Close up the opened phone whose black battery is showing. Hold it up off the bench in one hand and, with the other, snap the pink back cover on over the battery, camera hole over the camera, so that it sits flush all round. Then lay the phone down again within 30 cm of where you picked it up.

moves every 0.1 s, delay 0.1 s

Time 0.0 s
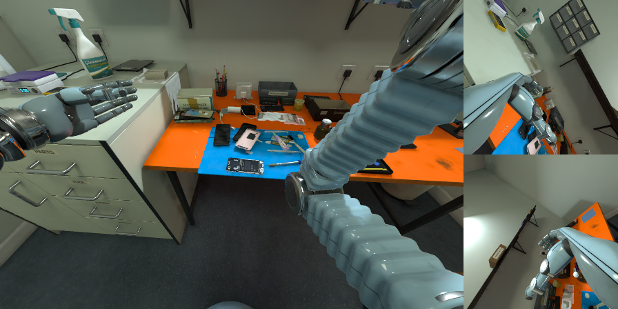C543 R566499337472489595595511529108t516523626i525655627m507655627r489656622l472656603e542574297 L438534337590493543541476412108t516477626i525345627m507345627r489344622l472344603e385584239

hold
Rt505504501i501504498m500501500
Rt532527501i504518491m500515498r499506499l499501499
Rt556561484i509536477m500540487r496523492l494506495
Rt551586458i512542462m500555470r490541476l484514485
Rt523575452i509528471m500545465r487542465l481519474
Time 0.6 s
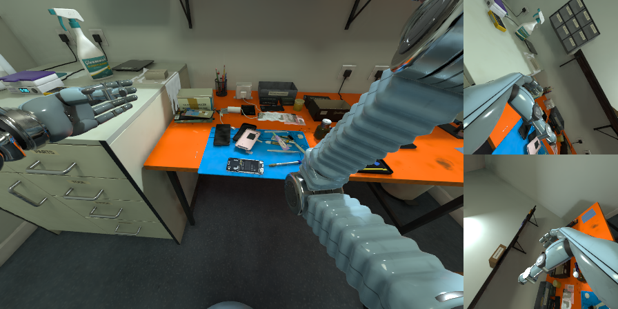C543 R566499337472489595595511529108t549548627i529675618m507673625r487665621l471656603e542574297 L438534337590493543541476412108t516477626i525345627m507345627r489344622l472344603e385584239

Rt501544467i505515478r489527471l481515476
Ri502506489m500508488l485507484
Rt494509493m499505492r498504492l490503490
Rl495502494 Lt500499500i500501500m500501500r500501500l500501501
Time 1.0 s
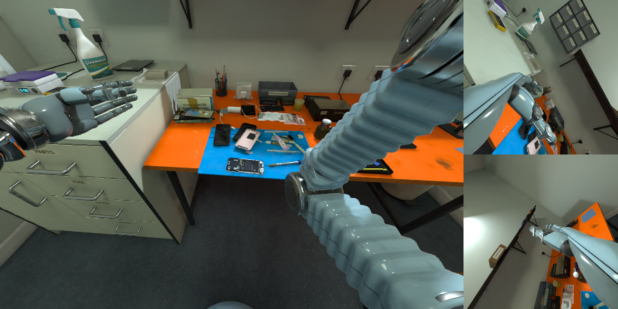C543 R566499337472489595595511529074t575620582i538704586m507718591r474706587l450674580e542574297 L438534337590493543541476412108t516477626i525345627m507345627r489344622l472344603e385584239

R500502506499498496500 Lt500492502i500512500m500512500r500512500l500508503
R501505515498496490500e518515492 Lt500490502l500509503
R501511526497492483500e537524485 Lt500489500i500512500m500512500r500512500l500511501
R499517535496488477500e543529478 L501499499t500489499i500512500m500512500r500512500l500511499
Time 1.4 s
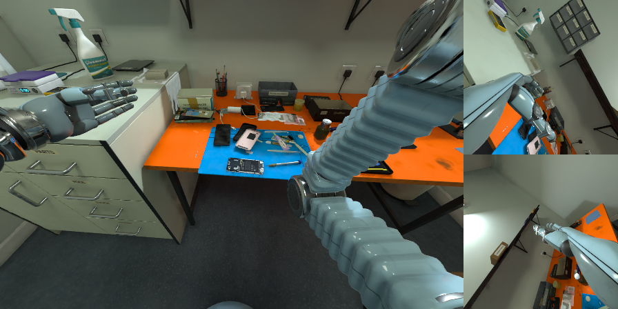C543 R566500340469493595595504532071t570627576i539706581m506722585r473709581l443676572e545577295 L438534337590493543541476412100t516471628i525355627m506355627r489354622l472352607e386584239

R494525537496484476500e538532471 Lt500490499i500512500m500512500r500512500l500511499
R488534535495481478500e534531467 Lt500492499i500512500m500512500r500512500l500511499
R483544528495478483500e529530464 Lt500493499i500512500m500512500r500512500l500512500
R478551520495475489500e524528462 Lt500490500i500512500m500512500r500512500l500512500
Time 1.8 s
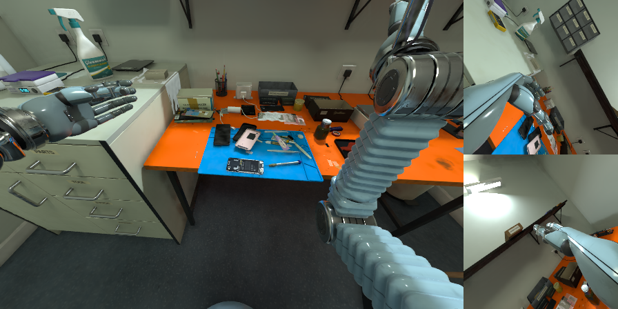C543 R562511356449514585581476553070t570627576i539706581m506722585r473709581l443676572e562590284 L438534337590493543541476412074t516459628i525369627m506369627r489368622l472366606e385583239

R472553510495475495500e518526461 L500500500t500488500i500512500m500512500r500512500l500511500
R469552501495475500500 Lt500488500i500505500m500505500r500505500l500505500
R466551493495475506500 L504503501500501503500t500488499i500504500m500504500r500504500l500503500
R465549485494476511500 L511506503499504508500t500498500i500502500
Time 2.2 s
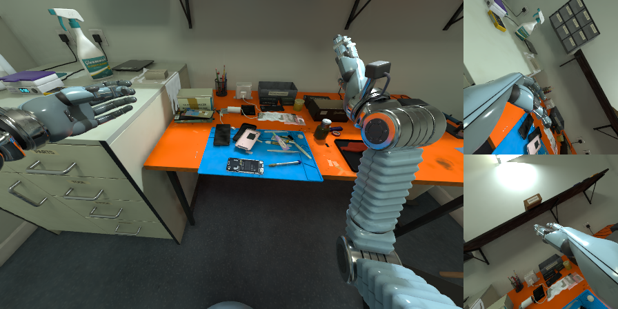C543 R549535360423526558553474581070t570627576i539706581m506722585r473709581l443676572e571601268 L438534337590493543541476412048t516447628i525383627m506383627r489382622l472380606e385584239

R464546478494477515500 L518510505497507513500t500493500i500508499m500505499
R464541473494479519500 L524514508496509517500t500498500i500501500m500501500
R467536470493481522500 L527517509496510520500t500489499i499504499m500502499
R470530469492483525500 L529518509496510521500t500498499i500497500m500499500
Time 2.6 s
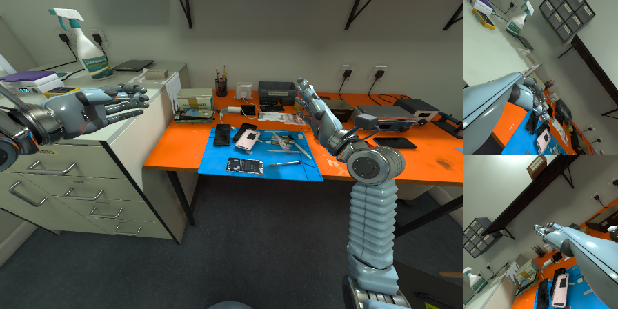C543 R532554350404510527526489596070t570627576i539706581m506722585r473709581l443676572e569611250 L445539339593511534536480409036t516439628i525388627m506386627r489384622l472381606e382576243

R475523469492487527500e485513459 L530517509496510520500
R478519470492489527500e492509458 L529517509496510520500m500499501
R481516471491491528500e496505458 L529517509497511521500t500501500i500499501
R485514473490493528500e498502459 L530517509497511521500
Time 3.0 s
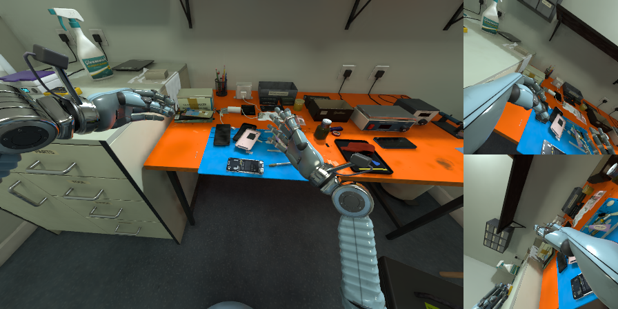C543 R520563335404474507506507600070t570627576i539706581m506722585r473709581l443676572e563616232 L458549343589541518527484405034t516436627i525385627m506385627r489384622l472381606e379562254

R488513476489495528500e503499462 L530517508496510521500
R492512479489497528500e500498464 L531517508496510521500
R494511480488499528500e496497466 L531518509496510520500
R495511482487500527500e496496468 L532519510496510520500
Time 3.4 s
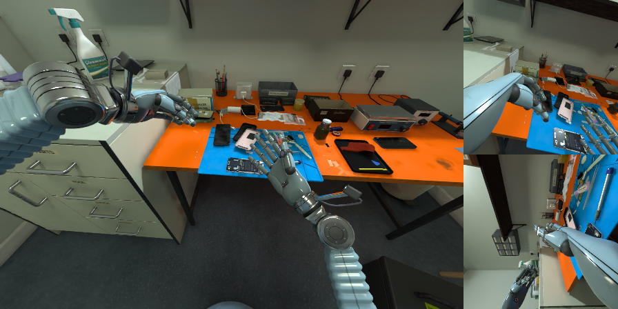C543 R516567325423437508492522597070t570627576i539706581m506722585r473709581l443676572e562617214 L471558346573568501516485402035t516436627i525385628m506385627r489384622l472381606e383551271

R497512483486501526500e494495471 L533519509497511521500
R498514485485501526500e493494472 L534519508497511521500
R498514486485502525500e480494471 L534520508497510520500
R498514487486503523500e460494469 L534522508497510520500
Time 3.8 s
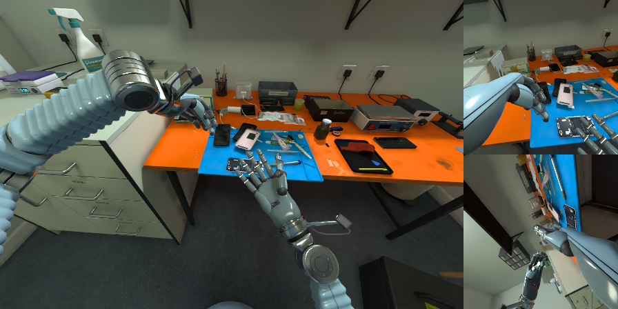C543 R516572318455415526481538591070t570627576i539706581m506722585r473709581l443676572e559614200 L484568349547587486505482402035t516436627i525385628m506385627r489384622l472381606e399549290

R499513490487503519500e455492472 L534525507497510520500
R499510493490501514500e465492481 L536527507497510520500
R500505496495500508500e489496491 L527520505498508515500
R500502499499500503500e513501500 L512509502
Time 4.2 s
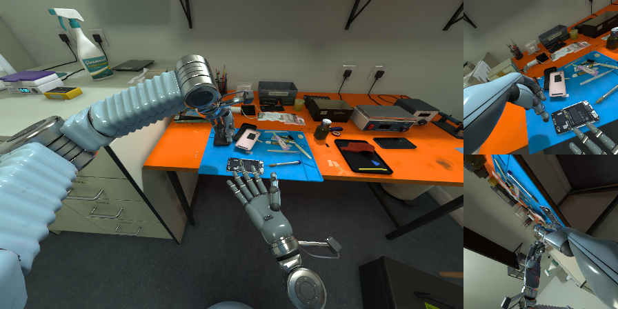C543 R517578314483412545472548583070t570627576i539706581m506722585r473709581l443676572e542611189 L498579352515596476496476403035t516436627i525385628m506385627r489384622l472381606e419548305

R499499500500500500500e522502505
Re519502504
hold
R500500499e510501502 L502501500500500500500
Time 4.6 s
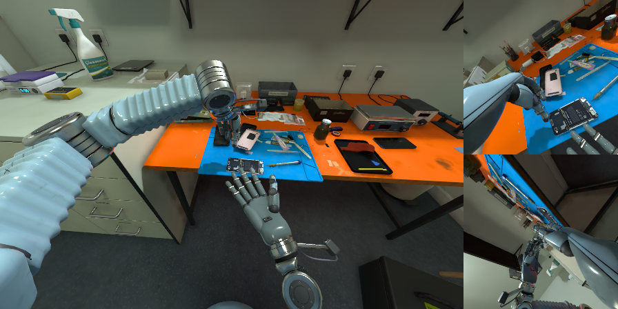C543 R517578314485413546471549582070t570627576i539706581m506722585r473709581l443676572e548612189 L500582353509596475494476403035t516436627i525385628m506385627r489384622l472381606e423548306

R500501498499500503500e504500499 L511512501500503505500
R500503497497501506500e491498494 L523526502499505510500
R500503498497501505500 L522530501500504508500
L515527498
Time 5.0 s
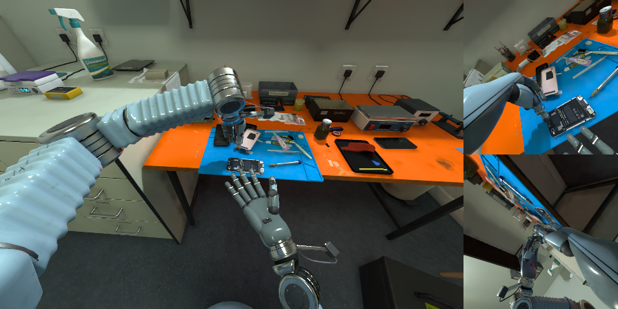C543 R517579314489413548469549581070t570627576i539706581m506722585r473709581l443676572e548611188 L505588353501597474493474404035t516436627i525385628m506385627r489384622l472381606e429549308

L508522497
R500500500 L505515498501500500500
L502507499
L501502499501500500500
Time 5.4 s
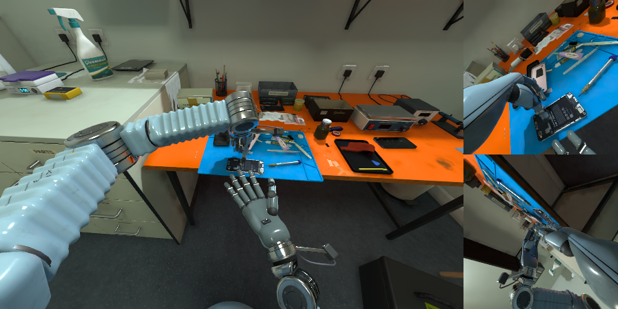C543 R517579314491414549469550581070t570627576i539706581m506722585r473709581l443676572e547611188 L509597353498597475492475404035t516436627i525385628m506385627r489384622l472381606e434553309

L500500500
hold
hold
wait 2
R501504504496500500500e492500500 L500511499
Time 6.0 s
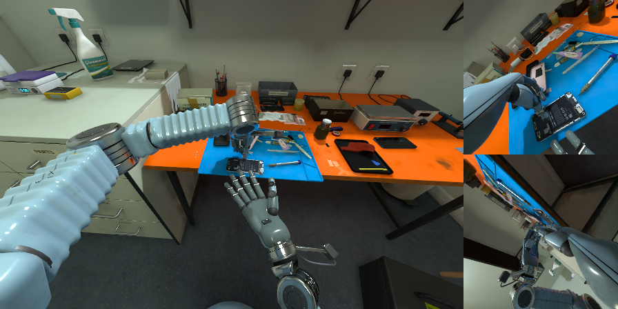C543 R517579314490413549469550581070t570627576i539706581m506722585r473709581l443676572e547611188 L510598353498597476492476403035t516436627i525385628m506385627r489384622l472381606e434554309

R501509508492500501500e482500501 L501520498501500500500
R501509506e488500501 L501518499
R501507502498500500500 L500510499
L500505499
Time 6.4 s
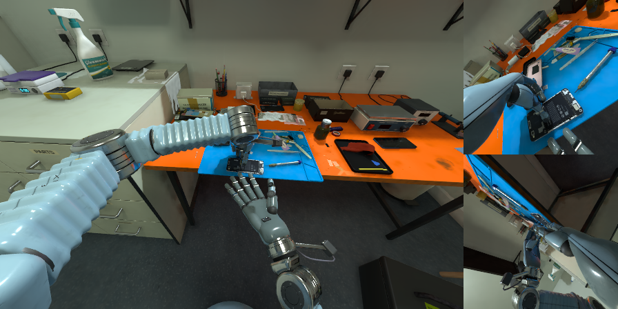C543 R517582316491417555468555577070t570627576i539706581m506722585r473709581l443676572e543611188 L510604353498597477492476403035t516436627i525385628m506385627r489384622l472381606e434557308

Lm500498501
Rm501500500
L499503499
Lm500497502
R500500501 L499501498
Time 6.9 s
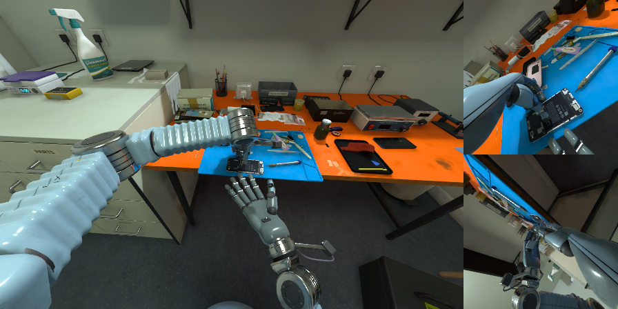C543 R517583316491417556468555577070t570627576i539706581m506721586r473709581l443676572e543611189 L510605353498597477492477403034t516436627i525385628m506386626r489384622l472381606e434558308

R501499502m501500499 L500499496m501496503
R501499502 L500499495
R500499502 L500500495
R500500502m499500500 L499501495
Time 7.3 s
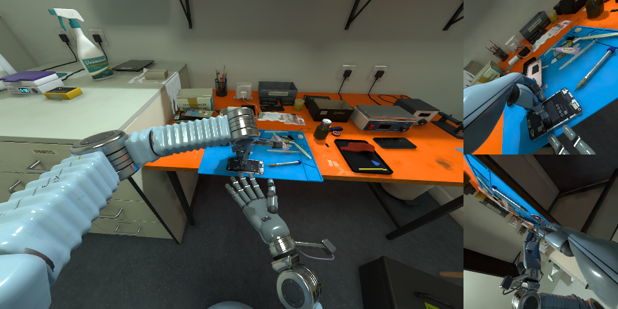C543 R517583317491417556468555577070t570627576i539706581m507721585r473709581l443676572e543611189 L510604352498597477492477403036t516436627i525384628m507383628r489384622l472381606e434558308

L499502495
R500500501 Li500502499m499500500
R500500501m500501499 Lm499501500
R500500501
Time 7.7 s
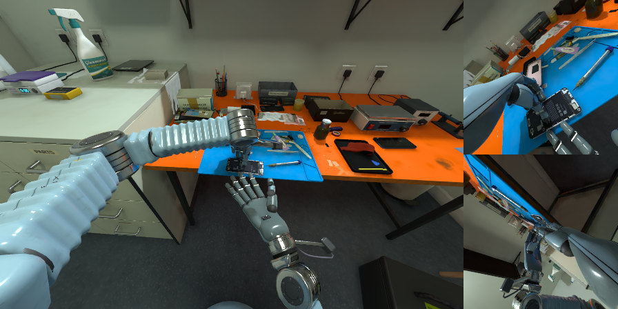C543 R517583318491417556468555577070t570627576i539706581m506721586r473709581l443676572e542612190 L510604351498597477492477403037t516436627i525383628m507383628r489384622l472381606e433558307

L500501498m500501500
Li500503500
Li500504500m500502500
Rm500501498
R500498501 Li500505500
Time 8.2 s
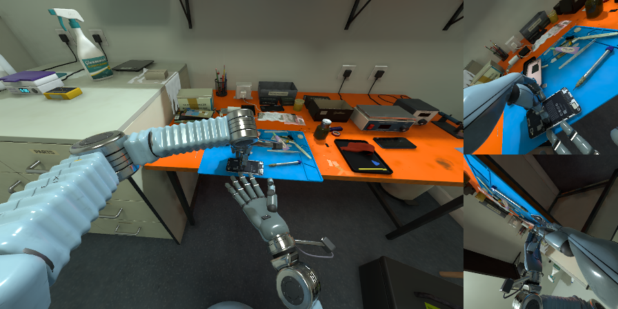C543 R518583318491418556468556577070t570627576i539706581m506721586r473709581l443676572e542612190 L510604351498597477492477403037t516436627i525383627m506384628r489384622l472381606e433558307

R500496502
R500495501i501500500
R500494501m501500500 Li500505500
R500492501i501499502m500499501
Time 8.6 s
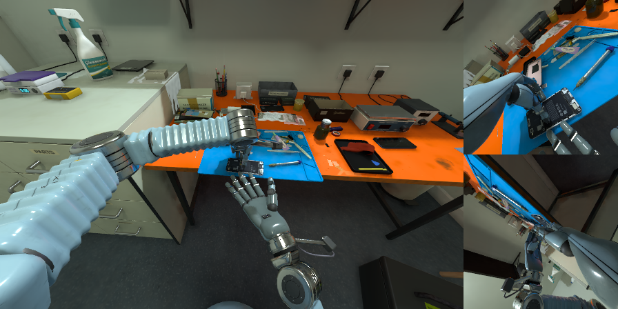C543 R518582318491418557468557576071t570627576i539707580m506722584r473709581l443676572e540612190 L510604351498597477492477403036t516436627i525384627m506385628r489384622l472381606e433558307

R500492501i501499503 Li499505499m500501499
R500493501i501498504 Li499506499
R500494501e506503504
R499493501i501498504 Lm500499500
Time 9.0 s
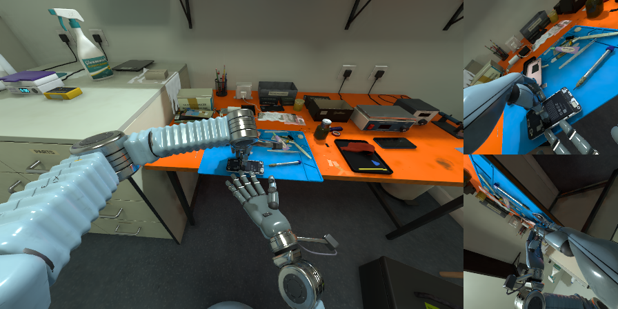C543 R518581318490419557469557576071t570627576i539708579m506721585r473709581l443676572e538611190 L510604351498597477492477403035t516436627i525384627m506386627r489384622l472381606e433558307

R500495501i500499503
hold
hold
Ri500499502
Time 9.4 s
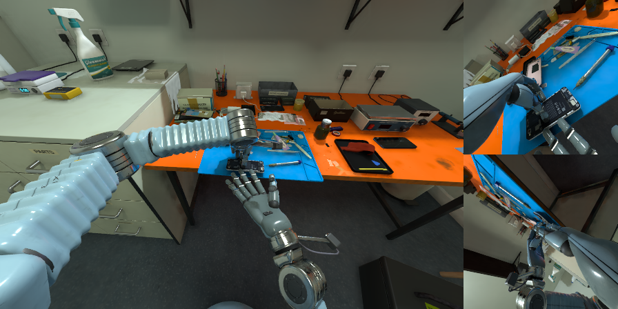C543 R518579318491419557468557576070t570627576i540707581m506721585r473709581l443676572e538612191 L510604351498597477492477403035t516436627i525385627m506385627r489384622l472381606e433558307

Ri500500501 Li500506500
Ri501500499
R500499501i500501498m502500501
Ri500501498m503500501 Li499503500
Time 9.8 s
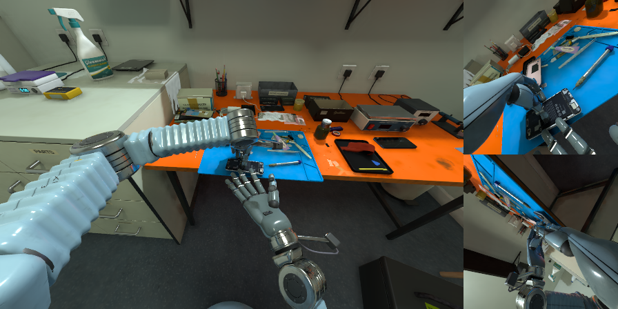C543 R518579318491418557468557576070t570627576i539706583m504722584r473709581l443676572e538612191 L510604350498597477492477403034t516436627i525387627m506385627r489384622l472381606e433558307

Rm501500501 Li500498500
R499499498501500500500 L500500498i500496500
R499500495 L499500495i500496500
R500500492501500500500 L499500492i500497500
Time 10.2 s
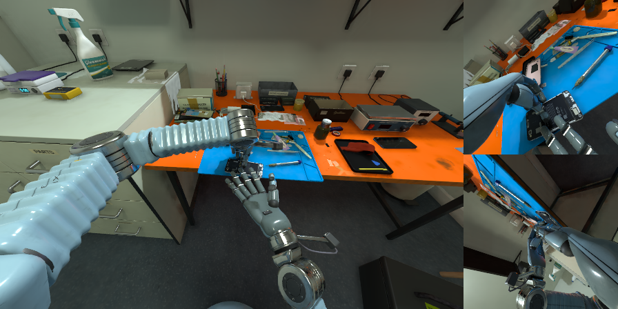C543 R517578318491417556468555577070t570627576i539706583m507722585r473709581l443676572e539612191 L510604350498597477492477403034t516436627i525388627m506385627r489384622l472381606e433558307

R500500490 L499499490
R499501490501500500500 L500499490
R499500491 L500500492
R499503493501500500500 L500500495
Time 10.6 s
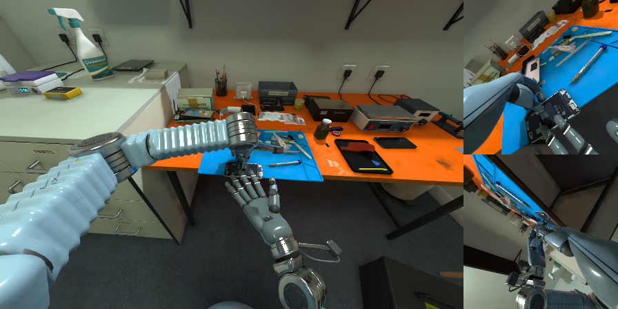C543 R517579314491417555468554578070t570627576i539706583m507722585r473709581l443676572e542610187 L509604346498597477492477403035t516436627i525385627m506384627r489384622l472381606e432558307

R500508495502500499500 L500500499
R500510495503500499500 L500500502
R499509494503500500500 L500499504
R499508492503500500500 L500498505
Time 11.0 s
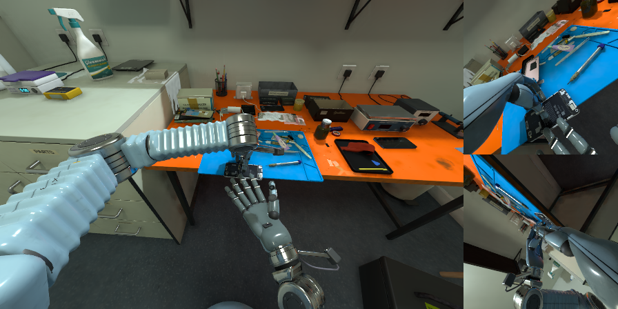C543 R517581312490415552469552579070t570627576i539706584m507722585r473709581l443676572e548610185 L509604345498597477492477403035t516436627i525384627m506385627r489384622l472381606e432559307

R499506488503500500500 L501497505
R500505483506500499500 L501492504
R501505479509500499500 L500486504
R503505479511499499500 L498481503
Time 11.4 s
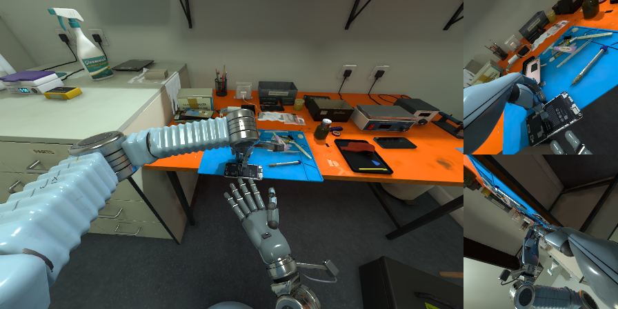C543 R517584306490412547469547582070t570627576i539706584m507722585r473709581l443676572e558608184 L510602347498597476492476403035t516436627i525385627m506385627r489384622l472381606e433558307

R504504482512499499500e532494508 L496479501e497486502
R504502488509500499500e518496506 L497484500
L498492500
R500501499
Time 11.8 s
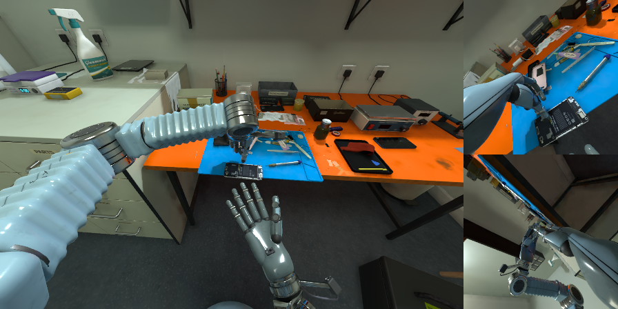C543 R518586298489406533469535589070t570627576i539706584m507722585r473709581l443676572e571605186 L508595348498597477492477403035t516436627i525385627m506385627r489384622l472381606e432553308

hold
hold
Rt502497503i499499502m500499501
Rt507475522i495490516m500493511r501497506l501500501
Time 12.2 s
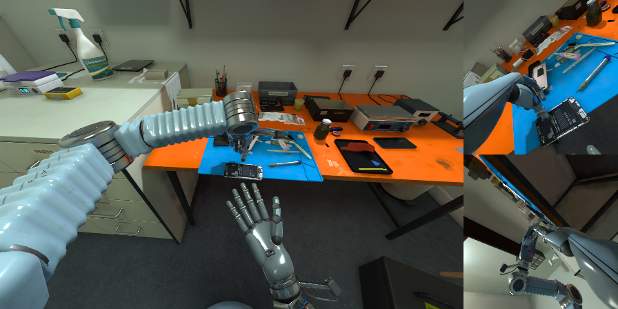C543 R518586298489406532469534589070t570627576i539706584m507722585r473709581l443676572e572605186 L508594348498597477492477403035t516436627i525385627m506385627r489384622l472381606e432553308

R500499500t493441544i490470533m500470531r506487519l506497508
Rt457413547i489463533m500452535r512468533l514493516
Rt447424530i491462524m500452526r512465528l521486524
Rt458451508m500469512r509469519l519487519
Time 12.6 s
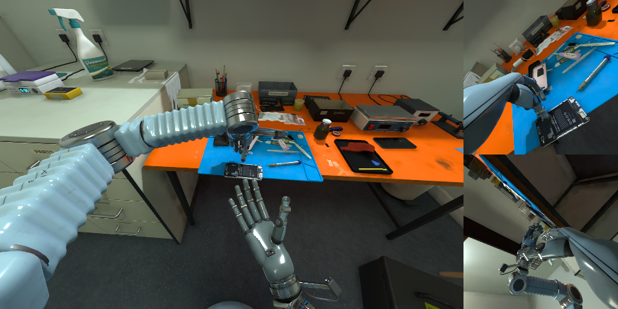C543 R518586298489406532469534589102t551558626i528672620m507682621r482686608l453672583e572605186 L508594348498597477492476403035t516436627i525385627m506385627r489384622l472381606e432553308

Rt478476497i498489504m500484504r504481509l514491511
Rt490490497m500490501r502487505l507496505
Rr501491503l504495505
Rt498499499m500497500r500495501
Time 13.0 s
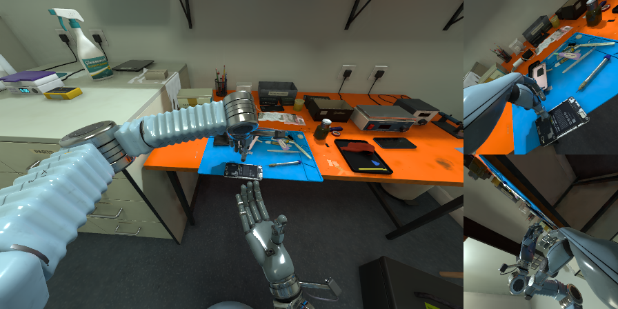C543 R518586298489406532469534589108t518522626i525655627m507657627r489659622l470660599e572605186 L508594348498597477492476403035t516436627i525385627m506385627r489384622l472381606e432553308

hold
Rl501499501
hold
Rt499499500
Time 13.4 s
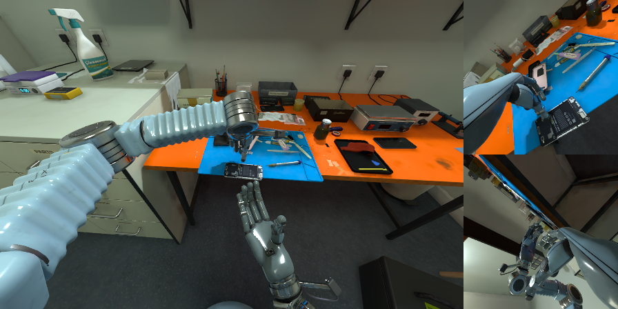C543 R518586298489406532469534589108t517524627i525655627m507655627r489656622l472656603e572605186 L508594348498597477492476403035t516436627i525385627m506385627r489384622l472381606e432553308

Rt499498499
R501500500t499504499i500494500m500494500r500494500l500497503 L498498500t500506500i500495500m500494500r500495500l500495500
R504497504503498495500t500509502i500487500m500488500r500488500l500491503 L490490500501500500500t500518501i500483500m500482500r500483500l500483500
R508494510507497489500t500510501i500488500m500488500r500488500l500491503 L480480499502500499500t500524500i500476500m500478501r500477500l501478501
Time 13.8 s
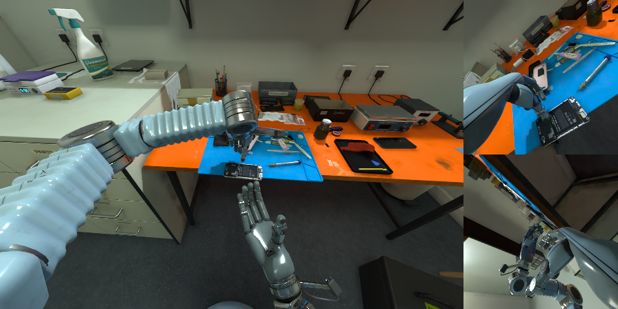C543 R519586298488406532469534589108t516526626i525651627m507652627r489652622l472654605e572605186 L507593348498597477492477403040t516438627i525382627m506382627r489381622l472378606e432553308

R513492515511495483500t500508502i500500501m500500501r500495500l500496500 L470470499503500499500t500522500i500480500m500481500r500481500
R516490518514494478500t500510502i500495501m500497500r500497500l500498499 L462463499504500497500
R518488520515494477500t500503499i500497500m500497500 L462462499505500490500l500496499
R517487520515494477500i500496500 L464465499505501481500
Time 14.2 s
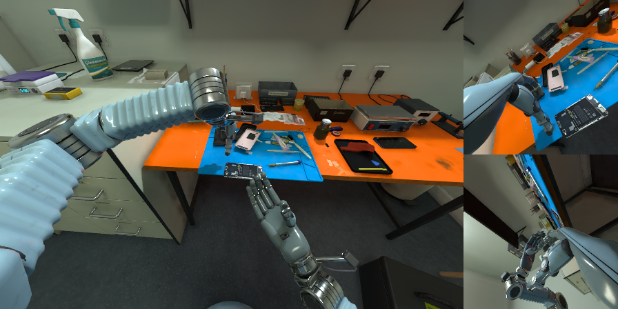C543 R523582304459410512471526592091t516536630i525643628m506645628r489643622l472646607e588602199 L494579348502598483491483402087t516463627i525359628m506360627r489359623l473358607e419547305

R516487519514495476500t500501498i500499500m500499500 L471474499505501476500e445501461
R516487519514495477500t500510501i500493501m500496500 L479482499504501474500
R516486520515494477500t500501500i500498500m500498500 L486487499503501472500
R515486521515494477500t500498499i500502499m500501500 L489491499503501472500
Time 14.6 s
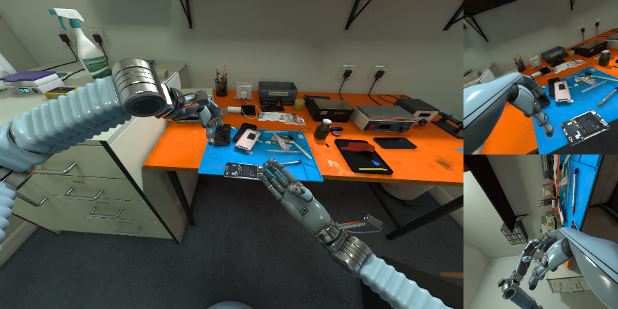C543 R529577312430430489470515594081t516541628i525637628m506640627r489642622l472645606e607589217 L484569348537592490485495401088t516463627i525359628m506359627r489359623l473355606e396548289

R512486521515494477500m500502500 L491494500503501472500
R510487521515494477500 L493496500503501472500
R508488522515493478500 L493497500503501472500
R506488523515493478500 L494498500503502472500
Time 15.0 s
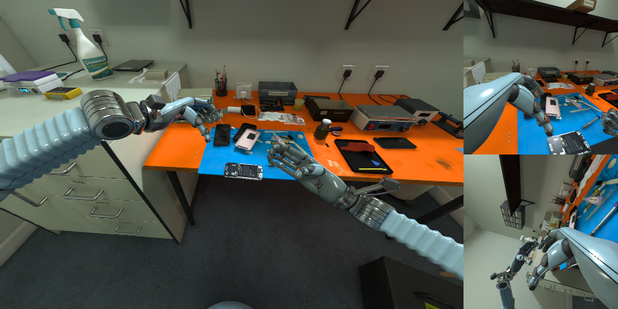C543 R534573320413464468464505593087t516537627i525641627m506641627r489642622l472645606e617571233 L482565348571570492483507402088t516464627i525359628m506359627r489359623l473355606e385556272

R504489524515493478500 L495498500503502471500
R501490524515493478500 L495498500503501472500
R499491523515494479500 L496499500502501475500e499512487
R497492521514494480500 L498500500502501477500e494484499
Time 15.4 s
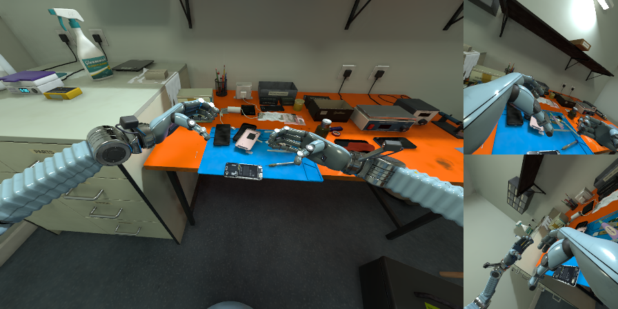C543 R535570330412503453453498588087t516537627i525641627m506641627r489642622l472645606e618558248 L481562348593535492485518403088t516464627i525359628m506359627r489359623l473355606e383567261

R494494523514493480500 L497500501502500479500
R491494526515492480500 L495500502501500482500
R487495528516492479500 L497500501501501487500
R485496529516492478500 L499499499501501491500
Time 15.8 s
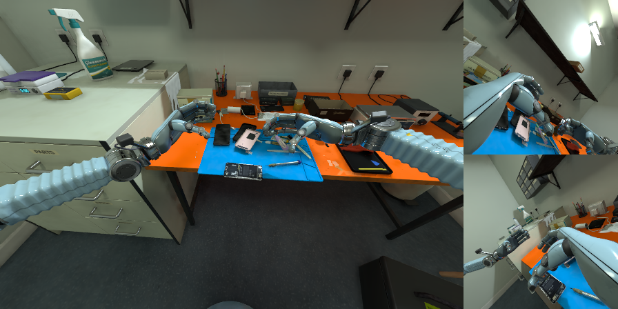C543 R532570341424539448442495581087t516537627i525641627m506641627r489642622l472645606e614551263 L480561348599507492490525404088t516464627i525359628m506359627r489359623l473355606e381560262

R483498529517491478500 L500499499500500495500
R481500529517490479500
R480502528517490479500 L500500499
R479505527518491480500
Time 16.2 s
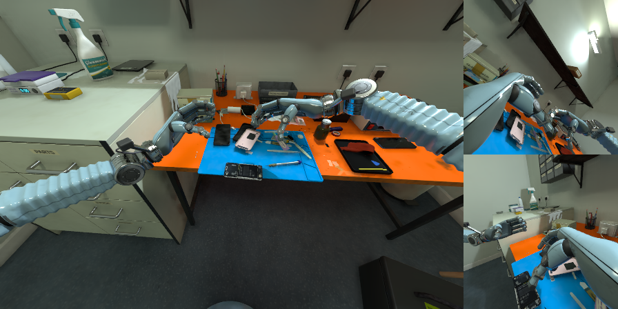C543 R526571354450573453428497570087t516537627i525641627m506641627r489642622l472645606e604544280 L480560348600501492492526404088t516464627i525359628m506359627r489359623l473355606e382562263

R479509526519491480500
R479513525519490481500
R479521522519490483500
R480531517520490486500
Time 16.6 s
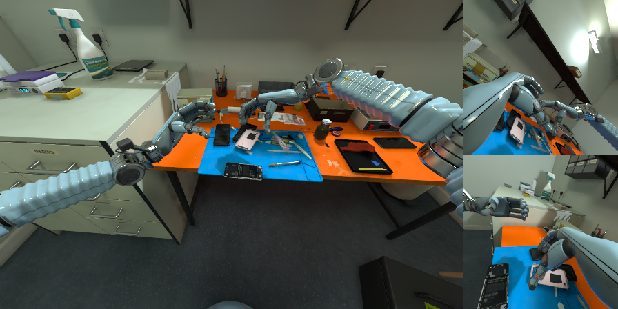C543 R519576365478592468419501559087t516537627i525641627m506641627r489642622l472645606e590538292 L480561348600501492492526404088t516464627i525359628m506359627r489359623l473355606e382562263

R483535511519491490500
R487534506516493493500
R491527503512495496500
R494519502508496498500
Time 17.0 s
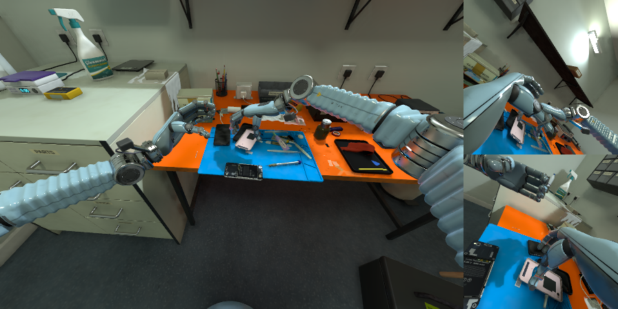C543 R512591373498600494412501547087t516537627i525641627m506641627r489642622l472645606e584542296 L480561348600501492492526404088t516464627i525359628m506359627r489359623l473355606e382562263

R496511501504498499500
hold
hold
hold
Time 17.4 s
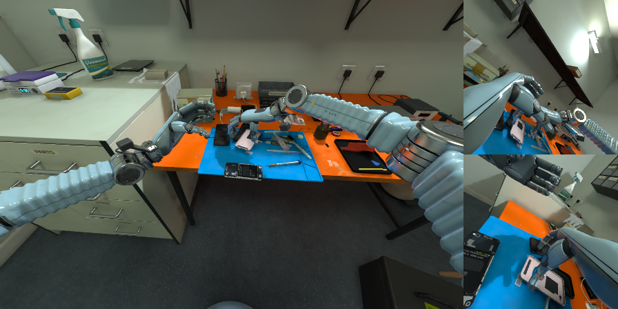C543 R511596374500600500411500545087t516537627i525641627m506641627r489642622l472645606e583545296 L480561348600501492492526404088t516464627i525359628m506359627r489359623l473355606e382562263

R500507500
R500515500
R500517500
R500515501501500500500
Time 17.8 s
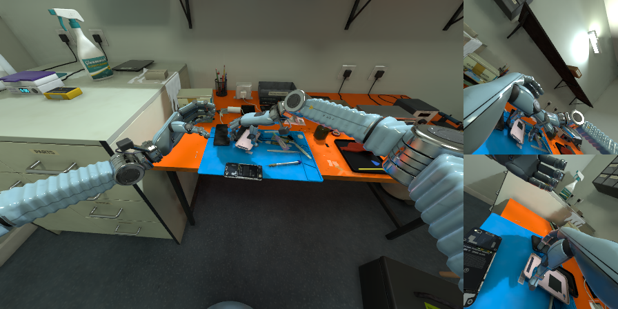C543 R511600374500600499411500545087t516537627i525641627m506641627r489642622l472645606e583547296 L480561348600501492492526404088t516464627i525359628m506359627r489359623l473355606e382562263

R500511500
R500507499
hold
hold
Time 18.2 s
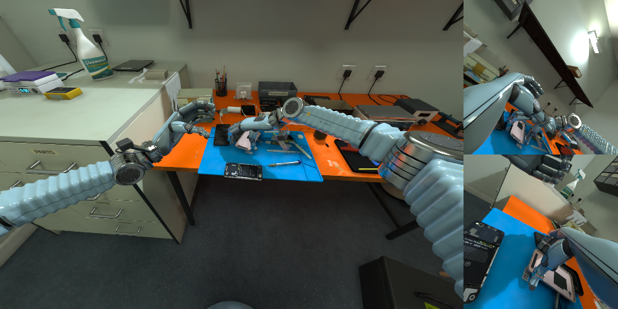C543 R511604374500600500411500545087t516537627i525641627m506641627r489642622l472645606e582550296 L480561348600501492492526404088t516464627i525359628m506359627r489359623l473355606e382562263

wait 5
Rt500505500i500495500m500495500r500495500l500495500
hold
Rt500505500i500494500m500495500r500495500l500495500
Rt500505500i500494500m500495500r500495500l500495500
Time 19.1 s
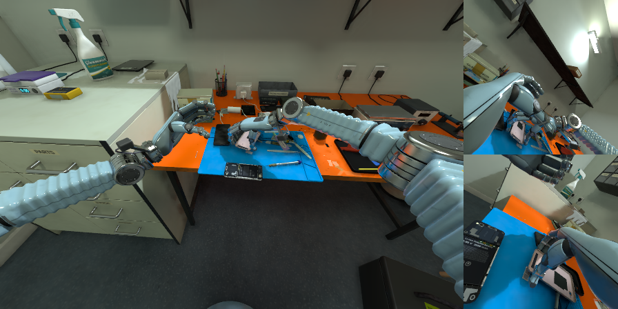C543 R511604374500600500411500545077t516543628i525636627m506637627r489638622l472640606e582550296 L480561348600501492492526404088t516464627i525359628m506359627r489359623l473355606e382562263

Rt500505500i500494500m500495500r500495500l500495500
Rt500505500i500494500m500495500r500495500l500496500
Rt499500500i500499500m501500500r500494500l500495500
Rt500503500i500497501m500499500
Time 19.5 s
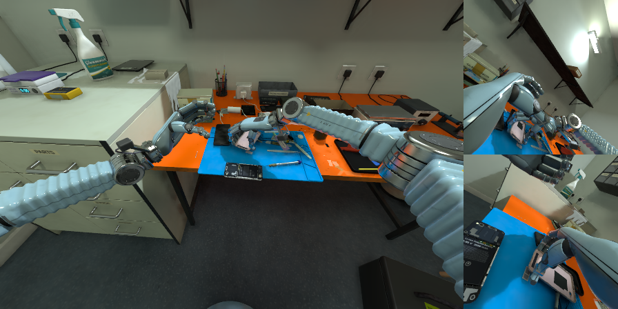C543 R511604374500600500411500545069t516547628i525633627m506633627r489632622l473634607e582550296 L480561348600501492492526404088t516464627i525359628m506359627r489359623l473355606e382562263

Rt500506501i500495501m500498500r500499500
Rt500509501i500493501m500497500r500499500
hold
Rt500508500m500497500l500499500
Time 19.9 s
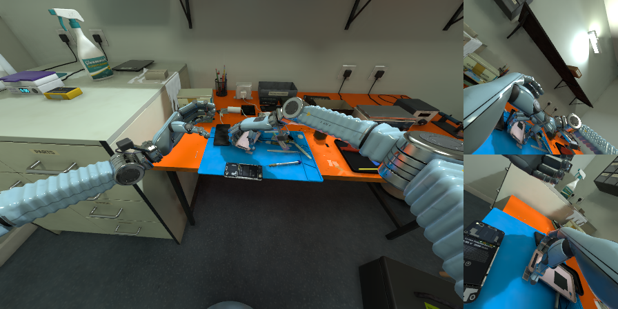C543 R511604374500600500411500545068t516548628i525632627m507632627r489631622l473631606e582550296 L480561348600501492492526404088t516464627i525359628m506359627r489359623l473355606e382562263

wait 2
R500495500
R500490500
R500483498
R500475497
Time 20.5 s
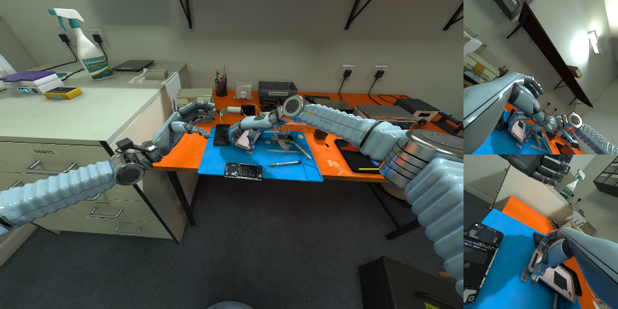C543 R511602374500600500411500545068t516548628i525632627m507632627r489631622l472630606e582549296 L480561348600501492492526404088t516464627i525359628m506359627r489359623l473355606e382562263

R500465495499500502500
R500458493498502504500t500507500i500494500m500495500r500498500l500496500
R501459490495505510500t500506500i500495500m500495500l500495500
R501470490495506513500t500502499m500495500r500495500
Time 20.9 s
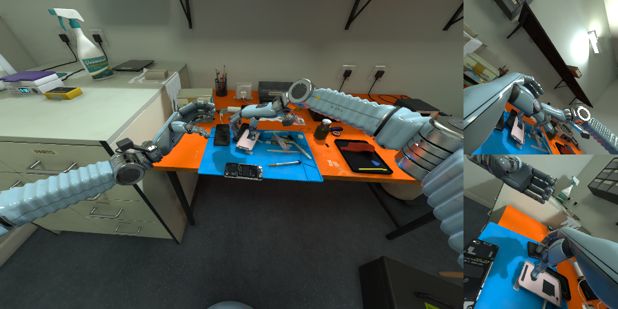C543 R511588372497600499411498546054t516556628i525625628m507629627r489630622l472629606e586541295 L480561348600501492492526404088t516464627i525359628m506359627r489359623l473355606e382562263

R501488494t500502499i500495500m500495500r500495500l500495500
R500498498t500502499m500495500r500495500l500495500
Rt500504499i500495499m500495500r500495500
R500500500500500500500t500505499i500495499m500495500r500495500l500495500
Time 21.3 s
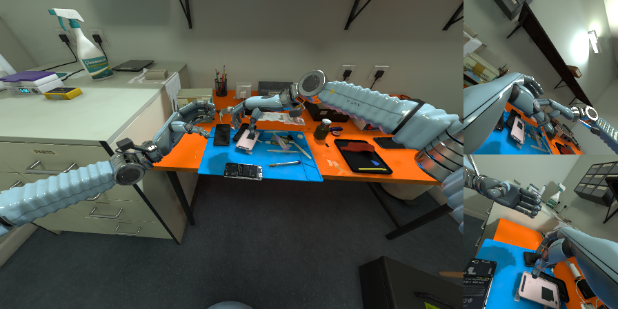C543 R510580369486599495415490551045t516559627i525619628m507623627r489625622l472623606e590540292 L480561348600501492492526404088t516464627i525359628m506359627r489359623l473355606e382562263

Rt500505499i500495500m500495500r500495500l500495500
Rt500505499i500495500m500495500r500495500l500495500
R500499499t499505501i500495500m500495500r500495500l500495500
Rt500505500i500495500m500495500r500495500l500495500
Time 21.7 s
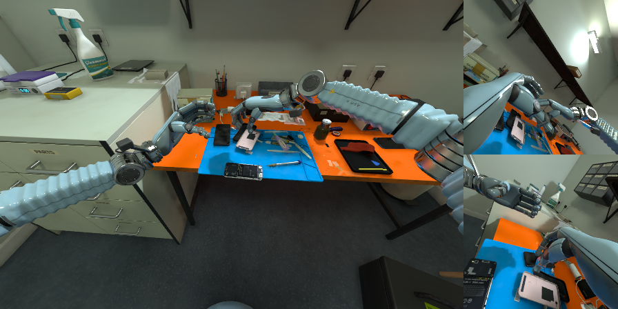C543 R510580369486599495415490551031t517567626i525613627m507616627r489618622l472616606e590540292 L480561348600501492492526404088t516464627i525359628m506359627r489359623l473355606e382562263

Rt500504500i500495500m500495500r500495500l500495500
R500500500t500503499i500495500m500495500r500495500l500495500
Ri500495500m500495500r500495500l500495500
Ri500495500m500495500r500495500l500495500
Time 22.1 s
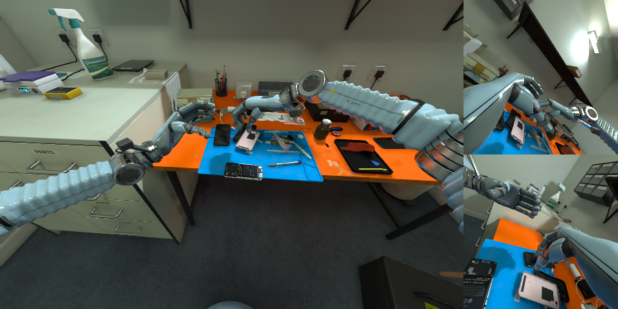C543 R510580369486599495415490551019t516572626i525606627m507610627r489612622l472610606e590540292 L480561348600501492492526404088t516464627i525359628m506359627r489359623l473355606e382562263

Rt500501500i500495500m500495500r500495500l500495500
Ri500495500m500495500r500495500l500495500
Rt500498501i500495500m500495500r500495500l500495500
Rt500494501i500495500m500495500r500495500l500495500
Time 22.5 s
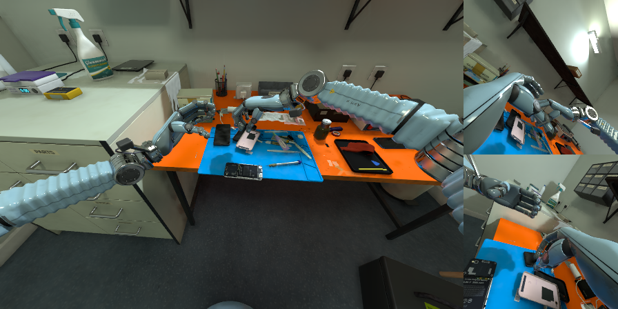C543 R510580369486599495415490551009t517576627i525600627m507603627r489605622l472604606e590540292 L480561348600501492492526404088t516464627i525359628m506359627r489359623l473355606e382562263

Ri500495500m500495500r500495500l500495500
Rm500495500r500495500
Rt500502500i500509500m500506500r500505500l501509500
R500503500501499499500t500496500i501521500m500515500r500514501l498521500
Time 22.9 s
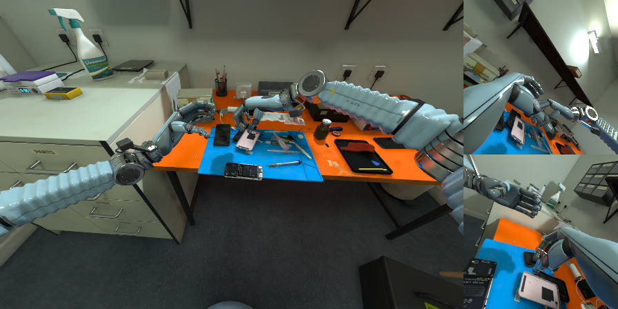C543 R510580369486599495415490551009t516570628i525594627m507597627r489599622l472598606e590540292 L480561348600501492492526404088t516464627i525359628m506359627r489359623l473355606e382562263

R500507502501498498500t500483501i501526502m500524501r500523502l499527502
R501511503501497497500t500470500i499530501m500537500r500528501l498536500
R501514504501497496500t500473499i499527499r500521500l501526499
R500516504502497496500i499519498r500518499l502515498
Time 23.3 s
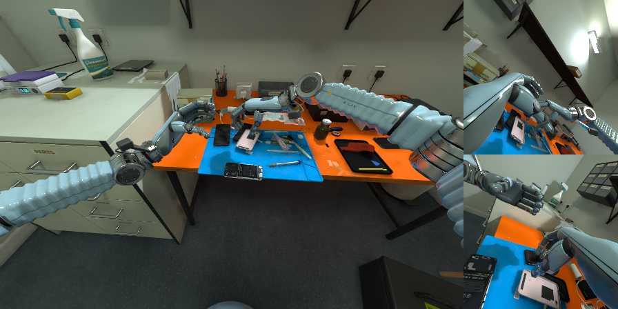C543 R510583370489599496413492549051t516555629i526622629m507623629r489622624l470629609e589541293 L480561348600501492492526404088t516464627i525359628m506359627r489359623l473355606e382562263

R500516504502496496500r500512498l502504498
R501515504502496496500t500498499l501502499
R501514504502497496500r500503499
R501513503501497496500
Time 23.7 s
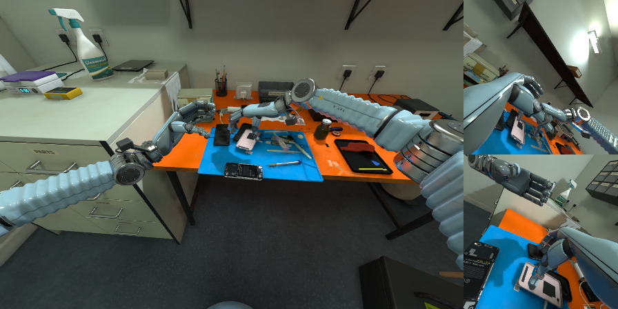C543 R511590372495600498410496543086t516538627i525641627m507641628r489641622l472644606e585544295 L480561348600501492492526404088t516464627i525359628m506359627r489359623l473355606e382562263

R501510503501498497500
R500507502501498498500
R500505501
R500502500501500499500
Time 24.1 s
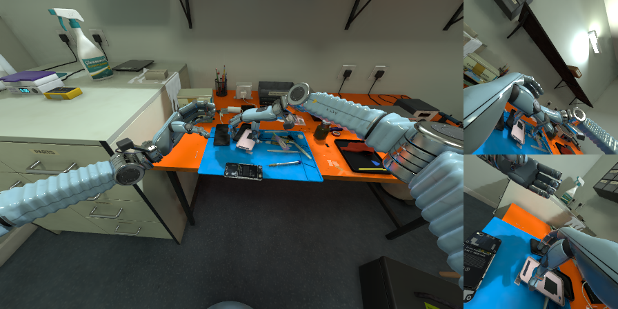C543 R511595373499600500408500540087t516537627i525641627m507641628r489642622l472645606e582546296 L480561348600501492492526404088t516464627i525359628m506359627r489359623l473355606e382562263

hold
R500498500500500500500
hold
hold
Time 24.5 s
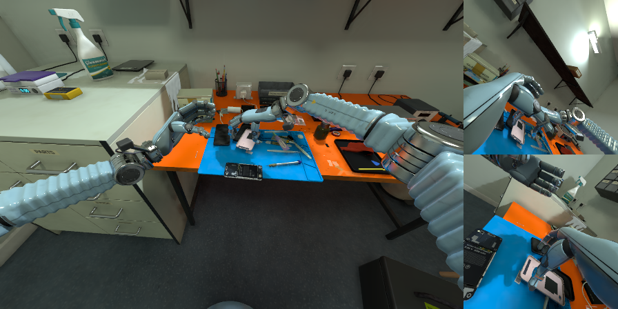C543 R511596374500600500408500540087t516537627i525641627m507641628r489642622l472645606e582546297 L480561348600501492492526404088t516464627i525359628m506359627r489359623l473355606e382562263

R500507499
R500515499
R500518500
R500515500
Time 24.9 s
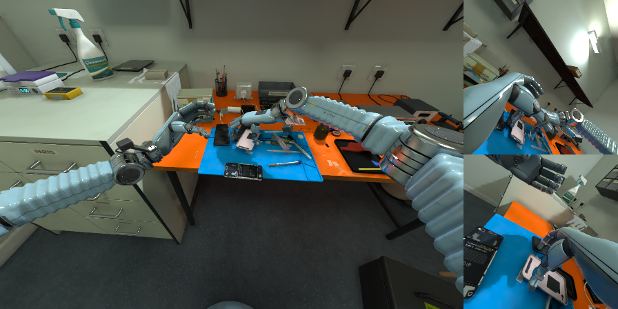C543 R511599374500600500408500540087t516537627i525641627m507641628r489642622l472645606e581548296 L480561348600501492492526404088t516464627i525359628m506359627r489359623l473355606e382562263

R500511500
R500506500
R500503499
hold
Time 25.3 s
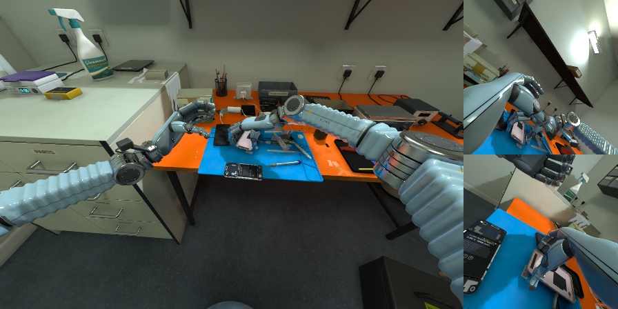C543 R511604374500600500408500540087t516537627i525641627m507641628r489642622l472645606e580550296 L480561348600501492492526404088t516464627i525359628m506359627r489359623l473355606e382562263

hold
hold
Rt500503500i500495500m500495500r500495500l500495500
hold
Rt500504500i500495500r500495500l500495500
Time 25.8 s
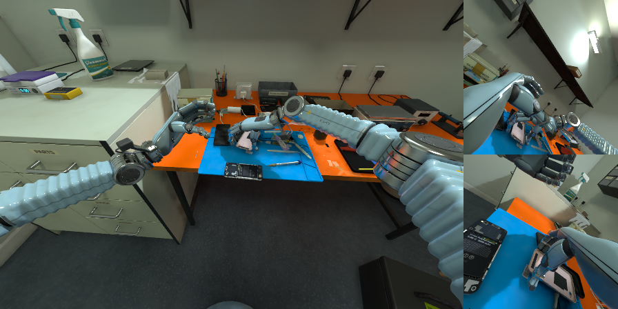C543 R511604374500600500408500540084t516538627i525638627m507638628r489639622l472642606e581551296 L480561348600501492492526404088t516464627i525359628m506359627r489359623l473355606e382562263

Rt500504500i500495500m500495500r500495500l500495500
Rt500504500i500495500m500495500r500495500l500495500
Rt500505500i500495500m500495500r500495500l500495500
Rt500505500i500495500m500495500r500495500l500495500
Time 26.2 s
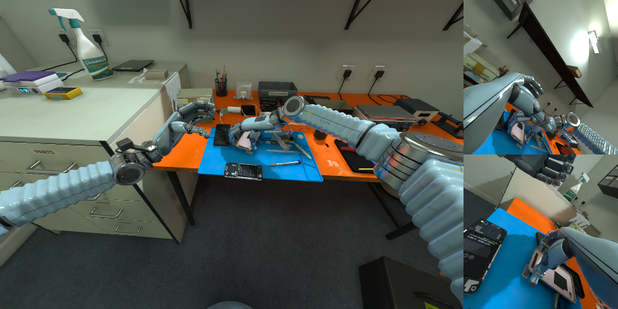C543 R511604374500600500408500540072t516543628i525632627m507632628r489633622l472635606e581551296 L480561348600501492492526404088t516464627i525359628m506359627r489359623l473355606e382562263

Rt499500500i500499500m500500499r500494500l500495500
Rt500502501i500497501m500499500
Rt500505501i500495501m500498500r500499500
Rt500509501i500494501m500497500r500499500
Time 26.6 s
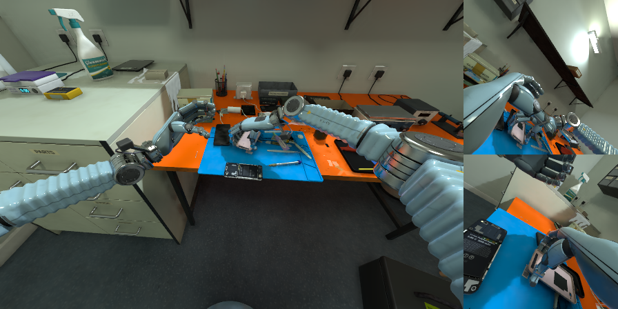C543 R511604374500600500408500540070t516544628i525631627m507631627r489629622l472630606e581551296 L480561348600501492492526404088t516464627i525359628m506359627r489359623l473355606e382562263

hold
Rt500508500l500499500
hold
Rt500508500i499494500m500497500
Ri499493500l500499500
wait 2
R500498500
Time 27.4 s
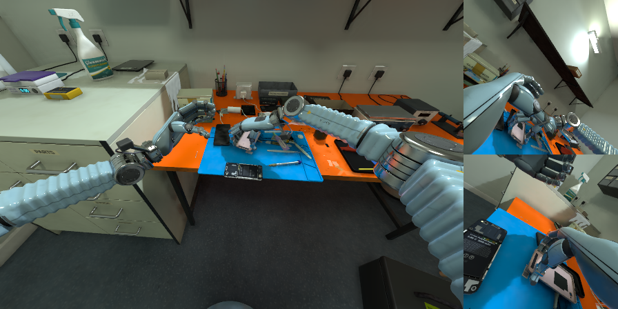C543 R511604374500600500408500540067t516546628i524630628m507631627r489630622l472628606e581551296 L480561348600501492492526404088t516464627i525359628m506359627r489359623l473355606e382562263

R500495500
R500491500
R500487499
R500481498
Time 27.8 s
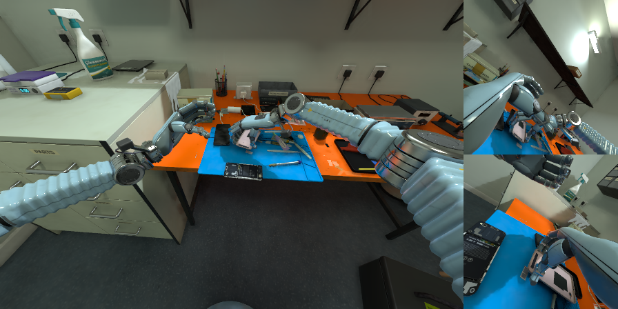C543 R511602374500600500408500540067t516546628i524630628m507631627r489630622l472628606e581550296 L480561348600501492492526404088t516464627i525359628m506359627r489359623l473355606e382562263

R500475497
R500465495499501503500
R501458492497503506500
R501461489495506511500
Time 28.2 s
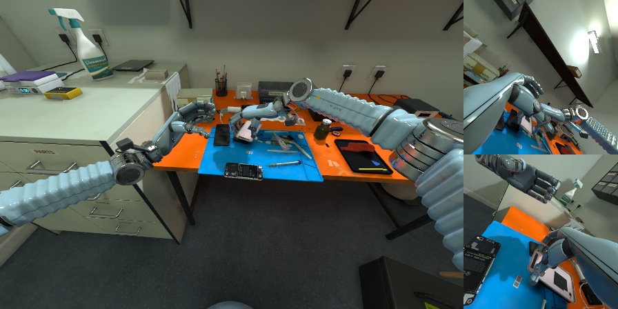C543 R511591372498600500409499540067t516546628i524630628m507631627r489630622l472628606e584544296 L480561348600501492492526404088t516464627i525359628m506359627r489359623l473355606e382562263

R501468487493508516500
R501475487491509519500
R501479487491509520500
R501482487491509520500
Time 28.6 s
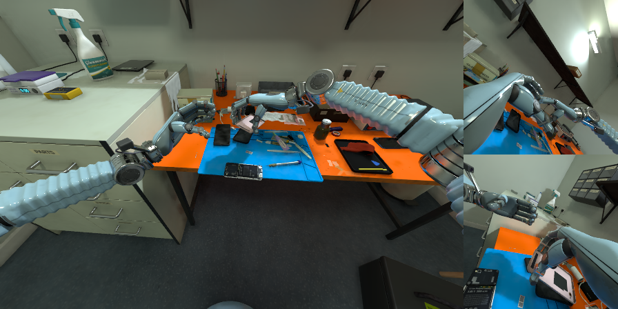C543 R510575366472596490417482553067t516546628i524630628m507631627r489630622l472628606e592542290 L480561348600501492492526404088t516464627i525359628m506359627r489359623l473355606e382562263

R502484487491510519500
R501486488491510519500
R501487487492509520500
R501488487492509520500
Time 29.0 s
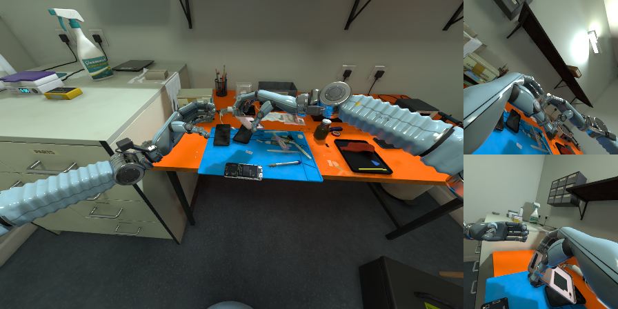C543 R509567360444582485434467568067t516546628i524630628m507631627r489630622l472628606e601546282 L480561348600501492492526404088t516464627i525359628m506359627r489359623l473355606e382562263

R500488487491509519500
R500489487491509519500e512509482
R500489486491509519500e511508483
R500490486492509519500e509513483
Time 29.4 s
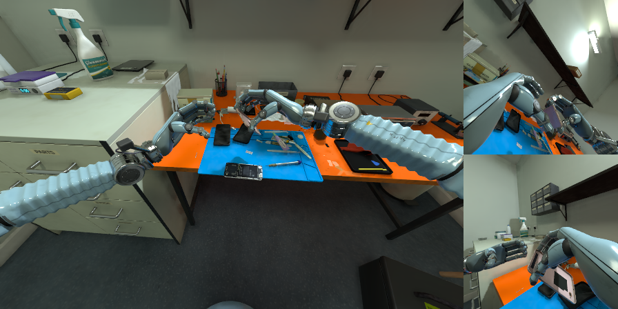C543 R509561355421560486456461581067t516546628i524630628m507631627r489630622l472628606e607551274 L480561348600501492492526404088t516464627i525359628m506359627r489359623l473355606e382562263

R498490486492509520500e506520484
R498490486491509520500
R498490486491509519500
R498489486492509519500
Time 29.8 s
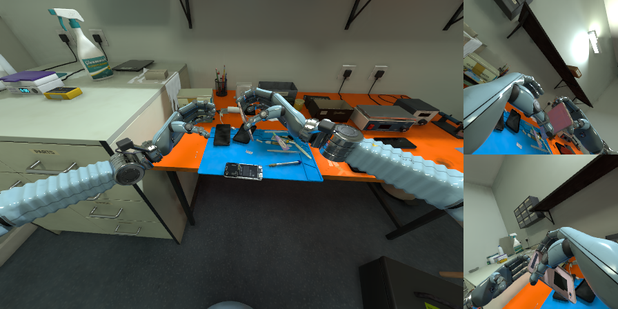C543 R508555349406532493480463591067t516546628i524630628m507631627r489630622l472628606e610559266 L480561348600501492492526404088t516464627i525359628m506359627r489359623l473355606e382562263

R498490486493509518500
R498492488494508516500
R498493491495506513500
R498495494496504509500
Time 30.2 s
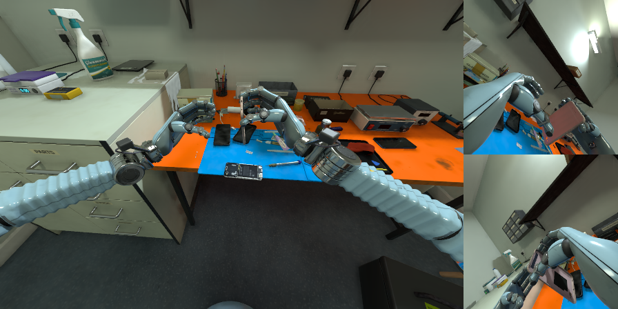C543 R507549344400508504501470596067t516546628i524630628m507631627r489630622l472628606e607574260 L480561348600501492492526404088t516464627i525359628m506359627r489359623l473355606e382562263

R498497495497502506500
R499498497
R500499499500500501500
hold
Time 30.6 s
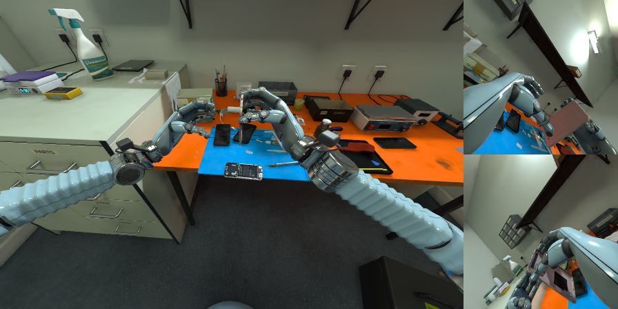C543 R506548342400500507506474596067t516546628i524630628m507631627r489630622l472628606e605579258 L480561348600501492492526404088t516464627i525359628m506359627r489359623l473355606e382562263

hold
L511500499
L523500498
L526500498
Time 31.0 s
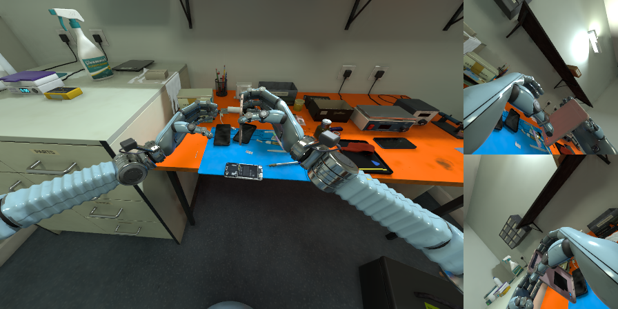C543 R506548342400500507506474596067t516546628i524630628m507631627r489630622l472628606e605579258 L484561348600501492492526404088t516464627i525359628m506359627r489359623l473355606e383565263

L523500498e521539500
L524499496500501499500e513512510
L525499496e503485521
L523500498e502479524
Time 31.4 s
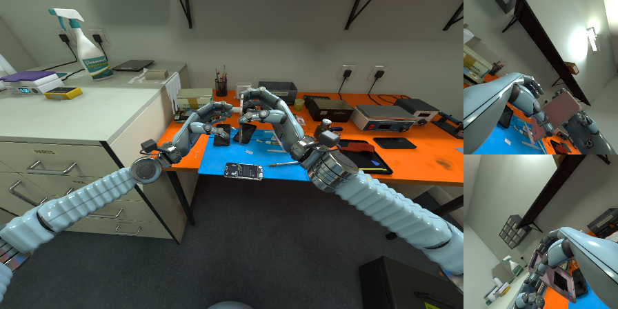C543 R506548342400500507506474596067t516546628i524630628m507631627r489630622l472628606e605579258 L495560347600500490491526404088t516464627i525359628m506359627r489359623l473355606e391578265

L519501499500499501500e504486519
L513500499
L507500499
hold
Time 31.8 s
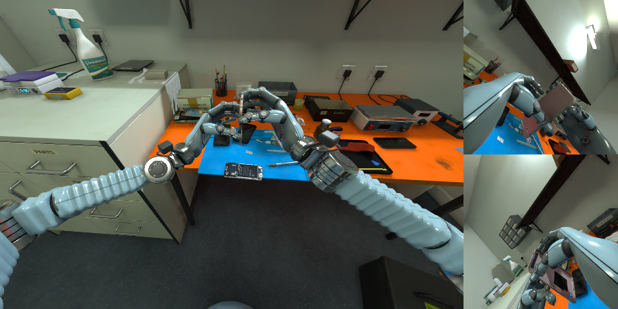C543 R506548342400500507506474596067t516546628i524630628m507631627r489630622l472628606e605579258 L502561346600500491491526404088t516464627i525359628m506359627r489359623l473355606e392572273

hold
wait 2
Lt500499500i500505500m500505500r500504500l500505500
hold
Lm500505500r500504500l500505500
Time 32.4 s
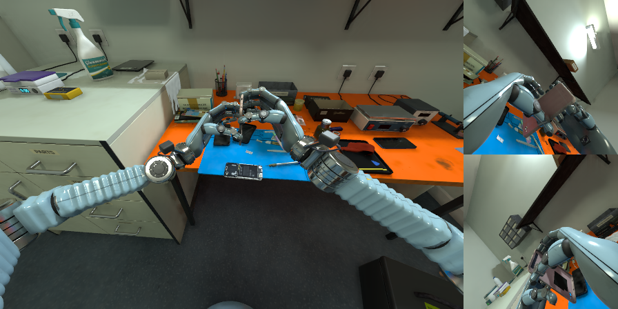C543 R506548342400500507506474596067t516546628i524630628m507631627r489630622l472628606e605579258 L503561346600501491491526404085t516463627i525361628m506362627r489361623l473358606e392571274

Lt500497500i500505500m500505500r500505500l500505500
Lt500497500m500505500l500505500
Lt500496500i500505500m500505500r500505500l499505500
Lt500496500i500505500m500505500r500505500l499505500
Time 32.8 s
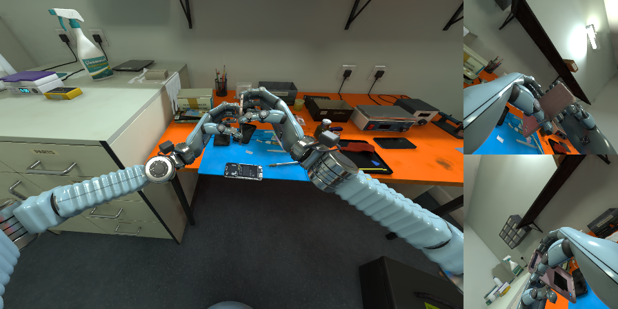C543 R506548342400500507506474596067t516546628i524630628m507631627r489630622l472628606e605579258 L503561346600501491491526404076t516460627i525367628m506368627r489366623l473365606e392571274

Lt500495500i500505500m500505500r500505500l500505500
Lt500495500i500505500m500505500r500505500l500505500
Lt500499500i500501500m500501500r500505500
Lt500498500i500502500m500501500
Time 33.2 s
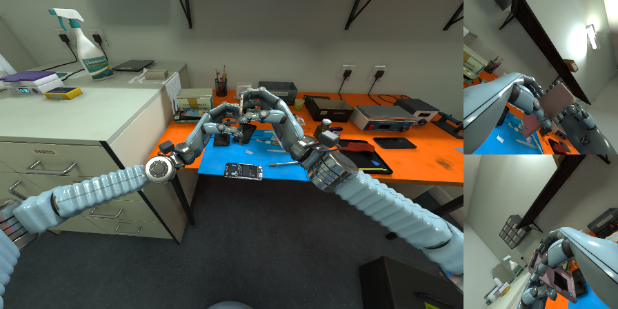C543 R506548342400500507506474596067t516546628i524630628m507631627r489630622l472628606e605579258 L503561346600501491491526404069t516456628i525371627m506371627r489373623l472372606e392571274

Lt500495501i500504500m500502500r500501500
Lt500494501m500503500
Lt500493501i500505500m500504500l500501500
hold
Rt501508501i500494500r500498501 Ll500501500
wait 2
Rt500504500i500497500m500498500r500499500
Rt499500500i499500500m500499500r500500499
Rt500498500i500502500m500502500r500502500l500502500
Rt500496500i500504500m500505500r500505500l500505500
Rt500490499i500511500m500512500r500513500l500516500
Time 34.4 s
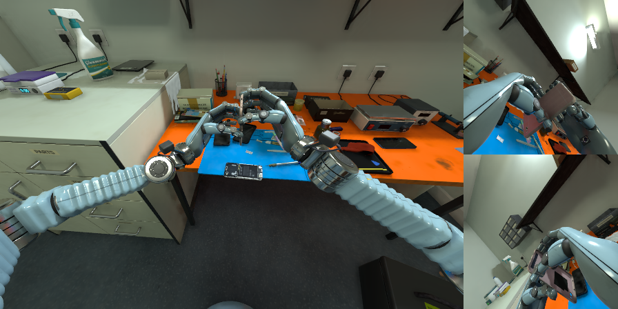C543 R506548342400500507506474596071t516544628i524632628m507632627r489631622l472629606e605579258 L503561346600501491491526404068t516456628i525371627m506371627r489373623l472373606e392571274

Rt500490499i500510500l501513501
Rt500494499m500506500
Rr500502500l500503500
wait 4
R506500499 L495500500500500501500
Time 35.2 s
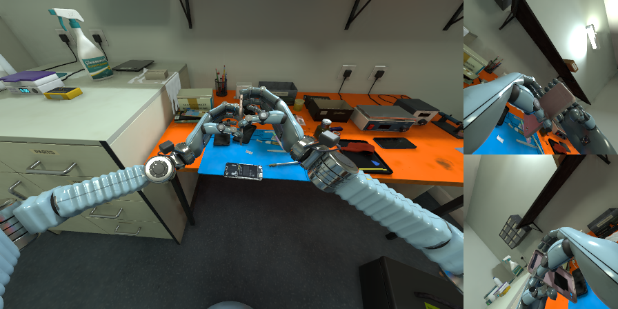C543 R506548342400500507506474596091t516535627i524642628m507642627r489643622l472645607e605579258 L503561346600501491491526404068t516456628i525371627m506371627r489373623l472373606e392571274

R517500498 L486500500500500503500
R529502494499499503500e509505474 L485500499500499508500
R538505489497499509500e507514461 L493502497500498516500
R538510482495498515500 L499504497500497522500
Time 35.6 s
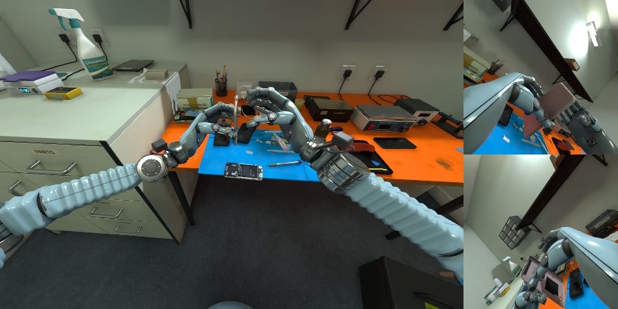C543 R513548341400499506506475597091t516535627i524642628m507642627r489643622l472645607e608580252 L498561346599507492490525404068t516456628i525371627m506372627r489373623l472373606e389566272

R530515476493497520500 L500505498501497525500
R521516476492497521500 L500504498501497523500
R513513480493497518500 L501503498500497518500
R509510483495497516500 L503503497500498515500
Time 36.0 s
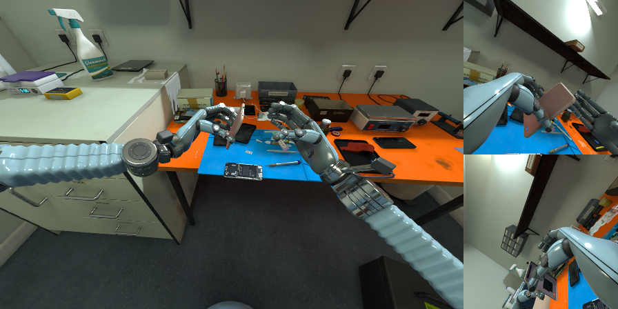C543 R527553332404473504508487599091t516535627i524642628m507642627r489643622l472645607e606590232 L498565346592539497487522403068t516456628i525371627m506372627r489373623l472373606e387539278

R509509485495498515500 L504504497500499515500e513460511
R508509485495498513500e492506485 L504503498500499514500e519447513
R507509485496498512500e490510478 L504501498500499513500e525443513
R507509487496498512500e486511477 L504503498499499513500e532442511
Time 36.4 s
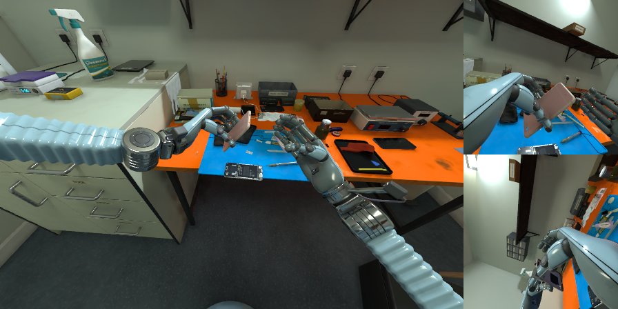C543 R532556325412453504506496600091t516535627i524642628m507642627r489643622l472645607e601596221 L499567345581558499486519403068t516456628i525371627m506372627r489373623l472373606e392521283

R506507485495498513500e489506478 L504502497500499513500e541439510
R507511483494498515500 L504505498500498515500e559432509
R508513481494497517500 L503505500501498515500e561440505
R507510483495497515500 L501501501501499510500e537466500
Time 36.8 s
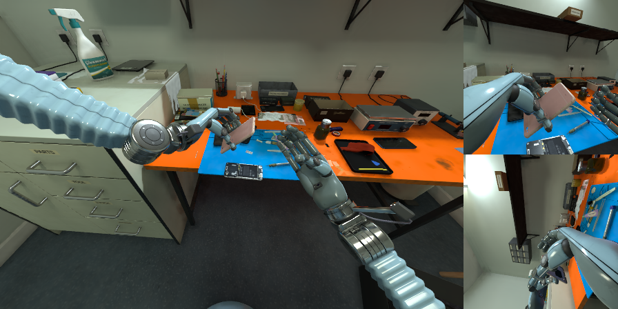C543 R535559320421439506504504600091t516535627i524642628m507642627r489643622l472645607e595600210 L500570344571571500484516403068t516456628i525371627m506372627r489373623l472373606e410495287

R503504491
hold
R500500501500500500500
R500500500
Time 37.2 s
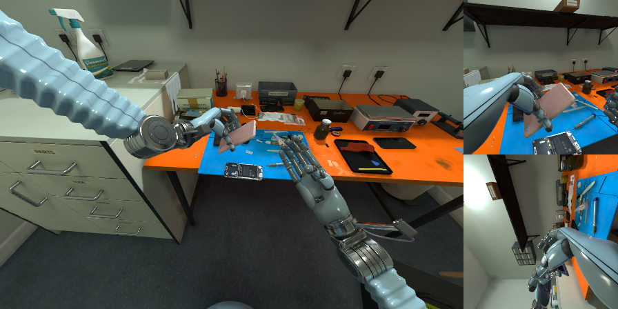C543 R538562314432427508500510599091t516535627i524642628m507642627r489643622l472645607e593600204 L499571344562578502484515402068t516456628i525371627m506372627r489373623l472373606e419487287

hold
hold
hold
L500499499
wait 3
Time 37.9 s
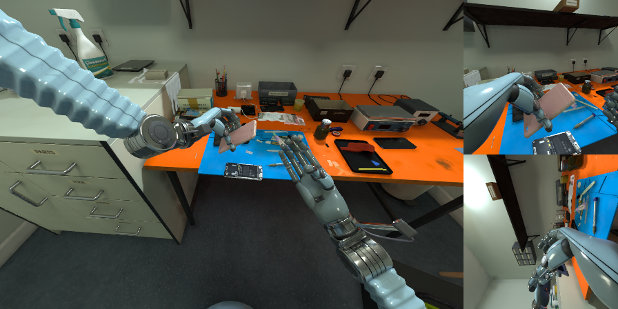C543 R538562314432427508500510599091t516535627i524642628m507642627r489643622l472645607e592601204 L499571344562578502484515402068t516456628i525371627m506372627r489373623l472373606e419487287

R500501498499500502500 L501501502498504500500
R501503495498499504500 L502503504495507500500
R502504492498499507500e500498491 L502505506493510500500
R504505490497499508500e498498489 L503506508492513501500
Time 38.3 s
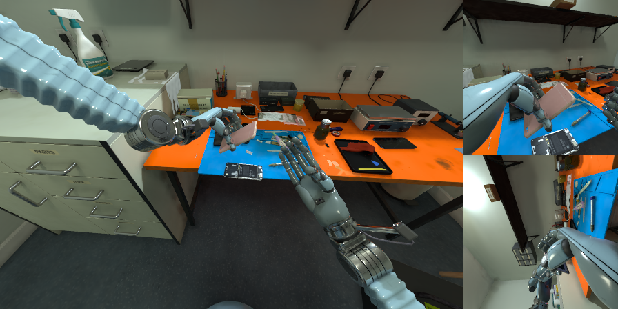C543 R538563313435424509499512599091t516535627i524642628m507642627r489643622l472645607e592601202 L500572345562578493477510403068t516456628i525371627m506372627r489373623l472373606e417488287

R504506490497498509500 L502507508491514503500
R503505490497498509500 L501506507490514504500
R503505490497499509500 L500506507490513506500
R503505489497499509500 L500506507491512507500e493525510
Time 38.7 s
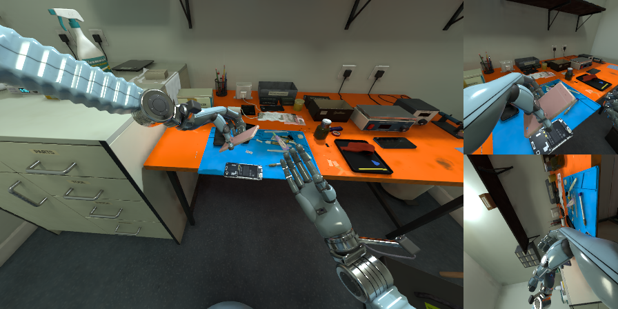C543 R540565309446417512495517598091t516535627i524642628m507642627r489643622l472645607e591599197 L501575347553578468456494410068t516456628i525371627m506372627r489373623l472373606e410497288

R504505489497498509500 L501506506491510509500e500521512
R504506490497498508500e503493491 L501507505492509510500
R504506490497499508500e503493491 L503507504493508511500
R503505490497499509500e499495490 L505508502493507513500
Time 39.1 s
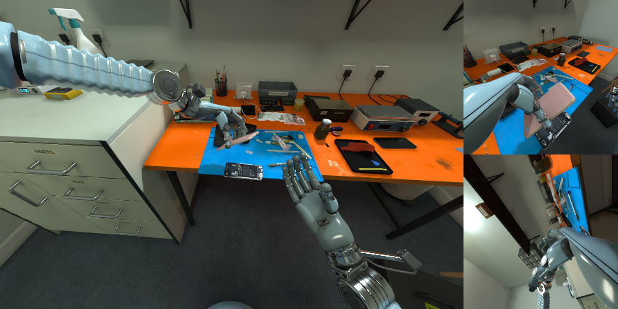C543 R542567304457411515490521597091t516535627i524642628m507642627r489643622l472645607e589598191 L501578349536579450445475421068t516456628i525371627m506372627r489373623l472373606e410506294

R503505490497498509500e497496489 L506509500495504515500
R503505490497498509500e498495489 L507511499499501517500
R502506489497499508500e502493491 L508511498503498517500
R502507489497499508500e504492493 L508512497507496515500e535474499
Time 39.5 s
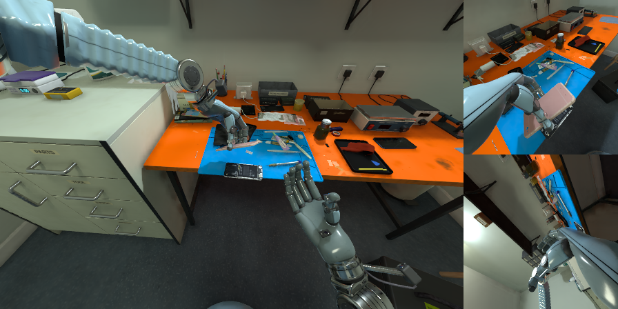C543 R544569300470407519485524596091t516535627i524642628m507642627r489643622l472645607e589596186 L502583348514582444450457425068t516456628i525371627m506372627r489373623l472373606e423501299

R501508490496499509500e502493493 L507512495510494513500e535473495
R500509491496498509500e499495492 L507512494512493510500e542469491
R499509491497498507500e497497493 L506510493512494508500e549468487
R498509492497499506500e497498494 L505508493512494506500e556471483
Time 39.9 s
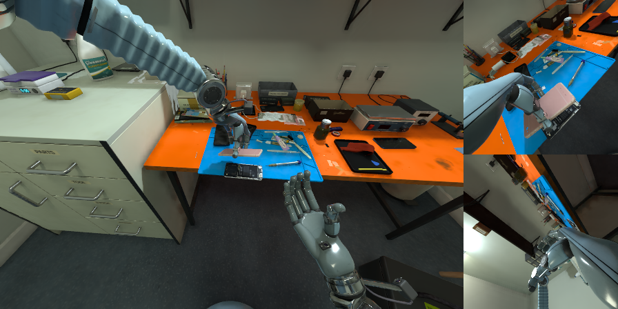C543 R545573296481405524480528594091t516535627i524642628m507642627r489643622l472645607e589593183 L505589347503591458465461415068t516456628i525371627m506372627r489373623l472373606e440489297

R497510493497499506500 L503508493511494505500e553479483
R494512494497499505500 L502508492510495504500e535490489
R492513496497500504500 L503508492510496504500e510502501
R489515498497500503500 L503508493511496503500e493512511
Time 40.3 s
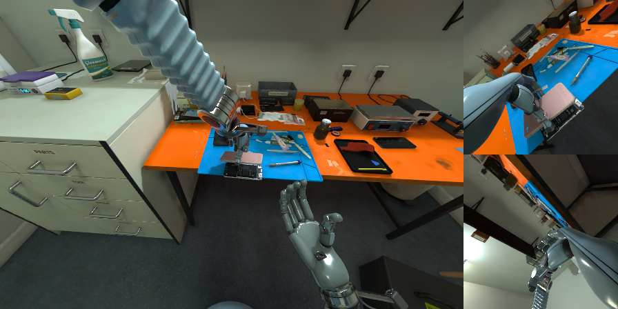C543 R544577293489405528476530592091t516535627i524642628m507642627r489643622l472645607e587592180 L506592345499596472473472408068t516456628i525371627m506372627r489373623l472373606e459480291

R487517500498499501500 L504509493513494503500e491518516
R487517501498500500500 L505509492514494503500i499505501e498522517
R488515500498500500500 L504508491514495502500e503522515
R490511500 L502507492512496502500e506521513
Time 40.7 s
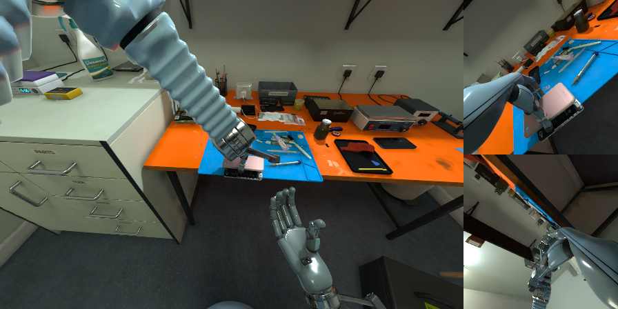C543 R538586293492406532476533591091t516535627i524642628m507642627r489643622l472645607e583596180 L508596343495600494483493402068t516456628i525371628m506372627r489373623l472373606e458487297

R493507501 L501507494508497502500e507517510
R496505500499500500500 L501505496505498501500e505512507
Le503506503
L500501499
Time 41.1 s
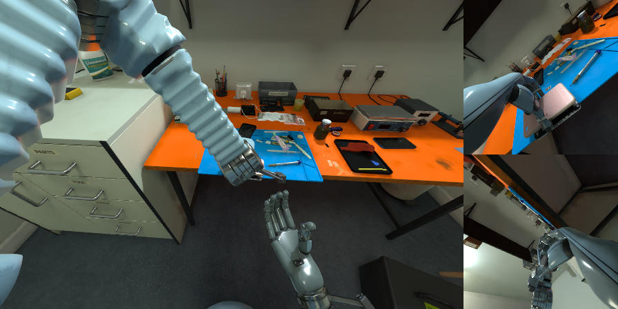C543 R536589294492406533475534591091t516535627i524642628m507642627r489643622l472645607e581598181 L508599341493600505487504401068t516456628i524372628m506372627r489373623l472373606e461495301

hold
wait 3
L499500500
hold
L499500499
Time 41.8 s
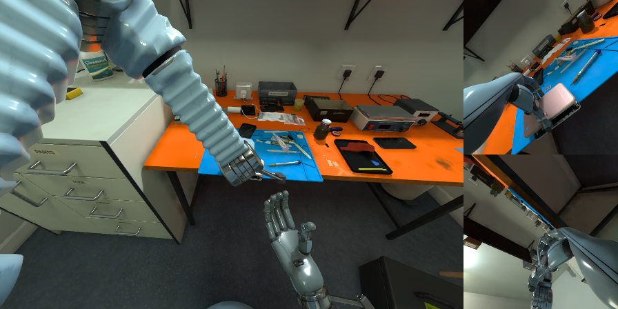C543 R536589293491406533475534591091t516535627i524642628m507642627r489643622l472645607e581598181 L508599341493600505487504401068t516456628i524372628m506372627r489373623l472373606e461495301

hold
hold
L500503500e498505503
L501506501e496511506
L501509502499501500500e492514508
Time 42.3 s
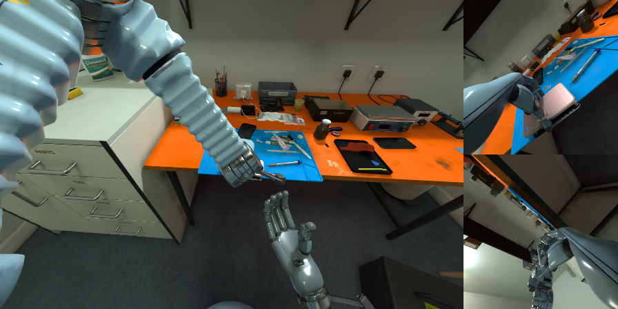C543 R536589293491406533475534591091t516535627i524642628m507642627r489643622l472645607e581598181 L508600341493600505487504401068t516456628i524372628m506372627r489373623l472373606e460496302

L500511501e492514508
L500509501
L501507501500501500500
L500505501
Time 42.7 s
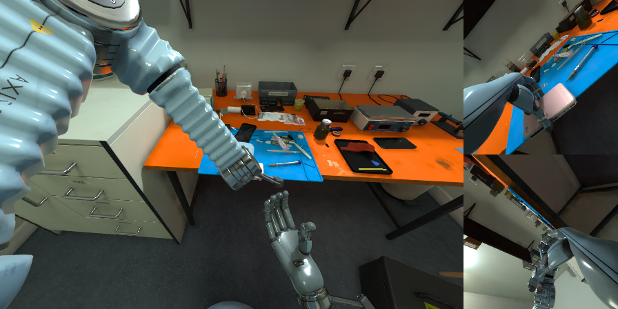C543 R536589293491406533475534591091t516535627i524642628m507642627r489643622l472645607e581598181 L508604342493600504486503401068t516456628i524372628m506372627r489373623l472373606e458501305

L499504500
L500502500
L500501500
L499501501
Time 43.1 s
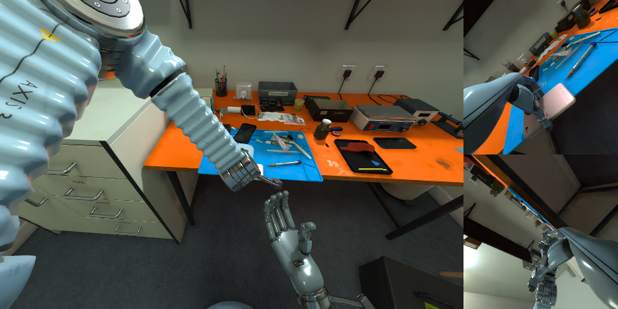C543 R536589293491406533475534591091t516535627i524642628m507642627r489643622l472645607e581598181 L508605342493600504485503401068t516456628i524372628m506372627r489373623l472373606e458503306

L498500502
L498500502
L498500502
L498500502498500499500
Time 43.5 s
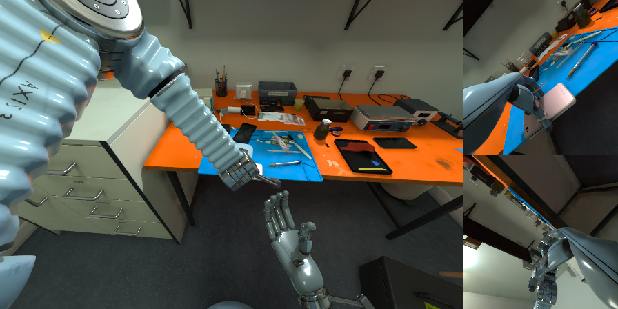C543 R536589293491406533475534591091t516535627i524642628m507642627r489643622l472645607e581598181 L508606343493600504485503401068t516456628i524372628m506372627r489373623l472373606e457503306

L499500501497500498500
L499501501497500498500
L499501501497500498500
L500501500497500499500
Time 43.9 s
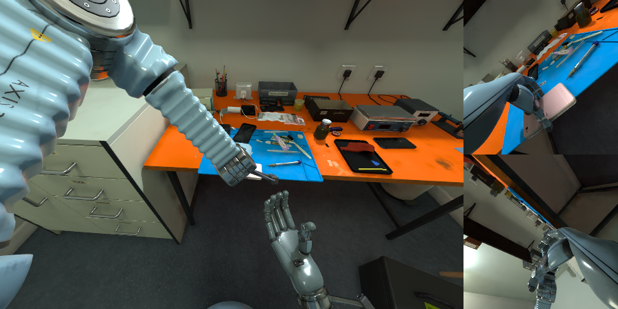C543 R536589293491406533475534591091t516535627i524642628m507642627r489643622l472645607e581598181 L507606343496600500485499401068t516456628i524372628m506372627r489373623l472373606e455503306

L500500500498500499500
L500500499
hold
hold
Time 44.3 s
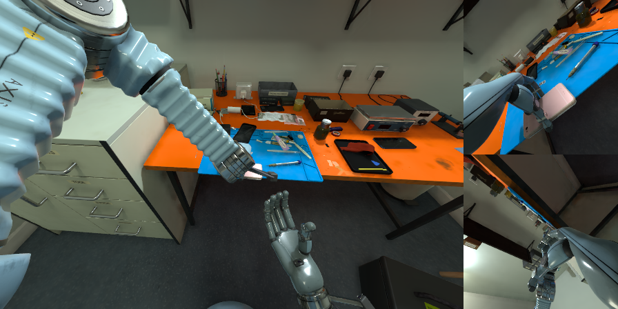C543 R536589293491406533475534591091t516535627i524642628m507642627r489643622l472645607e581598181 L508606343497600498485497401068t516456628i524371628m506372627r489373623l472373606e453503306

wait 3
L500501499
hold
hold
Lt500497500i500503500m500502500
Lt500501500i500501500m500501500
Lt500502500i500498500m500498500r500498500l500498500
Lt500504500i500496500m500495500r500495500l500495500
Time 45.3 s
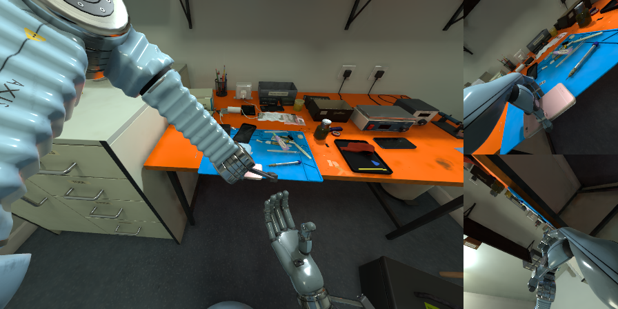C543 R536589293491406533475534591091t516535627i524642628m507642627r489643622l472645607e581598181 L508606343497600498485497401069t516457628i524371628m506371627r489373623l472373606e453503306

Lt500508499i500489500m500488500r500487500l500486500
Lt500505499i501487500r500488500l500485500
Lt500502500i501487500
Lt500499500i501491499m500499500
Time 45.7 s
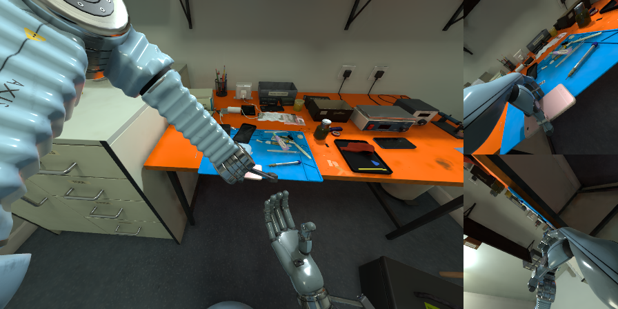C543 R536589293491406533475534591091t516535627i524642628m507642627r489643622l472645607e581598181 L508606343497600498485497401085t516463627i524363628m506361628r489362623l472360606e453503306

hold
hold
Li500501500
Li500505500
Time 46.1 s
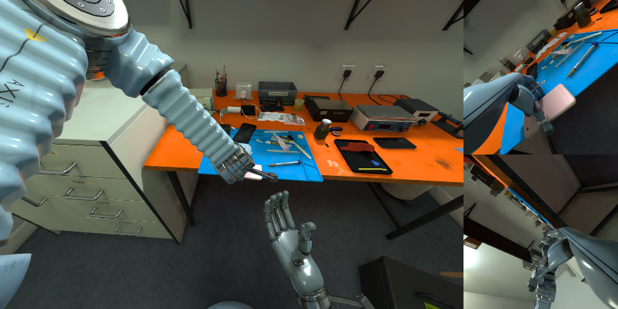C543 R536589293491406533475534591091t516535627i524642628m507642627r489643622l472645607e581598181 L508606343497600498485497401089t516462627i525354627m506360627r489359623l472356606e453503306

hold
L500500500
Rt504503501i501504499m500501500 Lm500499500
Rt526517501i504520495m500514501r499505500l500501499
Rt552548487i508538486m500544493r496525496l495508495
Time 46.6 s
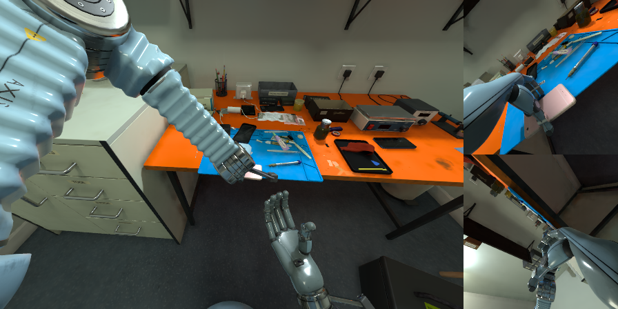C543 R536589293491406533475534591091t517536627i525643627m507643627r489643622l472645607e581598181 L508606343497600498485497401086t516462627i525359627m506360627r489359623l472356606e453503306

Rt553573461i512555461m500565473r491549481l486515489
Rt530570451i510539465m500559460r487553467l480524477
Rt504544464i506521474r489536468l480519478
Ri502506487l484513479
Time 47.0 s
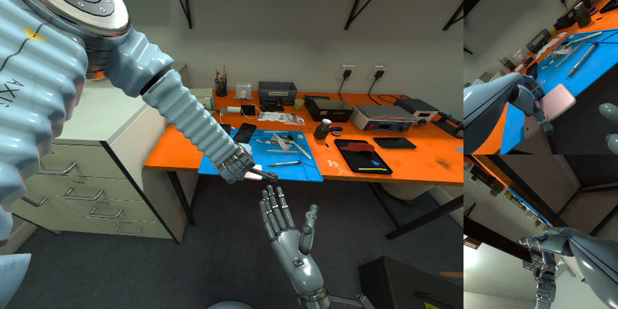C543 R536589294491406533475534591083t579604595i537700594m507709604r480692605l459662595e581598181 L508606343497600498485497401086t516462627i525359627m506360627r489359623l472356606e453503306

Rt494509492m499504493r498506489l491506487
Rr499503494
hold
R496500501 L500496500t500488501i500513501m500512500r500511500l501512500
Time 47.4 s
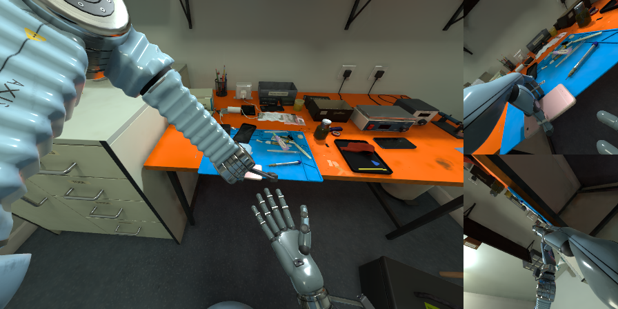C543 R536589293491406533475534591070t572626576i538704587m506721586r474708583l444675573e581598181 L508606343497600498485497401086t516462627i525359627m506360627r489359623l472356606e454503306

R489501503499500500500 L500489500e500489495
R481503505 L500485502497499500500t500488500i500512500m500512500r500512500l500511499
R473504507499500500500 L502486506494498500500t500489500i500512500m500512500r500512500l500511499
R469506509498500500500 L503490510491498500500t500489499i500512500m500512500r500512500l500511500
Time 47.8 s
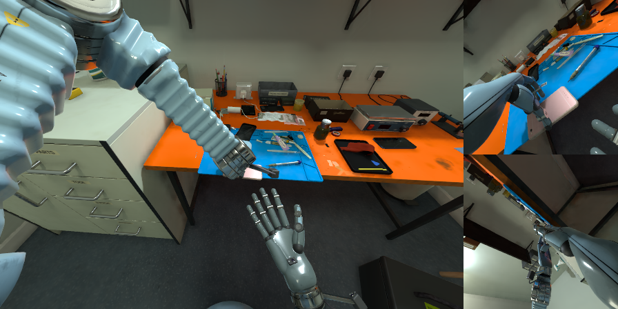C543 R531589295492406534475535591069t571627575i538704587m506722585r473709582l443676572e577600182 L508603343497600496486495401063t516451628i525372628m506372627r489370623l473369606e453499304

R469505510498500500500 L503494511490497500500i500505500m500505500r500506500l500506500
R473505512 L503496510491497500500t500497500i500501500r500506500l500505500
R479506515499499499500 L504497509492498500500t500496500i500503500m500503500
R485505515 L503498508493499500500t500498500i500502500m500502500r500503500e499504502
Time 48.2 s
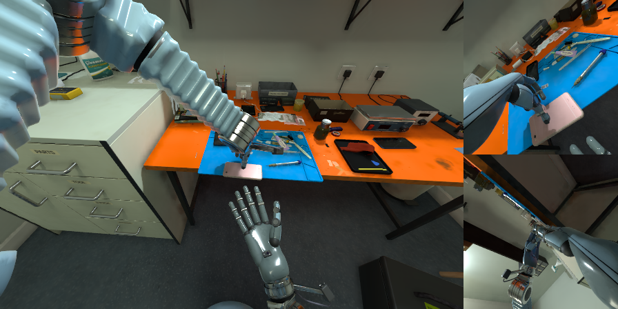C543 R518592300492407535476536590069t571627575i538704587m506722585r473709582l443676572e565607186 L509600347497598481490481402043t516440627i525381627m506381627r489381623l473379606e453496302

R490504512 L502498505495499500500t500496500i499504500m500502500e495506503
R494502508 L500499503497499500500t499500500i500501500e495506503
R498501503 Lt500498500i500503500m500502500e498502501
Lt500501500i500501500m500501500
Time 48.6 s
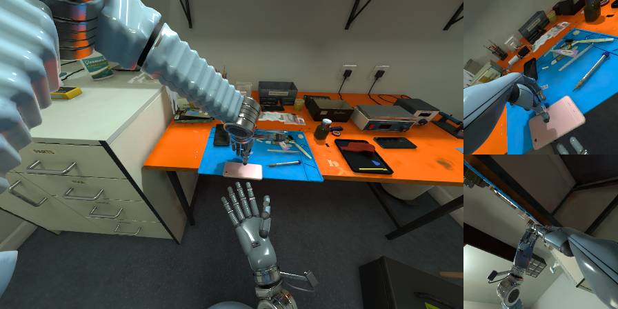C543 R513593305491407536475537590069t571627575i538704587m506722585r473709582l443676572e561610191 L510599349498596473492473404037t516437627i525385628m506383627r489384623l473381606e452497303

R500500500 Lt500497500i500502500m500502500
L500500500t500502500i500499500m500500499
R500500501499500501500 L500501500t500499500i500501500m500501500
R501500503499500502500 L500504499t500501500i500499500
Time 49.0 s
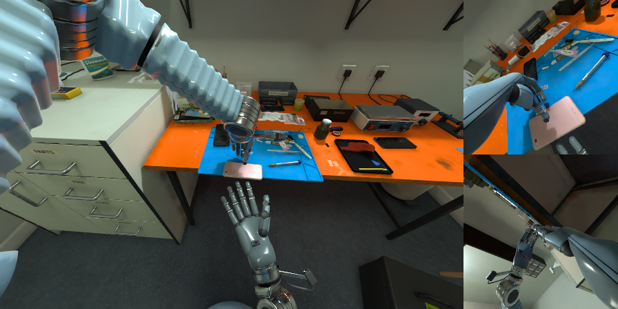C543 R513594305491407536475537589069t571627575i538704587m506722585r473709582l443676572e561611191 L510599349498596473492473404036t516437627i525386628m506384627r489384623l473381606e452497303

R502500506498500503500 L500507498
R502500508497500503500 L500509498501500500500
R502499506498500503500 L501509498
R502497504 L501508498
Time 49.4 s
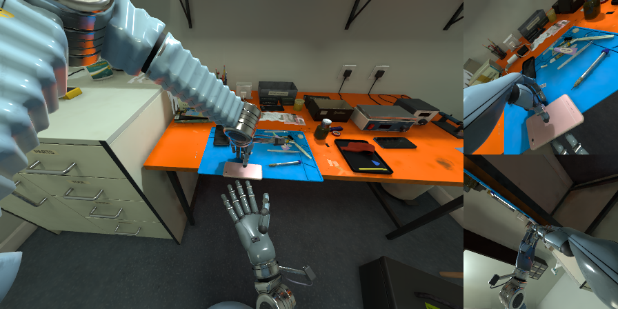C543 R514594308495408539473539588069t571627575i538704587m506722585r473709582l443676572e559611192 L510602349498596474492474404036t516437627i525385628m506385627r489384623l473381606e453499304

R501497502 L500506496
L499504492
L499502489
L499500488
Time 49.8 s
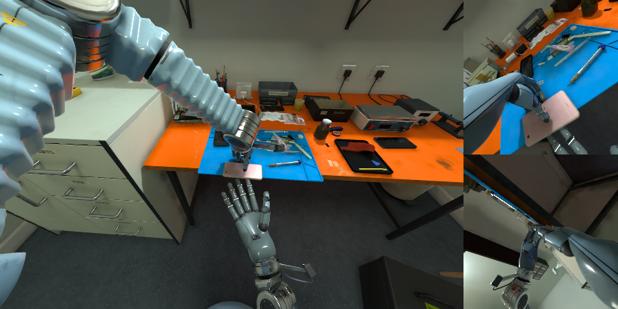C543 R514593309496408539473539588069t571627575i538704587m506722585r473709582l443676572e559612192 L510604346498597474492474404036t516437627i525385628m506385627r489384623l473381606e453500305

L499500486
L499500486
L499500487e500495498
L499500487500500500500e502496498
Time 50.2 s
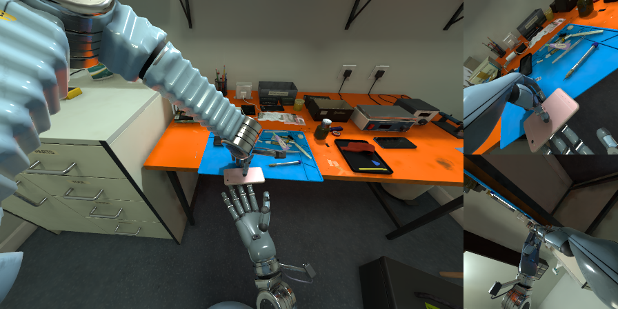C543 R514593309496408540473539588069t571627575i538704587m506722585r473709582l443676572e559612192 L510604340498597474492474404036t516437627i525385628m506385627r489384623l473381606e452499304

Ri501503494 L499500487e502496498
Ri501503493 L499500487
L498500486
Ri501502495 L499500487
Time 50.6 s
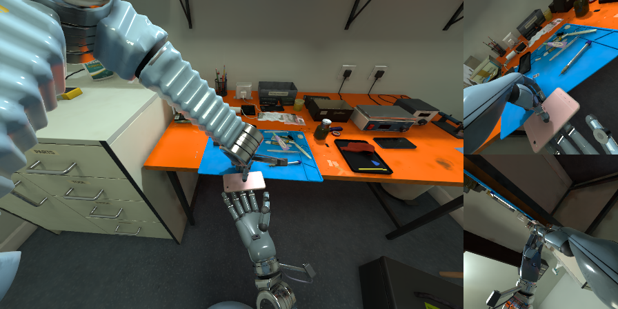C543 R514593309496408540473539588070t571627575i539706583m506722585r473709581l443676572e559612192 L509605335498597474492474404036t516437627i525384628m506385627r489384623l473381606e453498304

Ri501503493 L499500488
Ri501503492 L499500489
hold
L500500501
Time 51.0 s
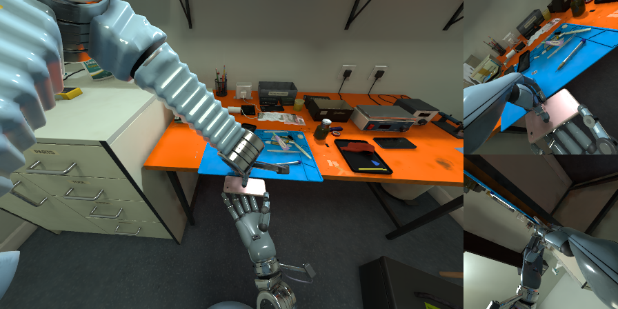C543 R514593309496408540473539588071t571627575i540708579m506722585r473709581l443676572e559611192 L509605330498597474492474404036t516437627i525385628m506385627r489384623l473381606e453497303

Ri500502495 L500499505
L500499506
Ri500501495 L501496505
Ri500500497 L500492503
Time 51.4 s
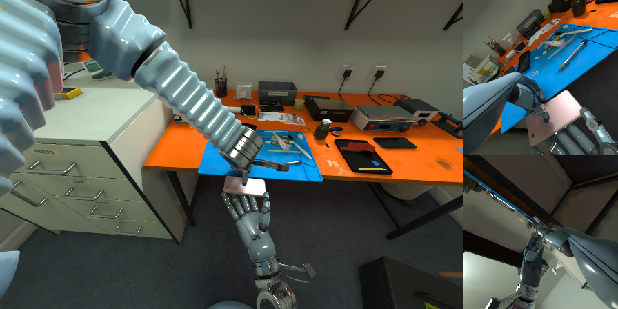C543 R514593309496408540473539588071t571627575i539708578m506722585r473709581l443676572e559611192 L509604332498597474492474404036t516437627i525385628m506385627r489384623l473381606e452497303

Ri500500497 L500488501
Ri500501495 L500486499
Ri500502493 L500488498e499489494
Ri500502492 L500494498
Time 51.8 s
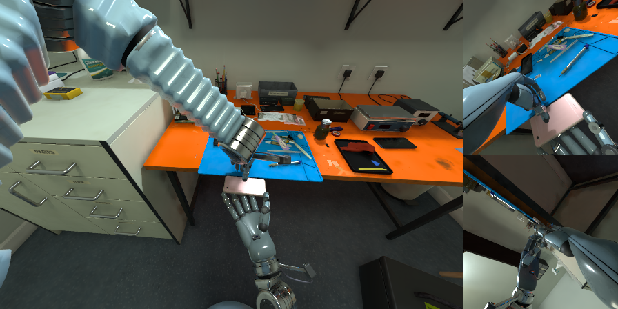C543 R514593309496408540473539588071t571627575i539707580m506722585r473709581l443676572e559611192 L509600333498597474492474404036t516437627i525385628m506385627r489384623l473381606e451494302

Ri501502491
Ri501502491
Ri501502491
hold
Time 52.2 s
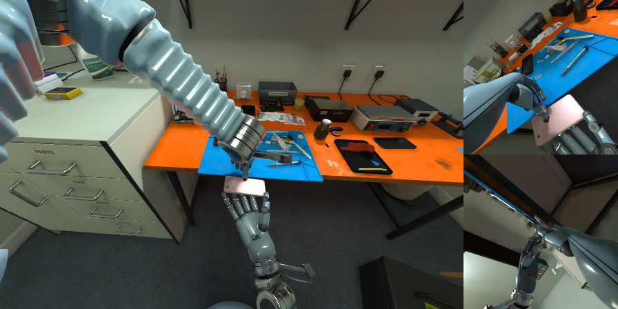C543 R514594309496408540473539588072t571627575i540709576m506722585r473709581l443676572e559612192 L509599332498597474492474404036t516437627i525385628m506385627r489384623l473381606e451493301

Rm501500500
Ri500501494
R500499499i500501494 L500500499
R499499497501500499500i500501494 L499500496
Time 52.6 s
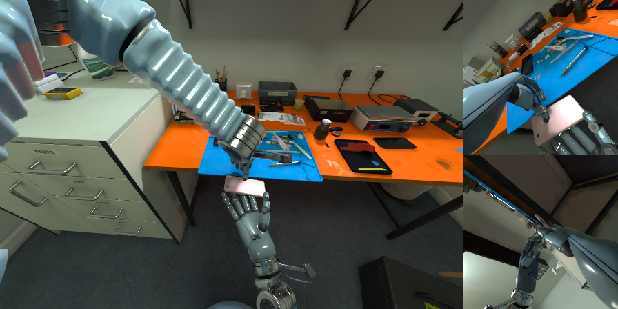C543 R514593309496408540473539588072t571627575i540710574m507722584r473709581l443676572e559612192 L509599332498597474492474404036t516437627i525385628m506385627r489384623l473381606e451493301

R498499495502500497500i500501494m500499500 L498499492
R497498494503500495500i500501494 L498497491
R496496494504500494500i500501495m500500498 L499496491
R496495496504500493500m499501495 L499494492
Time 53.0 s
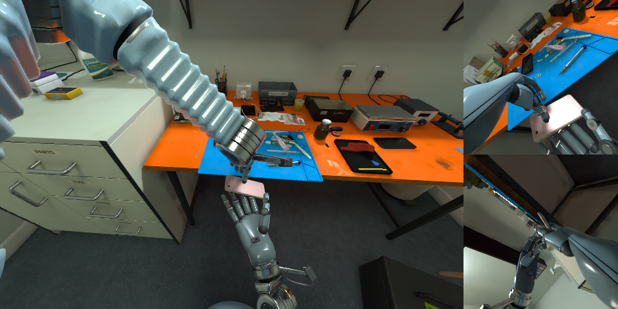C543 R513593307491408537475538589071t571627575i539710573m507719589r473709581l443676572e560611191 L508598329498597474492474404036t516437627i525385628m506385627r489384623l473381606e451492300

R497493498504500493500i501501495m499502494 L498492494
R498488499i501501495m499502492 L498488495
R499482501i501501495m500503491e491500496 L498483496
R499475503i501501495m500502494 L498476497
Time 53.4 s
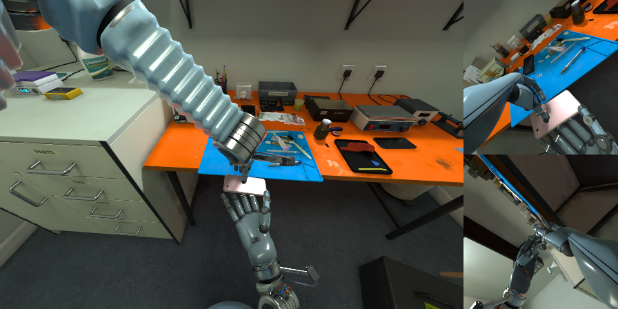C543 R511590306484407534478537590072t571627575i540710574m506721587r473709581l443676572e561611191 L508595327498597474492474404036t516437627i525385628m506385627r489384623l473381606e449490299

R498470505i500501495m501500500 L497471501e490480484
R498471513501500500500i500501495 L496473509
R498477522i500501495m500499503 L496478517
R497484529501499500500i501501495 L495485524
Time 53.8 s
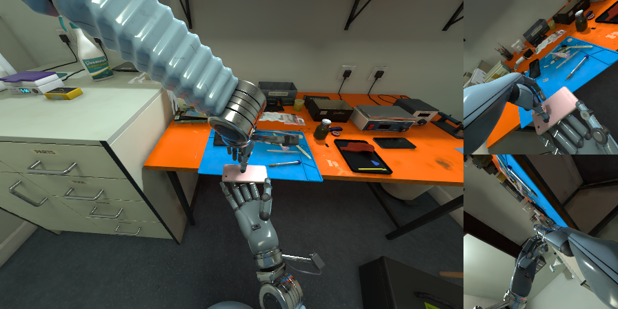C543 R511577311484407533478536591072t571627575i540710574m506722583r473709581l443676572e554612191 L506582329498597474492474404036t516437627i525385628m506385627r489384623l473381606e445482293

R496489531i501501495m500500502 L495490526
R497492531500499500500i501501496 L495494527
R497495531m500499502 L495495526
R497496527500499500500 L495496521e498503502
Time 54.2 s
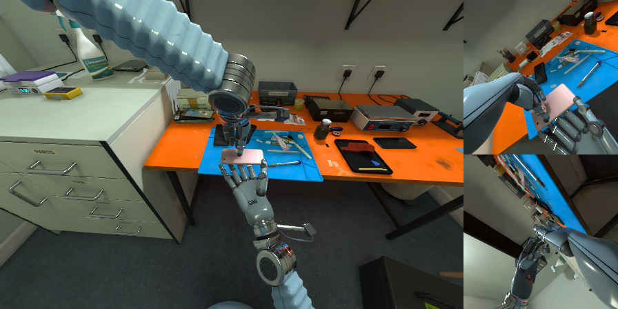C543 R509572324484407532476535590072t571627575i540710574m506722584r473709581l443676572e548616204 L504578340498596474492474404036t516437627i525385628m506385627r489384623l473381606e441483293

R498496521i500501495 L496497516e499501501
R499497515499499500500m500500501 L497497510
R499499510 L498499506
R500499505i500501494 L499500502
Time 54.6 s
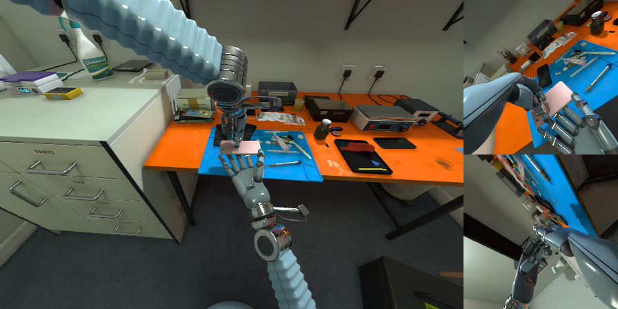C543 R508572333483407533475536590072t571627575i540709575m506722584r473709581l443676572e546618214 L502577347498596474492474404036t516437627i525385628m506385627r489384623l473381606e440485294

R500499501i500501494
Ri500501494 L500499499
Ri500501494
hold
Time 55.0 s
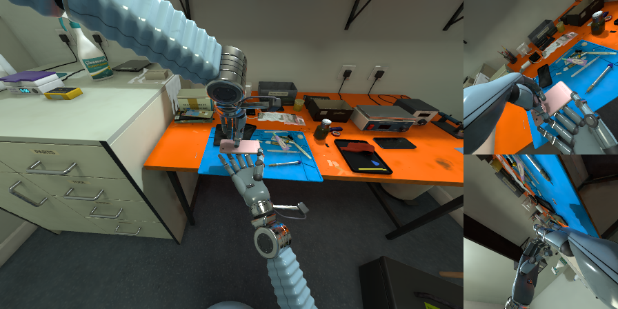C543 R508572334483407533475536590072t571627575i539710575m506722585r473709581l443676572e545618215 L502577347498597474492474404036t516437627i525385628m506385627r489384623l473381606e440485294

Ri501501494
Ri501501494
Ri501501494 L500501500
L500503500
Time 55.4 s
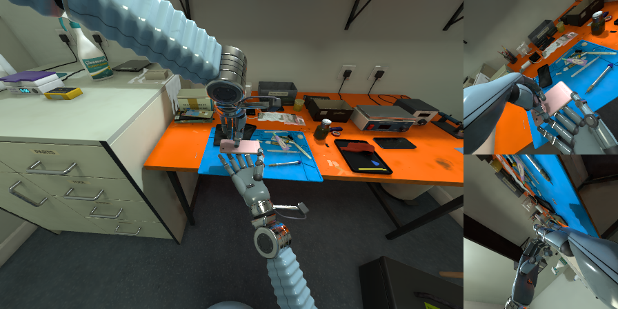C543 R508572334483407533475537590072t571627575i540710574m506722585r473709581l443676572e545618215 L502577347498597474492474404036t516437627i525385628m506385627r489384623l473381606e440485294

Ri500501495 L501506500
Rm501499500 L501509499499500500500
L501510499
L500510500
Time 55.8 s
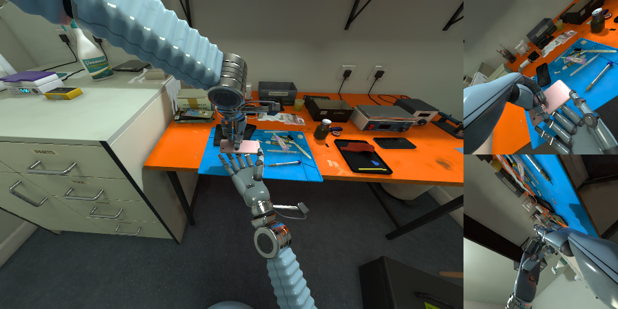C543 R508572334483407533475537590072t571627575i540710574m506721586r473709581l443676572e545618215 L502580347498596473492473404036t516437627i525385628m506385627r489384623l473381606e440486295

L500509500
Ri501501495 L500509500499500500500
L500507499
Rm500499503 L500506499t500500499i500499500
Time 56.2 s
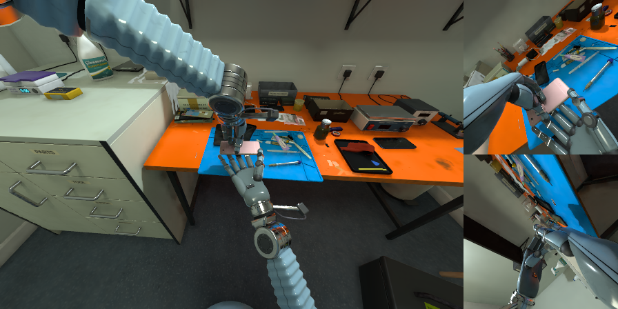C543 R508572334483408534475537589072t571627575i540710573m507722583r473709581l443676572e545618215 L503584347498596473492472404035t516437627i525386627m506385627r489384623l473381606e441489297

L500505499
Rm499498506 Lm500499500
Ri500500497m499498505 Li500498501
Ri500500498m499498506r500500502 Lt500501500
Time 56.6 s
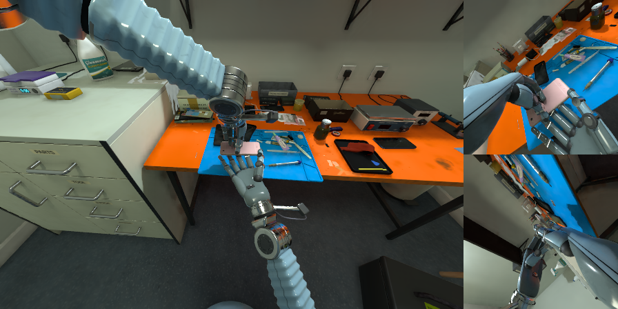C543 R508573334483408535475538589073t571627575i540710572m507723583r473709580l443676572e544618214 L503585348498596473492473404034t516436627i525386627m506386627r489384623l473381606e441489297

Ri501500498 Li500497501
Ri501500498m500497506r500499502
Ri501499499 Lm500498501
Rm500498504r500500501 Li501496502
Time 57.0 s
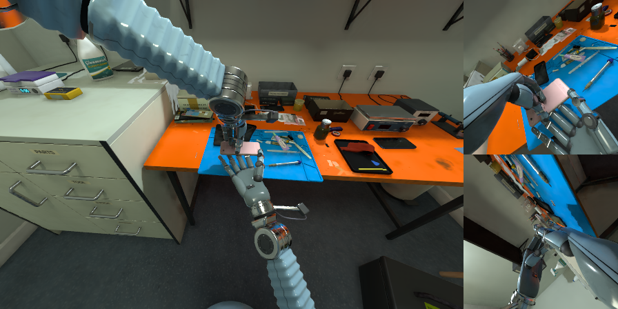C543 R508573334482408535475538589073t571627575i540710573m506722584r473709582l443676572e544618214 L503585348498596473492473404034t516437627i525386627m506386627r489384623l473381606e441489297

Ri501500498m500499503r500501499
Ri501500497 Lm501497501
Ri501500497m499498503
Ri501500498m499497506 Li500495501
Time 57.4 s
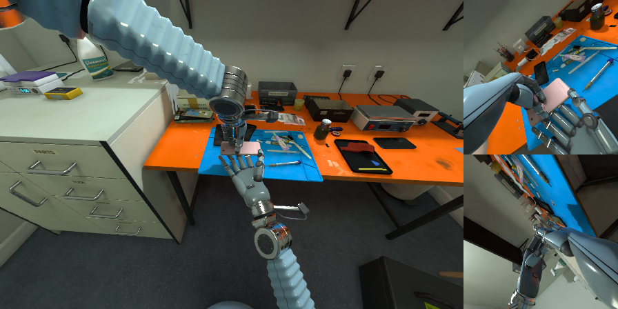C543 R508573334483408535476538589073t571627575i540710573m507723583r473710580l443676572e544618214 L503585348498596473492473404035t516437627i525386627m507384627r489384623l473381606e441489297

Rm499496507e512501507
Ri501499499e518502509 Lm500499500
Re531501515 Li500495502
R500497501i500499499m499496508r500499502e540500520 L500502498
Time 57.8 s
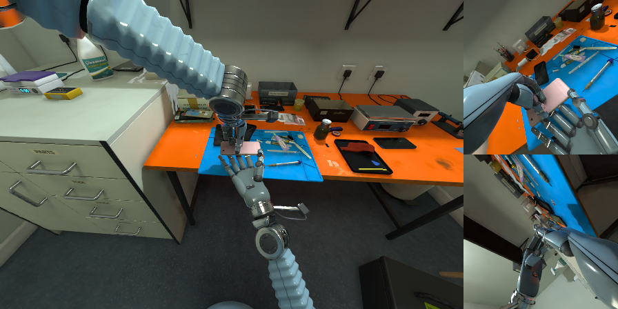C543 R508572333483407534475537589073t571627575i540710573m506722583r473710580l443676572e544618214 L503584347498596473492473404034t516437627i525387627m507385627r489384623l473381606e441489297

R499500503500500500500i500499500e538499521 L501497498i500493502
R497502504499500500500r500499502e524499516 L502493499501500500500m499500501
R497503503499500501500i500500497m500498504r500500499e508499509 L503487498506500500500m499501500e504490493
R497507504497500501500i500501495r500500499e506499506 L501491497511500500500i500502499e505490493
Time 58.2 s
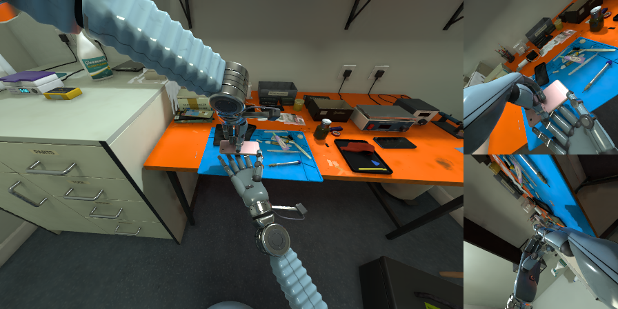C543 R508574334484408535475538589070t571627575i540708578m506719590r473709582l443676572e556618220 L504582347499597475492475404038t516437627i525380629m506383628r489384623l473381606e441488296

R498509504496500501500i500502494m501500500e506499506 L498501497514500499500i500504499e504498499
R497509504496500501500i500502493m501501499e505500506 L496511498516500499500i500504499
R497509504497500501500i501502492m501501498e503500504 L495515498517500499500
R497509504497500501500i501502492m500501498e500500503 L496518497515500498500
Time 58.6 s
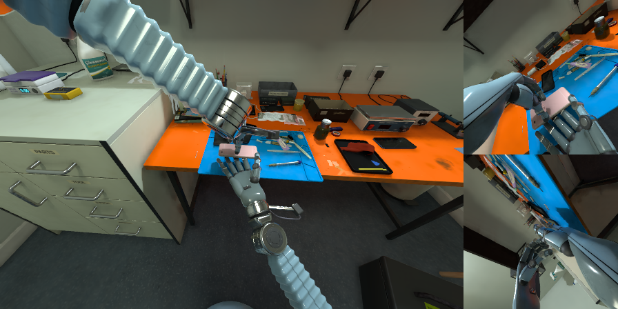C543 R507578336485410541475543587071t571627575i539709577m506720588r473709581l443676572e559618223 L503584347499600497491497400036t516437627i525384628m506384627r489384623l473381606e443487296

R497509504496500501500i501502492m500501498 L497522497512500498500
R497509503497500501500 L498524498509500499500
R499507503498500501500m500503492 L499521499e499526514
R499505502498500500500i500501494 L499516499e495522510
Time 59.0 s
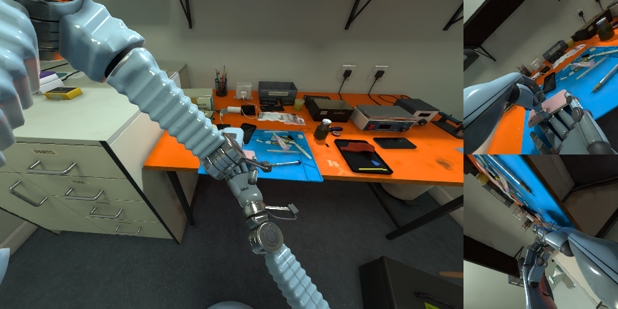C543 R506582338486412545474547584072t571627575i540710574m506721586r473709581l443676572e558618224 L502593347501599514491514401036t516437627i525384628m506384627r489384623l473381606e446497303

R498503501498500500500i500501494m500501496 L499512500
R499501501i500501494m500502496 L500507500
R500500500i500501495m500502494
Ri500501495m500502494 L500501499
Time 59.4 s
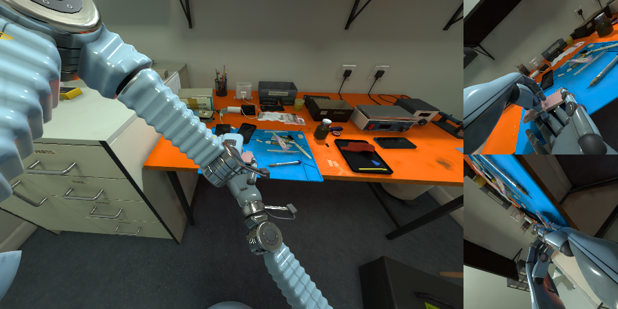C543 R505584339487413547474549583072t571627575i540710574m506721586r473709581l443676572e559618225 L502597347501599514492514401036t516437627i525384628m506384627r489384623l473381606e445503306

Ri500501495m500502494
Rm500502494
Rm500502493
Rm500501493
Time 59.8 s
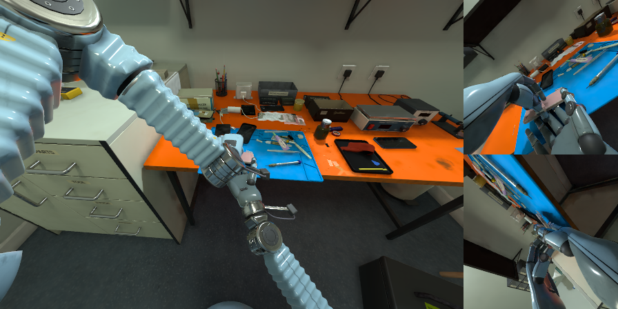C543 R505584339487413547474549583072t571627575i540710574m506721586r473709581l443676572e559618225 L502597347501599514492514401036t516437627i525384628m506384627r489384623l473381606e445504306

Rm500502492
Rm500500498
Rm500499503
Rm500499504
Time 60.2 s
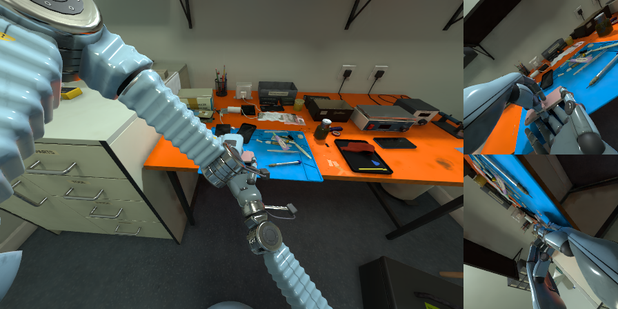C543 R505583339487413547474549583072t571627575i540710574m506722582r473709581l443676572e559618225 L502597347501599514492514401036t516437627i525384628m506384627r489384623l473381606e445504306

Rm500499504
Ri501501494m500500502
Ri501501494m500501500
Ri501501494
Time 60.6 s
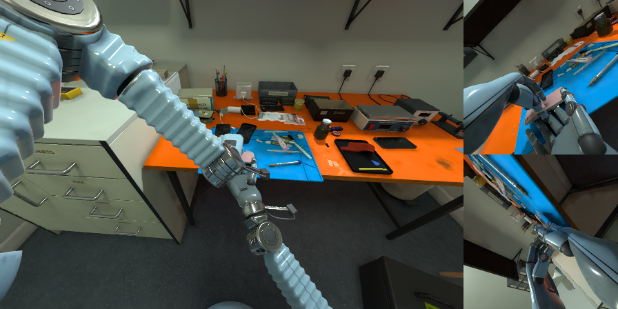C543 R505584339487413547474549583072t571627575i540710574m506722585r473709581l443676572e559618225 L502597347501599514492514401036t516437627i525384628m506384627r489384623l473381606e445504306

Ri501501494
Ri501501494m500500499
Rm500501498
Rm500502496
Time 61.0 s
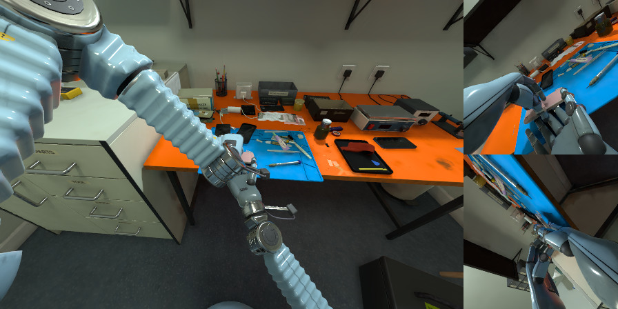C543 R505584339487413547474549583072t571627575i540710574m506721587r473709581l443676572e559618225 L502597347501599514492514401036t516437627i525384628m506384627r489384623l473381606e445504306

Rm500501497
Ri500501494m500500499
Ri500501494m500500499
Ri500501494m500501497
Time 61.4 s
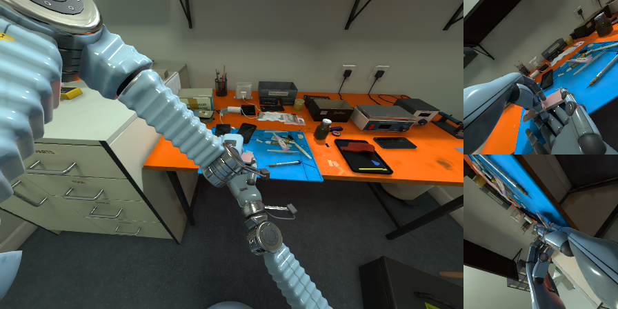C543 R505584339487413547474549583071t571627575i540710574m506720588r473709581l443676572e559618225 L502597347501599514492514401036t516437627i525384628m506384627r489384623l473381606e445504306

Ri500501494m500504492
Ri500501494m500504490
Ri500501495m500502494
Rm500501497
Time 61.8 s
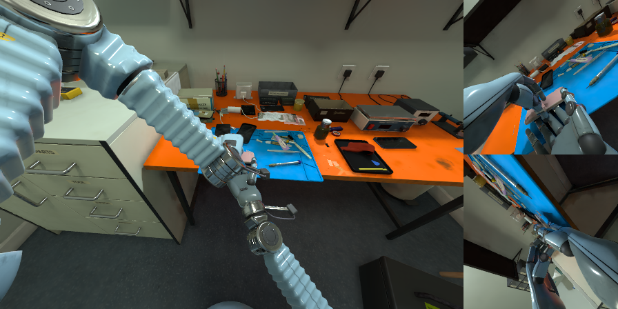C543 R505584339487413547474549583072t571627575i540710574m506722584r473709581l443676572e559618225 L502597347501599514492514401036t516437627i525384628m506384627r489384623l473381606e445504306

Rm500502495
hold
Ri500501494m500503493
Ri500501494m500502494
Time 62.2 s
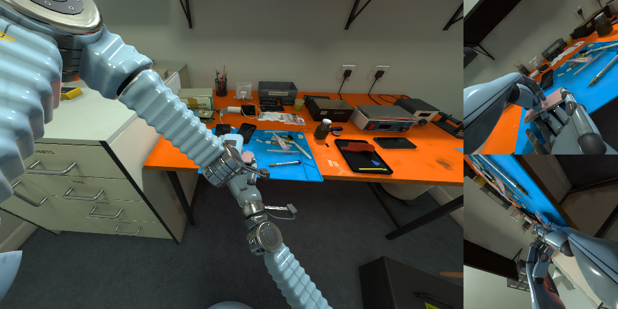C543 R505584339487413547474549583072t571627575i540710574m506722585r473709581l443676572e559618225 L502597347501599514492514401036t516437627i525384628m506384627r489384623l473381606e445504306

Ri500501494
Ri500501494
Ri500501494m500502494
Ri500501494m500502492
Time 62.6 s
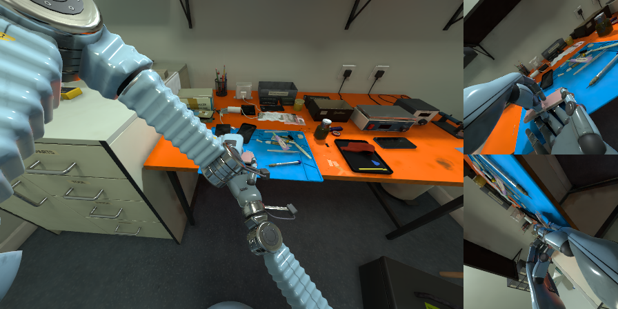C543 R505584339487413547474549583072t571627575i540710574m506722585r473709581l443676572e559618225 L502597347501599514492514401036t516437627i525384628m506384627r489384623l473381606e445504306

Ri501501494m500503491
Rm500503490
Rm500503489
Ri500501495m500503489
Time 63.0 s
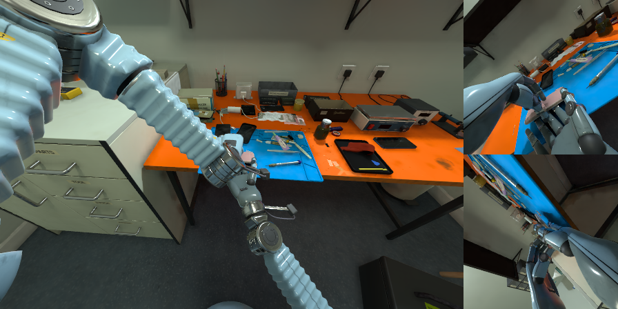C543 R505584339487413547474549583073t571627575i540710574m506723582r473709581l443676572e559618225 L502597347501599514492514401036t516437627i525384628m506384627r489384623l473381606e445504306

Ri500501495m500503489
Ri500501495m500503489 L500500501
Ri500501495m500503489 L500502504
Ri500501495m500503489 L500504506
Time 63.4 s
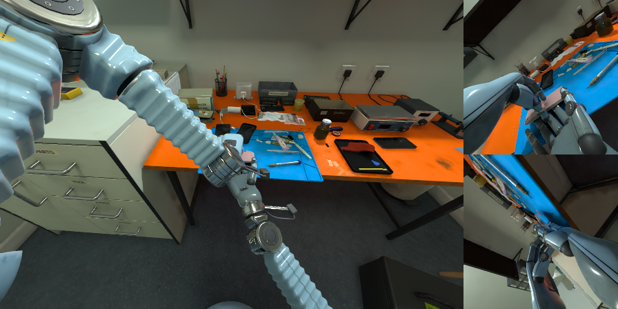C543 R505584339487413547474549583073t571627575i540710574m506724580r473709581l443676572e559618225 L502597348501599514492514401036t516437627i525384628m506384627r489384623l473381606e445504306

Ri500501495m500503489 L500505505
R500500499i500501495m500503488 L500505504
R500501496i501501495m500503488 L500504504
R499501492i501501495m500503488 L500502504
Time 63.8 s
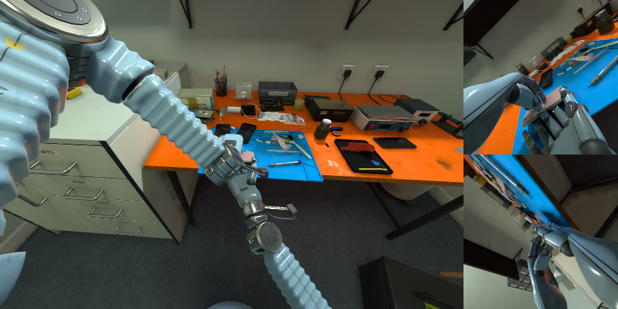C543 R505583339487413547474549583073t571627575i539710574m506724579r473709581l443676572e558618224 L502599350501599514491514401036t516437627i525384628m506384627r489384623l473381606e445506307

R499501488i501501495 L500502503
R499501486i500501495m499503488 L500502502
R499502486i500501496m499503488 L500502501
R499502486m499503488 L500502500
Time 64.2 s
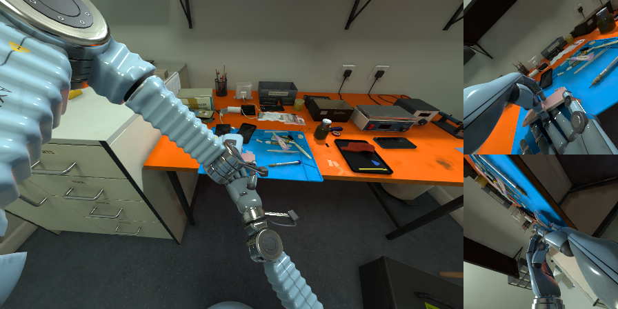C543 R505583334487412546474548584074t571627575i540710574m507724578r473709581l443676572e557618220 L502600351501599514492514401036t516437627i525384628m506384627r489384623l473381606e445506307

R499502486m499503488 L500502500
R499503486m498503488 L500502500
R499503487m498503487 L500502500
R499503488i500499500m498503487
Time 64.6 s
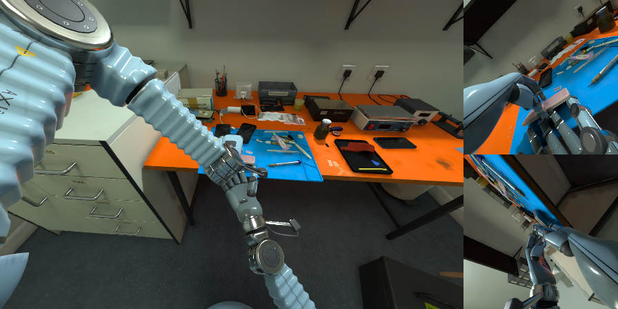C543 R505583328487412546474548584073t571627575i540709575m507724578r473709581l443676572e557617214 L502601351501599514492514401036t516437627i525384628m506384627r489384623l473381606e445507307

R500503490i500498504m499503487 L500501501
R500504491i500498504m499503487
R499504491m499503487
R499503491i499500499m499503487
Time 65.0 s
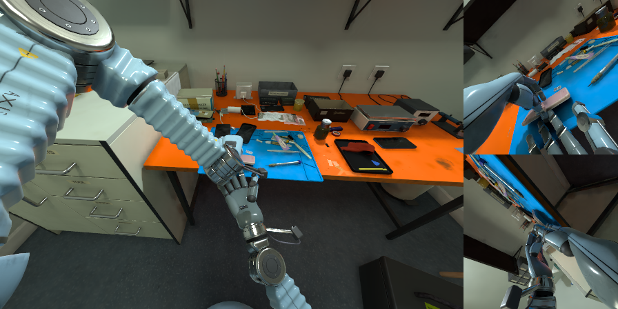C543 R505584324487412546475548584072t571627575i540706582m506724579r473709581l443676572e557617210 L502602351501599514491514401036t516437627i525384628m506384627r489384623l473381606e445508308

R499503490m500503487
R499503488i498501496m500503487
R498502484i498502495m500503487 L501500500
R498500480i498502494m499503487
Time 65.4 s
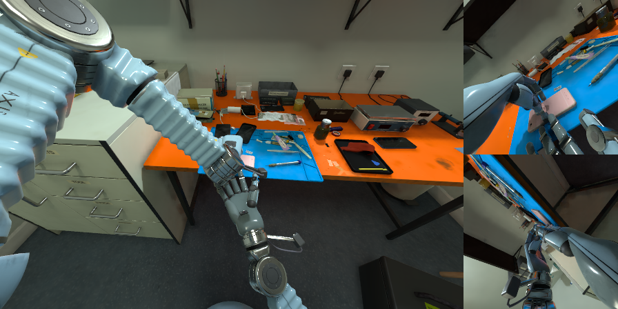C543 R504583320487412546475548584071t571627575i539705585m506725578r473709581l443676572e557616206 L502602351501599514491514401036t516437627i525384628m506384627r489384623l473381606e445508308

R498498475499499500500i500502495m499503487
R498498475500499500500i501502496m499503488
R499500484
Rm500500497
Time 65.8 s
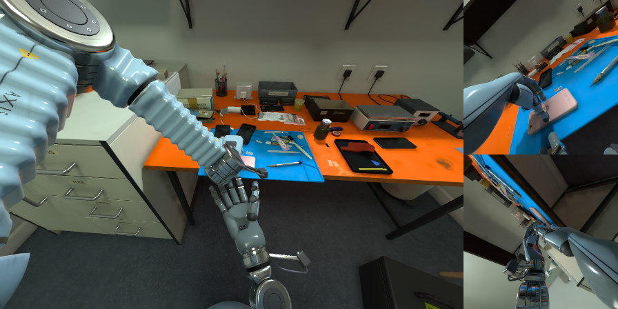C543 R503582311487412546474548584073t571627575i538706584m506726573r473709581l443676572e559614198 L502602351501599514491514401036t516437627i525384628m506384627r489384623l473381606e445508308

Rm500497509
R500499500m500496511
Rm500497508
hold
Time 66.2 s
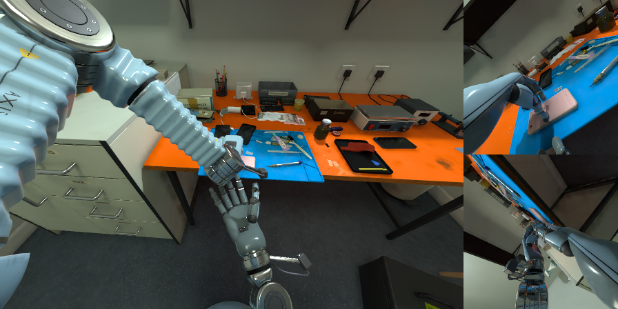C543 R503582310487412546474548584072t571627575i539707581m506723582r473709581l443676572e559613197 L502602351501599514492514401036t516437627i525384628m506384627r489384623l473381606e445508308

hold
hold
R505500497501500500500 L498489500t500510501i500491500m500491500r500490500l500490500e499490496
R510501493503501500500 L495478500t500512501i500488500m500489500r500488500l500489500e494479491
R514501488504501501500 L490468498499500500500l500490500
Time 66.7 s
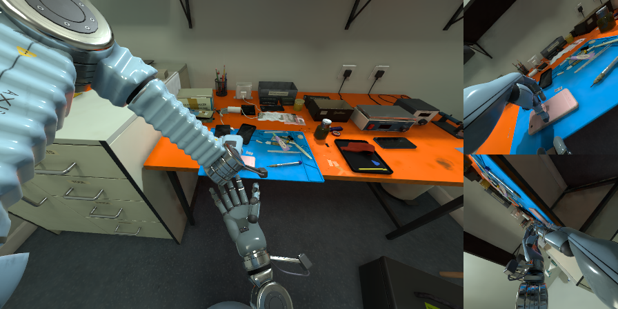C543 R504583310487412546474548584071t571627575i539707581m506722585r473709581l443676572e561613197 L501600351501599514492514401039t516439627i525383628m506383627r489382623l473379606e445506307

R517501487504501501500 L483465497498500500500t500505500
R518500486504501501500 L474467495497500500500
R518501485504501501500 L467475493495500500500
R518502486505501502500 L463481491494500501500e453489475
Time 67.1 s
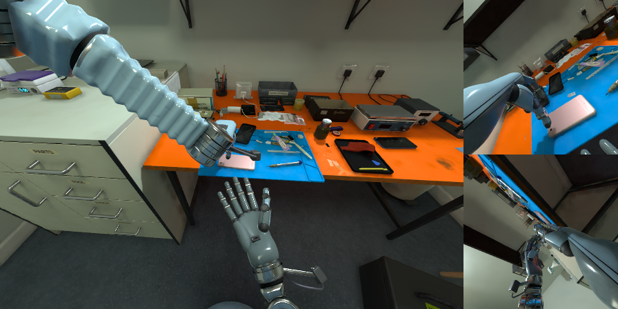C543 R511582304488410541475543587071t571627575i539707581m506722585r473709581l443676572e574609197 L494585350501599511492511401059t516449628i525373628m506373627r489372623l473369606e434494299

R517502487505501502500 L463484491494500501500e451498475
R515501489504501501500 L468487492495500501500e457503477
R512501491503501501500 L474490494496500501500
R509501493 L482493496497500500500
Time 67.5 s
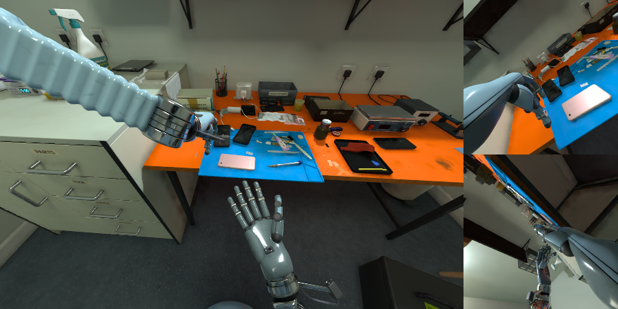C543 R519584298490407535475537590071t571627575i539707581m506722585r473709581l443676572e585604198 L478579346501600503491503400059t516449628i525373628m506373627r489372623l473369606e414493288

R506500495 L488495497
R503500498501500500500 L494498498e492503495
Le497502499
hold
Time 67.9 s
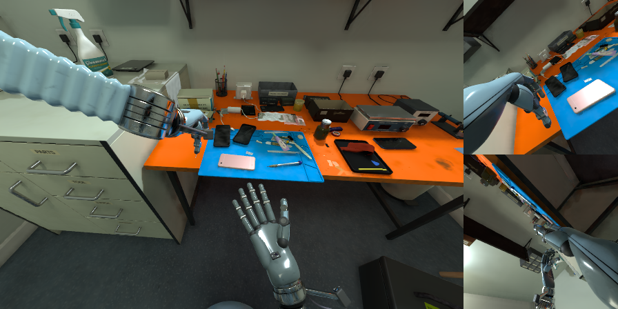C543 R522584296491406534475535590071t571627575i539707581m506722585r473709581l443676572e588602198 L473576345501600501491501400059t516449628i525373628m506373627r489372623l473369606e407494283

hold
hold
hold
hold
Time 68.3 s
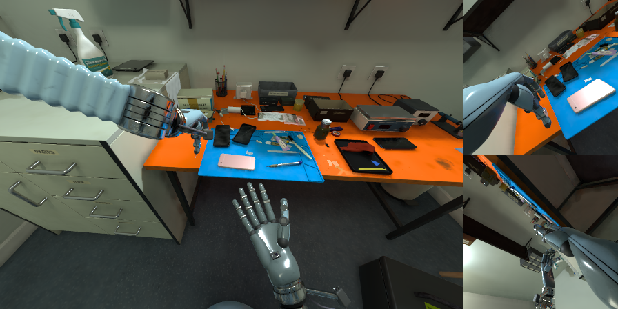C543 R522584296491406533475535590071t571627575i539707581m506722585r473709581l443676572e588602198 L472577344501600500491501400059t516449628i525373628m506373627r489372623l473369606e407494283

hold
hold
hold
hold
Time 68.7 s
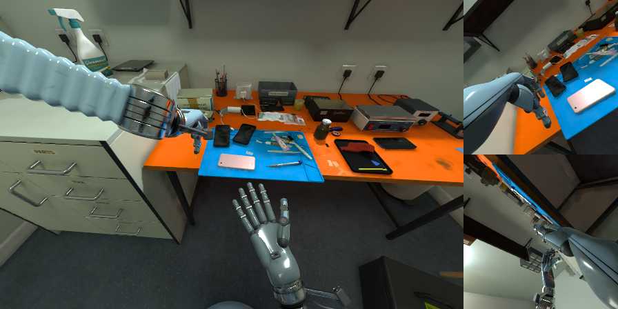C543 R522584296491406533475535590071t571627575i539707581m506722585r473709581l443676572e588602198 L472577345501600501491501400059t516449628i525373628m506373627r489372623l473369606e407494283

hold
hold
hold
hold
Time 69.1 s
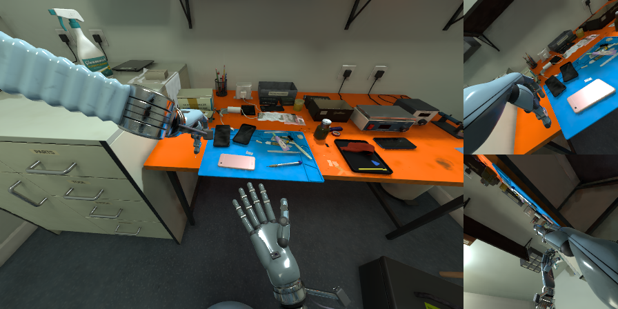C543 R522584296491406533475535590071t571627575i539707581m506722585r473709581l443676572e588602198 L472577345501600501491501400059t516449628i525373628m506373627r489372623l473369606e407494283

done
